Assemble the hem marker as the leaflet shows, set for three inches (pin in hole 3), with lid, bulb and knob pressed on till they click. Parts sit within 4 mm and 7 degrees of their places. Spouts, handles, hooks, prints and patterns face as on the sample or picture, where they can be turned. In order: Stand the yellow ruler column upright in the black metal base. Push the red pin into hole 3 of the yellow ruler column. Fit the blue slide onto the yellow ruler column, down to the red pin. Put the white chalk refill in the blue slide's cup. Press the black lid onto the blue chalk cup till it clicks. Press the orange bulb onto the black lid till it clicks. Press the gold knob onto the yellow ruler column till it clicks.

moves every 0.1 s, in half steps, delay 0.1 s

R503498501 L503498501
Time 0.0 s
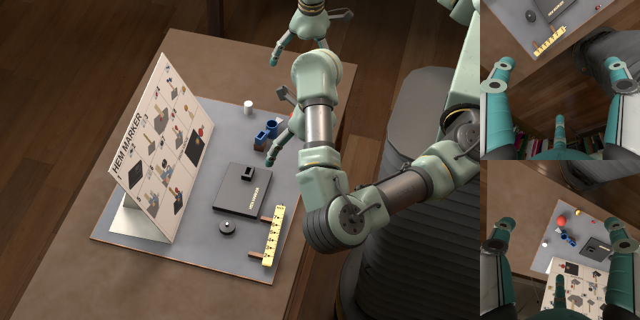C550 R537816593500600500463500407142t500418647i571541647m429541647e578768649 L532801502500600500536500593142t500582647i571459647m429459647e539772439

R503494501 L503492501
R503482501e497486499 L503480501e499484503
R504464501e497468499 L503464501e499466503
R504444501e499450498 L504446501e499450503
R504434501e499442498 L504436501e499442503
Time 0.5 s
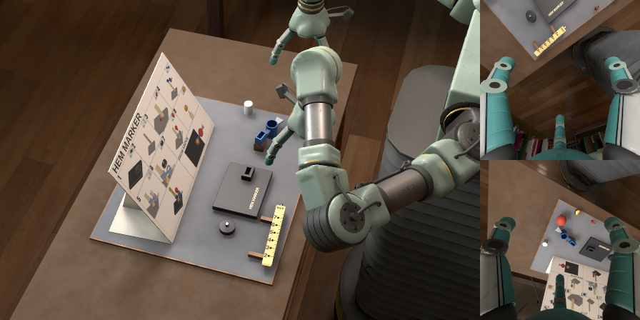C550 R537814593500600500463500407142t500418647i571541647m429541647e578766649 L532799502500600500536500593142t500582647i571459647m429459647e539769439

R503436501e499442498 L504436501e499442503
R503440501e499444498 L503438501e497442503
R503442501e499444498 L503440501e497444503
R503444501e497448499 L503444501e497446503
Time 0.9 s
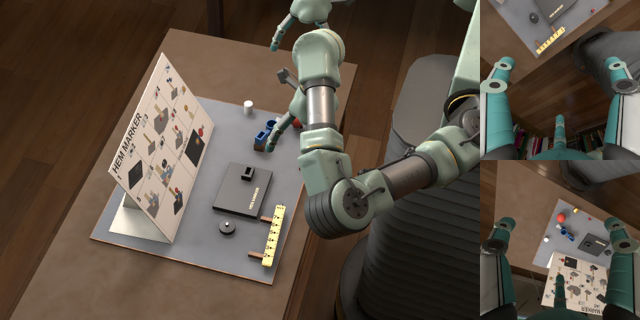C550 R537804593500600500463500407142t500418647i571541647m429541647e578755649 L532789502500600500536500593142t500582647i571459647m429459647e540759439

R503442501e497446499 L503442501e499446503
R503448501e497452499 L503448501e498448501
R504460501e496460501 L504460501e498458501
L504478501
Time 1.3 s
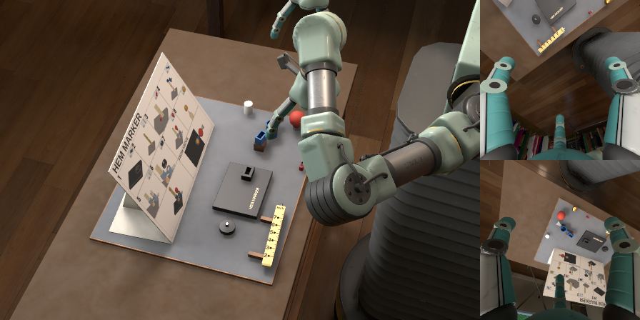C550 R537795593500600500463500407142t500418647i571541647m429541647e578746649 L532780502500600500536500593142t500582647i571459647m429459647e540750439

hold
hold
hold
hold
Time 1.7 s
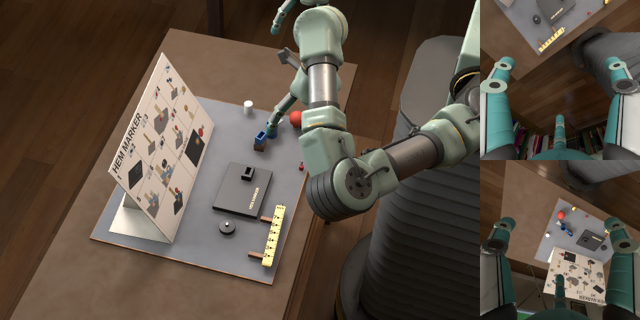C550 R537792593500600500463500407142t500418647i571541647m429541647e578743649 L532777502500600500536500593142t500582647i571459647m429459647e540747439

hold
B500499502
B501496511
L503496503 B503490527
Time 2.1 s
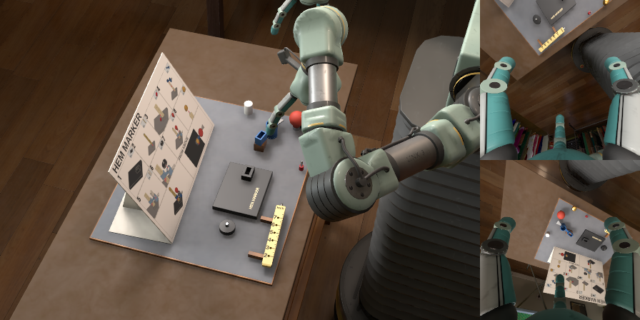C550 R537791593500600500464500407142t500418647i571541647m429541647e578743649 L532776501500600500536500593142t500582647i571459647m429459647e540747439

B505483545
B507477560
B509474569
B509473571
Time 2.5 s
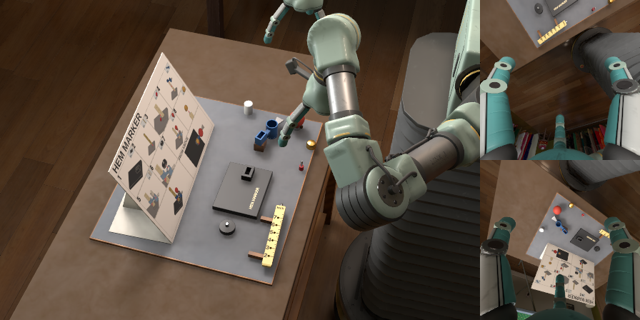C550 R531791586500600500476500403142t500418647i571541647m429541647e567743648 L539776495500600500523500597142t500582647i571459647m429459647e551747435

B509475567
B507479558
B505484544
B503491525
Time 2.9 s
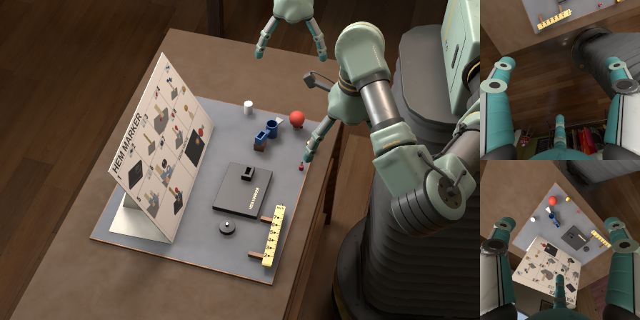C550 R525791577500600500494500400142t500418647i571541647m429541647e548743644 L549776489500600500506500600142t500582647i571459647m429459647e573747431

hold
hold
hold
hold
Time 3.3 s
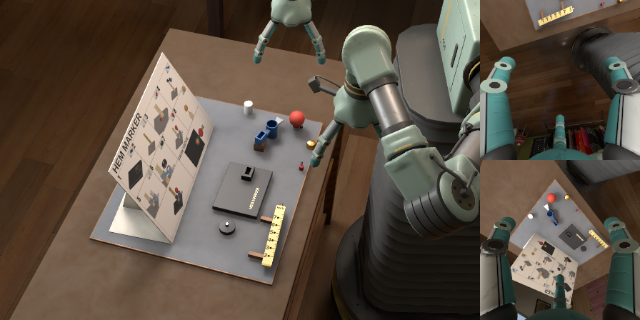C550 R524791575500600500497500400142t500418647i571541647m429541647e544743642 L550776488500600500503500600142t500582647i571459647m429459647e578747431

hold
hold
L499504504500504500500t500492500i493504500m507504500
L498512505500508500500t500488500i489506500m511506500
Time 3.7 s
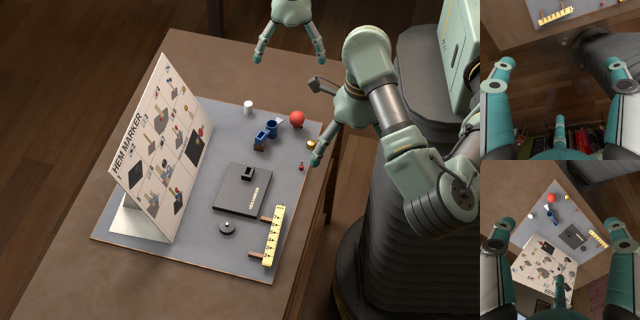C550 R525791575500600500497500400142t500418647i571541647m429541647e544743642 L550776488500600500503500600142t500582647i571459647m429459647e578747431

L492526507500518500500t500489500i490506500m510506500
L486538509500526500500t500492500i491505500m509505500
L479554513500534500500t500494500i490506500m510506500
L474564517500540500500t500495500i490506500m510506500
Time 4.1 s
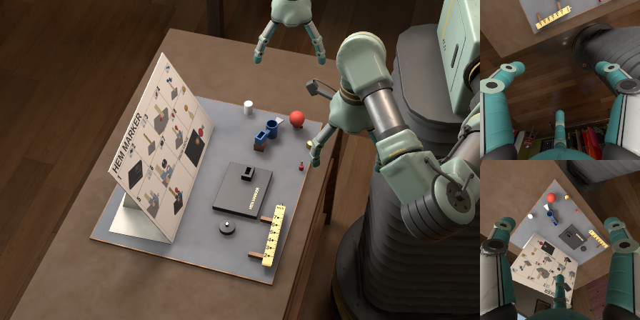C550 R525791575500600500497500400142t500418647i571541647m429541647e544743642 L548781489501600500514500599117t500567647i557467647m443467647e577749431

L472570518501544502500t500494500i491505500m509505500
L470570519501546502500t500493500i490506500m510506500
L472570518501546502500t500492500i490506500m510506500
L472570518500546500500t500492500i490506500m510506500
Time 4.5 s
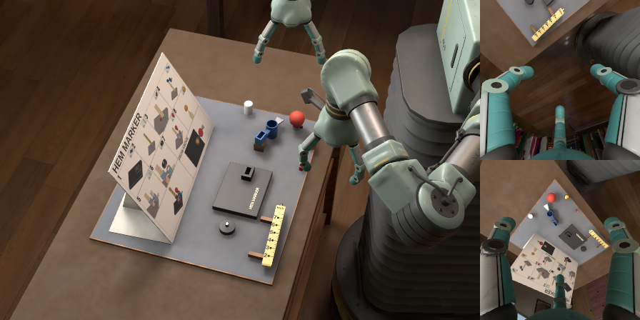C550 R524791575500600500497500400142t500418647i571541647m429541647e544743642 L544792491500600500535500593097t500561647i547473647m453473647e575754432

L472570518500546500500t500492500i490506500m510506500
L470572519501546502500t500491500i490505500m510505500
L470572517501546502500t500492500i495503500m505503500
L472572516501546502500t500489500i496502500m504502500
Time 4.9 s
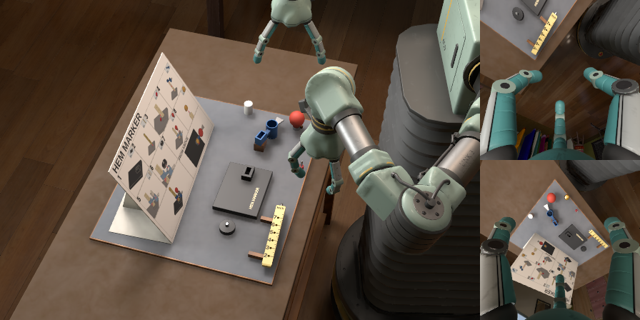C550 R524791575500600500497500400142t500418647i571541647m429541647e544743642 L537806494500600500562500578068t500549647i534480647m466480647e571759433

L472570516498546501500i499501500m501501500
L472570518499546503500t500494498i490506497m510506497
L472570518500546500500t500497500i499501500m501501500
L472570518501546502500t500494499i494503498m506503498
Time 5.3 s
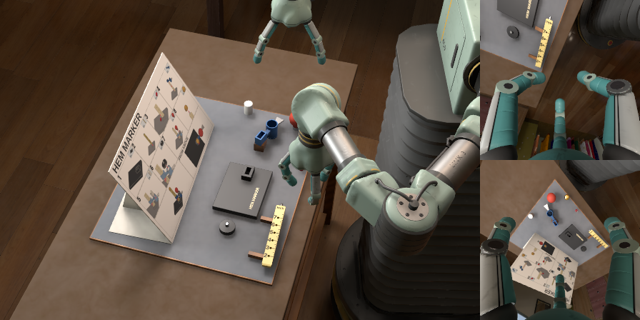C550 R524791575500600500497500400142t500418647i571541647m429541647e544743642 L532819496500600500581500558053t500539646i528484646m472484646e568765436

L472570518500546500500t500497501i504498501m496498501
L472570516501546502500t500499500
L470572517500546500500
L470572517501546502500
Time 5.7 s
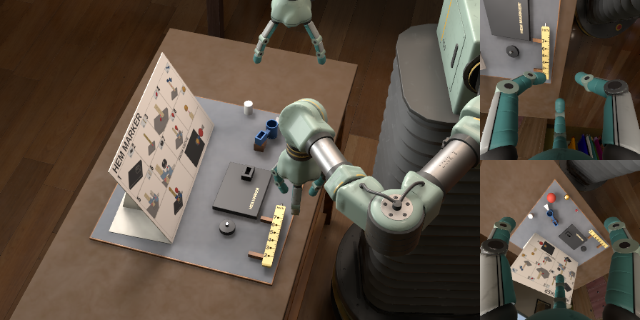C550 R524791575500600500497500400142t500418647i571541647m429541647e544743642 L527832499500600500594500534054t500536647i530483646m470483646e564770439

L470570519501546502500
L472570518501546502500
L472570518500546500500
L472570516498544501500
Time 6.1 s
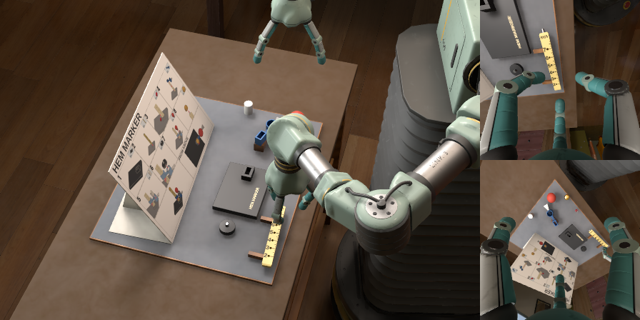C550 R524791575500600500497500400142t500418647i571541647m429541647e544743642 L521844501500600500600500507056t500536646i531482647m469482647e560775443

L474562515499540503500
L477554514501536502500
L485540511501526502500e488528521
L492526507500518500500
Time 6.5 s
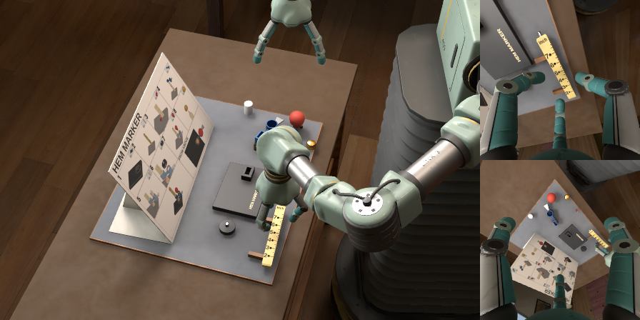C550 R524791575500600500497500400142t500418647i571541647m429541647e544743642 L516856504500600500599500483056t500536646i531482647m469482647e557780447

L498512505
L499502503500504500500
hold
hold
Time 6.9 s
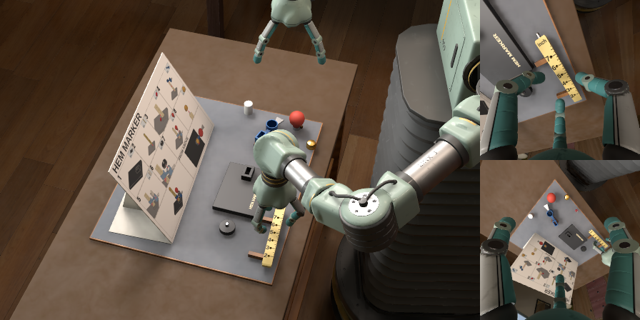C550 R525791575500600500497500400142t500418647i571541647m429541647e544743642 L515858504500600500597500478056t500536646i531482647m469482647e556782449

L503496501
hold
hold
hold
L504494501
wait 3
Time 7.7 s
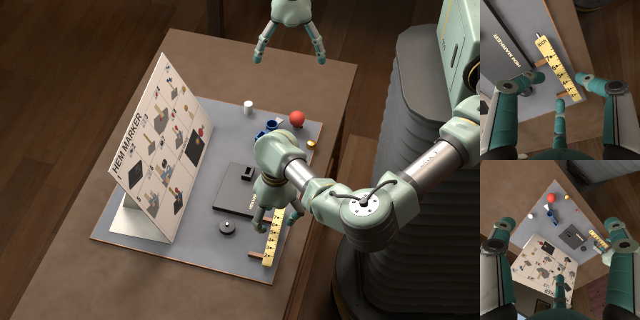C550 R524791575500600500497500400142t500418647i571541647m429541647e544743642 L516858504500600500597500478056t500536646i531482647m469482647e556782449

L503508501
L503522501
L503542501
L501554502
L501556502
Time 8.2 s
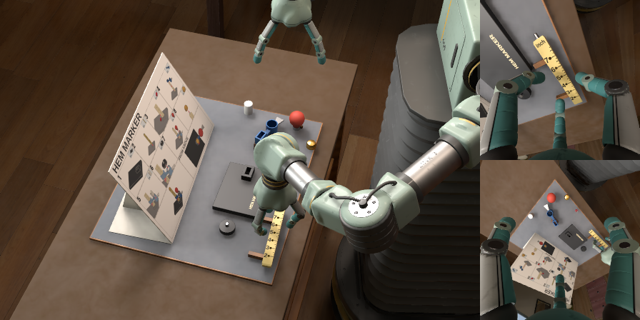C550 R525791575500600500497500400142t500418647i571541647m429541647e544743642 L516861504500600500597500478056t500536646i531482647m469482647e556784449

L501548502
L503532501
L503518501
hold
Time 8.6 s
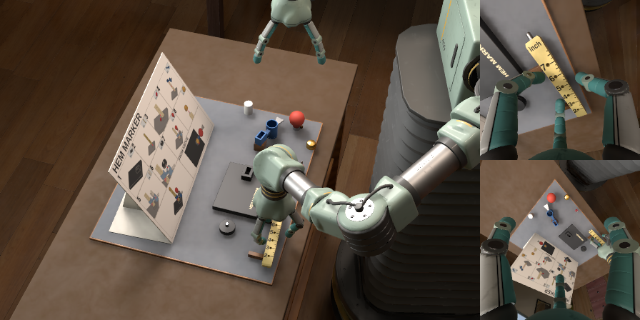C550 R524791575500600500497500400142t500418647i571541647m429541647e544743642 L515870504500600500597500478056t500536646i531482647m469482647e556789451

L503502501
hold
L503500501498500501500
Li502499501
Li503499501
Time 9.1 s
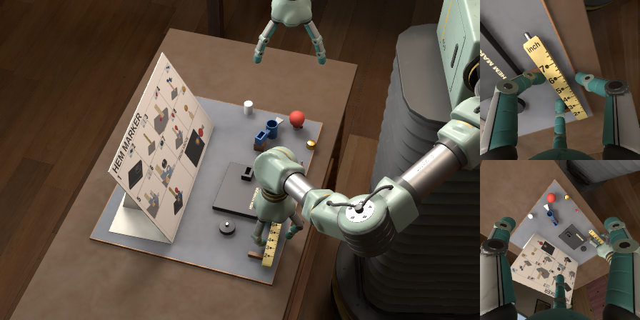C550 R525791575500600500497500400142t500418647i571541647m429541647e544743642 L515871504500600500597500478055t500536646i530483646m469482647e556790451

Lt500490500i502499500m508504500
Lt500493503i495503500
Lt500493503i493505501
Lt500491502
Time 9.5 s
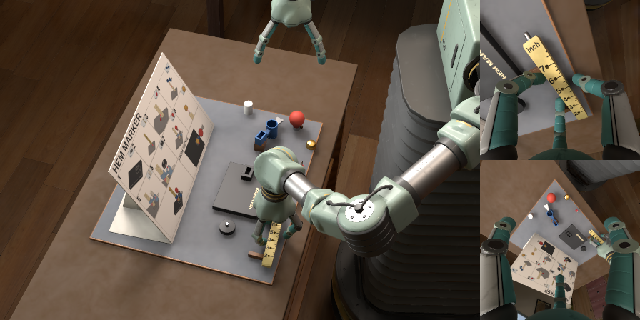C550 R525791575500600500497500400142t500418647i571541647m429541647e544743642 L515872504500600500597500478046t500530647i529483646m474485647e556790451

Lt500488500
Lt500486498i498501500
Lt500484496i498501500
Lt500482494i497503500m500503500
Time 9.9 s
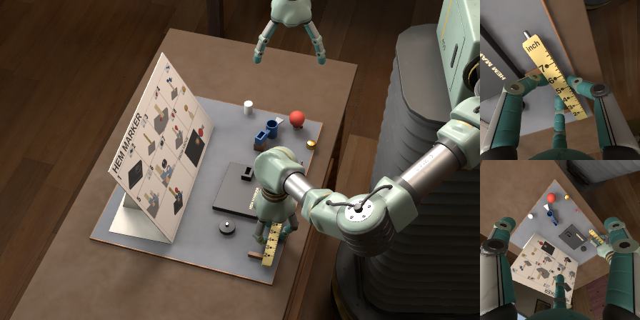C550 R525791575500600500497500400142t500418647i571541647m429541647e544743642 L515872504500600500597500478034t500520650i523486647m477485647e556790451

Lt500480492m501506499
Lt500479489m501511498
Lt500477487i497507499m502515497
Lt500476486m505516496
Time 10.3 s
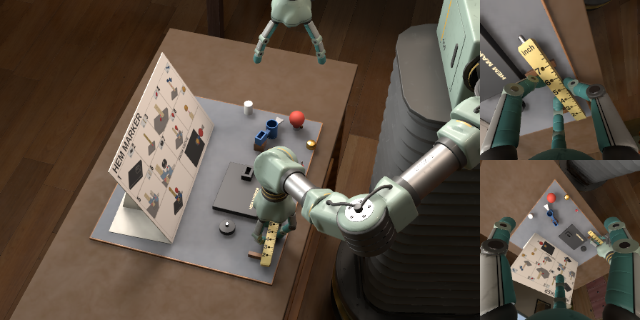C550 R525791575500600500497500400142t500418647i571541647m429541647e544743642 L515872504500600500597500477033t500514649i522480648m476482647e556790451

hold
hold
hold
Le490486508
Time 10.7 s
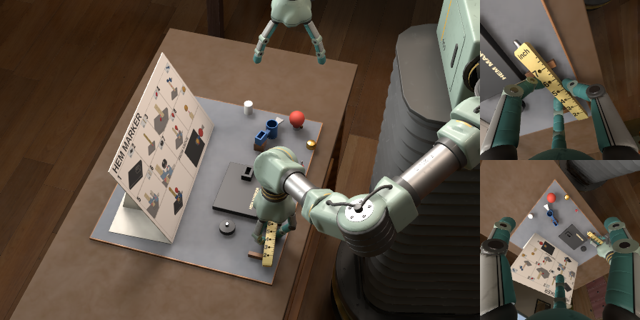C550 R525791575500600500497500400142t500418647i571541647m429541647e544743642 L515872504500600500597500477033t500513648i521478648m475482647e556790451

Le484472510
Le480460511
Le478460516
L503490501
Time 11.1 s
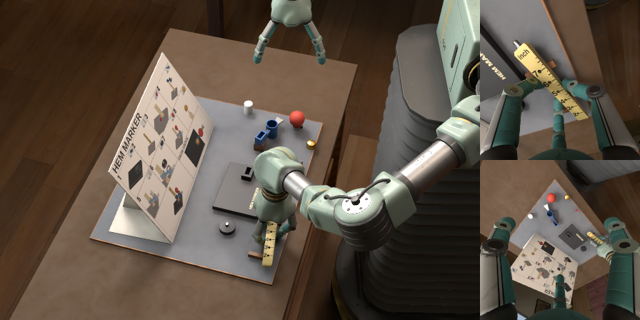C550 R525791575500600500497500400142t500418647i571541647m429541647e544743642 L515872504500600500597500477033t500512647i521477648m475482647e554786452

L503482501e488470508
L503466501e492470503
L503450501
L503438503504500501500
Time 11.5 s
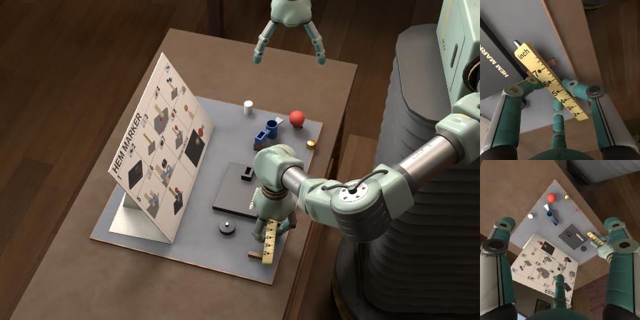C550 R524791575500600500497500400142t500418647i571541647m429541647e544743642 L515869504500600500597500478033t500512647i521477648m475482647e553780453

L502434506510498503500
L503442508519496506500
L503454509526492508500
L504466511534490512500
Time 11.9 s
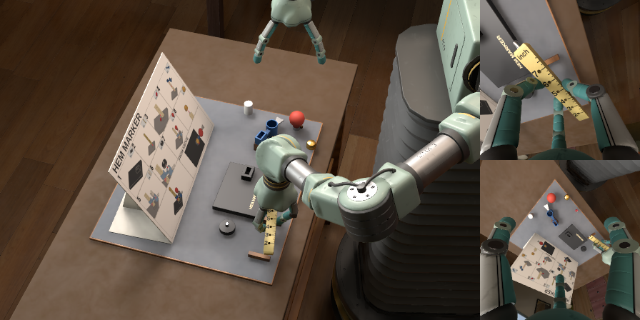C550 R525791575500600500497500400142t500418647i571541647m429541647e544743642 L515860505498600504598503479033t500512647i521477648m475482647e555774449

L505476515538490512500
L505480515541490516500
L505482515543490515500
L503484516543488515500
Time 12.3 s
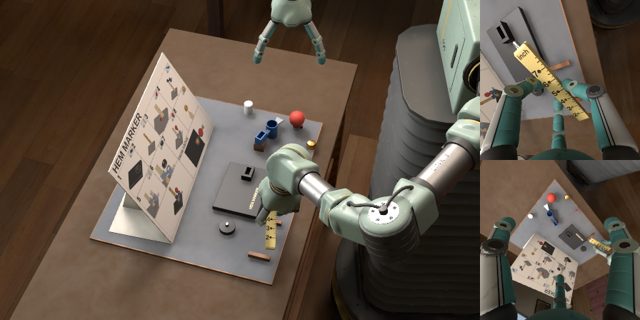C550 R525791575500600500497500400142t500418647i571541647m429541647e544743642 L516855508488595528598516487033t500512647i521477648m475482647e563777440

L501484516542488513500
L500486519542488513500
L499486522543488515500
L499486522543488515500
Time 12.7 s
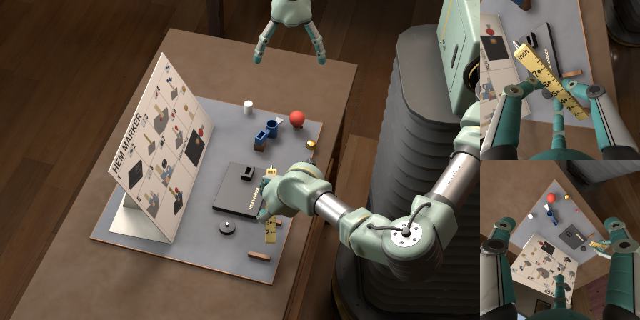C550 R525791575500600500497500400142t500418647i571541647m429541647e544743642 L515852511478584549597526499033t500512647i521477648m475482647e573782433

L497486522543488515500
L496484525542486513500
L495486527542486513500
L493484530542484511500
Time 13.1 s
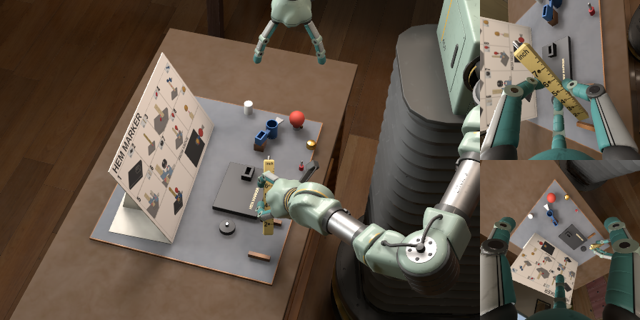C550 R525791575500600500497500400142t500418647i571541647m429541647e544743642 L514850516467567566594532514033t500512647i521477648m475482647e580787430

L491486530542482511500
L491484535541480509500
L490484537539480510500
L489482542539478508500
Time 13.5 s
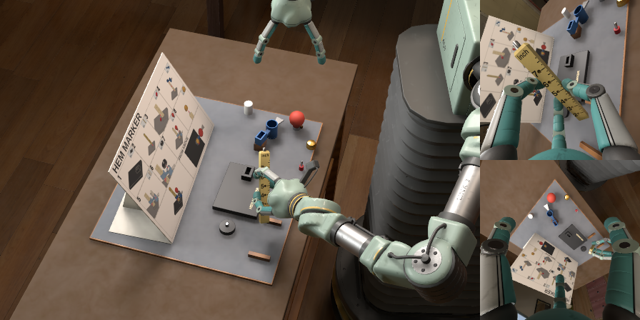C550 R524791575500600500497500400142t500418647i571541647m429541647e544743642 L511847521456547576589532531033t500512647i521477648m475482647e585794430

L488480544539474508500
L488480546535474505500e482526523
L490482544531474504500e465504522
L489480542527474504500e460500524
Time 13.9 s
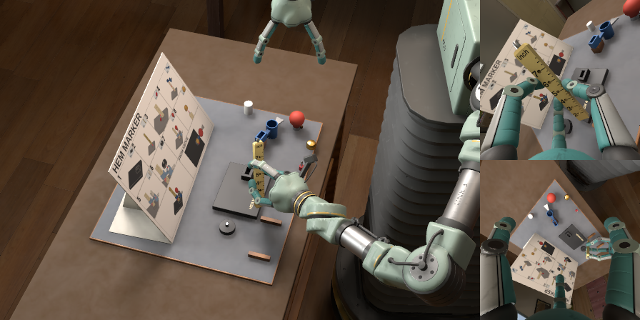C550 R525791575500600500497500400142t500418647i571541647m429541647e544743642 L508844527443528577582527551033t500512647i521477648m475482647e586802432

L490484544527470504500e464518531
L488484546527466504500e469536538
L491488548526464502500
L491490548524462502500
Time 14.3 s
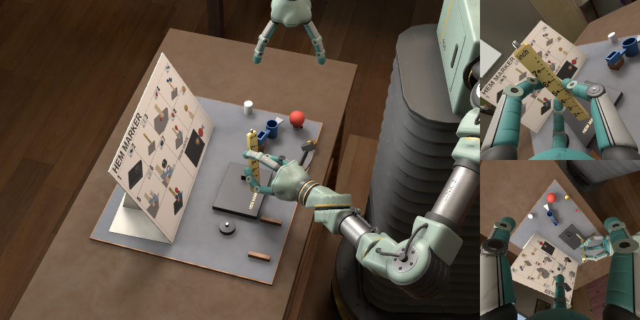C550 R524791575500600500497500400142t500418647i571541647m429541647e544743642 L505841535430515569571519568033t500512647i521477648m475482647e580804437

L492494545522460501500
L494498544520458502500
L497502541520458502500
L499504540518458502500
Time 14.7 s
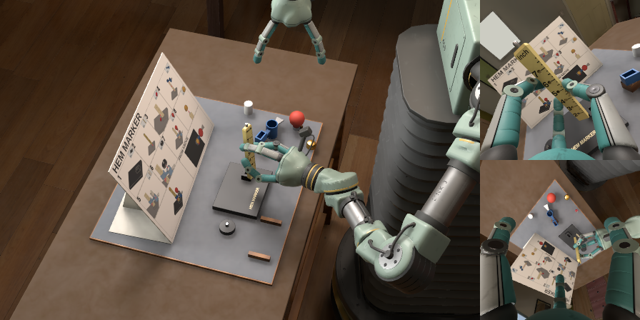C550 R525791575500600500497500400142t500418647i571541647m429541647e544743642 L503841542415506553553510584033t500512647i521477648m475482647e576815446

L499506534516462503500
L501506527513466502500
L502504518509476501500
L502500512506484500500
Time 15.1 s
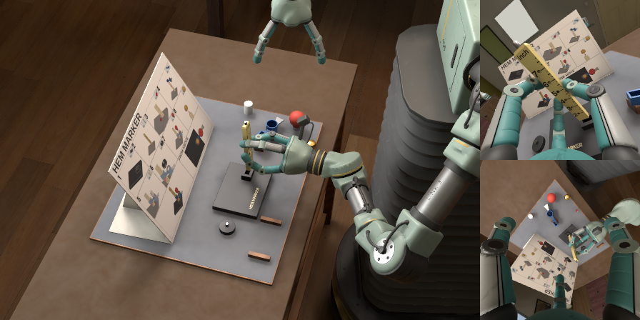C550 R525791575500600500497500400142t500418647i571541647m429541647e544743642 L502842547406501533533502594033t500512647i521477648m475482647e577829459

L502498506503492501500
hold
hold
hold
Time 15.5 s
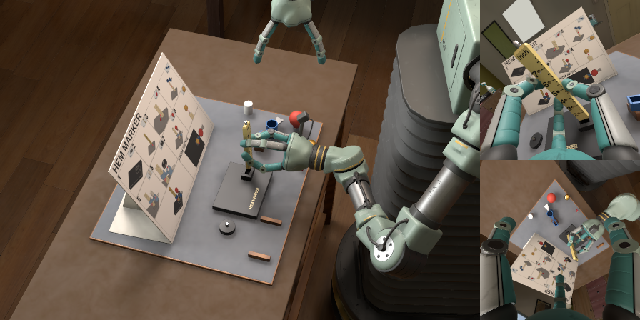C550 R525791575500600500497500400142t500418647i571541647m429541647e544743642 L502842547404500528528500596033t500512647i521477648m475482647e579833464

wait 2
L501498504496496501500
L503500508491492503500
L503502509485488505500
L503504509483488506500e489506529
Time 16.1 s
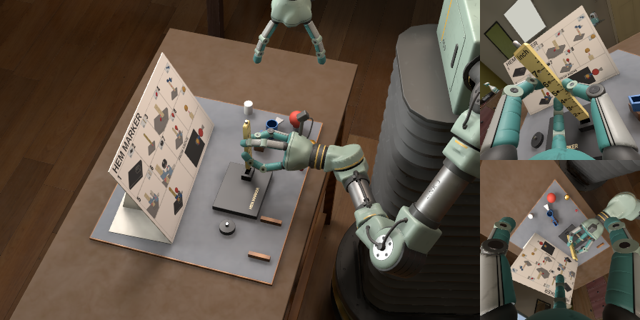C550 R525791575500600500497500400142t500418647i571541647m429541647e544743642 L502843548403500526526503597033t500512647i521477648m475482647e579834465

L503504508487490505500e484500522
L502506506493494504500e482494517
L501510504
L503514501
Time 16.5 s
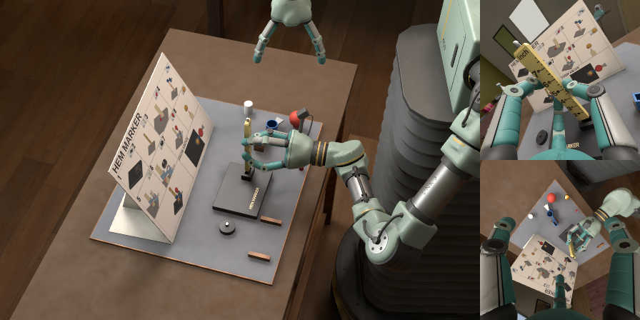C550 R524791575500600500497500400142t500418647i571541647m429541647e544743642 L502844549402499521520511597033t500512647i521477648m475482647e577835469

L502516499498500501500
L503518501
L503520501
L503522501
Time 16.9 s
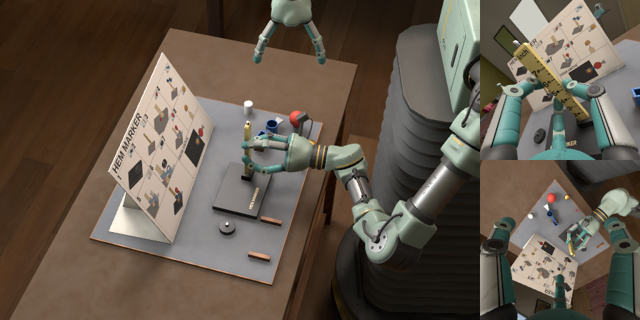C550 R525791575500600500497500400142t500418647i571541647m429541647e544743642 L502847549402499520520512597033t500512647i521477649m476482647e577835470

L503530501
L503536501
L504540499
L504536499
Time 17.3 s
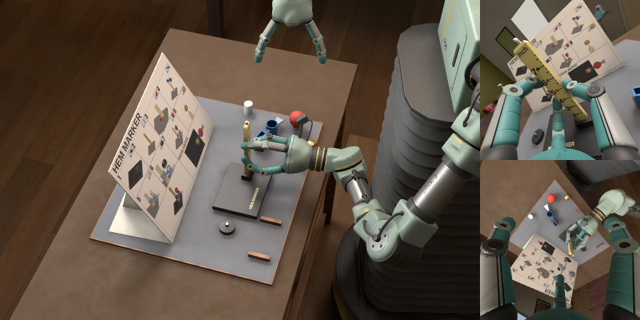C550 R525791576500600500497500400142t500418647i571541647m429541647e544743642 L502848549402497520520512597033t500512647i523476649m478481647e577836471

L505530496
hold
hold
hold
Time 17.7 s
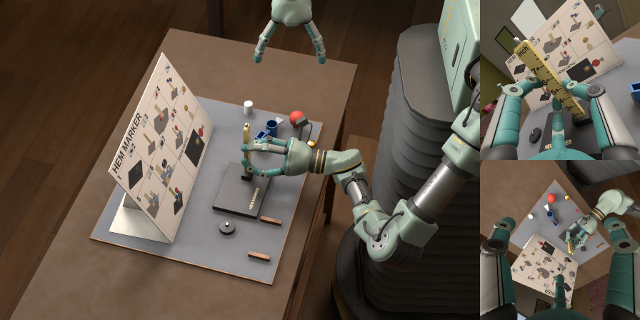C550 R525791576500600500497500400142t500418647i571541647m429541647e544743642 L502851549402497521520512597033t500512647i523477649m478481647e578836472

L503522497
L503526497
hold
L506524498
hold
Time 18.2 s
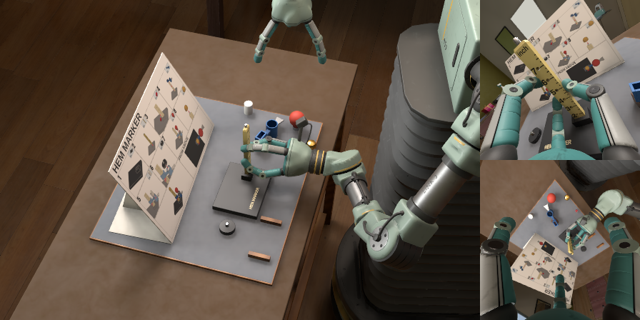C550 R525791576500600500497500400142t500418647i571541647m429541647e544743642 L502851549402497520520512597033t500512647i524476649m478481647e578837472

hold
Rt500508500i493496500m507496500 L505510496500502494500t500499500i497505499m503506499
Rt500512500i490494500m510494500 L505500496502502493500t500501500i499500500m500501500
Rt500511500i490495500m510495500 L504498492506506492500t500501500i501499500m498500500
Rt500508499i491495499m509495499 L504498492508506493500t500501499i503498500m497499500
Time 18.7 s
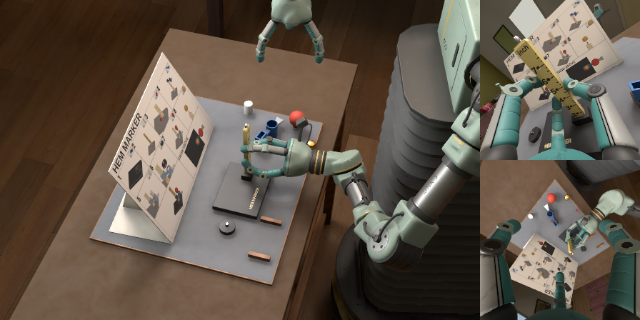C550 R524791575500600500497500400128t500428647i562536647m438536647e544743642 L502851549402498521521510597035t500514648i524476649m479481647e578836471

Rt500506500i491495500m509495500 L503498490511508494500t500502499i504498499m495498500
R506498500t500505500i491494500m509494500 L502498489511508496500t500510499i506500499m491498500
R505508496t500506500i490494500m510494500 L501498491511508496500t500518498i511500498m485496500
R506522492t500507500i490494500m510494500 L502498493509508497500t500524498i509502498
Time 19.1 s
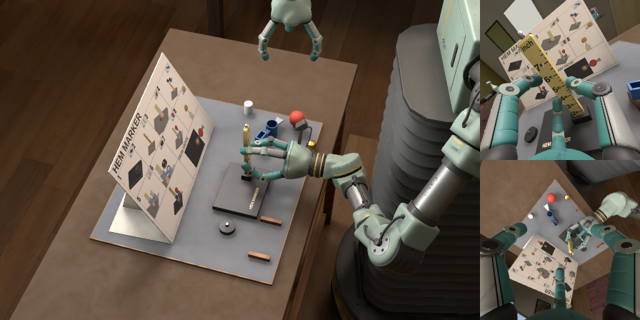C550 R525791575500600500497500400106t500436647i551530647m449530647e544743642 L502851548403500526526504597047t500522647i529475649m472479647e578835468

R509548484500502500500t500508500i490494500m510494500 L504496494t500514500i504504499m493500500
R514574478t500508500i490494500m510494500 L513496494t500505500i499504499m500502499
R518600473500504500500t500508500i490494500m510494500 L525496492i498504500m503503500
R521616468500504500500t500508500i489494500m511494500 L535498486t500499500m504503500
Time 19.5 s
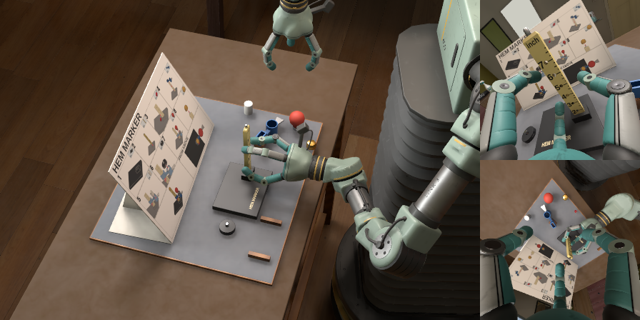C550 R526798573500600500496500400084t500445647i541523647m459523647e542748641 L502851547404500528528500596067t500539646i535478647m463478647e578833465

R521624463500504500500t500508500i489494500m511494500 L542498473i499501500
R522626461498504501500t500511500i489494500m511494500 L545498457
R523626463498504501500t500512500i489494500m511494500 L538496438
R523628463499504503500t500512500i489494500m511494500 L527496423
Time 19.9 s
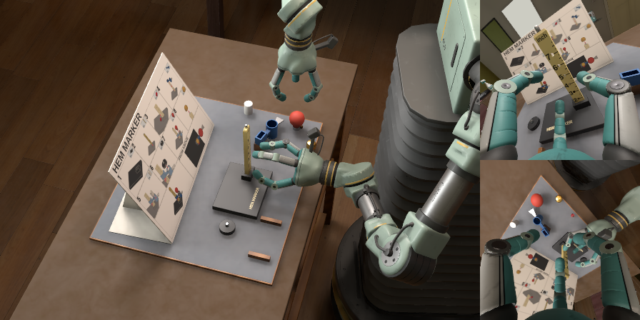C550 R529819567501600500493500400057t500455647i528516647m472516647e539763636 L509851543404501528528500596061t500538646i533481647m467480647e582833461

R521628463501504502500t500512500i495497500m505497500 L515494419
R521626463500504500500t500513500i495497500m505497500 L505494422
R518614466500504500500t500513500i496498500m504498500 L503496440
R517600471498504501500t500502499i495497498m505497498 L500496458
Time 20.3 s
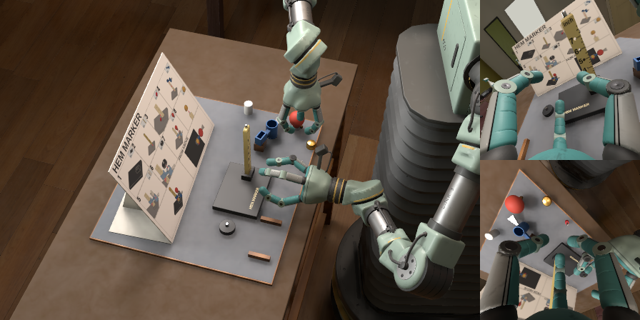C550 R533844560500600500491500400031t500474647i519511647m481511647e539779630 L512851528404500528528500596061t500538646i533481647m467481647e588828450

R514574480t500509496i486492493m514492493 L502496480
R511550488t500503499i497498499m503498499 L502496493
R507524496500502500500t500510497i492495496m508495496
Rt500512495i488493492m512493492
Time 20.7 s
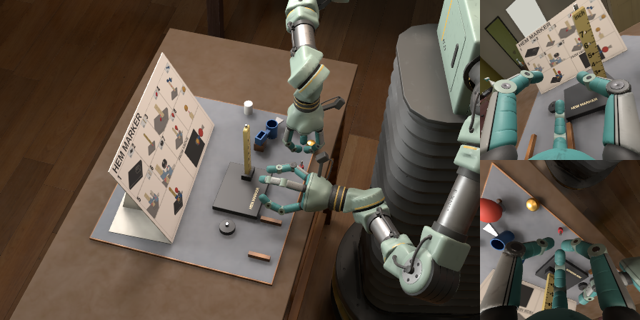C550 R535857556500600500489500401012t500481645i510506644m490506644e540789626 L512851524404500529529500596061t500538646i533480647m467481647e590825446

Rt500497501i505503502m495503502
Rt500494504i510506505m490506505
hold
hold
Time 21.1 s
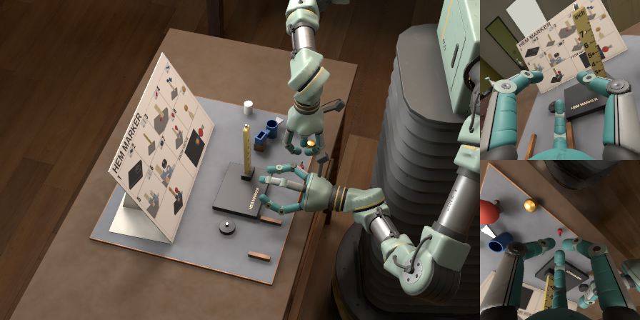C550 R535857556500600500489500401016t500482646i513507645m487507645e541791625 L512851524404500528528500596061t500538646i533480647m467481647e590825446

hold
hold
R503494503 L501498502
hold
hold
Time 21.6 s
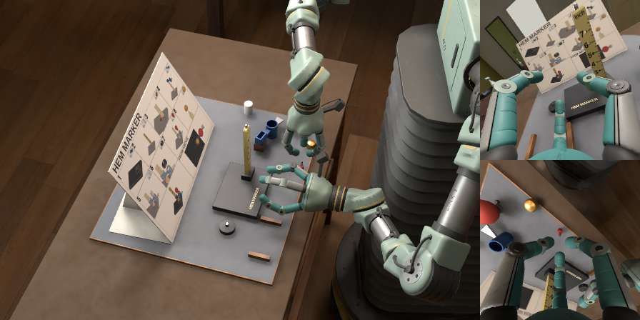C550 R535857556500600500489500401021t500481647i516509646m484509646e541790626 L512851524404500528528500596061t500538646i533480647m467481647e590825446

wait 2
R500508500
R500518500
R500536500
R502546499
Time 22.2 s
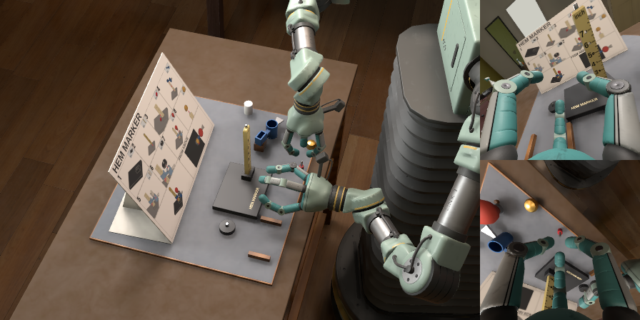C550 R535858556500600500489500401021t500481647i516509646m484509646e541791625 L512851524404500528528500596061t500538646i533480647m467481647e590825446

R502548499
R502542499
R501528502
R503518501
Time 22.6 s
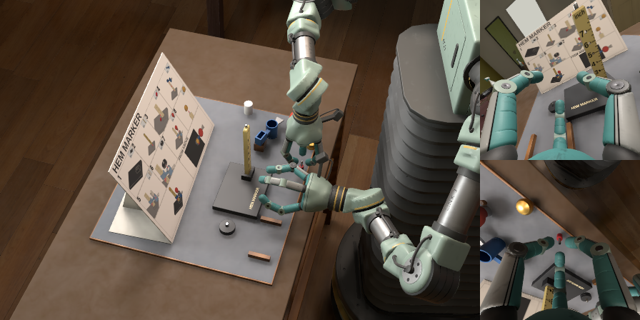C550 R535866555500600500489500401021t500481647i516509646m484509646e542796625 L512851524404500528528500596061t500538646i533480647m467481647e590825446

hold
R503502501
hold
hold
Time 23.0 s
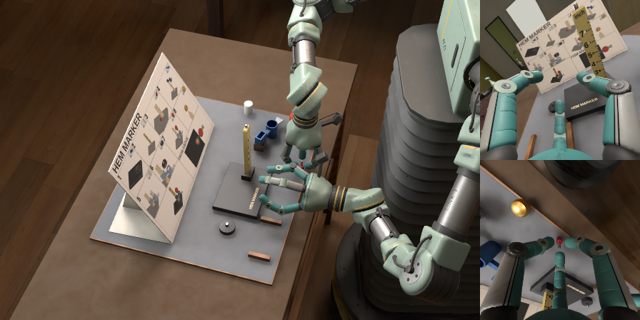C550 R535869555500600500489500401021t500481647i516509646m484509646e543798624 L512851524404500528528500596061t500538646i533480647m467481647e590825446

R503500501t500505500i496498500m504498500 L503494501503502501500t500492500i492505500m507504500
R503502501 L504492499505506502500t500488500i489507500m510506500
Rt500505500i496498500m504498500 L504488492510512503500t500488500i489507500m511506500
Rt500505500i496498500m504498500 L504482488515518506500t500499500i497502499m503502499
Rt500505500i496498500m504498500 L503476484522526507500t500495498i492504497m507504497e497462467
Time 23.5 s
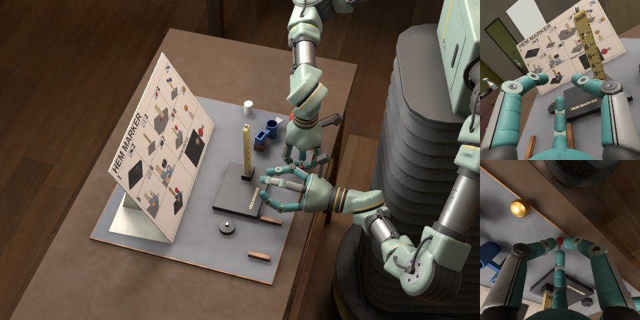C550 R535869555500600500489500401013t500486647i513507647m487507647e543798624 L512850524405499531531498595040t500528646i524486647m475485647e590824445

R501498502t500505500i496498500m504498500 L504472480524530509500t500499500i498501500m501501500
Rt500505500i496497500m505497500 L504470480526534508500t500496499i495503499m504503499
Rt500505500i496497500 L505468477525536506500t500496499i495503498m505503499
R503490503t500502499i498499499m502499499 L506468479525536506500t500499501i500500501m501500501
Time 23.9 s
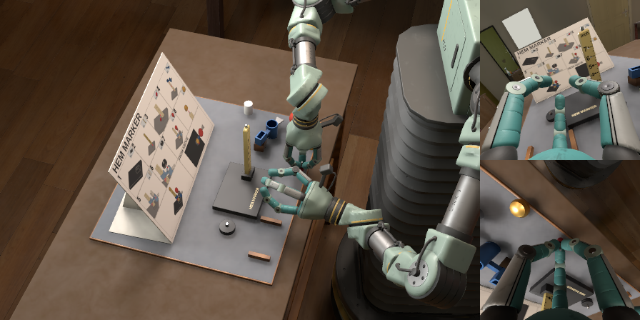C550 R535870555500600500489500401004t500491647i509505647m491505647e543799624 L513846521411489545546488588032t500525646i520489646m479488646e590817439

R503480503t500504497i494497496m506497496 L505468477525536504500t500500501i499500500m500500501
R503462501t500506496i492496495m508495495 L504468480525538504500t500497500i496502499m504502499
R500448500498500501500 L503468478524538502500t500500501i502499501m499500501
R494434494493500498500t500505497m507496496 L504468480524540502500
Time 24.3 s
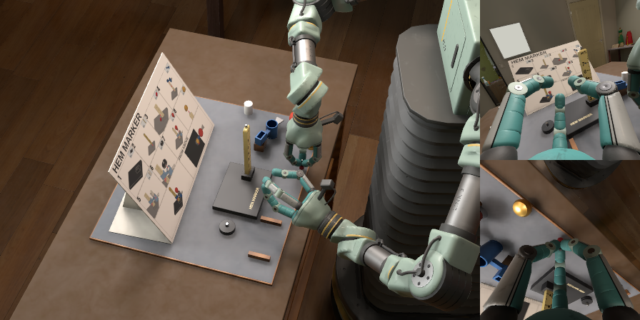C550 R535867556500600500489500401001t500493647i508504647m492505647e542797625 L514841517423479560564478573026t500523646i517490645m482489646e590811435

R487428487485500494500 L506468479522540501500
R477428476475502489500 L506468479522540501500
R471434470468504486500 L504468482519540500500
R464438462462504481500 L505472484516536499500
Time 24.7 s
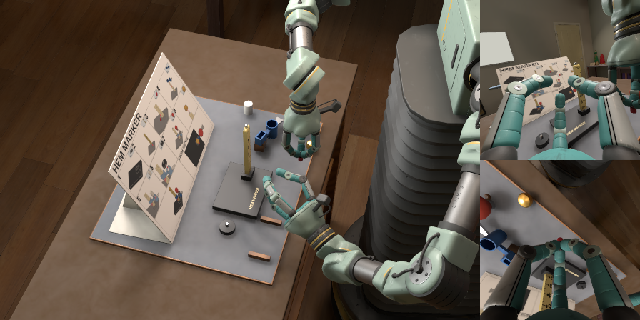C550 R533857554502600495489495401001t500493646i508504647m492504647e541792627 L515836514437470572578471556029t500523647i519489647m480489647e588807433

R460442459459504480500 L504476486513532500500
R457442455459504478500 L503482490511524501500
R457442455457504479500 L502486495506516500500
R457442454457504479500 L504490499504508499500
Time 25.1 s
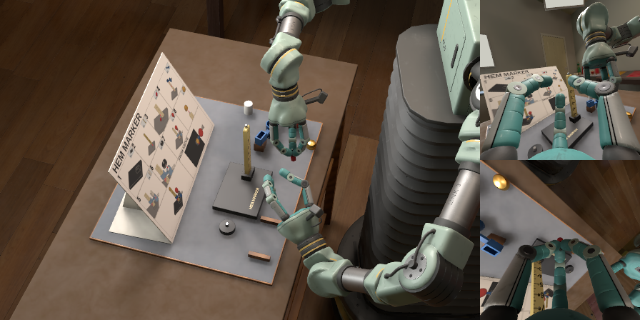C550 R526846545514595471484473405001t500493646i508504647m492504647e542794629 L515831511454462581588467534030t500523647i520489647m480489647e585805434

R457440454457504479500
R459442453459504478500
R459442453459504478500
R459444453459504478500
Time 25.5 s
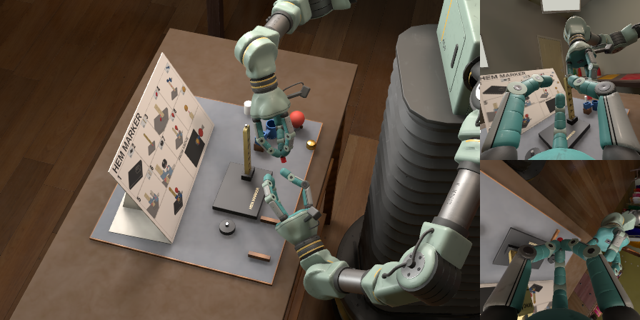C550 R520837537524584451478456413001t500493646i508504647m492504647e542796625 L516830510457461582589465530030t500523647i520489647m480489647e584805434

R459444455459504478500
R463450460461504479500
R469458466466504482500
R479468475475504488500
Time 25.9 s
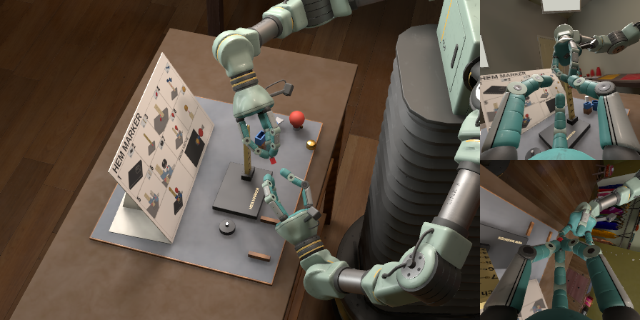C550 R512826527535563431468439428001t500493646i508504647m492504647e542797617 L516830510457461581589465530030t500523647i520489647m480489647e584805434

R489478485482502491500
R496486493
hold
hold
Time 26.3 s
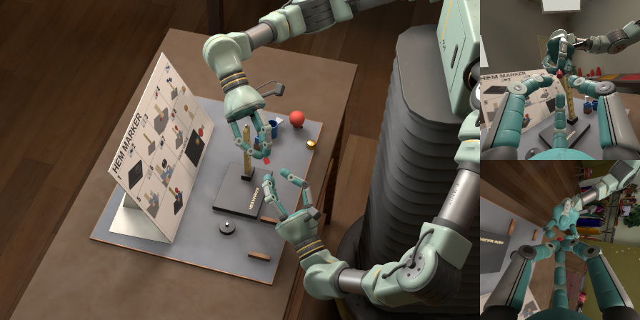C550 R509822523538552423462433436001t500493646i508504647m492504647e542797613 L516830510457461581589465530030t500523647i520489647m480489647e584805434

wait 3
R505496502
hold
hold
Rt500504498
hold
hold
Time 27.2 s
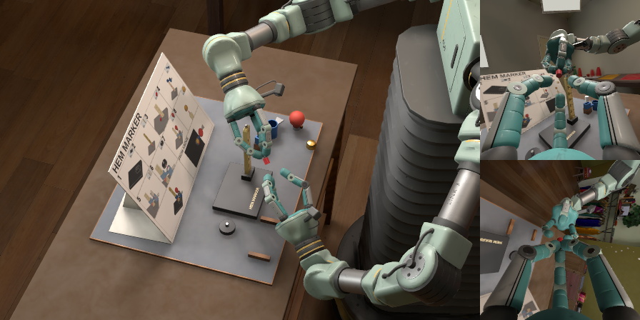C550 R509822523538552423462433436001t500492646i508504647m492504647e542797613 L516830510457461581589465530030t500523647i520489647m480489647e584805434

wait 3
L498494507503500501500t500497499i497502499m503502499
L496490512504498501500t500493498i493504497m508504497
L490484520t500497499i498501499m503501499
L490478527503498501500t500496498i495503498m505503498
L489476529503498501500t500502501i502499502m498499502
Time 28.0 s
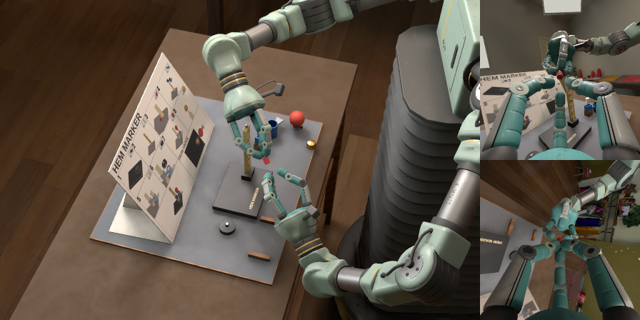C550 R509822523538552423462433436001t500492646i508504647m492504647e542797613 L515830511457460581589465530020t500519646i516491645m485491645e584806435

L490478527t500502501
L493484522
L494488515m498499500
L499492509
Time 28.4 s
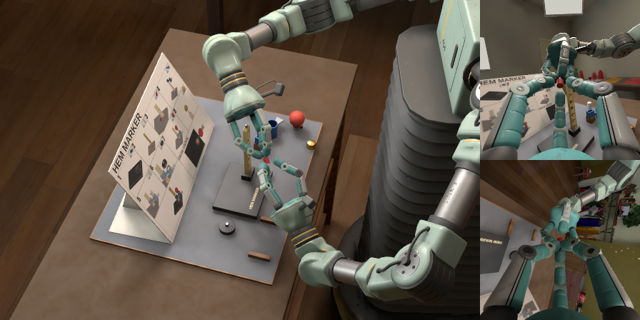C550 R509822523538552423462433436001t500492646i508504647m492504647e542797613 L512826516456458580589465531023t500520646i517490647m484491647e582806436

hold
hold
Rm508497495
hold
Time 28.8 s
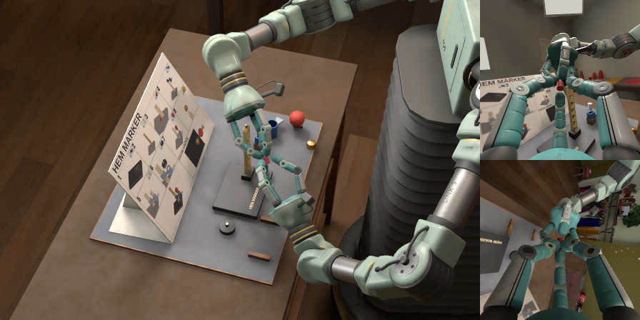C550 R509822523538552423462433436001t500492646i508504647m492504647e542797613 L512826517456458579589465531024t500520646i517490647m483490646e581806436

Lt500496500i496502500m503502500
L501496504i495503500m504502500
L500494506t500495500i495503500m504502500
Lt500495500i495503499m504502500
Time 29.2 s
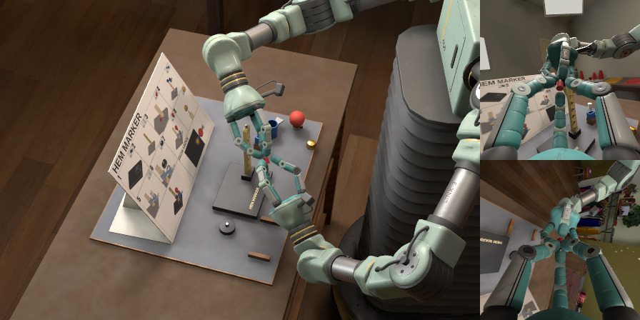C550 R509822523538552423462433436001t500492646i508504647m493505646e542797613 L512826517456458579588465531018t500517646i514492647m484491647e581806436

Lt500496500i495503499m504502500
Lt500495500i495503500m504502500
Lt500501500i500500499m505503500
Lt500495497i493504496m507504496
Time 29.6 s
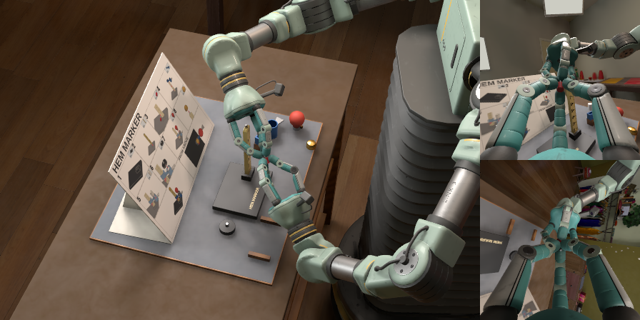C550 R509822523538552423462433436001t500492646i508504647m493505646e542797613 L512825517456458579588465531010t500513647i510494647m488493647e581806437

Lt500486492i482511487m517510488
Ri492496495m507496496 Lt500482490i478512485m520512485
Rt500503499i494497496m505497497
R504496505t500501500i498499499m502499499
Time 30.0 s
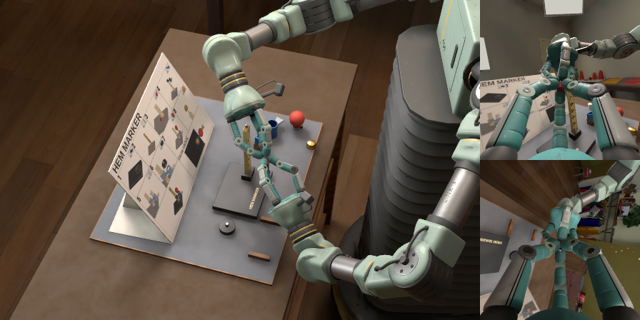C550 R509822523538552423462433436001t500492646i508504646m492505646e542797613 L512825517456458579589465531006t500512646i509495646m490494646e581806437

R502494506t500499500i501501501m500501500 Lt500484491i480512486
R501492510t500498500i502501501m499501500
R498490513t500497500i503502500m498502500
R494484521t500496499i504502499m497502499
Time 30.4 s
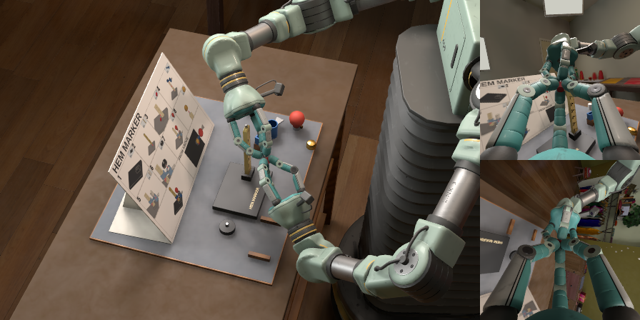C550 R509821524538552423462433436005t500490647i509505647m491505647e542797613 L512825517456458579589465531006t500512646i509495646m490494646e581806437

R490480527t500488500i510506500m490506500
R489476529t500484500i514508500m486508500 L506500498
R489476531 L507504496
R492480526t500493500 L510512492497496497500
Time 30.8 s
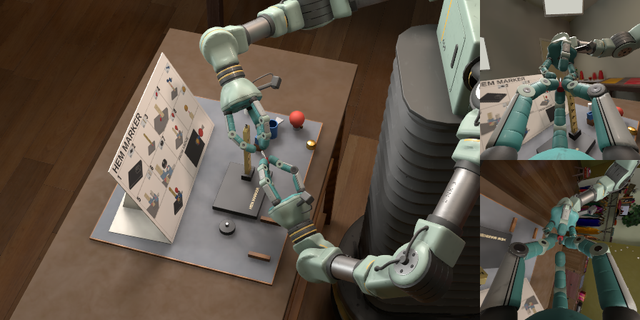C550 R507819527538552423462433436025t500479647i518510647m483510646e541795615 L512825517456458580589465531006t500512646i509495646m491494646e581806437

R494486519 L511520496496492495500
R499490511 L513530506494484489500e509504497
L511536520492478484500e511510501
L510544535488472479500
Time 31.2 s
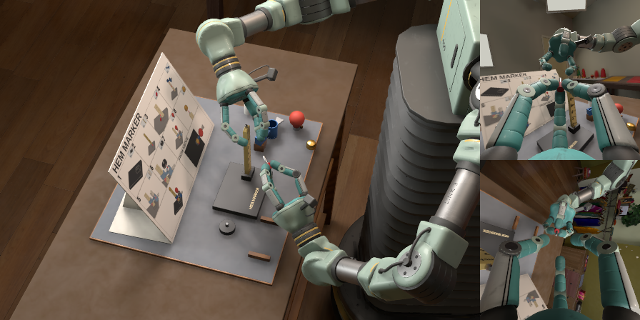C550 R505816531538552423462433436040t500472647i524514647m476514646e540793617 L513829516452461578586463535006t500512646i509495646m491494646e583806436

L507546546486468477500
L506550555485466475500
L505550558485466475500
L505552559485466474500
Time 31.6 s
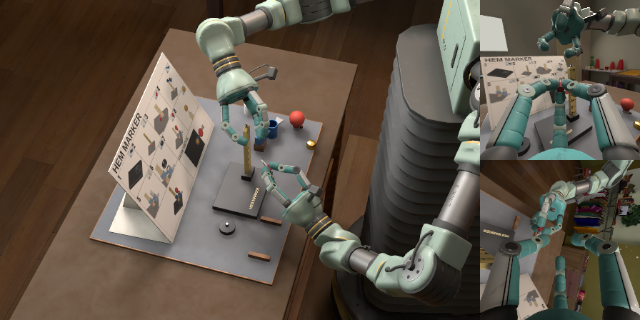C550 R505816531538552423462433436040t500472647i524514647m476514646e541792617 L513837522434473570573456552006t500512646i509495646m491494646e586810437

L505550558485464474500
L505550558485464474500i480513486m518511487e501560546
L505550558485464474500e496562556
L505550558485464474500e491564566
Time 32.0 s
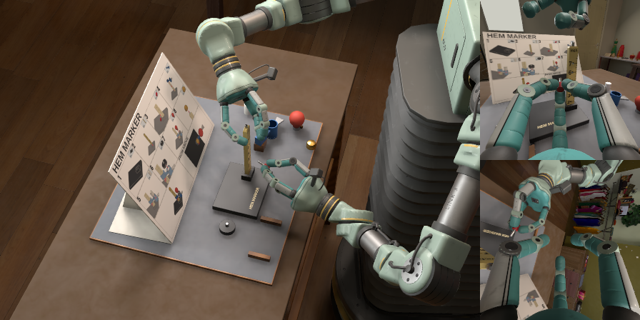C550 R505816531538552423462433436040t500472647i524514647m476514646e541792617 L513846530420488558556451567006t500512646i509495646m491494646e588820443

L504550556485466474500
L504546549485468475500
L504538543487472479500
L505528532490478484500
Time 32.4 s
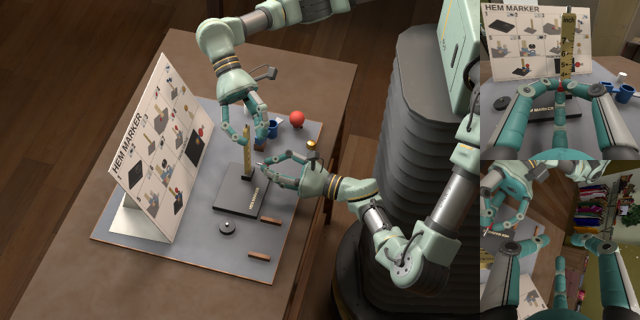C550 R505816531538552423462433436040t500472647i524514647m476514646e540792617 L513856540408507539530450581006t500512646i509495646m491495646e587831454

L503518522494486489500
L502508512496492495500
hold
hold
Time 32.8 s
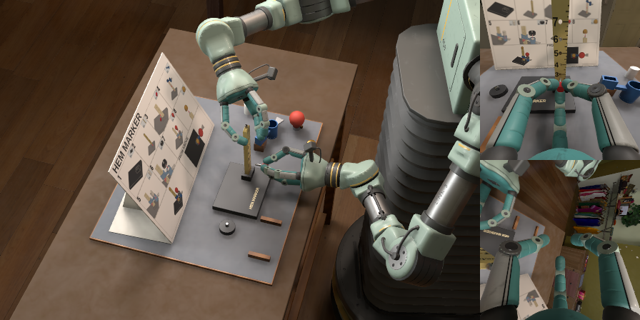C550 R505816531538552423462433436040t500472647i524514647m476514646e540792616 L513861544406516529518451585006t500512646i509495646m491495646e587836462

hold
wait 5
L498498501501500504500
L494500502503500508500
L491500503503500508500t501484491i481514486m518511488
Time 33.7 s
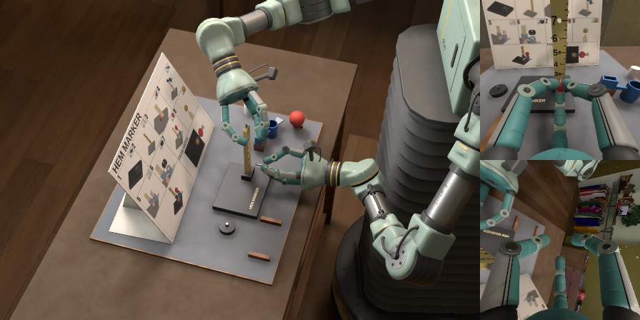C550 R505816531538552423462433436040t500472647i524514647m476514646e541792617 L513861545405516528517452586006t500512646i509495646m491495646e587837462

L489500504502500506500
L487498505
L487496506
L489496506
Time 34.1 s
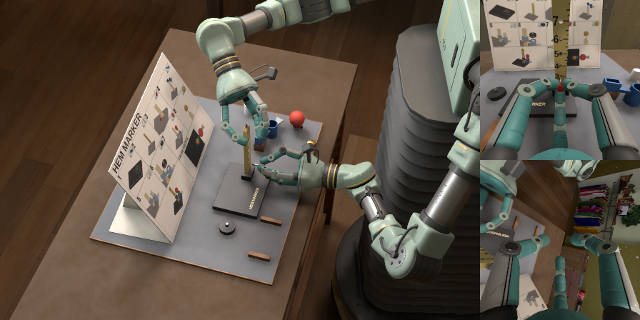C550 R505816531538552423462433436040t500472647i524514647m476514646e541792617 L511861545405512528519451585006t500512646i509496646m491495646e586837463

L489498506
L487498505
L485498505501500497500
L483496506
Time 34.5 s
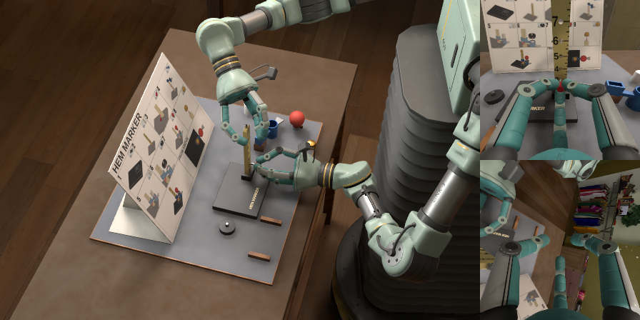C550 R505816531538552423462433436040t500472647i524514647m476514646e540792617 L508861546405512528519451585006t500512646i509496646m491495646e585837464

L483496506501500496500
L485496505
L489498506
L495498504
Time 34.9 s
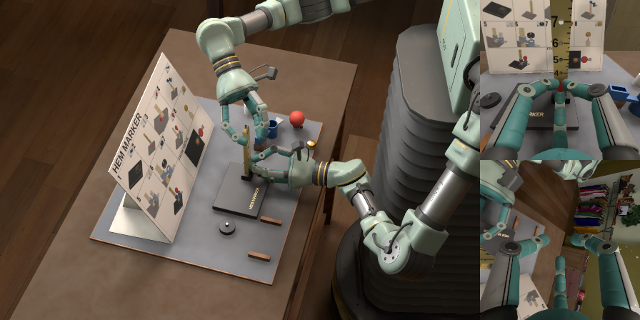C550 R505816531538552423462433436040t500472647i524514647m476514646e541792617 L505861546405514528518450585006t500512646i509496646m491495646e583836465

Lt501481489i478515483m520513485
Lt501479488i475516480m522515483
Lt501477486i473517477m525516480
Lt501477486
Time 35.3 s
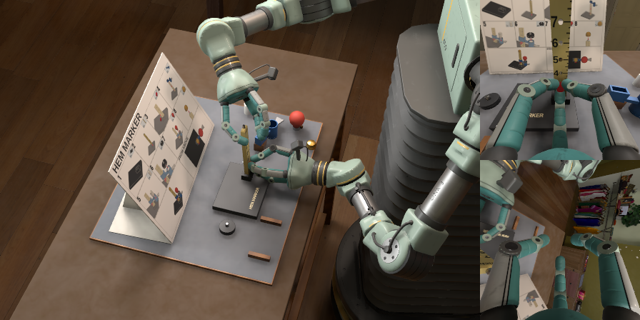C550 R505816531538552423462433436040t500472647i524514647m476514646e541792616 L505861546405514528518450585006t500511646i509495646m491495646e583836465

Lt501477486
Rt500498500i501501500m498501500 Lt501479487i476516480m523514482
Rt500496500i503502500m497501500 Lt500490495i488508492m511507493
Lt500501500i500500501m499500500
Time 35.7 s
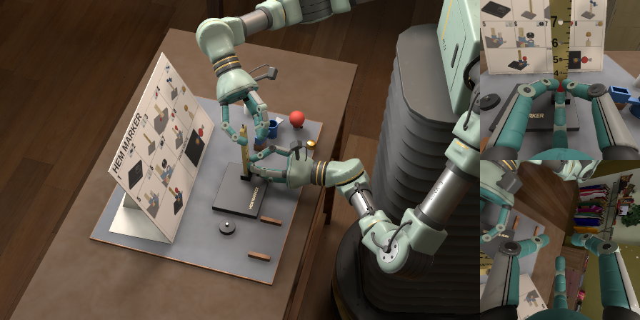C550 R505816531538552423462433436041t500472647i525514647m475515646e540792616 L504861547405514528518450585006t500511646i509495646m491495646e582836466

Lt500502500i501499500m499499500
Lt500503500i502499500m498499500
Lt500503500i503498500m498498500
Lt500506500i507496500m494496500
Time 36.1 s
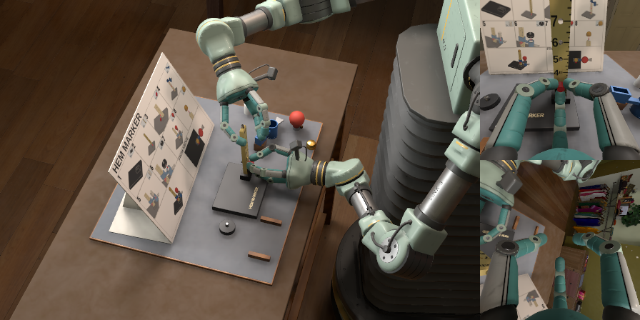C550 R505816531538552423462433436047t500468647i527516647m473515646e540792616 L504861547405514528518450585011t500514646i511494646m488494646e582836466

Lt500507500i508495500
Li509495500
Lt500501500i506496501m496498501
Li501499501m496498501
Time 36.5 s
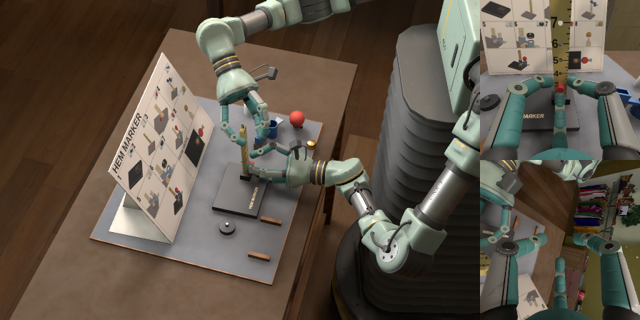C550 R505816531538552423462433436047t500468647i527516647m473515646e540792617 L504861547405514528518450585025t500522646i519490646m485491646e582836466

R504498505501498502500 L504500501i498501501m495498502
R507500508500496506500 L510500499
R510504518501492515500 L518500496m495497501
R515506526501490523500 L527500493
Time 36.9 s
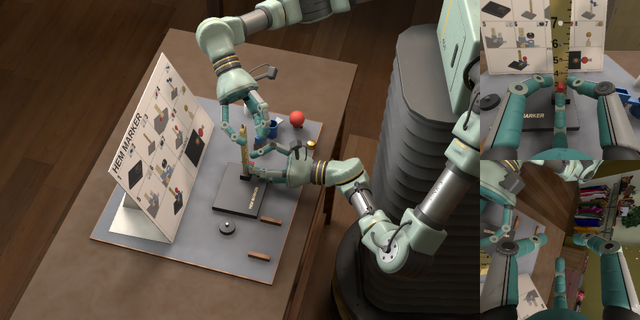C550 R505816531538552424463433436047t500468647i527516647m473515646e540792617 L504861547405514528518450585025t500521646i519489647m483491647e582836466

R519512536503484528500 L534496488
R521516543505480534500 L540490482
R520520546507476538500 L535476471
R518522547505474540500 L524466460m502501500
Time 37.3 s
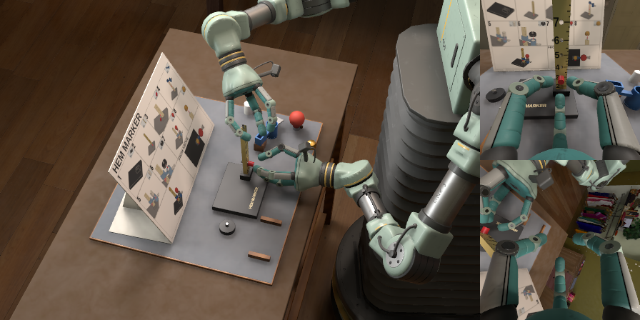C550 R507819537535560428482429432047t500468647i527516647m473515646e541793623 L510861544405514528518450585027t500521646i518490647m479488647e585837463

R518524547505474539500 L508458451
R516526545506472536500 L497458448
R516528545506472536500 L491462456
R516528545508470535500 L491472467
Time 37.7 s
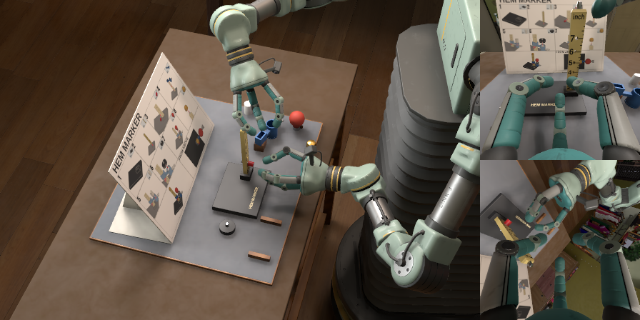C550 R510824545531570435510430429047t500468647i527516647m473515646e542793631 L512854536405514528518450585026t500521646i518490647m481489647e588832455

R516528547508470535500 L494482481
R516528545508468535500 L497488492
R514528546507468533500
R514530546508466531500
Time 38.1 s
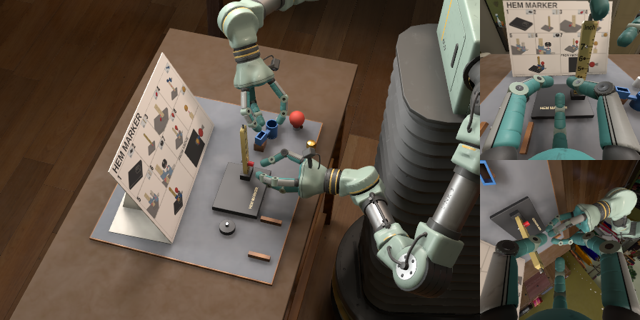C550 R511830553526578443537437431047t500468647i527516647m473515646e543792638 L511852533405514528518450585026t500521646i518490647m481489647e588829451

R514530546508466531500
R514530546510466530500
R513530544510464530500
R513530544510464528500
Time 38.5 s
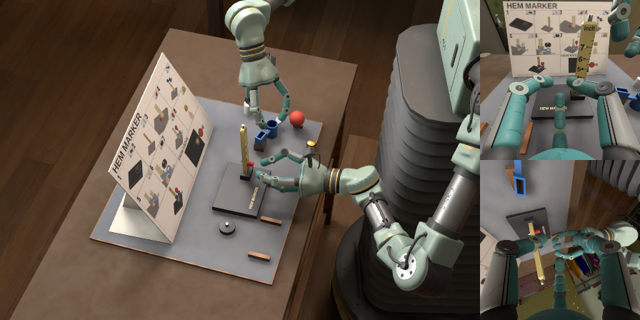C550 R513836561521585452561450438047t500468647i527516647m473515646e545791644 L511851533405514528518450585026t500521646i518490647m481489647e588829451

R513530544510464528500
R516528545511464526500
R514530546513462525500
R513530544513462525500
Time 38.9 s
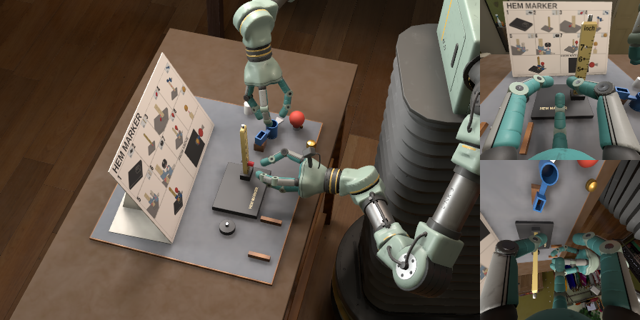C550 R514841568517590460578463449047t500468647i527516647m473515646e546789649 L511851533405514528518450585026t500521646i518490647m481489647e588829451

R512530542515462525500
R512530542514462523500
R511530545515460520500
R509532544515460520500
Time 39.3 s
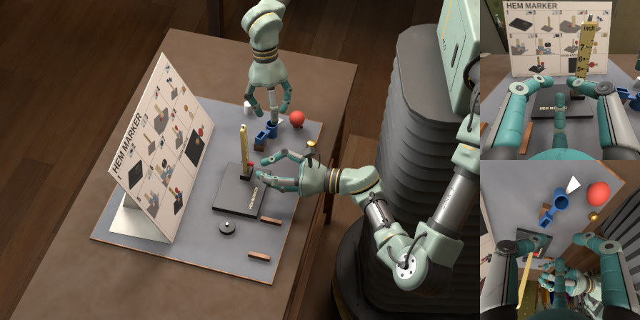C550 R516846576511595470592479466047t500468647i527516647m473515646e547787653 L511852533405514528518450585026t500521646i518490647m481489647e588829451

R509530539515462518500
R505528534514468516500
R505520528511474513500
R503514520509482508500
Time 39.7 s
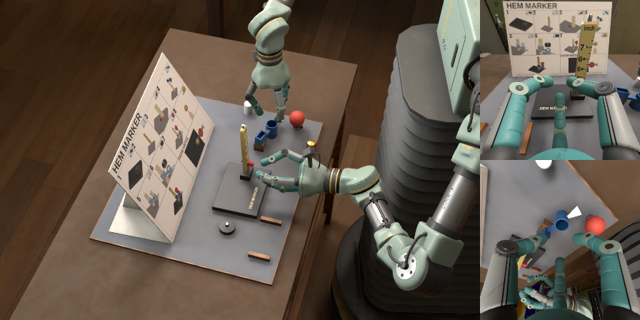C550 R517853584505598481599492489047t500468647i527516647m473515646e548786655 L511851533405514528518450585026t500521646i518490647m481489647e588829451

R504506511506490504500
hold
hold
R502498499
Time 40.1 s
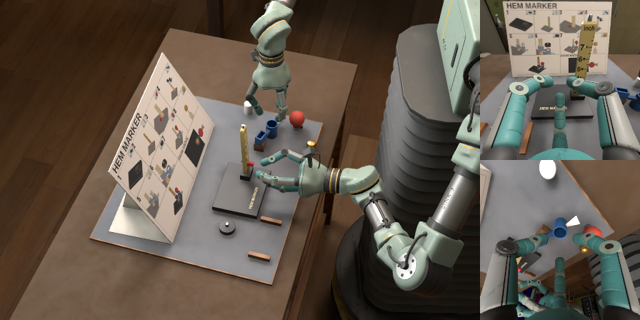C550 R517854586504599485600495495047t500468647i527516647m473515646e548785656 L511851533405514528518450585026t500521646i518490647m481489647e588829451

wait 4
R502498499
hold
hold
R502498499
hold
hold
R500512500t500502500i498499500m501499500
R500530500t500505498i494496498m506497498
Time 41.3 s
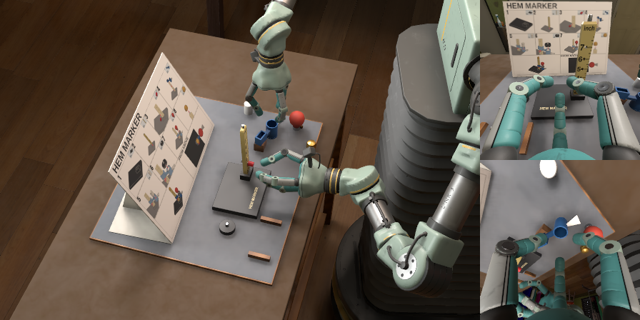C550 R517855585504599485600495495047t500468647i527516647m473515646e548785655 L511851533405514528518450585026t500521646i518490647m481489647e588829451

R501550502499498503500t500502499i497498499m502499499
R501556502t500500501i501500500m500501500
R503548501t500498501m498501501
R503532501500500500500
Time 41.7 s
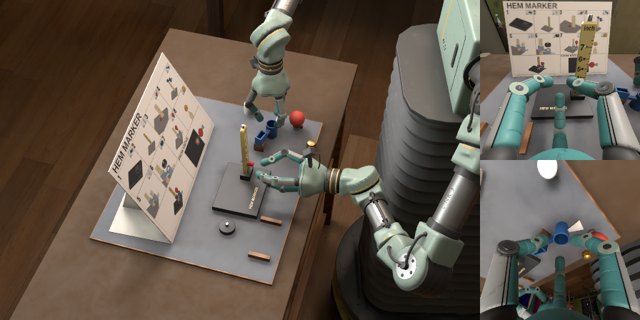C550 R516860585503599485600496495040t500471646i524513646m476514645e549789654 L511852533405514528518450585026t500521646i518490647m481489647e588829451

R503516501
hold
hold
hold
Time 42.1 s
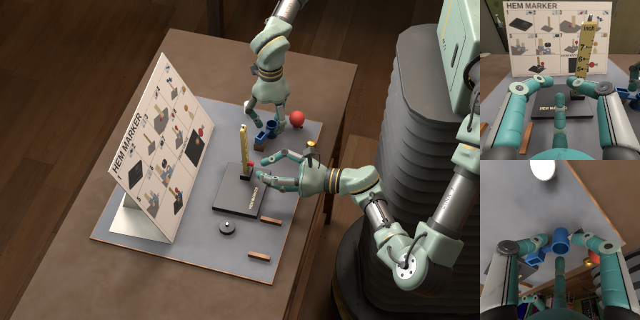C550 R516866585503599485600496495044t500470647i526514646m474515646e549792654 L511851533405514528518450585026t500521646i518490647m481489647e588829451

R503500501t500504500i497499500m503499500
R503502501t500505500i496498500m503498500
Rt500505500m503498500
Rt500505500i496498500m503498500
Rt500505500m503498500
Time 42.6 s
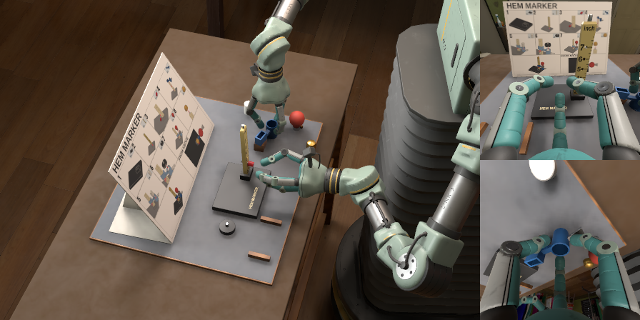C550 R516867585503599485600496495037t500474647i523513646m477513646e549792654 L511851533405514528518450585026t500521646i518490647m481489647e588829451

Rt500505500i497498500m503498500
R502498499t500500499i497498500m504498500
Rt500499500i497498501m499500501
R502490499i497498500m499500500
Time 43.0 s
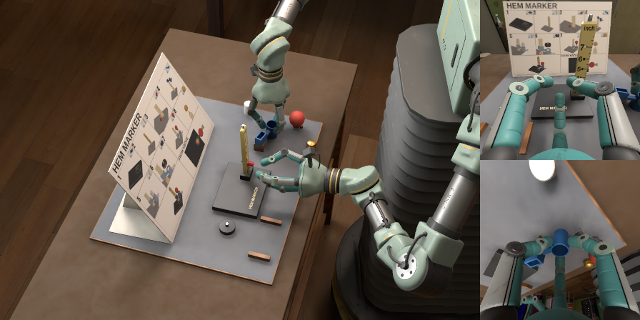C550 R516867585503599485600496495030t500478647i520511646m479512647e549792654 L511851533405514528518450585026t500521646i518490647m481489647e588829451

R502480499t500506498i495497497m507496497
R502462499t500515494i484492491m519490491
R499442498t500518492i480489488m523487488
R496418493500496500500
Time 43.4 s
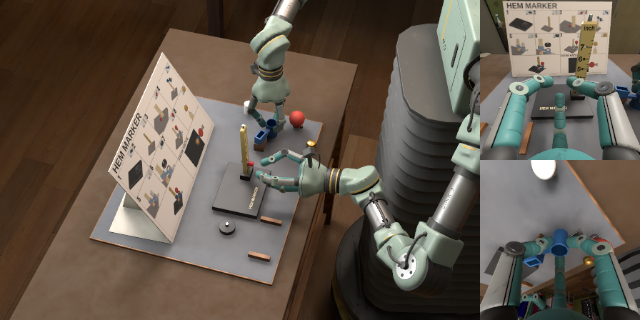C550 R516864585503599485600496495026t500479646i517509646m480511646e549791654 L511852533405514528518450585026t500521646i518490647m481489647e588829451

R490402484500492500500
R483388470499486498500
R476382460499482498500 L502498499
R471378453499478498500
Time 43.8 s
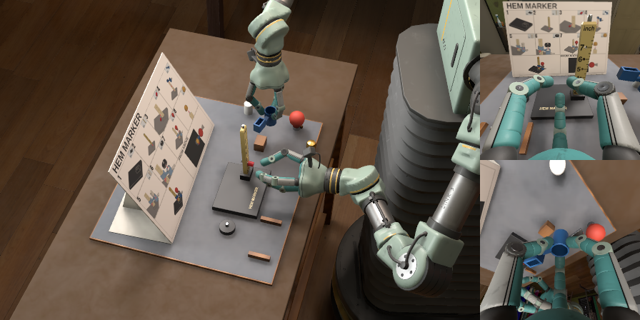C550 R515852584504599485600496498025t500480646i517509645m481511646e546782653 L511851533405514528518450585026t500521646i518490647m481489647e588829451

R470378449499476498500
R465386442499476498500
R462402439499476496500
R463430436499478496500
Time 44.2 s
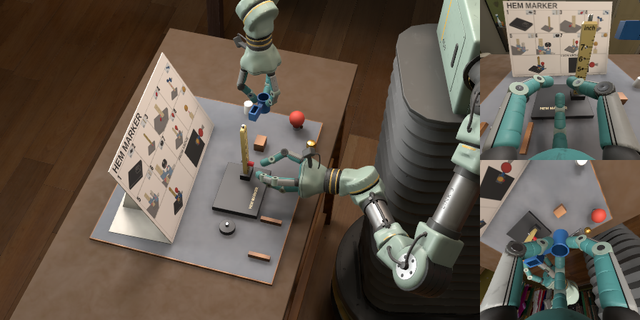C550 R510832575507599485599495511025t500480646i517509645m481511646e541768644 L511852533405514528518450585026t500521646i518490647m481489647e588829451

R467460440499480498500
R473488452500484500500
R482504466500490500500
R492508484
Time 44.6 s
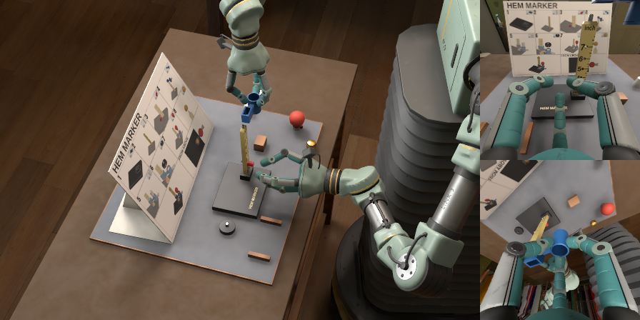C550 R504821563511598486597493525025t500480646i517509645m481511646e538761629 L511852532405514528518450585026t500521646i518490647m481489647e588829451

hold
hold
hold
hold
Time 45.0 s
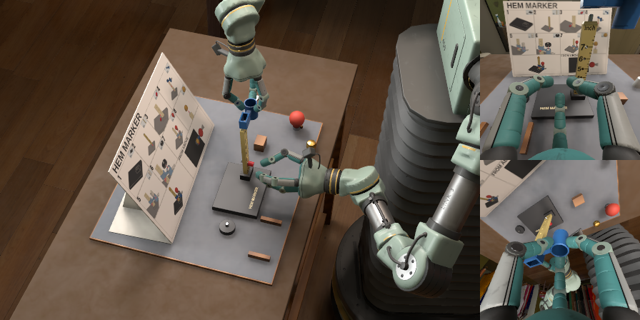C550 R502822561512598486596492526025t500480646i517509645m481511646e538762626 L511852533405514528518450585026t500521646i518490647m481489647e588829451

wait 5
R501496504i480491489m521489488
hold
hold
hold
R501502504499498503500
R498506507
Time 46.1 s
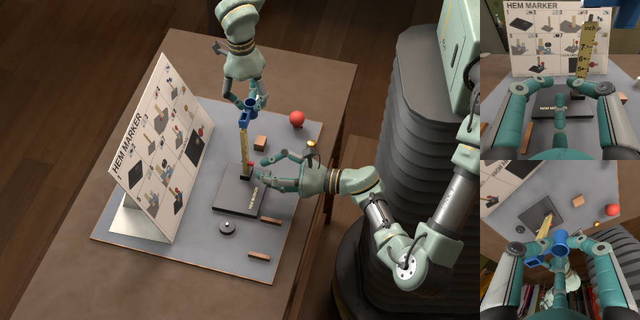C550 R502822561511598486596492526025t500480646i517510645m481511646e538762626 L511852533405514528518450585026t500521646i518490647m481489647e588829451

R498514507
R498518507
R499520504
R501518504
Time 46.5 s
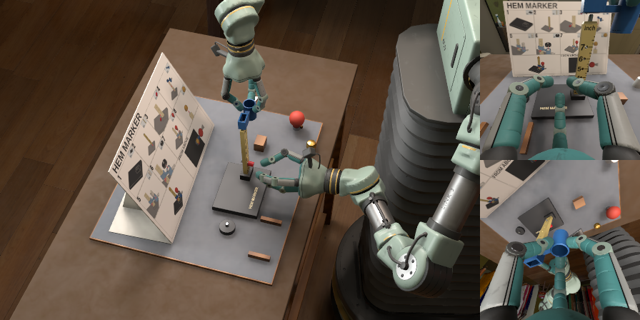C550 R501824562511598486596493527025t500480646i517510645m481511646e538763627 L511852533405514528518450585026t500521646i518490647m481489647e588829451

R503520503
R505524502499500503500
R508532504
R512542504498500505500
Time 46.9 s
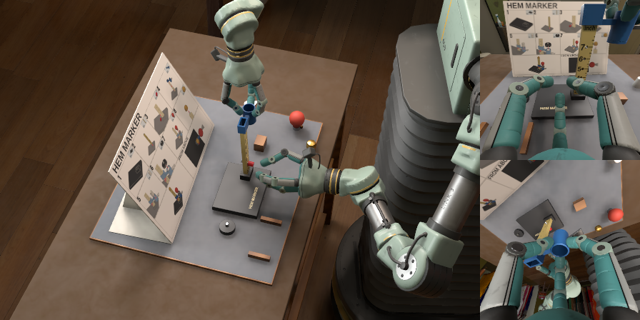C550 R501828562510598486596494527025t500480646i517510645m481511646e538766627 L511852533405514528518450585026t500521646i518490647m481489647e588829451

R515554506496500506500
R515566507494500508500e508562525
R513576506494500508500e508566516
R510582503
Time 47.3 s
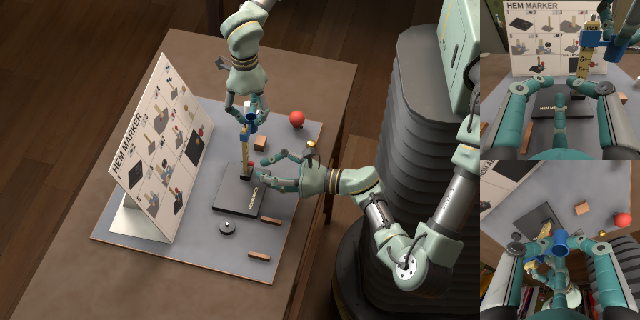C550 R503837563507598484596497527025t500480646i517510645m481511646e538772630 L511852532405514528518450585026t500521646i518490647m481489647e588829451

R506578500
R504570501499500503500
R502554499
R502538499
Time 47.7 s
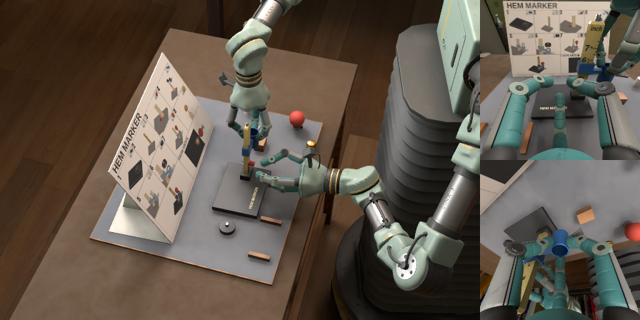C550 R504851563505598482596500528025t500480646i517510645m481511646e540782631 L511852533405514528518450585026t500521646i518490647m481489647e588829451

R503524501
R503514501
hold
R503502501
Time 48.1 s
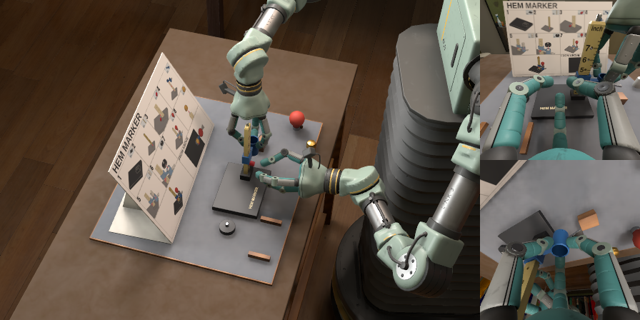C550 R504857563504598482596501528025t500480646i517510645m481511646e540786631 L511852533405514528518450585026t500521646i518490647m481489647e588829451

hold
hold
Rt500508497i490495496m512494495
Rt500501500i499500500m501500500
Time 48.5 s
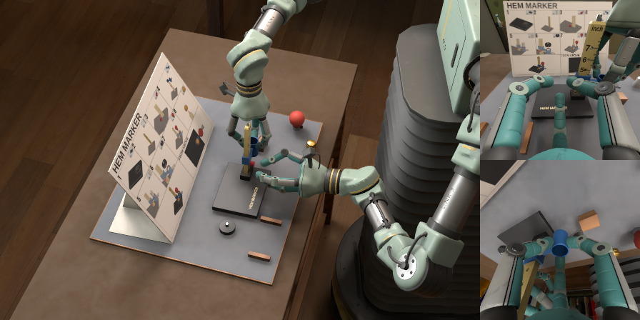C550 R503857562504598482596501528025t500480646i517510645m481511646e540786631 L511852533405514528518450585026t500521646i518490647m481489647e588829451

Rt500499500i501501500m499501500
Rt500497500i502501500m498501500
Rt500496499i503502499m497501499
Rt500493500i505503500m495503500
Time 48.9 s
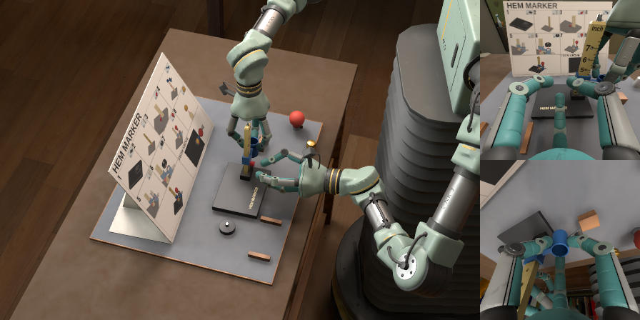C550 R504857562504598482596501528030t500478646i519511646m479512646e540786631 L511852533405514528518450585026t500521646i518490647m481489647e588829451

Ri505503500
Rm498501501
hold
Rt500499500i502501501
R503494501
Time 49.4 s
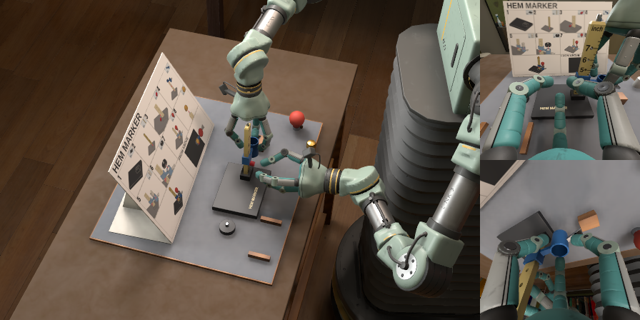C550 R504857563504598482596501528042t500471646i524514646m475515647e540786631 L511852533405514528518450585026t500521646i518490647m481489647e588829451

R503488501
R502478506
R501470515502500499500
R501468534502502499500
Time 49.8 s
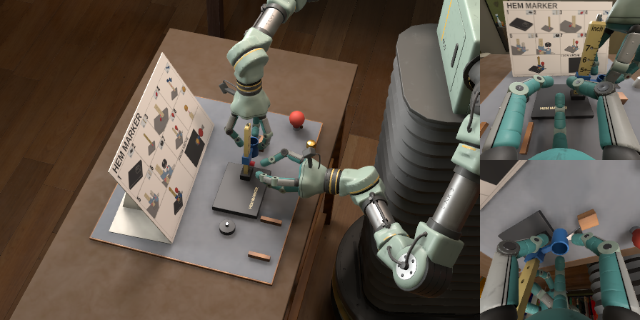C550 R504856563504598482596501528043t500471646i526515647m475514647e540786631 L511852533405514528518450585026t500521646i518490647m481489647e588829451

R501472559504504501500
R500486587506508500500
R500500610506510500500
R498512625508510499500
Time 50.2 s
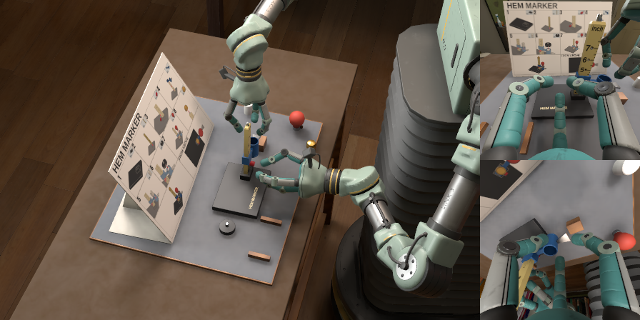C550 R503852573504599485597500525043t500470646i526515647m475514647e541782637 L511852533405514528518450585026t500521646i518490647m481489647e588829451

R498518632508510499500
R500518625508510499500
R501516614508510499500
R501512590506508500500
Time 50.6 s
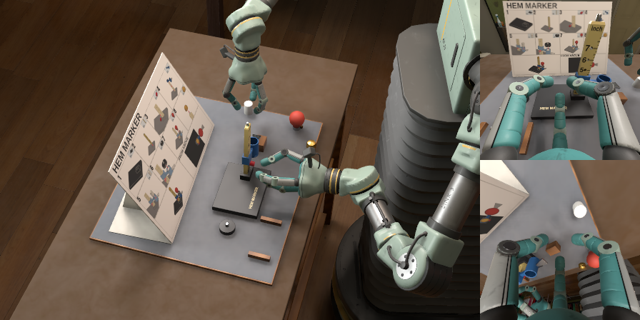C550 R502855592503599488598499520043t500470646i526515647m475514647e545781651 L511852533405514528518450585026t500521646i518490647m481489647e588829451

R501508565
R500504538502502499500
R502502518502502499500
R502498506
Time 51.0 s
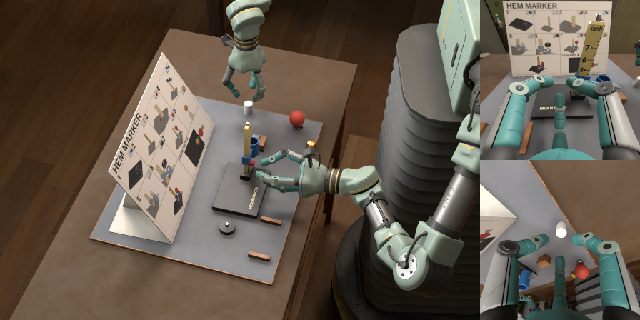C550 R501857606503600491599498516043t500470646i526515647m475514647e549781659 L511852533405514528518451585026t500521646i518490647m481489647e588829451

hold
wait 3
R501498497
hold
hold
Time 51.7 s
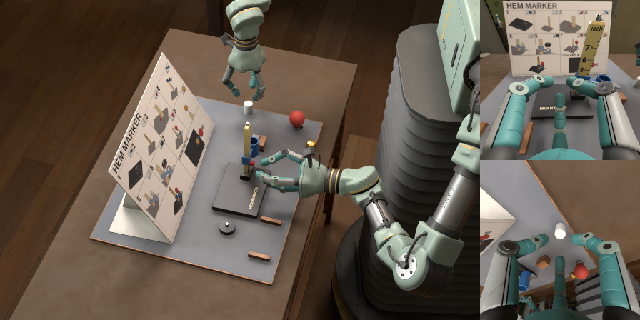C550 R501857606503600491599498515043t500470646i526515647m475514647e549781659 L511852533405514528518450585026t500521646i518490647m481489647e588829451

hold
hold
R502510499t500501500i498499499m502499499
R502526499t500505499i493496498m507496498
R502544499502500499500t500501500i498499499m502499499
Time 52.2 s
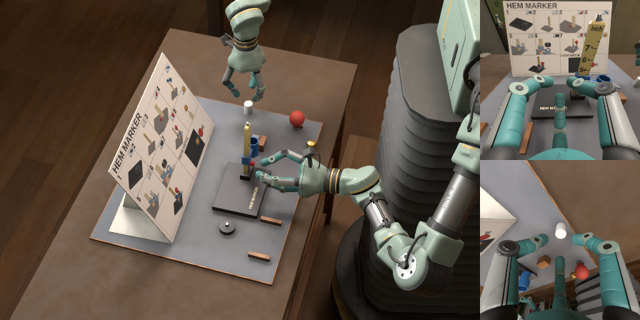C550 R501857606503600491599498515042t500471646i525515647m475514647e549781658 L511852533405514528518450585026t500521646i518490647m481489647e588829451

R503552501t500504499i494497498m506497498
R503544501t500501501i501501501m499501501
R503530501t500502500i497498500m503498500
Rt500499501i502501502m497501502
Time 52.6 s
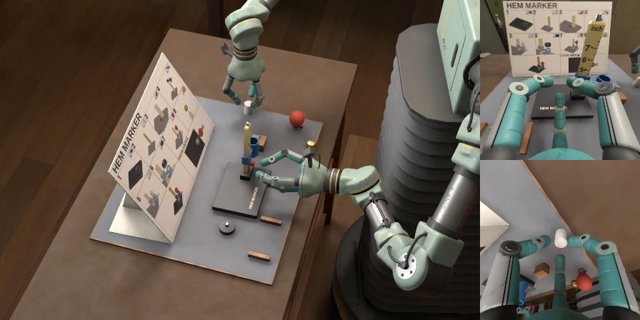C550 R501865606504600492599497515032t500475646i520512645m480512645e549786656 L511852533405514528518450585026t500521646i518490647m481489647e588829451

Ri502501501m498501501
hold
R502498499
hold
Rt500505500i496498500m504498500
R503500501t500506500i495497500m505497500
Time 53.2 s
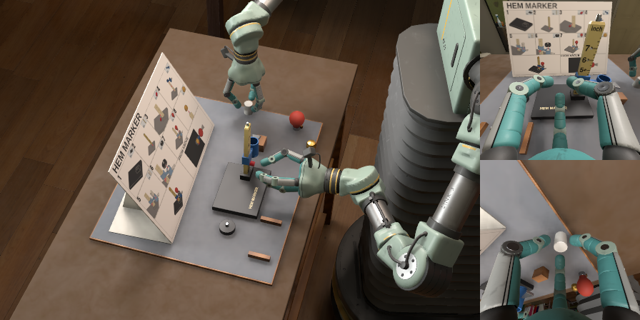C550 R501867606504600492599498515036t500474647i523513647m478513647e549787656 L511852533405514528518450585026t500521646i518490647m481489647e588829451

R503502501t500506500m505497500
Rt500506500i495497500m505497500
Rt500506500i495497500m505497500
Rt500506500i495497500m505497500
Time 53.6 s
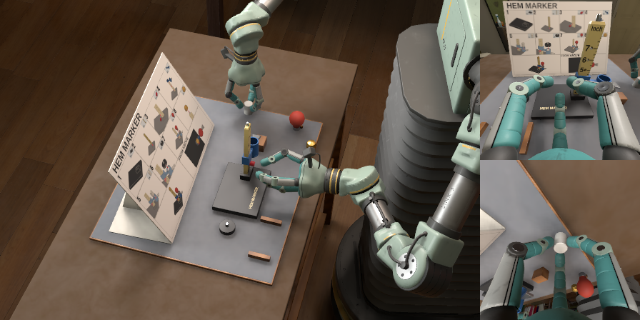C550 R501868606504600492599498515023t500481647i518510647m483510647e549788656 L511852533405514528518450585026t500521646i518490647m481489647e588829451

Rt500503498i496498498m504498498
Rt500506496i491495495m509495495
Rt500510494i486492491m514492491
R502492499t500511495i486492492m514492492
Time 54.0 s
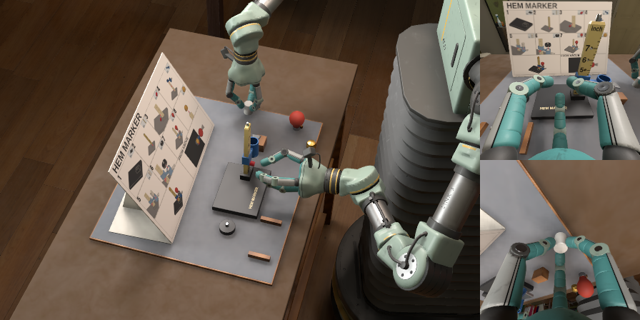C550 R501868606504600492599498515020t500483647i516509647m485509647e549788656 L511852533405514528518450585026t500521646i518490647m481489647e588829451

R502482499
R504466499
R505452496
R507440483498500501500
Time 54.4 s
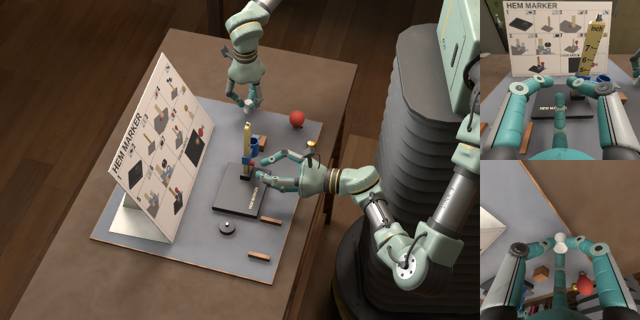C550 R501867606504600492599498515018t500484646i515509646m486508646e549786656 L511852533405514528518450585026t500521646i518490647m481489647e588829451

R511434465498498501500
R513436439496496501500
R514444417496492501500
R511452397494492500500
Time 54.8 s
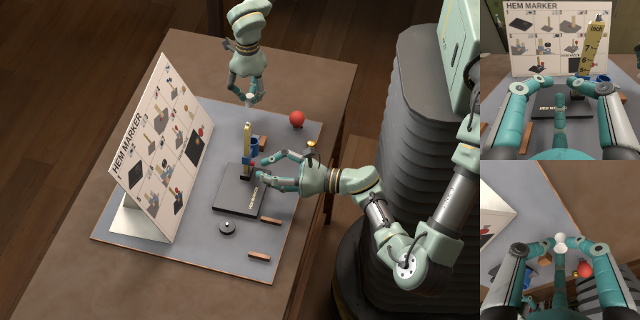C550 R503856601503600491599498516018t500484646i515509646m486508646e548781656 L511852533405514528518450585026t500521646i518490647m481489647e588829451

R509460385494490500500
R505464378492492503500
R502468381492492503500
R499472392494492502500
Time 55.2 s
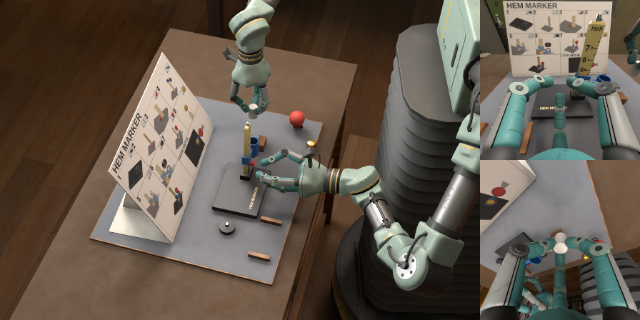C550 R504849582503599488598499522018t500484646i515509646m486508646e543778646 L511852533405514528518450585026t500521646i518490647m481489647e588829451

R496476408494494502500
R496484432
R497490454497498503500
hold
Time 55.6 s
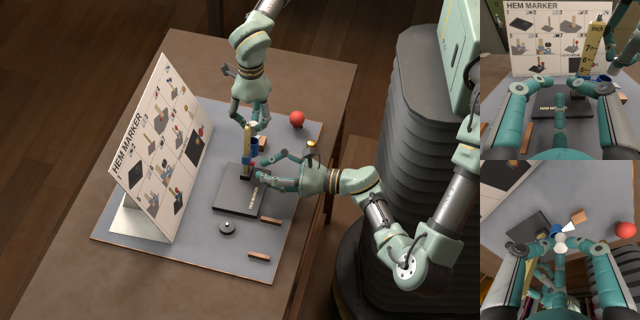C550 R504845565503599485597501525018t500484646i515509646m486508646e539777633 L511852533405514528518450585026t500521646i518490647m481489647e588829451

R502496493
hold
hold
hold
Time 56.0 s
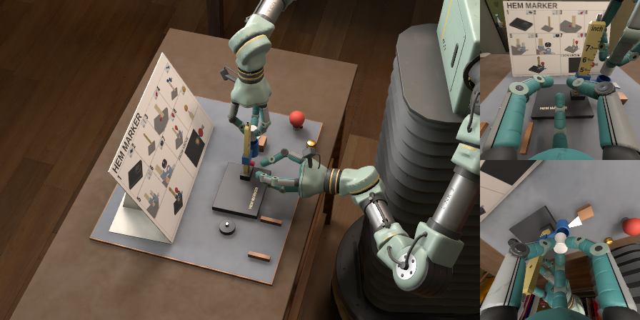C550 R504845562502599485597502526018t500484646i515509646m486508646e539777631 L511852533405514528518450585026t500521646i518490647m481489647e588829451

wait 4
R503498503
hold
R503498503
hold
hold
R502502506502498499500
R503508508
R503516508504500499500
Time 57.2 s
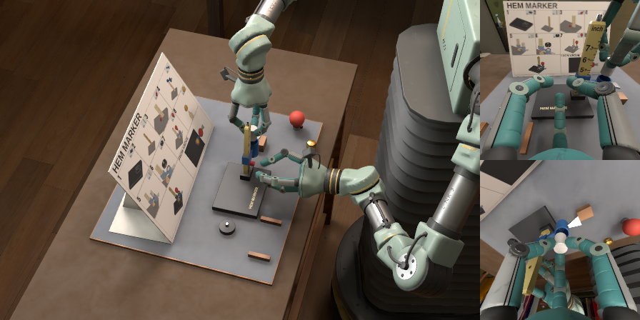C550 R504845562502599485597502526018t500484646i515509646m486508646e539778631 L511852533405514528518450585026t500521646i518490647m481489647e588829451

R504524505
R503528501
R502530499
R502524499
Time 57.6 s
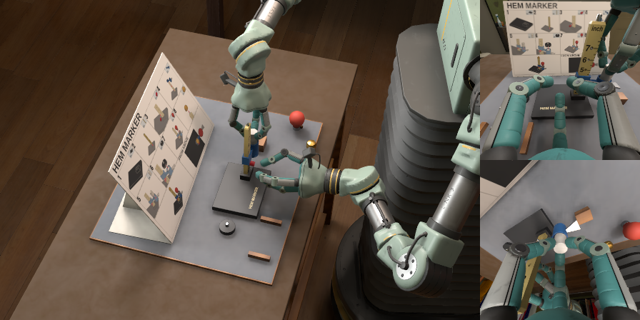C550 R504850563503599486597501526018t500484646i515509646m486508646e539779630 L511852533405514528518450585026t500521646i518490647m481489647e588829451

R503518501
R503510501
R503504501
hold
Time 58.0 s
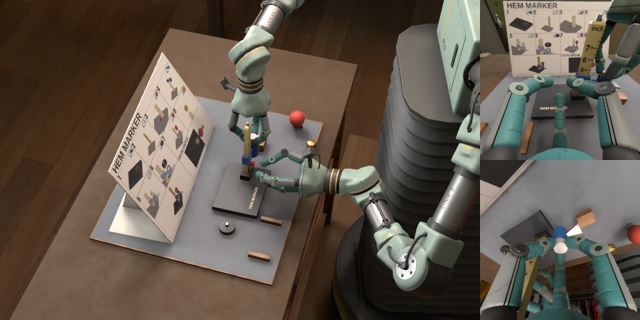C550 R504853563503599486597501526018t500484646i515509646m486508646e539782629 L511852533405514528518450585026t500521646i518490647m481489647e588829451

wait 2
Rt500505498i493496497m507496497 Lt500509501i508495500m493496500
Rt500500499i499500500m501500500 Lt500514501i512493500m488493500
Rt500499500i501501500m499501500
Rt500498500i502501500m498501500 Li507496500
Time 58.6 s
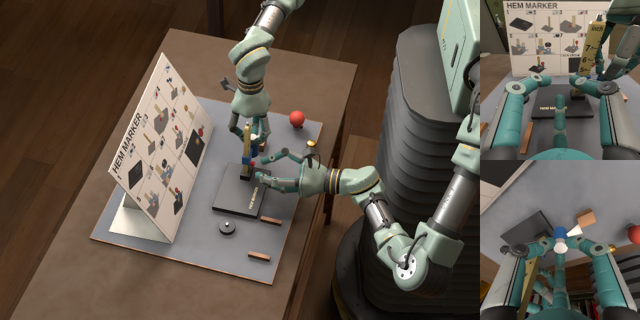C550 R504853562503599486597501526020t500483646i516509647m485508647e539782629 L511852533405514528518450585040t500529647i524486647m476486647e588829451

Rt500496500i503502499m497502499
Rt500493500i506503500m494504500
Ri504502500
Rm496502500
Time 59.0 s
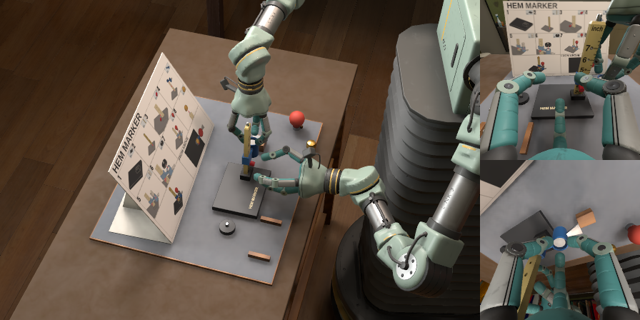C550 R504853562503599486597501526028t500478646i520511646m482511646e539782629 L511852533405514528518450585054t500535647i530483647m470482647e588829451

hold
hold
R503494501 L501498502499500498500
R503488501 L499498498500500494500
R500478506 L494498496500498487500
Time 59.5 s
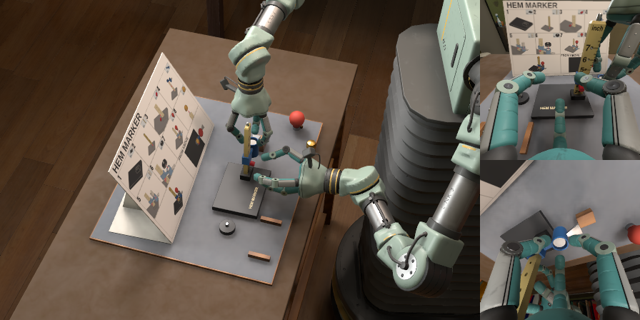C550 R504853563503599486597501526035t500475646i522512647m478513646e539782629 L511852533405514528518450585054t500535647i531483647m470482647e588829451

R498470513 L490498489499496477500
R491466529 L484500484498496469500
R481470549 L479502482497494461500
R468480572 L476504479496494457500
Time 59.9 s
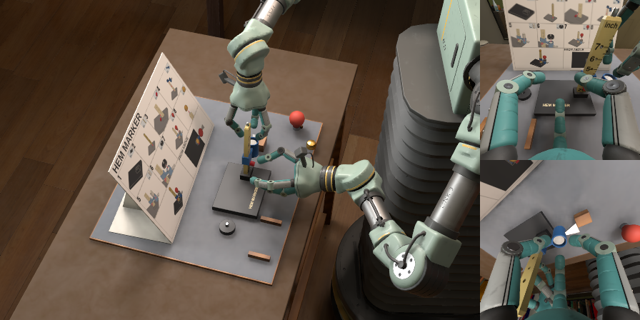C550 R502849565503599486597501526035t500475646i522512647m478513646e539779631 L508852530407527526509449585054t500535647i531483647m470482647e586826450

R456492595 L474502479496492453500
R451502610 L475504477496492453500
R447508617 L473504477496490453500
R450508614 L475506475495490453500
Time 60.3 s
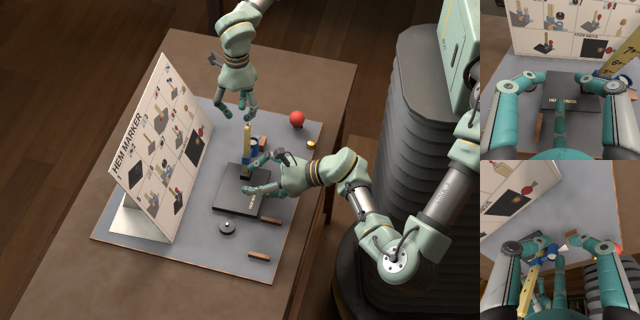C550 R496847578503599486597501526035t500475646i522512647m478513646e540777638 L505854527415548523494449586054t500535647i531483647m469482647e579819448

R456508602 L472504474495488453500
R466506581 L473504476495488453500
R476504559 L472504474495486453500
R486502534 L473506476495486453500
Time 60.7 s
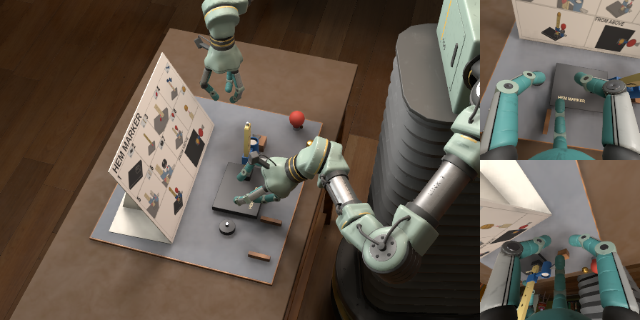C550 R486849597503599486597501526035t500475646i522512647m478513646e542777644 L499856521433572515473457586054t500535647i531483647m469482647e570811449

R495498516 L473506476495486453500
R502498506500500500500 L473506476493486454500
R503496501 L473504476493484456500
L473504477491484456500
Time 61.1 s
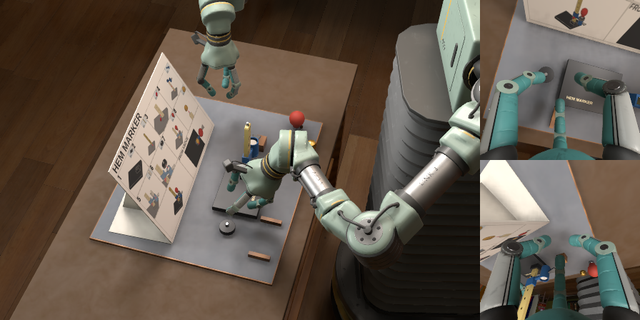C550 R485850600503599486597501526035t500475646i522512647m478513646e542777645 L495858517451587509457467584054t500535647i531482647m469482647e562803452

L473504477490484457500
L475504481490486457500
L477504482491488461500
L483502487492490469500
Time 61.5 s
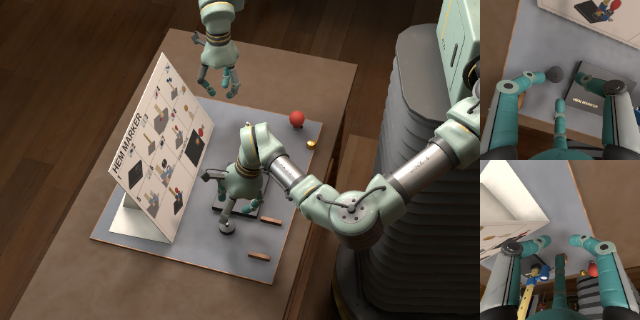C550 R485850600503599486597501526035t500475646i522512647m478513646e542777645 L490860512477597500442487580054t500535647i531483647m469482647e553797460

L490500489493492479500
L496498495496494489500
L499496496498498494500
L502498499
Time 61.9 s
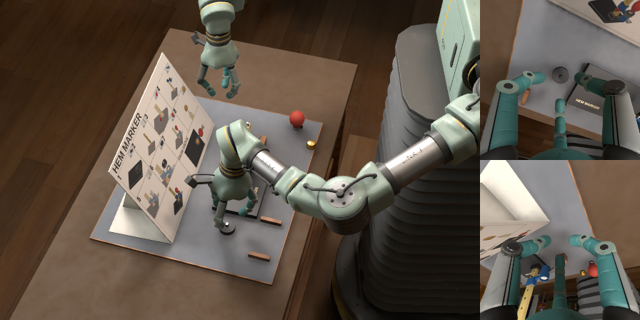C550 R485850600503599486597501526035t500475646i522512647m478513646e542777645 L489860510490599496437497578054t500535647i531483647m469482647e548794466

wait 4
R504498499 L502498499
hold
hold
hold
L504512501t500499500i498501500m501501500
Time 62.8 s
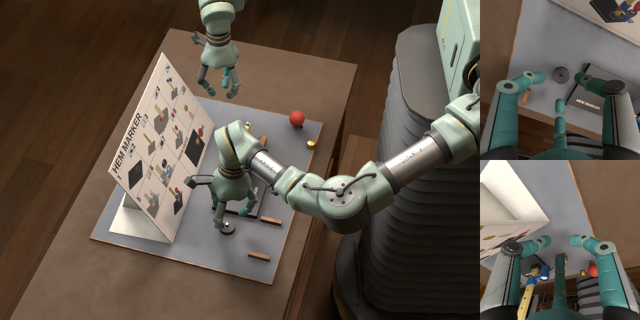C550 R485850600503599486597501526035t500475646i522512647m478513646e542777645 L488861510491599496438497578054t500535647i531483647m469482647e548794467

L504528501
L504548501
L503554501
L503548501
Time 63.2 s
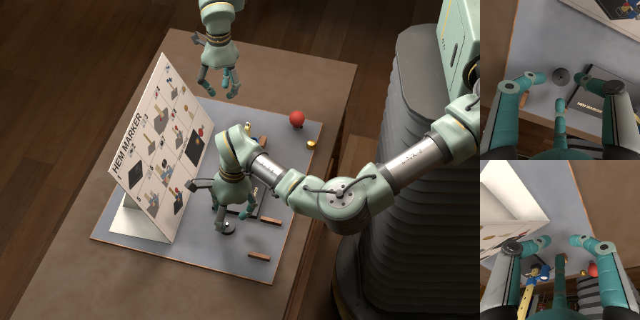C550 R485850600503599486597501526035t500475646i522512647m478513646e542777645 L489865510491599496438497578052t500534647i529483647m470483647e548797467

L503532501
L503514501
hold
hold
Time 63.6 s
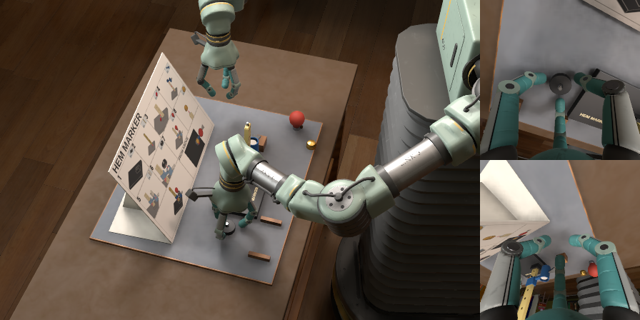C550 R485850600503599486597501526035t500475646i522512647m478513646e542777645 L489872510491600496438497578051t500534647i529484647m470483647e549801469

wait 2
L502500499t500495500i496502500m504502500
L502502499t500494500i495503500m505503500
Lt500494500i495503500m505503500
L503500501t500494500i495503500m505503500
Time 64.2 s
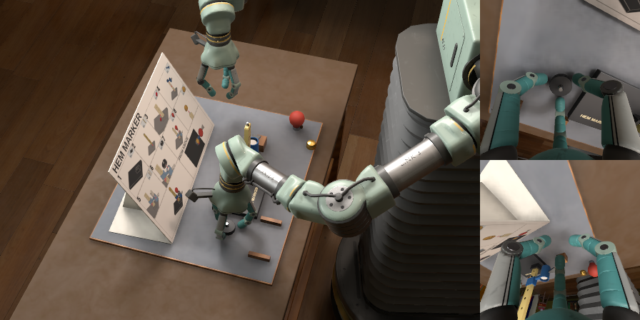C550 R485850600503599486597501526035t500475646i522512647m478513646e542777645 L489873510491599496438497578045t500530647i526485647m473485647e549801469

Lt500494500i495503500m505503500
Lt500494500i495503500m505503500
Lt500498499i498501499m502501499
Lt500489495i487508493m514508493
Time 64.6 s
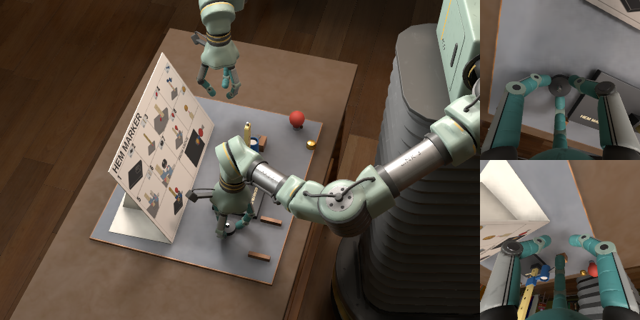C550 R485850600503599486597501526035t500475646i522512647m478513646e542777645 L489873510491599496438497578035t500524648i522487648m477487648e549801469

L503490501t500480490i476514486m524514486
L504480501t500474486i470517480m531518480
L504462501t500475487m529518481
L505444502498498501500i472516481
L507424508498496501500t500478488i473515482m527520481
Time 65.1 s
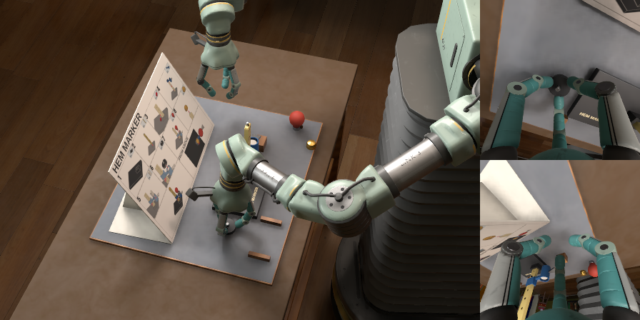C550 R485850600503599486597501526035t500475646i522512647m478513646e542777645 L489871510491599496438497578028t500521646i518489646m481486646e549800469

L514408516498494501500m527520482
L522396528498490501500
L531388540498486501500
L538386550497484499500
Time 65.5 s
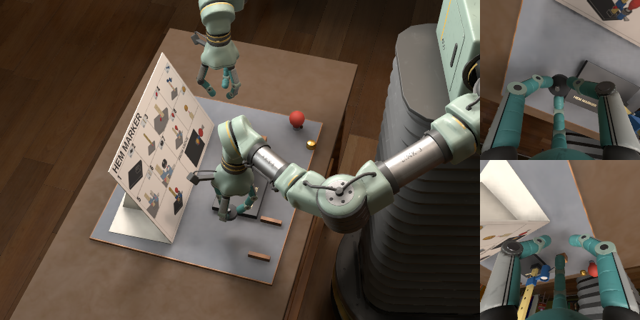C550 R485850600503599486597501526035t500475646i522512647m478513646e542777645 L490859512490599495436497577028t500521645i519489646m481486646e547792466

L540384556497482499500t500478489m526521481
L542386560497482499500
L539386565497480499500
L538392574497480499500
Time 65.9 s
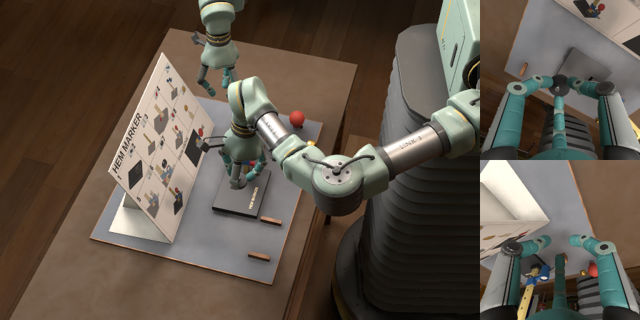C550 R485850600503599486597501526035t500475646i522512647m478513646e542777645 L496840520491599493429498570028t500521645i519489646m481486646e543779468

L535400583498482501500
L530412595498482501500i472515481m526522481
L525422604498482501500
L518436614498480501500
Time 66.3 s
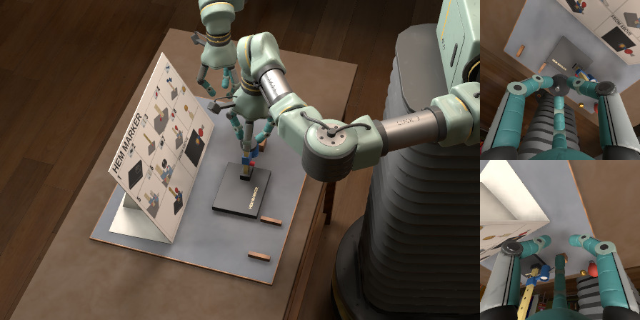C550 R485850600503599486597501526035t500475646i522512647m478513646e542777645 L502821535491599491421499561028t500521645i518489646m480487646e538764477

L514450620498480501500
L508472624498480501500
R504496499 L506492623498482501500
L503524607496482501500
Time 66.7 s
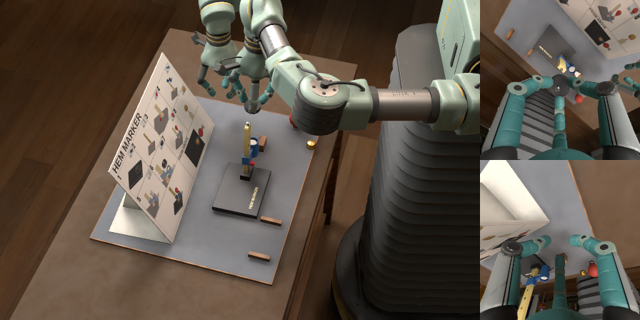C550 R485850600503599486597501526035t500475646i522512647m478513646e542777645 L504812552492599488415500552028t500521645i518489646m480487646e535754497

L504550585497482503500
L504580549497480503500
L504600518499482503500
L503614484499482503500t500478489m526522481
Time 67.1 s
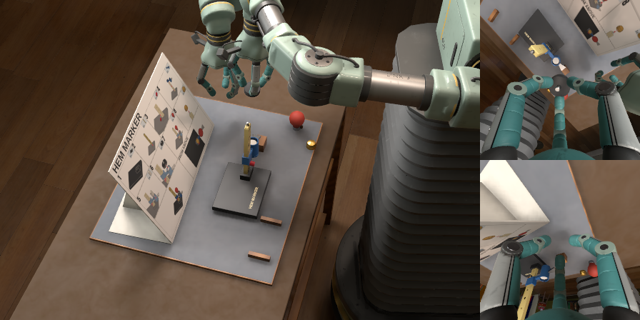C550 R485850600503599486597501526035t500475646i522512647m478513646e542777645 L503819571493599485409500541028t500521645i518489646m480487646e534757515

L504618463499482503500
L506608456499482503500
L507594458499486503500
L506568468499490503500
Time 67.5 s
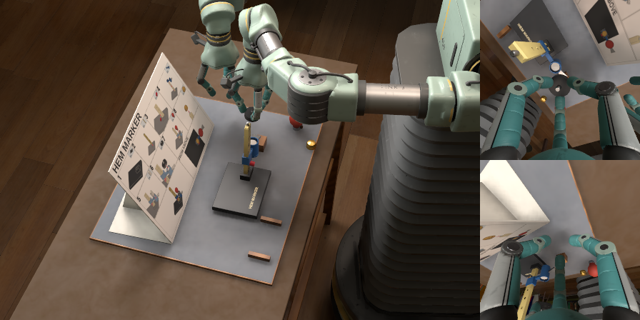C550 R485850600503599486597501526035t500475646i522512647m478513646e542777645 L504839567494598483405500531028t500521646i518489646m479488646e534770513

L503546478499494503500
L502522489
L502508493500498500500
hold
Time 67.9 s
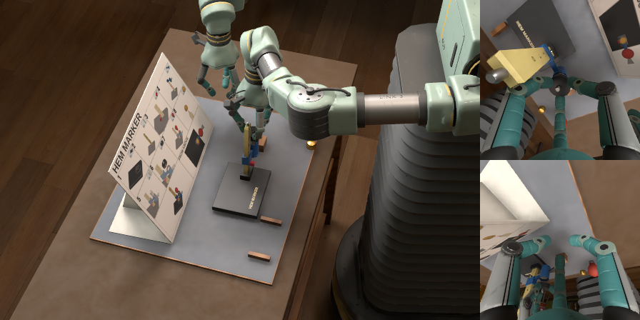C550 R485850600503599486597501526035t500475646i522512647m478513646e542777645 L504849563494598482404499526028t500521646i518489646m479488646e534777510

hold
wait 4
L503496497
hold
hold
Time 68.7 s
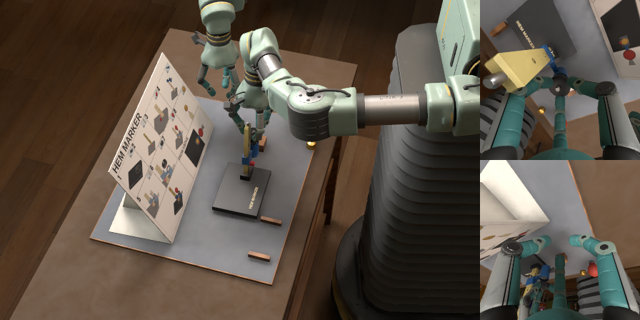C550 R485850600503599486597501526035t500475646i522512647m478513646e542777645 L504849563494598482403499526028t500521646i518489646m479488646e534777510

hold
hold
Li474516482
hold
hold
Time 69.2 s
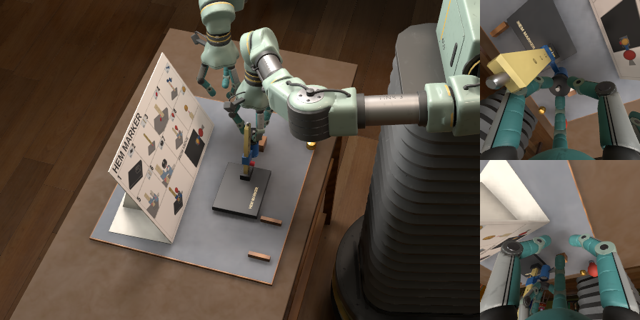C550 R485850600503599486597501526035t500475646i522512647m478513646e542777645 L504849563494598482403499526028t500522646i518489646m479488646e534777509

L500498500495500498500
L501500502488498496500
L499500504480498492500
L500502506478498491500
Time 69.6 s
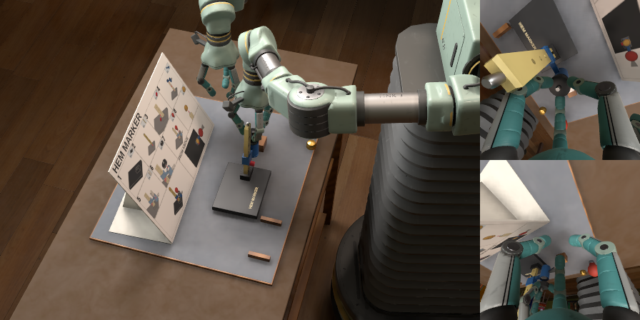C550 R485850600503599486597501526035t500475646i522512647m478513646e542777645 L504849563496597478403502526028t500522646i518489646m479488646e534777511

L499502504480500490500
L501502502483500493500
L502504499
L501508497
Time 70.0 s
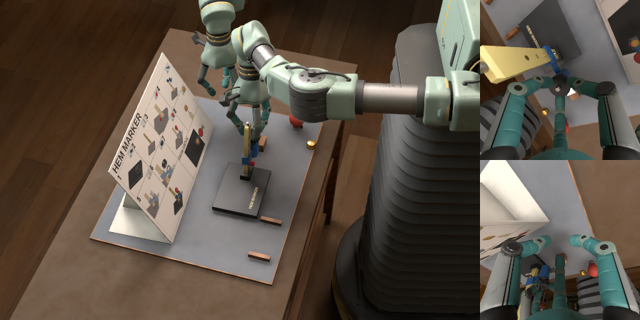C550 R485850600503599486597501526035t500475646i522512647m478513646e542777645 L504850564502594467404510524028t500522646i518489646m479488646e535777522

L501512497498500501500
L501514496
L503512497
L503510497
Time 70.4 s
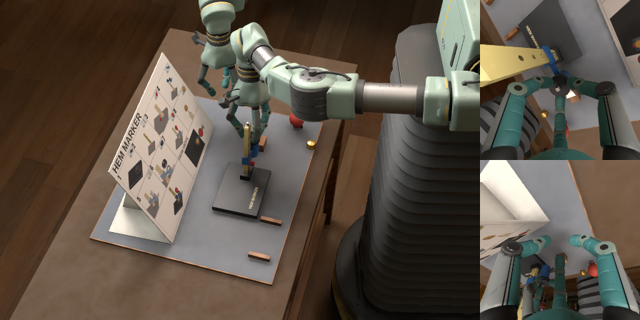C550 R485850600503599486597501526035t500475646i522512647m478513646e542777645 L503852563502594465404511524028t500522646i518489646m479488646e536778524

hold
hold
hold
L503488497
L504476499
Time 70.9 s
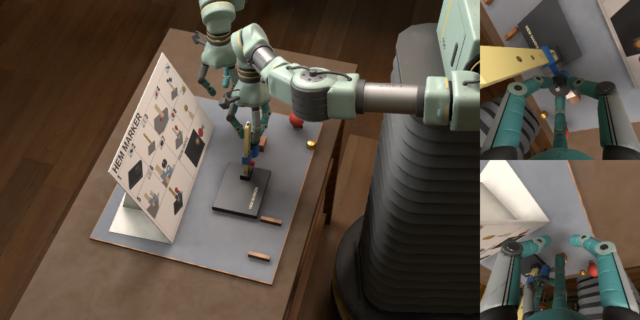C550 R485850600503599486597501526035t500475646i522512647m478513646e542777645 L503853563501594465404511524028t500522646i518489646m479488646e536779524

L504474499
Lt499478489i475516483
hold
hold
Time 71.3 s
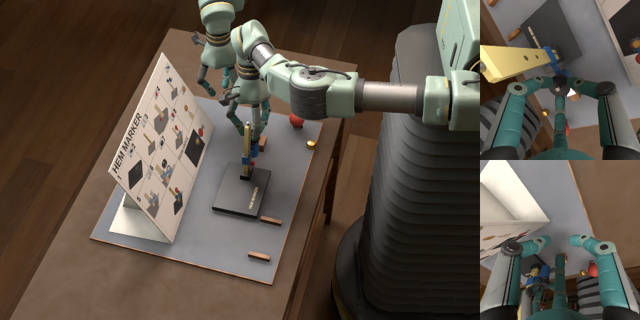C550 R485850600503599486597501526035t500475646i522512647m478513646e542777645 L503850564502594465404511524028t500522646i518489646m479488646e535777524

hold
hold
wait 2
L504500499
L504502499497500499500
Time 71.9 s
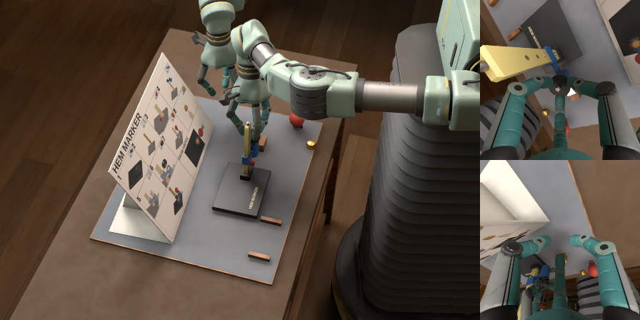C550 R485850600503599486597501526035t500475646i522512647m478513646e542777645 L503850564502594465404511524028t500522646i518489646m479488646e535777524

L504506499
L503510497
L503512497498500501500
L501512496
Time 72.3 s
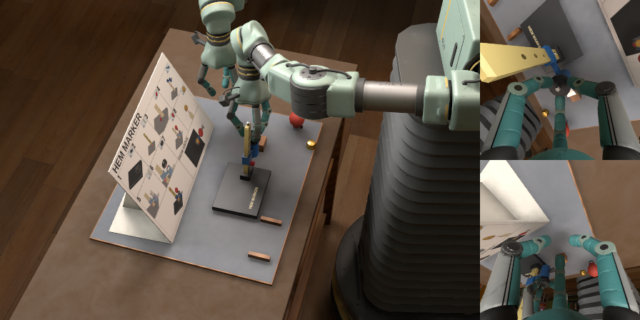C550 R485850600503599486597501526035t500475646i522512647m478513646e542777645 L504851564502593464404512524028t500522646i518489646m479488646e536778525

L501510497
L503506497
hold
L503504497
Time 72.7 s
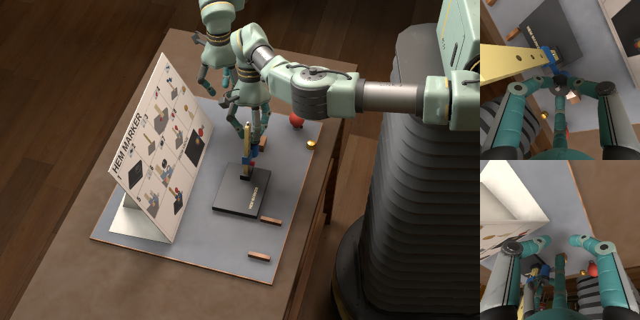C550 R485850600503599486597501526035t500475646i522512647m478513646e542777645 L503853563502593463404511524028t500522646i518489646m479488646e536779526

L503504497
hold
hold
L504488499
L504476499
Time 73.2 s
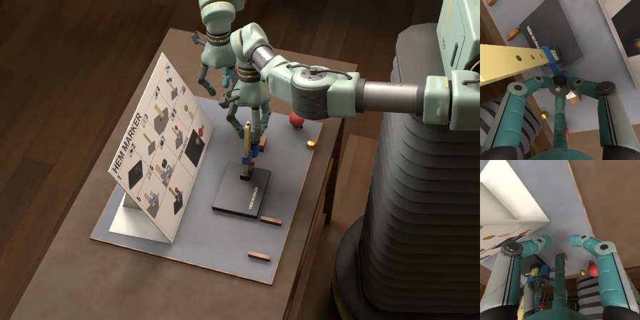C550 R485850600503599486597501526035t500475646i522512647m478513646e542777645 L503853563502593463404512524028t500522646i518489646m480488646e536779526

L504474499
Lt499478489i476516483m527522481
hold
hold
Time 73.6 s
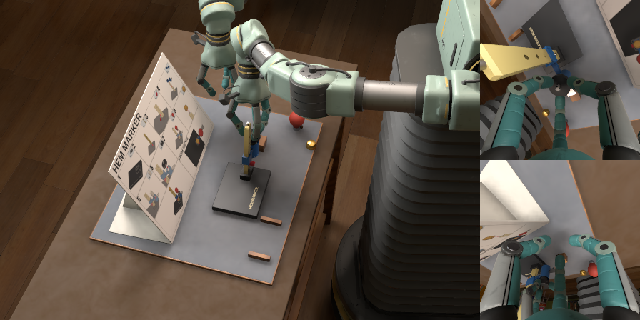C550 R485850600503599486597501526035t500475646i522512647m478513646e542777645 L503850564502593463404512524028t500522646i518489646m480488646e536777525

hold
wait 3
L504500499501500502500
L504506499
L504512499
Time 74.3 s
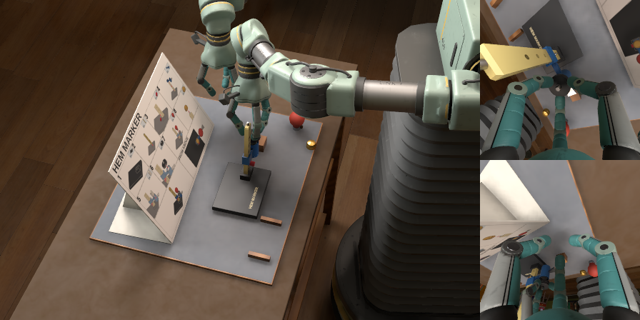C550 R485850600503599486597501526035t500475646i522512647m478513646e542777645 L504850564502593463404511524028t500522646i518490646m480489646e536777525

L503516497
L503514497
L503510497
L503504497
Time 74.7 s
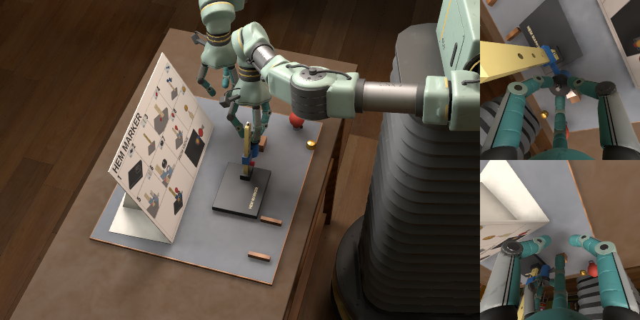C550 R485850600503599486597501526035t500475646i522512647m478513646e542777645 L504853564501593463404511524028t500522646i518490646m480489646e536779525

L503504497
hold
hold
L503488497e499490503
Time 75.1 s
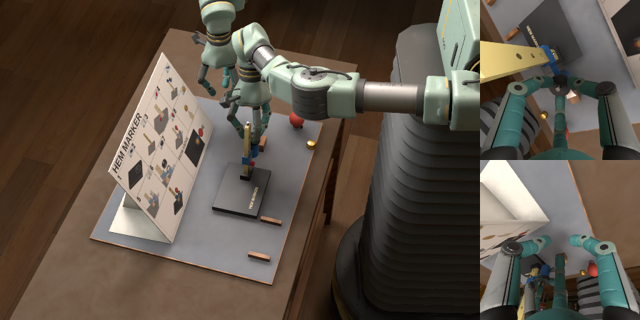C550 R485850600503599486597501526035t500475646i522512647m478513646e542777645 L504853564501593463404511524028t500522646i518490646m480489646e536779526

L504476499t499477489i477515484m526522481
L504474499
L502480499501500502500
hold
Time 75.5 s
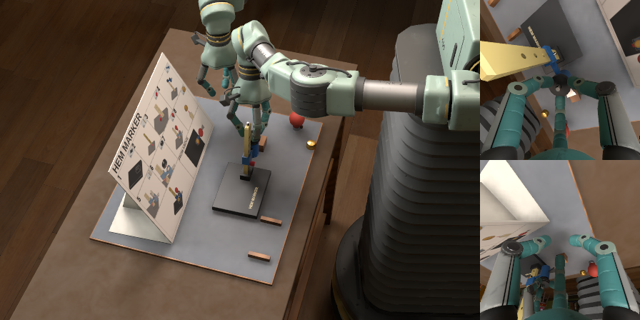C550 R485850600503599486597501526035t500475646i522512647m478513646e542777645 L504850564501593463404511524028t500522646i518490646m480489646e536776525

Lt499477488
hold
hold
hold
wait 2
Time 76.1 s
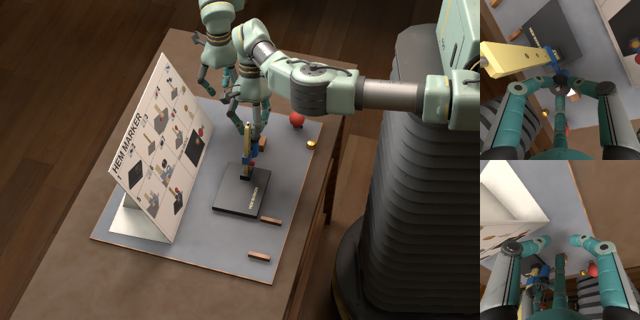C550 R485850600503599486597501526035t500475646i522512647m478513646e542777645 L504850564501593463403510524028t500522646i518490646m480489645e536776525

L505500496
L505504496
L505508496
L503510497
L503512497
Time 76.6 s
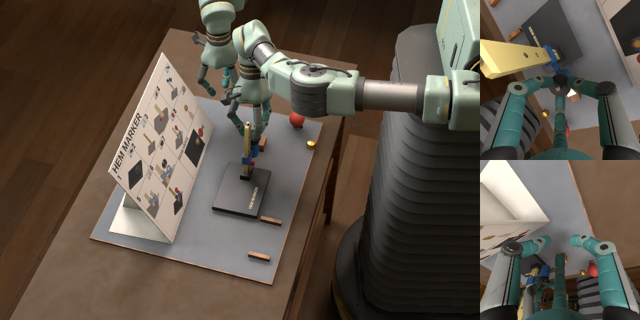C550 R485850600503599486597501526035t500475646i522512647m478513646e542777645 L504851564501593464403510524028t500522646i518490646m480489645e536776525

L502512495
L503510497
L503506497
hold
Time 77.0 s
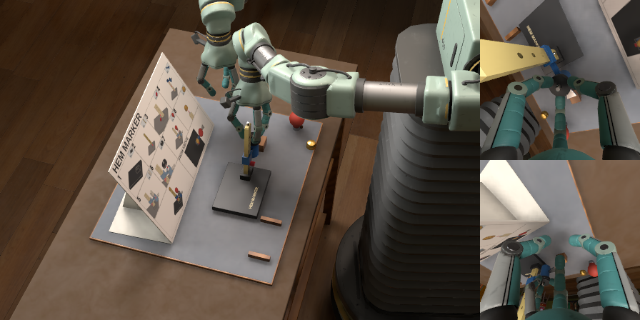C550 R485850600503599486597501526035t500475646i522512647m478513646e542777645 L504853564501593463403510524028t500522646i518490646m480489645e536778525

hold
L501490497
L502476499
L502474499
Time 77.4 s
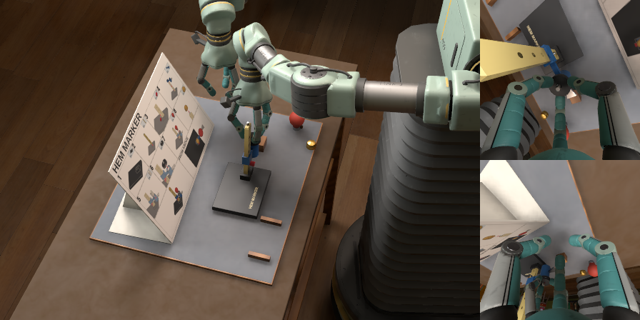C550 R485850600503599486597501526035t500475646i522512647m478513646e542777645 L504853564501593463403510524028t500522646i518490646m480489645e536778525

hold
hold
hold
hold
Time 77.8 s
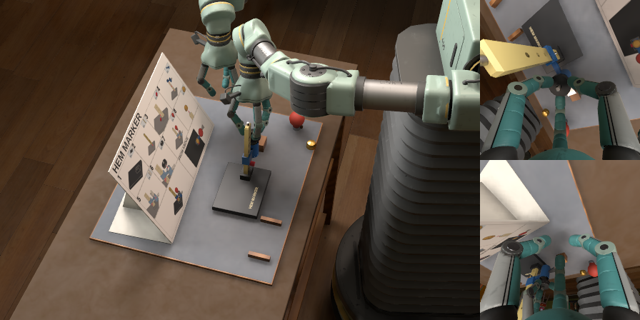C550 R485850600503599486597501526035t500475646i522512647m478513646e542777645 L504850564501593463403510524028t500522646i518490646m480489645e536776525

R503498508 L501500496t499477488i478515485m526523481
R505498520 L501502496
R505498539 L501506496499500503500
R507496551 L503508497
R505496551 L503508497t499477488m526522481
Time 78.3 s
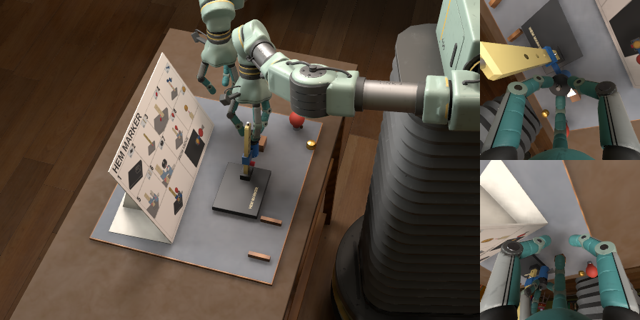C550 R485850602503599486597501526035t500475646i522512647m478513646e543777647 L504850563501593464403510524028t500522646i518490646m480489645e536776525

R505496539 L503506497t499477488
R503496520 Lt499477488
Lt499476488
Lt499476488
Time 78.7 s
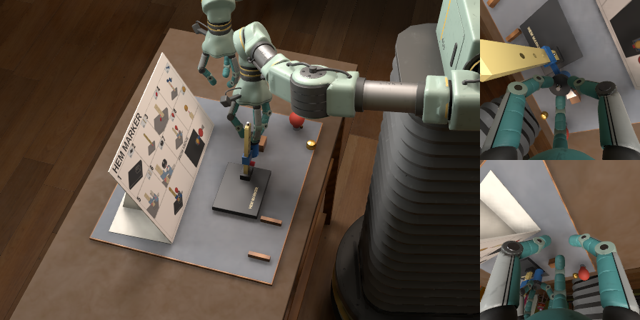C550 R485850610503599486597501526035t500475646i522512647m478513646e545777651 L504852563500593463403509524028t500522646i518490646m480489645e536778525

R504498499 Lt499476488
Lt499476488i479515485
Lt499476488
Lt499476488
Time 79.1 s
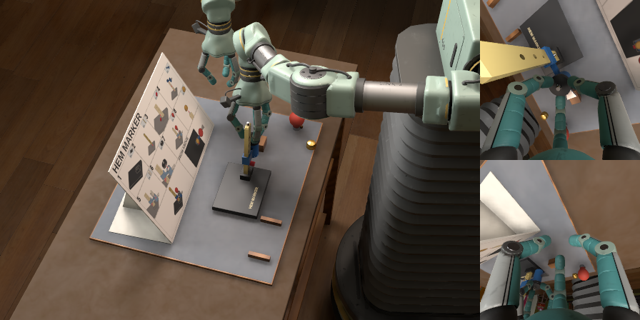C550 R485850611503599486597501526035t500475646i522512647m478513646e545777651 L504852563500593463403509524028t500522646i518490646m480489645e536778525

Lt499476488
Lt499476488
Lt499476488
Lt499476488
Lt499476488
Lt499476488
Lt499476488
L504498499501500497500t499476488
Lt499476488
L504500499t499476488
L504502499t499476488
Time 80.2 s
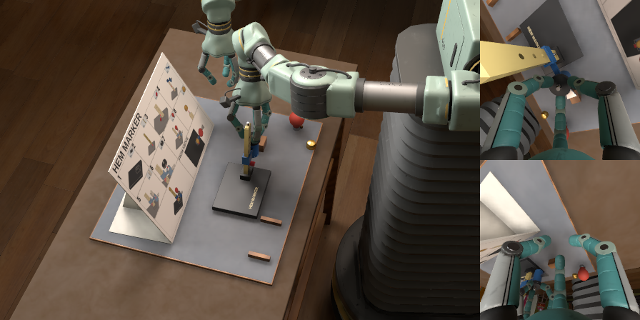C550 R485850611503599486597501526035t500475646i522512647m478513646e545777651 L504852563501593463403510524028t500522646i518490646m480489645e536778525

L504504499t499476488
L503504497t499476488
Lt499476488
Lt499476488
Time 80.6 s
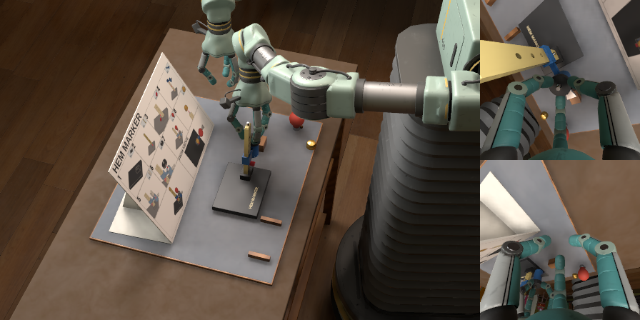C550 R485850611503599486597501526035t500475646i522512647m478513646e545777651 L504853563501593463403510524028t500522646i518490646m480489645e536779525

Lt499476488
Lt499476488
Lt499476488i479515486
Lt499476488
L504502499t499476488
L504506499t499476488
L504512499496500501500t499476488
L504516499492500501500t499476488m525522482
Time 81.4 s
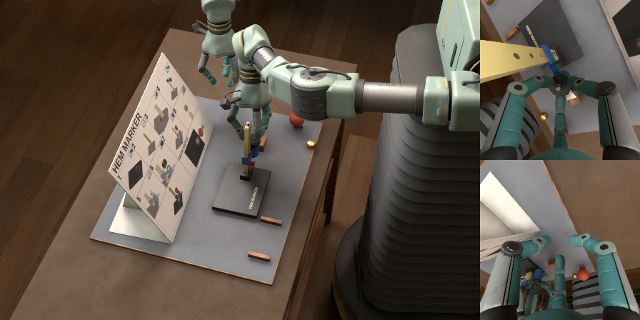C550 R485850611503599486597501526035t500475646i522512647m478513646e545777651 L504854563501593463403510524028t500522646i518490646m480489645e536779525

L504522499492500501500t499476488
L503526497492500501500t499476488i479515486
L502528495t499476488
L502526493i472515481m528516482
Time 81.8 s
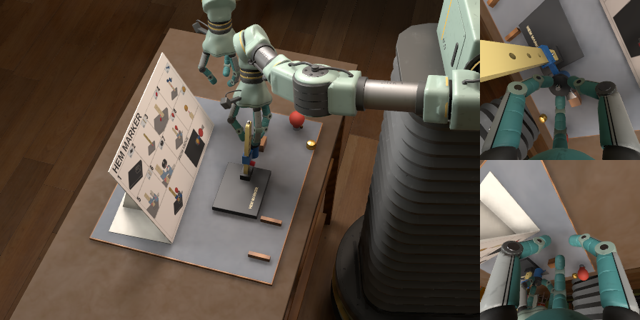C550 R485850611503599486597501526035t500475646i522512647m478513646e545777651 L504855564500591459403511523028t500522646i519490646m480489645e537781529

L503524490
hold
hold
L503498490511500501500
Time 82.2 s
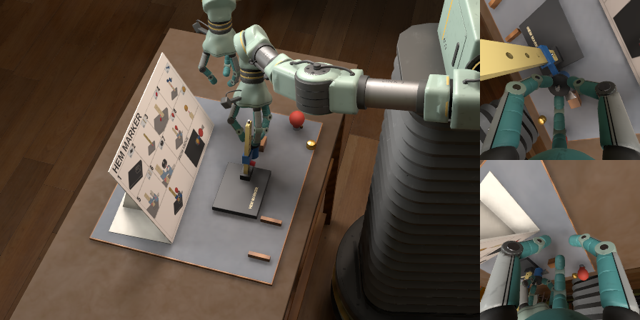C550 R485850611503599486597501526035t500475646i522512647m478513646e545777651 L504856564500590457403511523029t500522646i519489645m481487645e538782531

L503478490517500501500
L504474492518500502500
L502478495
hold
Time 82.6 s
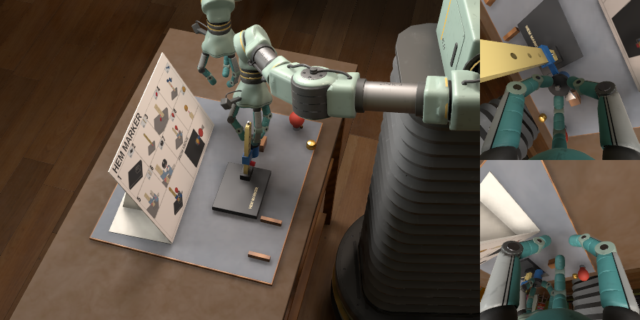C550 R485850611503599486597501526035t500475646i522512647m478513646e545777651 L504854563500593463403509524028t500521646i519490646m481487645e536779525

hold
L504494499
hold
hold
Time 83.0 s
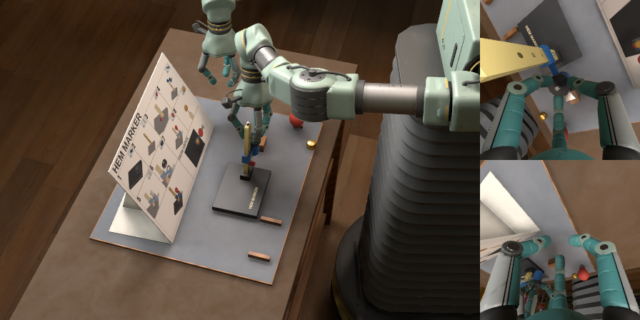C550 R485850611503599486597501526035t500475646i522512647m478513646e545777652 L504853563499593464403508524028t500521646i519490646m482486645e536778524

L501502497t500483492i477512487m520515488
L501506497t500494498i492504497m507505497
L501508497t500501500i501500500m499500500
Lt500502500i502499500m499499500
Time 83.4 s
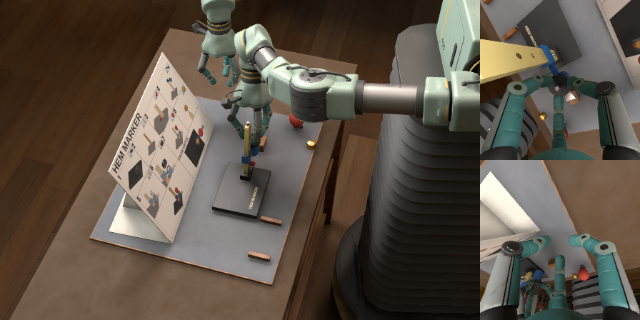C550 R485850611503599486597501526035t500475646i522512647m478513646e545777651 L504853563499593465403508524028t500522646i519490646m482486645e536779524

Lt500503500i504498500m498499500
Lt500504500i505498500m497499500
L503492497t500512500i512493500m489496500
L504484499i509494500m490497500
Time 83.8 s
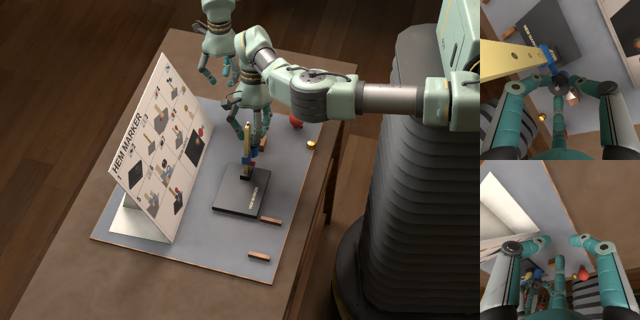C550 R485850611503599486597501526035t500475646i522512647m478513646e545777651 L504854563499593464403508524036t500525646i522488646m479484646e536779524

L508472504502500499500
L516466509506498500500
L531466523511496501500i501499500
L548474536517494501500
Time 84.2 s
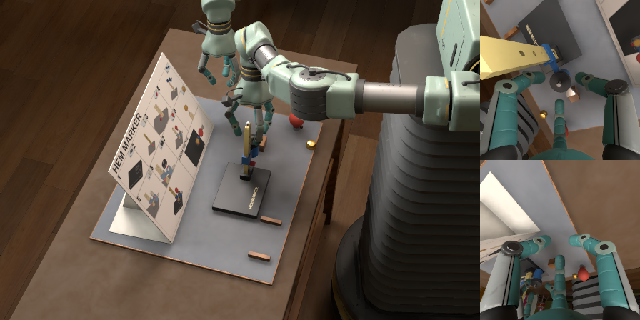C550 R485850611503599486597501526035t500475646i522512647m478513646e545777651 L504851564499594465403508524056t500536646i531482646m469481646e535777523

L570488556523492500500
L585498568528490501500
L594506576532488500500t500501500
L595510575532488500500
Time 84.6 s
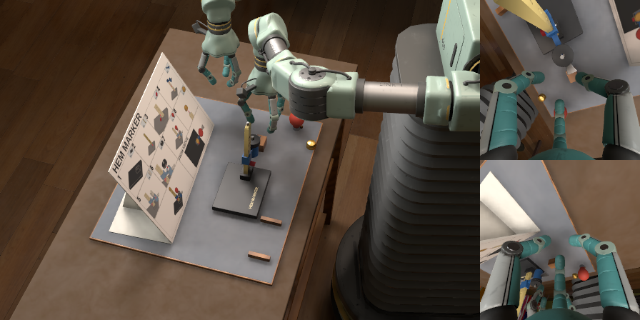C550 R485850611503599486597501526035t500475646i522512647m478513646e545777651 L512848572499597475402505521057t500536646i532482646m469481646e535775521

L587510570532488500500
L576510561527490499500e503518503
L555506545521492499500e503514508
L540502531513494500500e503512509
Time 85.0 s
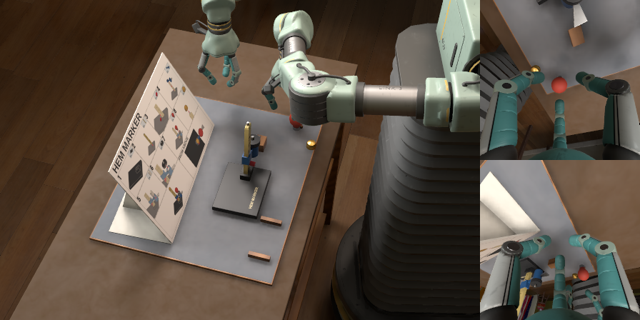C550 R485850611503599486597501526035t500475646i522512647m478513646e545777651 L529851587500600494401500514057t500537646i532482646m469481646e535778521

Le503514501
L512498504504498499500
L504498499
hold
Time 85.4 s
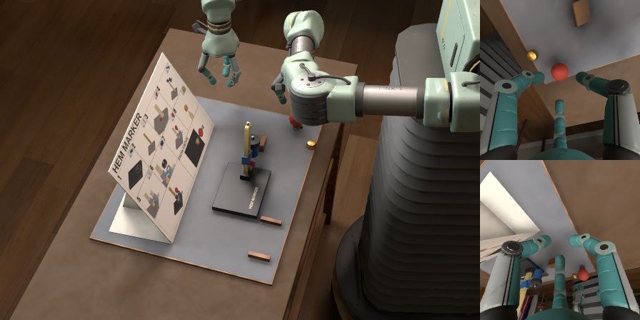C550 R485850611503599486597501526035t500475646i522512647m478513646e545777651 L533851591500600500401500512057t500537646i532482646m469481646e535779522

hold
hold
L501508497t500498500i499500500m501501500
L501520497t500497499i495502499m504503499
L501538497498500501500t500499500i499500500m501501500
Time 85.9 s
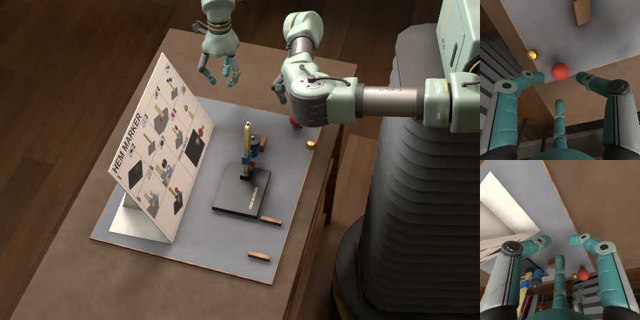C550 R485850611503599486597501526035t500475646i522512647m478513646e545777651 L533852591500600501401500511057t500537646i532482646m469481646e536780522

L501548497t500496500i494503499m505503499
L502552499t500502501i501500501m499499501
L502546499t500501501i502499501m498499501
L502534499
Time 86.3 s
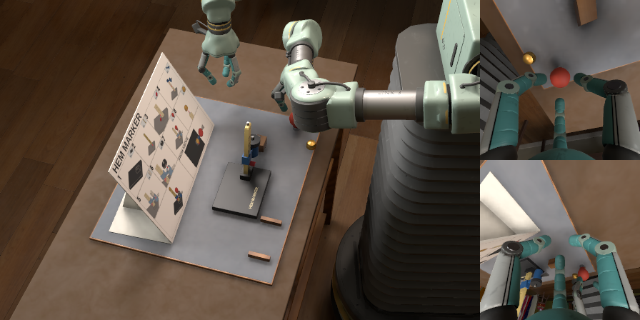C550 R485850611503599486597501526035t500475646i522512647m478513646e545777651 L533858591500600500401500511049t500534646i528484646m472484645e537785523

L501520497
hold
hold
hold
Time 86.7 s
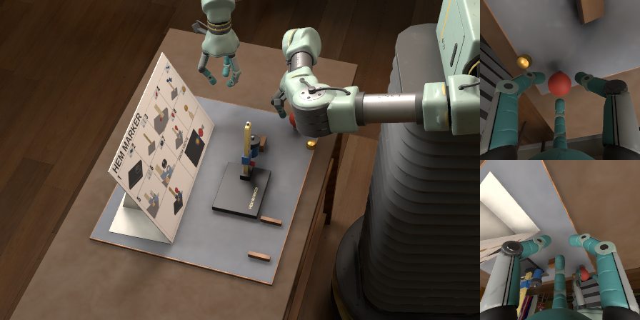C550 R485850611503599486597501526035t500475646i522512647m478513646e545777651 L533864591500600500401500511054t500535647i530482647m470482647e538789523

L503500497t500495500i496502500m503502500
L504502499t500494500i495503500m504503500
Lt500494500
L502500499t500494500i495503500m504502500
Lt500494500i495503500m504502500
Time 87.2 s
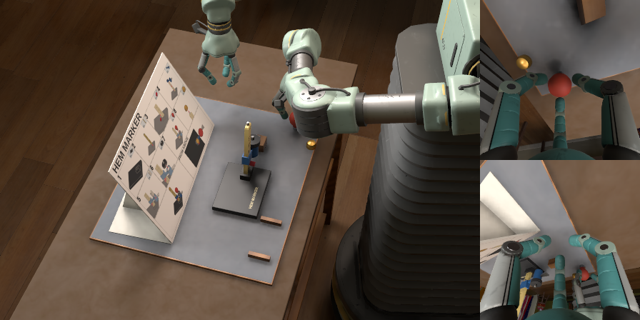C550 R485850611503599486597501526035t500475646i522512647m478513646e545777651 L533865591500600500401500511045t500530647i526485647m473485646e538790523

Lt500494500i495503500m504502500
Lt500499500i499501500m504502500
Lm504502500
L503492497t500494498i494505497m505503498
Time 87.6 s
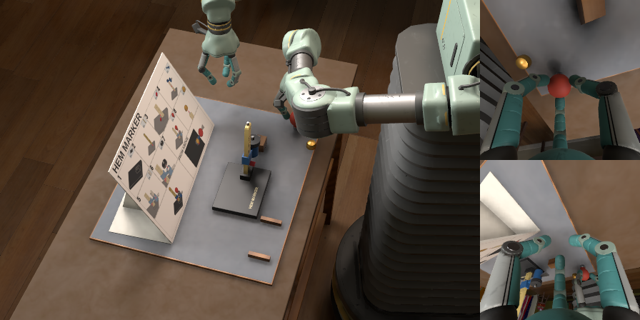C550 R485850611503599486597501526035t500475646i522512647m478513646e545777651 L533865591500600500401500511037t500526647i523486647m477487647e538790523

L503482497t500484494i482511492m515509493
L501466497t500479491i475514487m521512489
L499452496
L492438490i478514488
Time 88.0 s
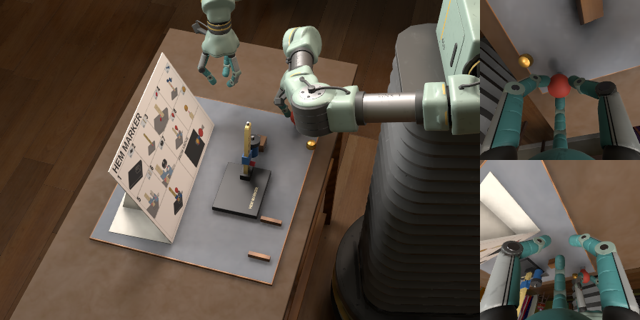C550 R485850611503599486597501526035t500475646i522512647m478513646e545777651 L533862591500600500401500511033t500523647i521486647m478488646e537788523

L485432480498498501500t500482492i478515488m521512489
L468432467496496501500
L450438452494494502500
L434448436494494502500
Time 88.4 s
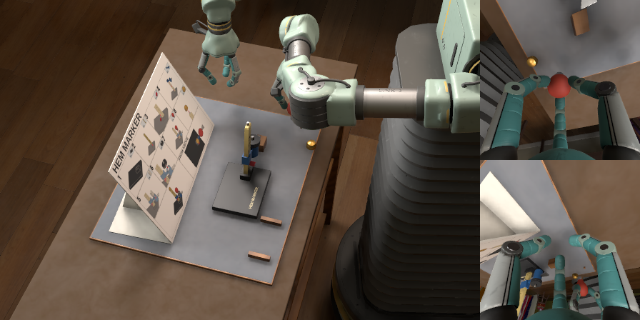C550 R485850611503599486597501526035t500475646i522512647m478513646e545777651 L531853589500600499401500510033t500523647i521486647m478488646e535780520

L422452425494492502500
L415456419492490503500
L415458419492490503500
L424462427492492503500
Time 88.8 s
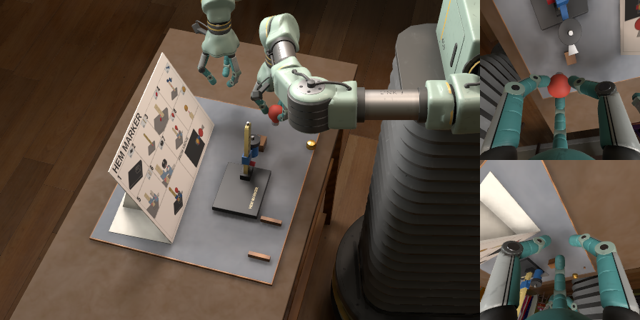C550 R485850611503599486597501526035t500475646i522512647m478513646e545777651 L516844575499600495400499505033t500523647i521486647m479488646e534773512

L436468437494494502500
L453474455496494501500
L470482468497496503500
L485488482
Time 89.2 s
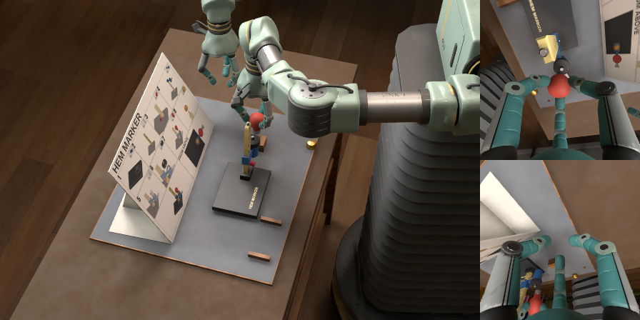C550 R485850611503599486597501526035t500475646i522512647m478513646e545777651 L506839565498600491400498501033t500523647i521486647m479488646e533769506

hold
hold
hold
Li479516488m521511489
hold
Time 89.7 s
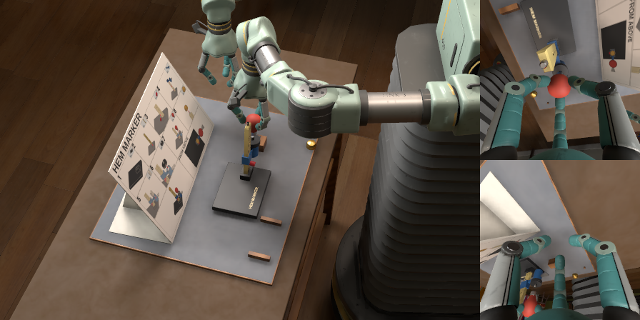C550 R485850611503599486597501526035t500475646i522512647m478513646e545777651 L504838563497600491400497501033t500523647i521486647m479488646e533768504

hold
L501502504499500498500
L502506506
L502512506497500497500
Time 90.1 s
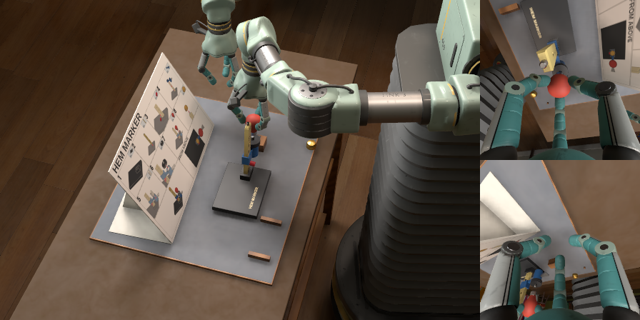C550 R485850611503599486597501526035t500475646i522512647m478513646e545777651 L504838563497600491400497501033t500523647i522487647m479487646e533769505

L503516501
L501518497
L501518496
L503518497
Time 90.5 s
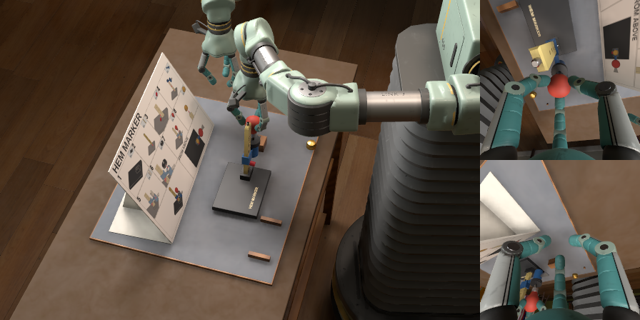C550 R485850611503599486597501526035t500475646i522512647m478513646e545777651 L504841564499599489400499501033t500523647i522487647m479487646e533770507

L504518499498500501500
L503520501494500502500
L503522503491500503500
L503526501t500480490i475517485m523513486
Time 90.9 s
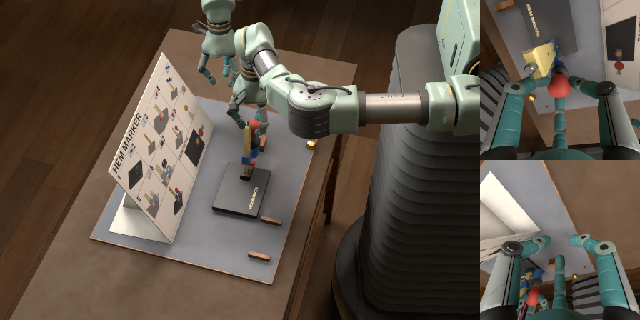C550 R485850611503599486597501526035t500475646i522512647m478513646e545777651 L504844564498599488400499501033t500523647i522487647m479487646e534772508

L504528499494500500500t500478489i472518483m526515485
L502528495t500475487i470519480m528516482
L502528493i469518481
hold
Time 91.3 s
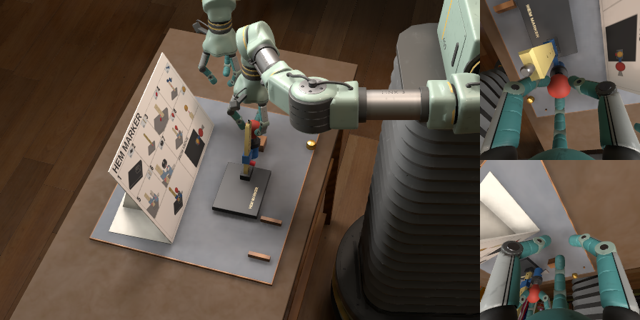C550 R485850611503599486597501526035t500475646i522512647m478513646e545777651 L504846565497599484400497501032t500523646i522487646m479488645e534773511

hold
hold
L502498489506498498500
L502478487511498496500
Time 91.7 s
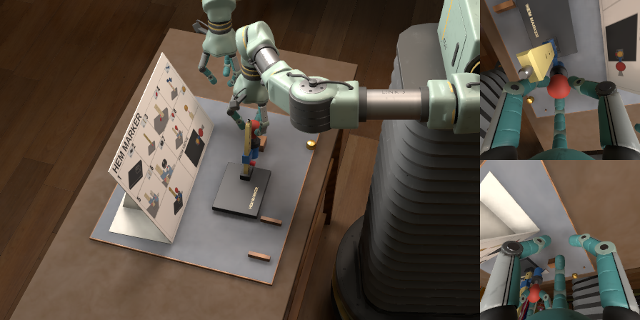C550 R485850611503599486597501526035t500475646i522512647m478513646e545777651 L504846565497599484400497501032t500522646i522486646m479487645e534774512

L502474487513498495500
L504478492
Lt500478489i472517483m525515485
Lt500483492i477514488m520512490
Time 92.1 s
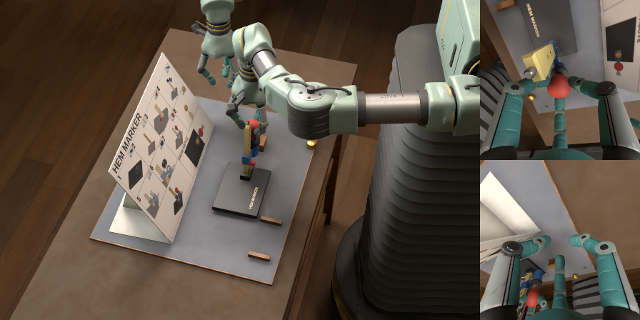C550 R485850610503599486597500526035t500475646i522512647m478513646e545777651 L503843564500599489400500500032t500522646i522486646m479487645e534772507

hold
L502496499t500480491i474516486m522514488
Lt500478490i471517483m525515485
Lt500480491i474516485m523514487
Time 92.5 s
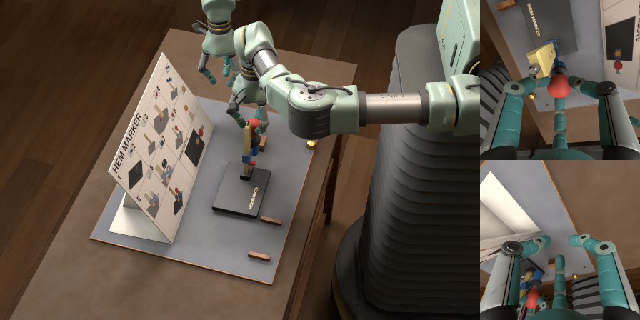C550 R485850611503599486597501526035t500475646i522512647m478513646e545777652 L504842564499599490400499500033t500523646i522486646m479487646e534772507

Lt500483492i477514488m520512489
R504496499
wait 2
L502504499t500491497i488508495m511506496
L502508499t500500501i499500500m501500500
Lt500501500i501499500m499499500
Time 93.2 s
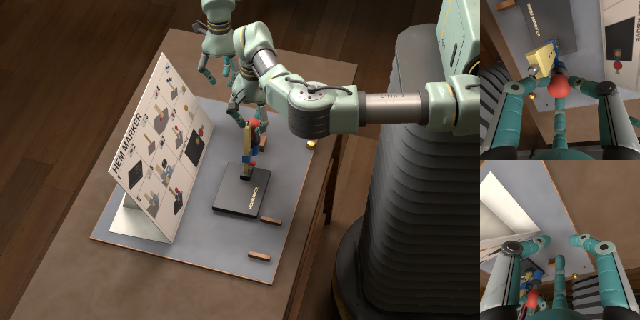C550 R485850611503599486597501526035t500475646i522512647m478513646e545777652 L504843564499599490400499500033t500523646i522486647m479487646e534772507

L503504497t500502500i502499500m498499500
Lt500503499i502498499m497499499
Lt500509500i506496500m493496500
L503492497t500509500i507496500m494497500
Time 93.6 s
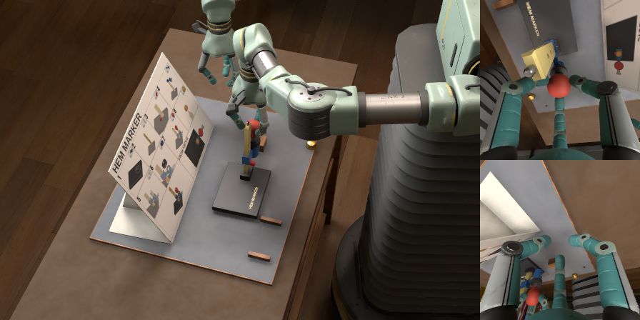C550 R485850611503599486597501526035t500475646i522512647m478513646e545777652 L504844564499599490400499500039t500526647i525485647m477486646e534773507

L502484499i504498500
L504468499i502500500m498499500
L507458502i500501500
L520446508501502502500
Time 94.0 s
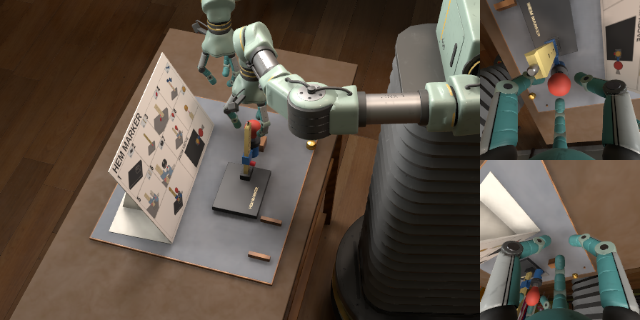C550 R485850611503599486597501526035t500475646i522512647m478513646e545777652 L504842564500599490400500500053t500535647i530482647m471483646e534772507

L537446515502502499500
L560460522504504499500
L579480528506504498500
L595510531506506498500
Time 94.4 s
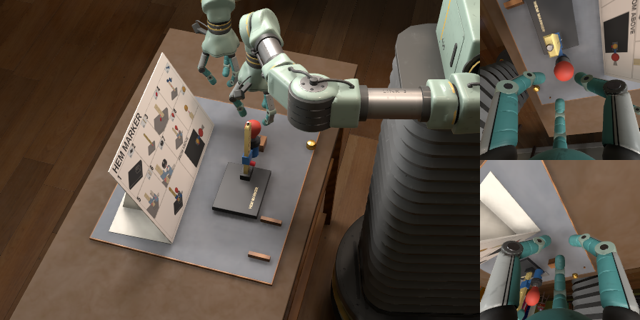C550 R485850611503599486597501526035t500475646i522512647m478513646e545777651 L507835566499600490400499501053t500535647i530482647m470483646e533765506

L605532530506508498500
L608554525506508498500
L605566521508508499500
L594578516508506499500
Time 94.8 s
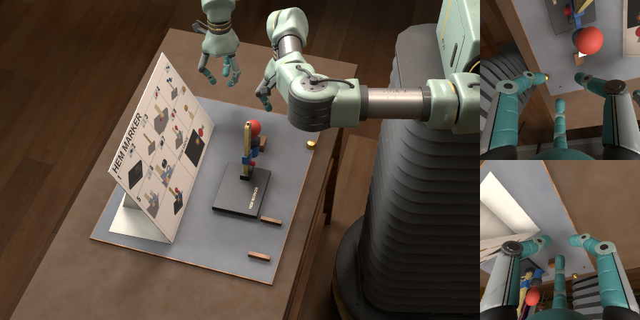C550 R485850611503599486597501526035t500475646i522512647m478513646e545777651 L525838572500600494400500505053t500535647i530482647m470483646e533767507

L582584512508506497500
L563584506506506498500
L545576502506506498500
L525560498
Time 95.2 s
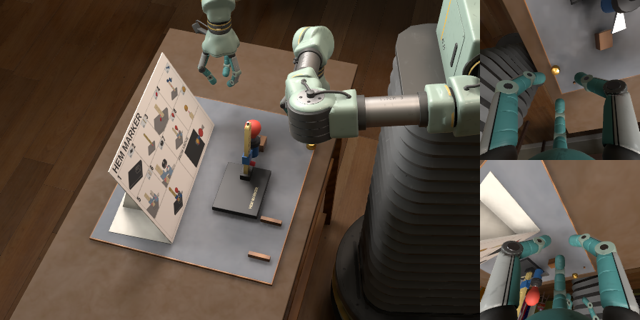C550 R485850611503599486597501526035t500475646i522512647m478513646e545777651 L538850575500600498400500508053t500535647i530482647m470483646e534778508

L513542495
L505522496
hold
hold
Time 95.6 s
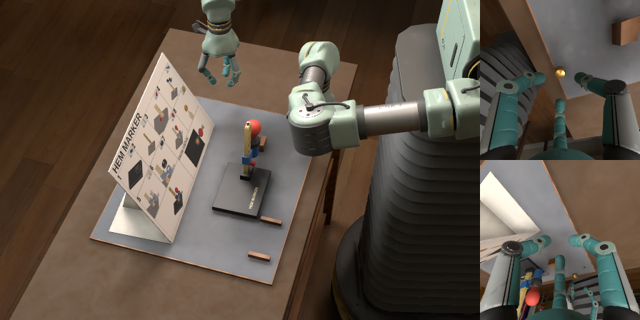C550 R485850611503599486597501526035t500475646i522512647m478513646e545777651 L542861575501600500401501511053t500535647i530482647m470483646e535786508

hold
L501506497501502502500t500495500i496502500m503502500
L499518496i496503500m504502500
L501536496t500495500i496503500
L501546496t500496500i496502500m504502500
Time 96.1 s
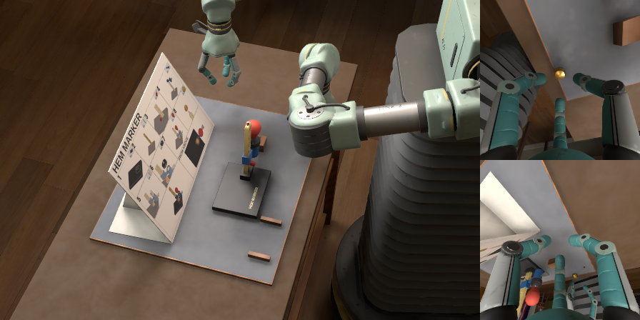C550 R485850611503599486597501526035t500475646i522512647m478513646e545777651 L542863575500600500401500511047t500531647i528484647m472484646e536787507

L501548497t500496499i496502499m503502499
L501542497t500491497i490506496m510506497
L502530499t500498500i498501500m501501500
L504518499t500502501i502499501
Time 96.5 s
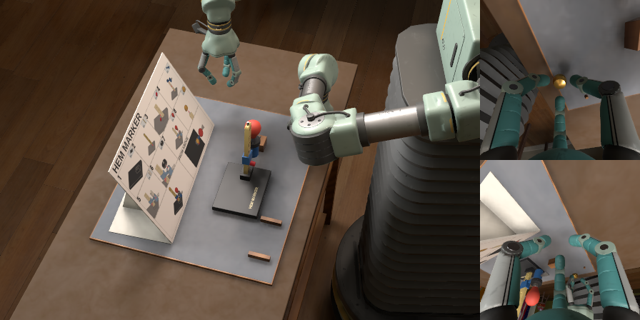C550 R485850611503599486597501526035t500475646i522512647m478513646e545777651 L542870575500600500401500511038t500527646i523486646m476486646e537793507

Lm496498502
hold
Lt500501500
hold
hold
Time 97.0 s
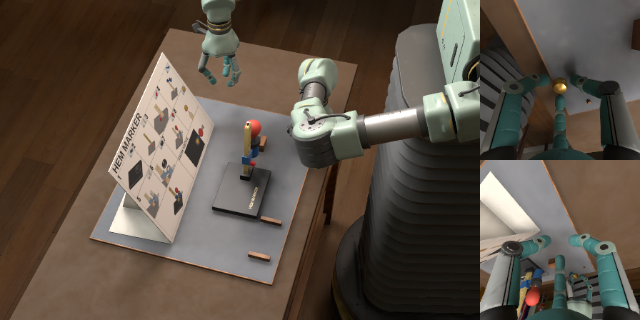C550 R485850611503599486597501526035t500475646i522512647m478513646e545777651 L542873575500600500401500511038t500527647i523487646m476486647e538796508

L501500497t500495500i496502500m504503500
L501502497
Lt500495500i496502500m505503500
Lt500495500i496502500m505502500
Lt500495500i496502500m505502500
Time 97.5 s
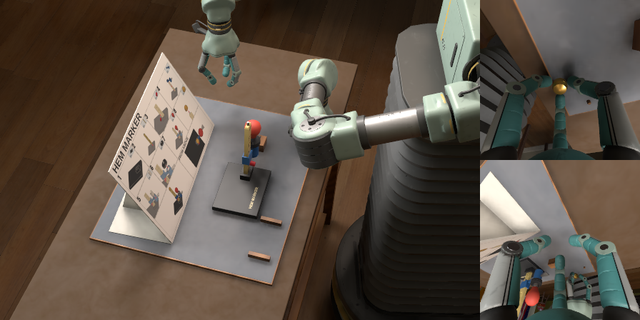C550 R485850611503599486597501526035t500475646i522512647m478513646e545777651 L542874575500600500401500511029t500522646i520489646m480489647e538796508

L501500497t500495500i496502500m505502500
Lt500501500i501500500m502501500
L501500497t500492496i489507494m511507494
L501494497t500483491i478513487m522513486
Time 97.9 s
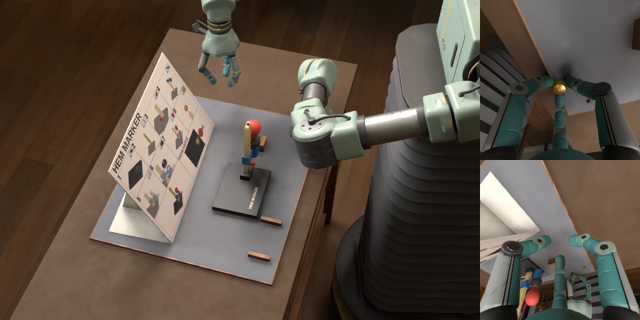C550 R485850611503599486597501526035t500475646i522512647m478513646e545777651 L542874575500600500401500511024t500519647i518489647m483490647e538796507

L501484497t500476486i471517479m529517479
L502464499t500477487i472516481m528515481
L499446498
L492426496m527515481
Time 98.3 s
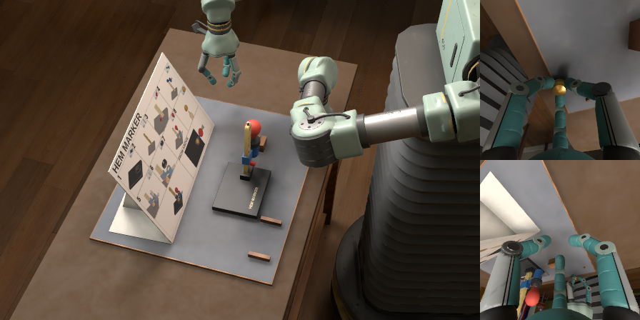C550 R485850611503599486597501526035t500475646i522512647m478513646e545777651 L542871575500600500401500511019t500516645i516491645m485492645e538794507

L480414492
L465404489498498501500
L453398486498496501500
L441394488498494501500
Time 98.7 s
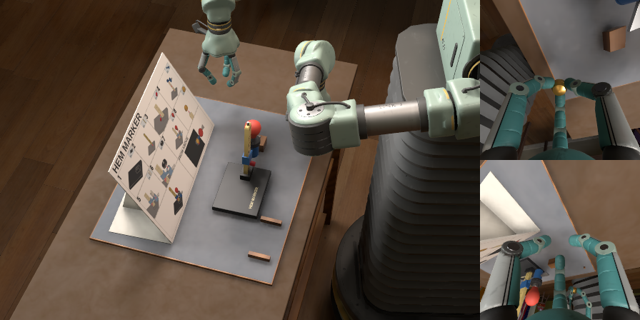C550 R485850611503599486597501526035t500475646i522512647m478513646e545777651 L539859574500600500401500511019t500516645i516491645m485492645e535784506

L433394489498494501500
L425400490498494501500
L421408485496494501500
L419420473496494501500
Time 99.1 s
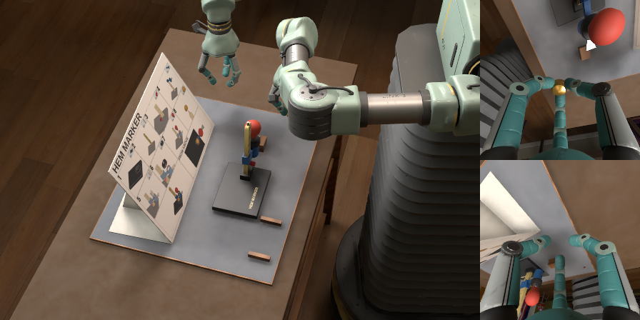C550 R485850611503599486597501526035t500475646i522512647m478513646e545777651 L528841572499600499400499508019t500516645i516491645m485492645e533770504

L418430458496494501500
L417440437498494501500
L421448423498494501500
L430456418498494501500
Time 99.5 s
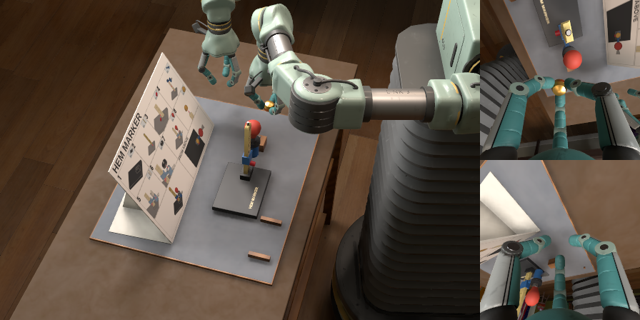C550 R485850611503599486597501526035t500475646i522512647m478513646e545777651 L514829566499600497400499504019t500516645i516491645m485492645e534761501

L441462427497496503500
L458472445499496503500
L473480463
L487488479
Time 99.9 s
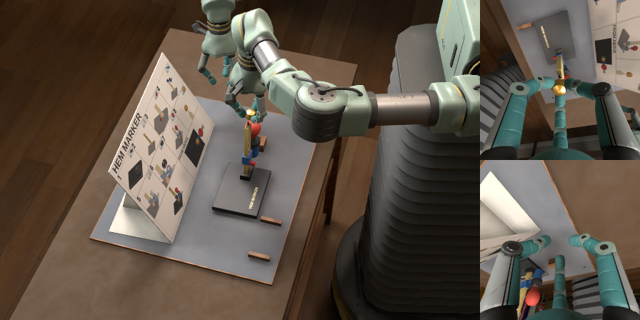C550 R485850610503599486597501526035t500475646i522512647m478513646e545777651 L502822552498600495400498501019t500516645i516491645m485492645e535758493

L495492491498500501500
hold
hold
hold
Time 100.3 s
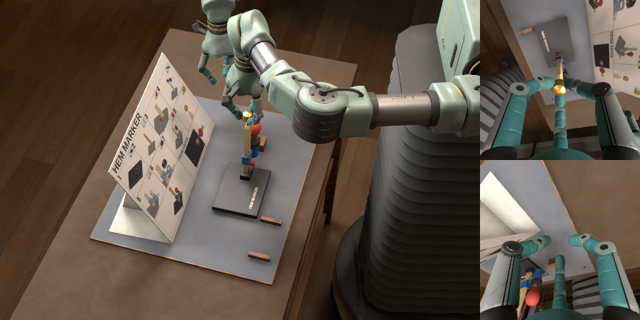C550 R485850611503599486597501526035t500475646i522512647m478513646e545777652 L500821551498600495400498501019t500516645i516491645m485492645e535757492

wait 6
L504498501
hold
Lt500479488i472515480m527514481
hold
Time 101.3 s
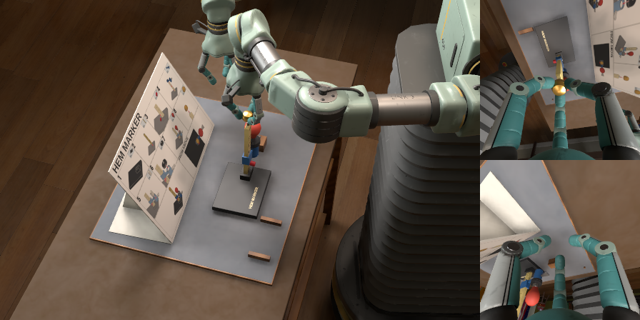C550 R485850611503599486597501526035t500475646i522512647m478513646e545777651 L501821551498600495400498501019t500516645i516491645m485492645e535757492

hold
L503502501496500501500
L503506503492500501500
L505512502490500501500
L504514501
L504516501496500501500
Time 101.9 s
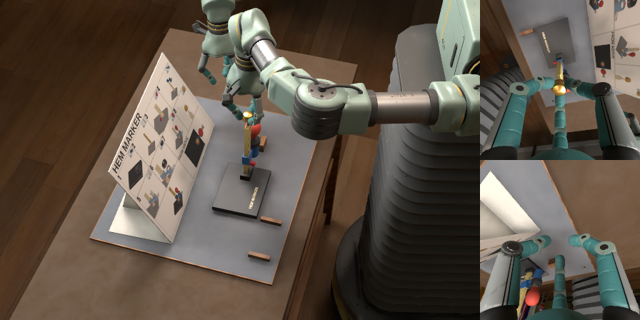C550 R485850611503599486597501526035t500475646i522512647m478513646e545777651 L501823551498600491400498501019t500516645i516491645m485492645e535757494

L504516499
L504512499
L503508497
hold
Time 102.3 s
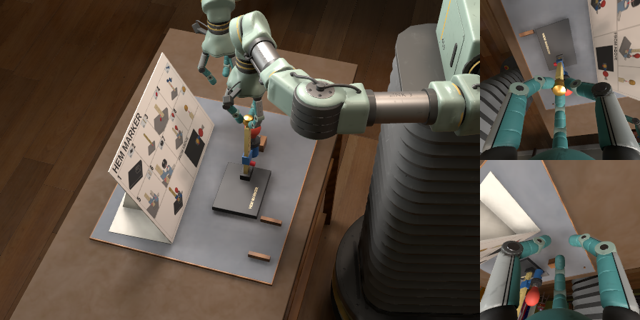C550 R485850611503599486597501526035t500475646i522512647m478513646e545777651 L501825551498599489400498501019t500516645i516491645m485492645e535759495

L502500499
L502498499
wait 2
L503500497
L501502496502500499500
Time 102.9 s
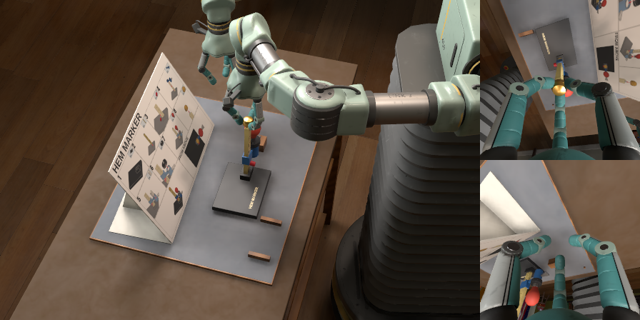C550 R485850611503599486597501526035t500475646i522512647m478513646e545777651 L501826551498599489400498501019t500516645i516491645m485492645e535760495

L499504490506500498500
L497504486508500497500
L496506482509500497500
L497510484507500496500
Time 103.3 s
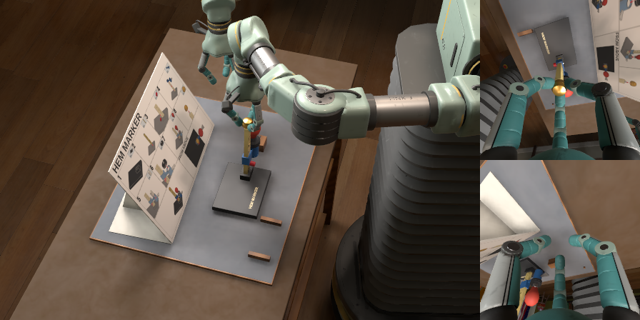C550 R485850611503599486597501526035t500475646i522512647m478513646e545777652 L500827550499600492400499501018t500516645i516491645m485492645e535761493

L497514486505500496500
L500520494
L502522495
L503524497
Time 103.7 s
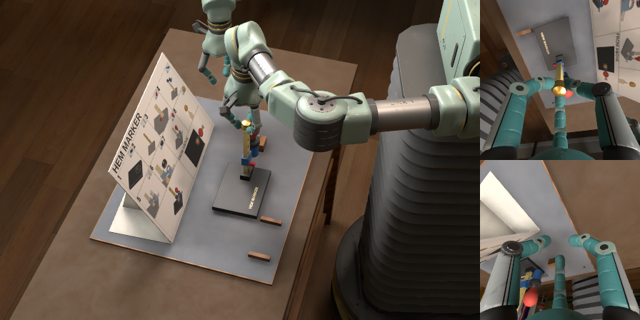C550 R485850611503599486597501526035t500475646i522512647m478513646e545777651 L500827549500600496400500501018t500516645i515491645m485491645e535762491

Li474515482m527516481
hold
hold
L506506504494500500500
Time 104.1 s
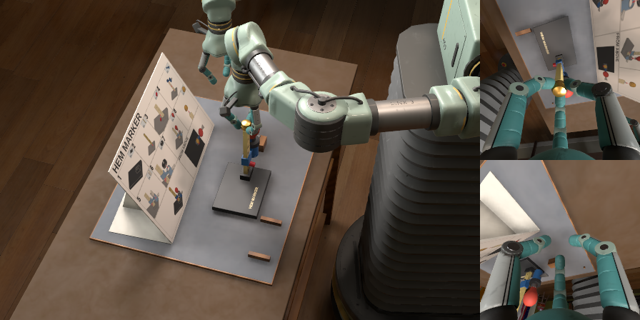C550 R485850611503599486597501526035t500475646i522512647m478513646e545777651 L500828549500600496400500501018t500516645i515491644m485492645e535763491

L508494510490500501500
L508490512490500501500
hold
hold
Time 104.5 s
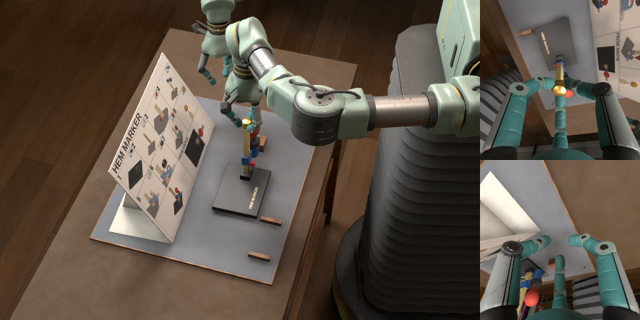C550 R485850611503599486597501526035t500475646i522512647m478513646e545777651 L500827550499600491400499501018t500516645i516491645m485492645e535761494

hold
hold
hold
hold
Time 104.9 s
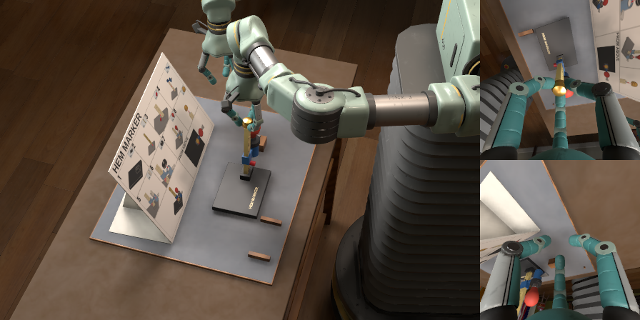C550 R485850611503599486597501526035t500475646i522512647m478513646e545777652 L500827551499600491400499501018t500516645i516491645m485492645e535761494

L502500499t500484491i479512487m522512487
L502506499t500494498i492505497m508504497
Lt500501500i501500500m499500500
Lt500502500i501499500m498499500
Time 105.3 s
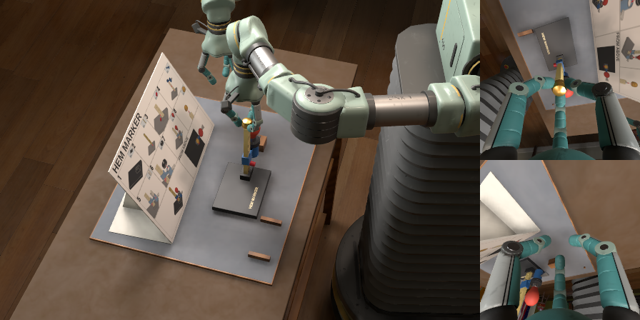C550 R485850611503599486597501526035t500475646i522512647m478513646e545777652 L500827551499600491400499501020t500517646i516491645m484492645e535761494

Lt500503500i502499500m498499500
Lt500504500i503498500m497498500
L504496499t500507500i505497500m495497500
L506486498t500506501i504498501m495497501
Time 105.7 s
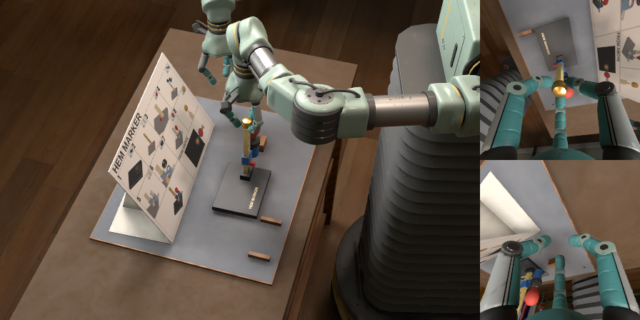C550 R485850611503599486597501526035t500475646i522512647m478513646e545777651 L500828551499600491400499501027t500521646i519489645m481490645e534761494

L510472492m497497501
L513464483
L526458466i501499500
L539462448
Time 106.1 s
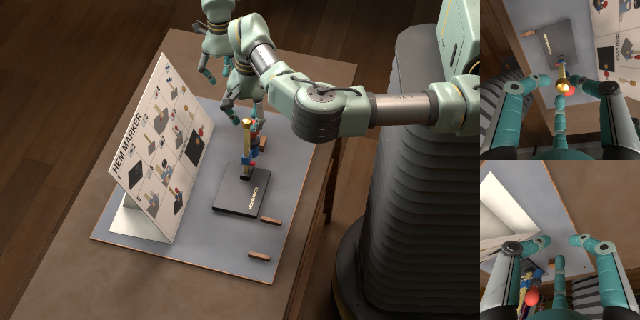C550 R485850611503599486597501526035t500475646i522512647m478513646e545777652 L501825550499600491400499501036t500526646i523487646m477487646e535759493

L557470426m499500500
L567478412
L569484411t500501500
L564488421
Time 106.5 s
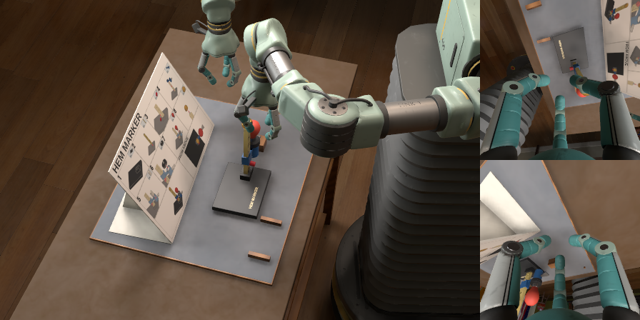C550 R485850611503599486597501526035t500475646i522512647m478513646e545777652 L511819537499600491400499501037t500526646i523486646m477487646e538754480

L548492441
L533494461
L518496479
hold
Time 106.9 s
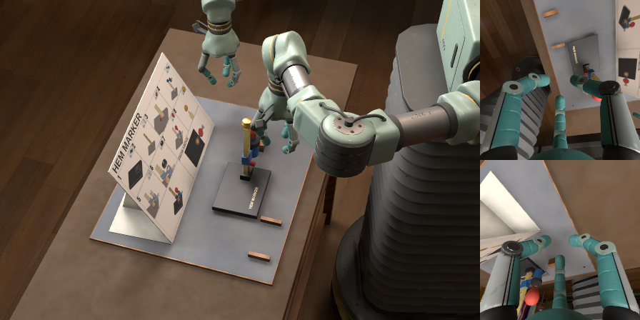C550 R485850610503599486597501526035t500475646i522512647m478513646e545777651 L519818528499600491400499501038t500527647i523486646m477487646e544752468

hold
hold
R508490491t500497500i503502500m498502500 L501502504501502504500t500496500i497502500m503502500
R514482480 L502510506503502508500t500495500m504502500
R522466461503500501500m498501500 L501524510505504515500t500495500i497502500m504502500
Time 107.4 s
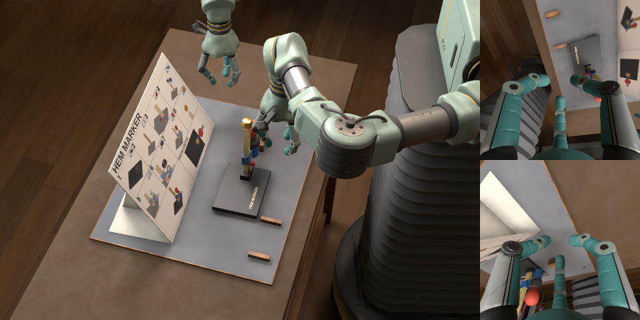C550 R485850610503599486597501526035t500475646i522512647m478513646e545777651 L519818527499600491400499501038t500527647i523486646m477487646e544752467

R528454440e494482487 L501538515507506521500t500495500i496502500m504502500
R532442415504500501500e486478471 L501554521510510528500t500495500i496502500m504502500
R534436395504500501500 L500566525512514534500t500495500i496502500m504502500
R533432385505500502500 L499574528513514538500t500495500i496502500m504502500
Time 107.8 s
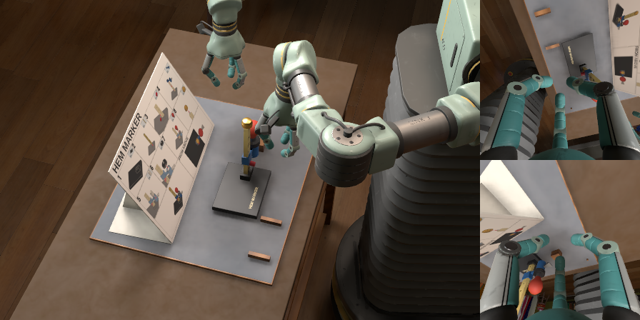C550 R489843602502599487597501526041t500472647i525514647m476514646e544774651 L518824530488599494401488504025t500520647i518489646m482490646e544758465

R531432380505500502500 L499576528514514540500t500495500i496502500m504502500
R529434380 L500576530512514540500t500495500i496502500m504502500
R528436378504500501500 L500576532512514540500t500495500i496503500m504502500
R527436381504500501500 L498576532512514540500t500496500i496503500m504503500
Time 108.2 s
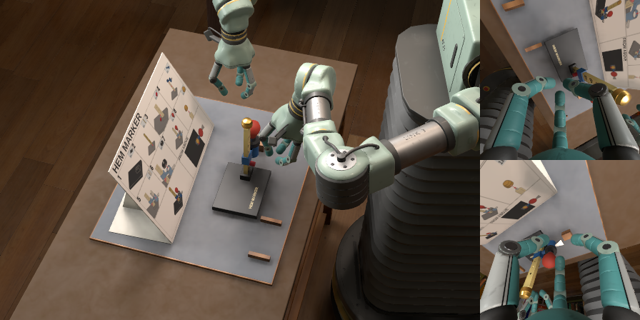C550 R494834585501600490597501526041t500472647i525514647m476514646e540767641 L517835534469595502406469510016t500514647i515491646m486492647e545772464

R525436382504500501500 L498578532512514540500i496503500m504503500
R522444391504500501500 L498576532510512541500t500498499i498501499m502501499
R520452402503500501500 L500574530510512541500t500494497i493504496m507504496
R513464428503500501500 L499566528508510537500t500499499i498501499m502501499
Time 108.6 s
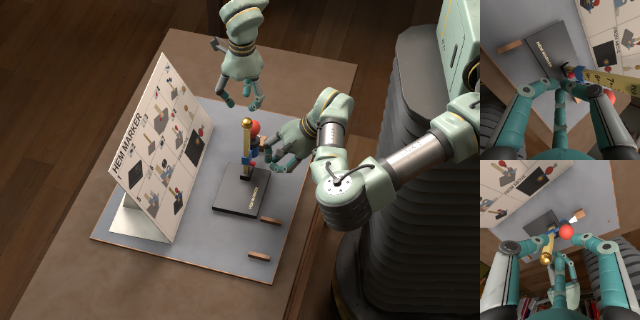C550 R499822562501600493597501526041t500472647i525514647m476514646e538760625 L516851540446583512418445515005t500509646i510494646m491495646e547790464

R509476452 L500556523507510532500t500497499i495503498m506503498
R505486477 L500538519504508524500t500499500i498501500m502501500
L500524513504506518500m502501499
L501510508t500502501i501499501m499499501
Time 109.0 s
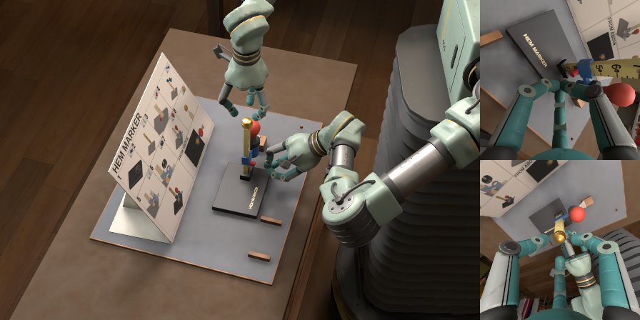C550 R500817551500600495597501526041t500472647i525514647m476514646e537757615 L515861544432571518431429517000t500508646i507496645m493496646e552804466

R503498501
L503498501
hold
L503498501
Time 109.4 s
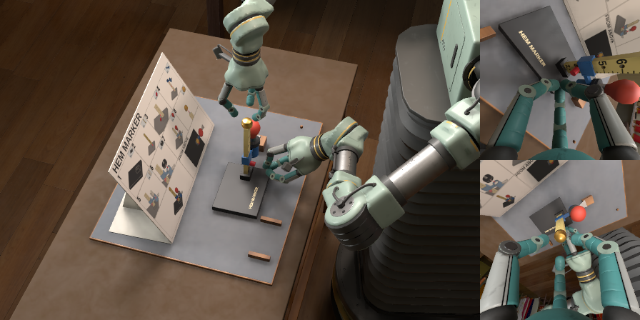C550 R500817551500600494597501526041t500472647i525514647m476514646e537757614 L515863545429568520435426517003t500509647i508495646m492495647e553806466

hold
hold
L501496504
R502496506 L499496504
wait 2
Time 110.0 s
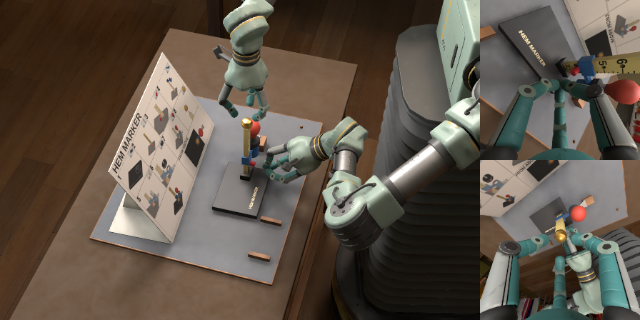C550 R500817551500600494597501526041t500472647i525514647m476514646e537757614 L515863545429568520434426517003t500509647i508495646m492495647e553806466

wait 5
R504506501501500502500t500502499i497498499m503498499 L499498503498498501500
R504514501t500506498i492496497m507496497 L497496503
R504528501t500502499i497499499m502499499 L491496505
R504534501t500504500i495497499m504498499 L487496506
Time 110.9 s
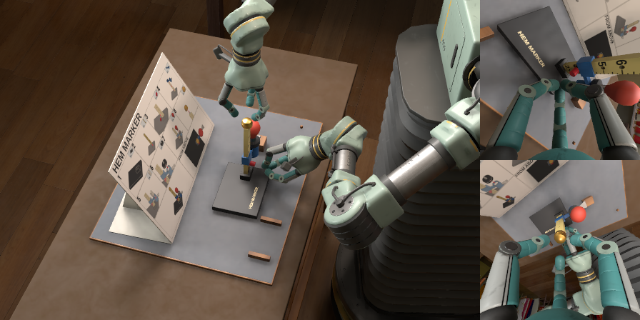C550 R500818551500600495597502526035t500474646i522513646m478512645e537757615 L514863545429568519435426517003t500509647i508495646m492495647e553806467

R504536501t500497502i503502502m497502502 L487498506
R504532499 L491498505
R502524499i504502501
R504516499t500499500 L499496503
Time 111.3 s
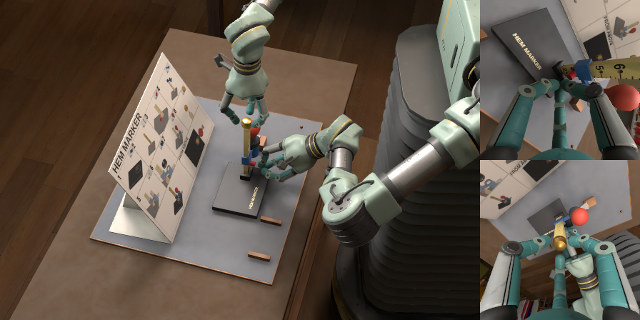C550 R500824551500600495597502526033t500475646i520512646m479512646e537761615 L512863546429568519434426517003t500509647i508495646m492495647e552806467

R504508501
hold
hold
hold
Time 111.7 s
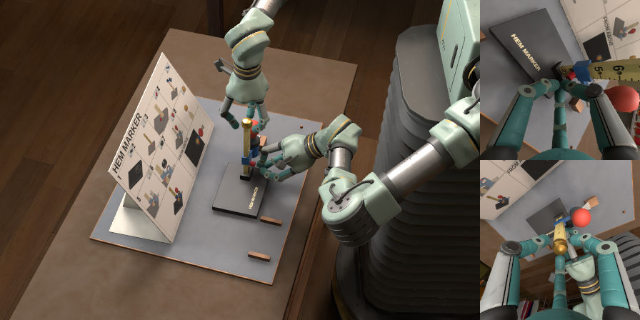C550 R501827551500600495597502526038t500473647i523513646m477513647e537763614 L511862546429568519434426517003t500509647i508495646m492495647e552806468

hold
hold
L504498501
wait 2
R503498503t500505500i496498500m504498500 L500496500
L499496503
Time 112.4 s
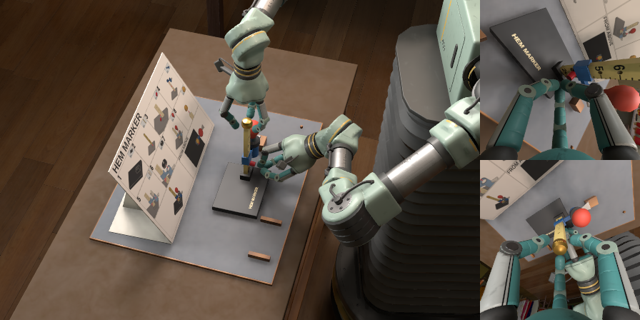C550 R501827551500600495597502526038t500473647i523513646m477513647e537763614 L511863546429568519434426517003t500509647i508495646m492495647e552806467

R503500501t500505500i496498500m504497500 L497496503
Rt500505500i496497500m504497500 L497498503
R503498501501500502500t500505500i496497500m504497500 L497498503
Rt500505500i496497500m504498500 L497496503
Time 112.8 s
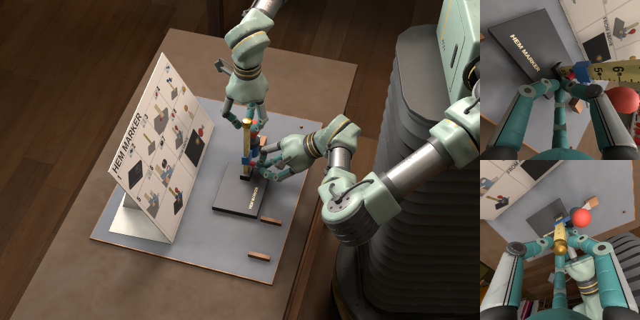C550 R500827551500600495597502526025t500480647i518511647m482510647e537763614 L511863546429568519434426517003t500509647i508495646m492495647e552806468

R505496502t500501500i499500500m505498500 L497496503
R505498502501500502500t500506497i493496496m507496496 L497496503
R504498501t500511494i486492492m514492492
Rt500514493i483490490m516491490 L499498503
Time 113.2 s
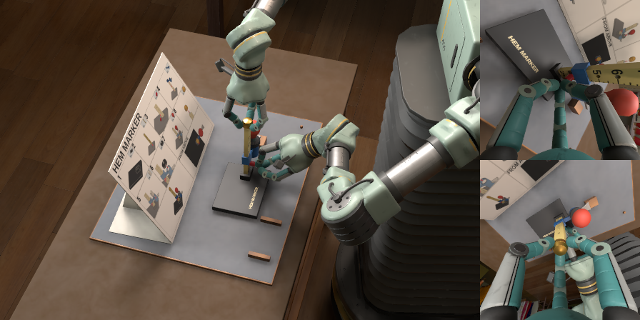C550 R501827551499600495597502526022t500482647i517510647m484509647e537763615 L510862546429568519434426517003t500509646i508495646m492495647e552805468

Rt500511495i487492493m512493493
hold
L501498502499500503500
Lt500502501
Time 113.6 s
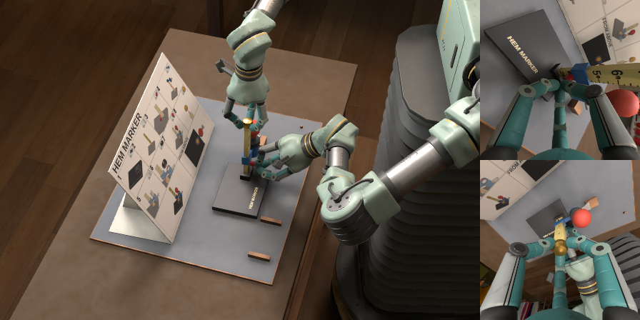C550 R501827550498600495597503526020t500483646i516510646m485509646e537763614 L510862547429568519434426517002t500508646i508495646m492495647e552805468

hold
L503496501500500500500
hold
hold
R504494501 Lt500502501
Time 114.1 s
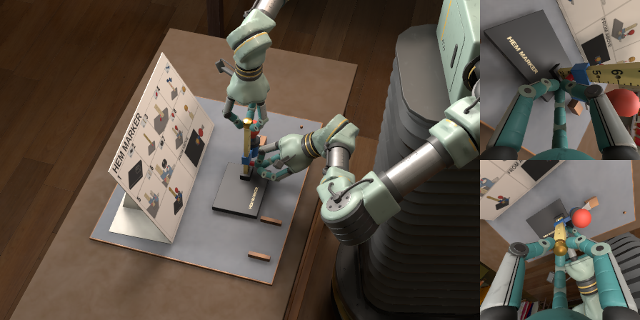C550 R501827550498600495597503526020t500483646i516510646m485509646e537763614 L509863547428567518435426517003t500509646i508495646m492495647e552805468

hold
hold
L501498502
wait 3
Rt500509496i490493495m510493495 L508498499
Rt500504498i496497498m504497498 L516496499
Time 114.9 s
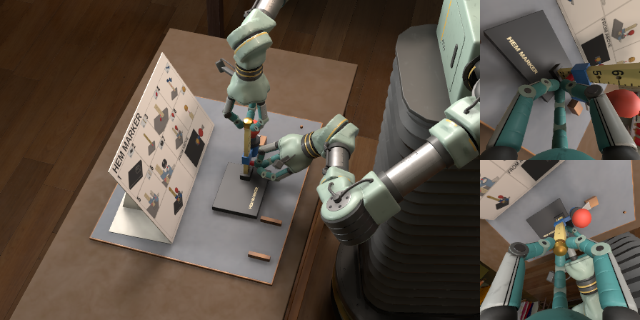C550 R501827550498600495597503526020t500483646i516510646m485509646e537763614 L509862547428567519435426517003t500509647i508495646m492495647e552805468

Rt500499500i501500500m499500500 L526494495
Rt500498500i501501500m499501500 L532490493t500500499
R503496503t500497500i502501500m498501500 L525490493t500499499
Rt500496500i503502500m497502500 L516492497
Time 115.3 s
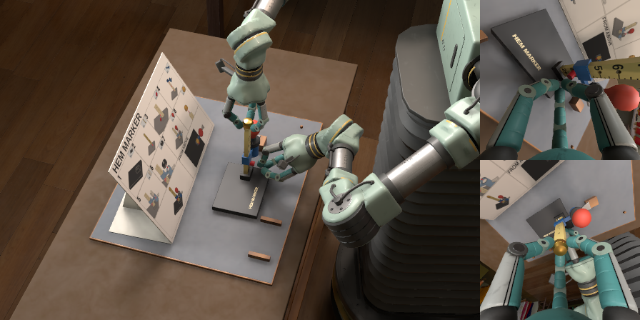C550 R501827550498600495597503526024t500481647i518510646m483510647e537763614 L513862546428567519435426517004t500511647i508495646m492495647e553806467

Rt500490500i509505500m491505500
Rt500489500i509505500m490506500
Rt500491500i507504500m492505500
Ri504502500
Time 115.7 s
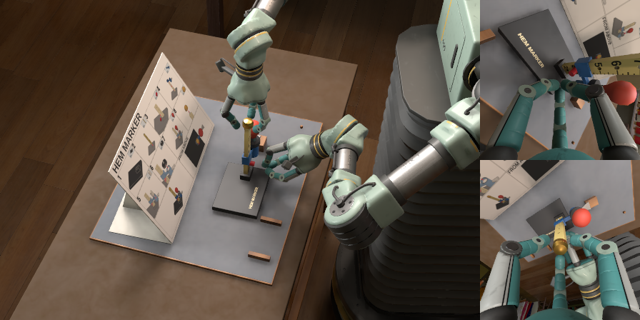C550 R501827550498600495597503526041t500471647i525514646m476514647e537763614 L514861545428567519435426517003t500510646i508495646m492495647e553807466

Rm498501500
hold
R503500501
hold
hold
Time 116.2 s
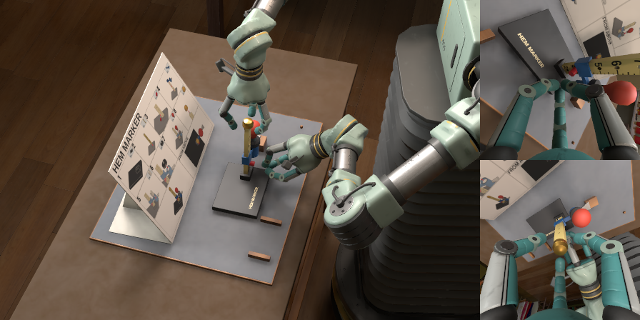C550 R501827550498600495597503526050t500467647i528516646m472516647e537763614 L514861545428567519435426517003t500510646i508495646m492495647e553807466

hold
hold
R503490503 L506492500t500509500i508496500m492496500
R503482503 L512486498t500517500i515492500m485492500
R504470507 L524474496t500519500i517490500m483491500
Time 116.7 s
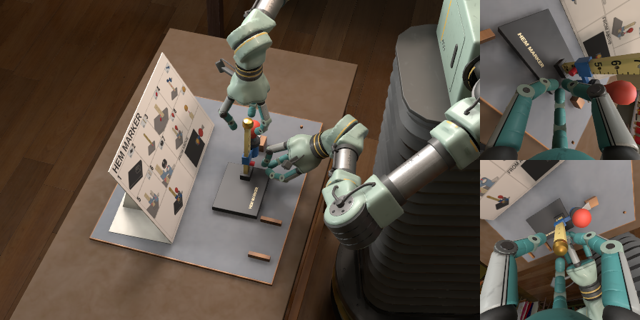C550 R501827550498600495597503526050t500467647i528516646m472516647e537763614 L514861545428567519435426517006t500512646i509494646m491494647e553807466

R506460513 L535462492
R511452532 L547450488m493496500
R516448554 L554444486
R523452581 L553444488
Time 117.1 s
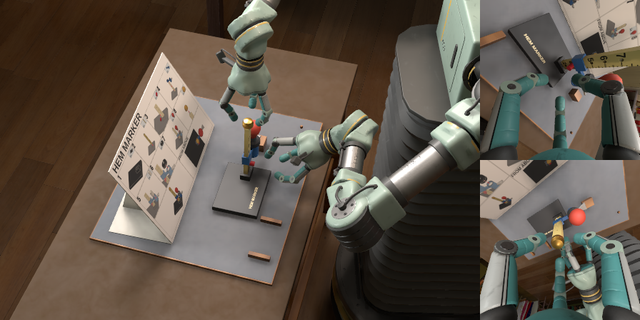C550 R501822552498600495597503526050t500467647i528516646m472516647e537759616 L519856544428567519435426517043t500530646i526485646m475486647e554806465

R527460598 L547452490
R527468605 L536462494
R526474595e519496587 L524474496
R520480571e518496566 L514484497
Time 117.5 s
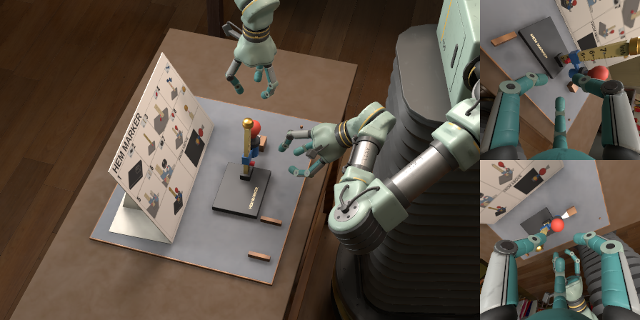C550 R505814569498600495597503526050t500467647i528516646m472516647e539754632 L528847542428567519435426517045t500531646i526484646m473485647e555806463

R514486548
R509492526
hold
hold
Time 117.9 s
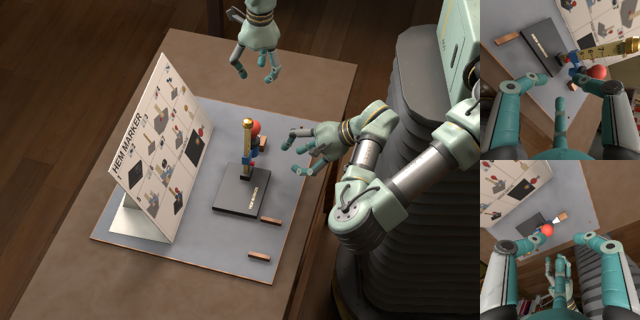C550 R507812577498600495597503526050t500467647i528516646m472516647e542753642 L529846541428567518435426517045t500531646i526484646m473485647e555806463

hold
hold
hold
R502498499
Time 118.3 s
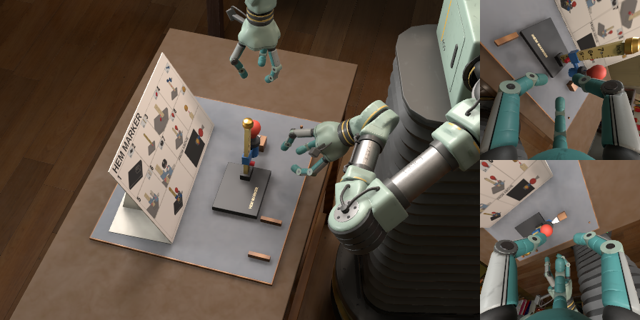C550 R507812577498600495597503526050t500467647i528516646m472516647e542753642 L529846541428567518435426517045t500531646i526484646m473485647e555806463

L503498501
hold
R502498499
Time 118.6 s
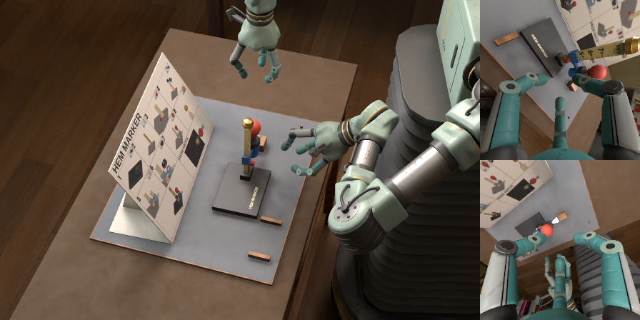C550 R507812577498600495597503526050t500467647i528516646m472516647e542753642 L529846541428567518435426517045t500531646i526484646m473485647e555806463

hold
hold
hold
hold
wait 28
done
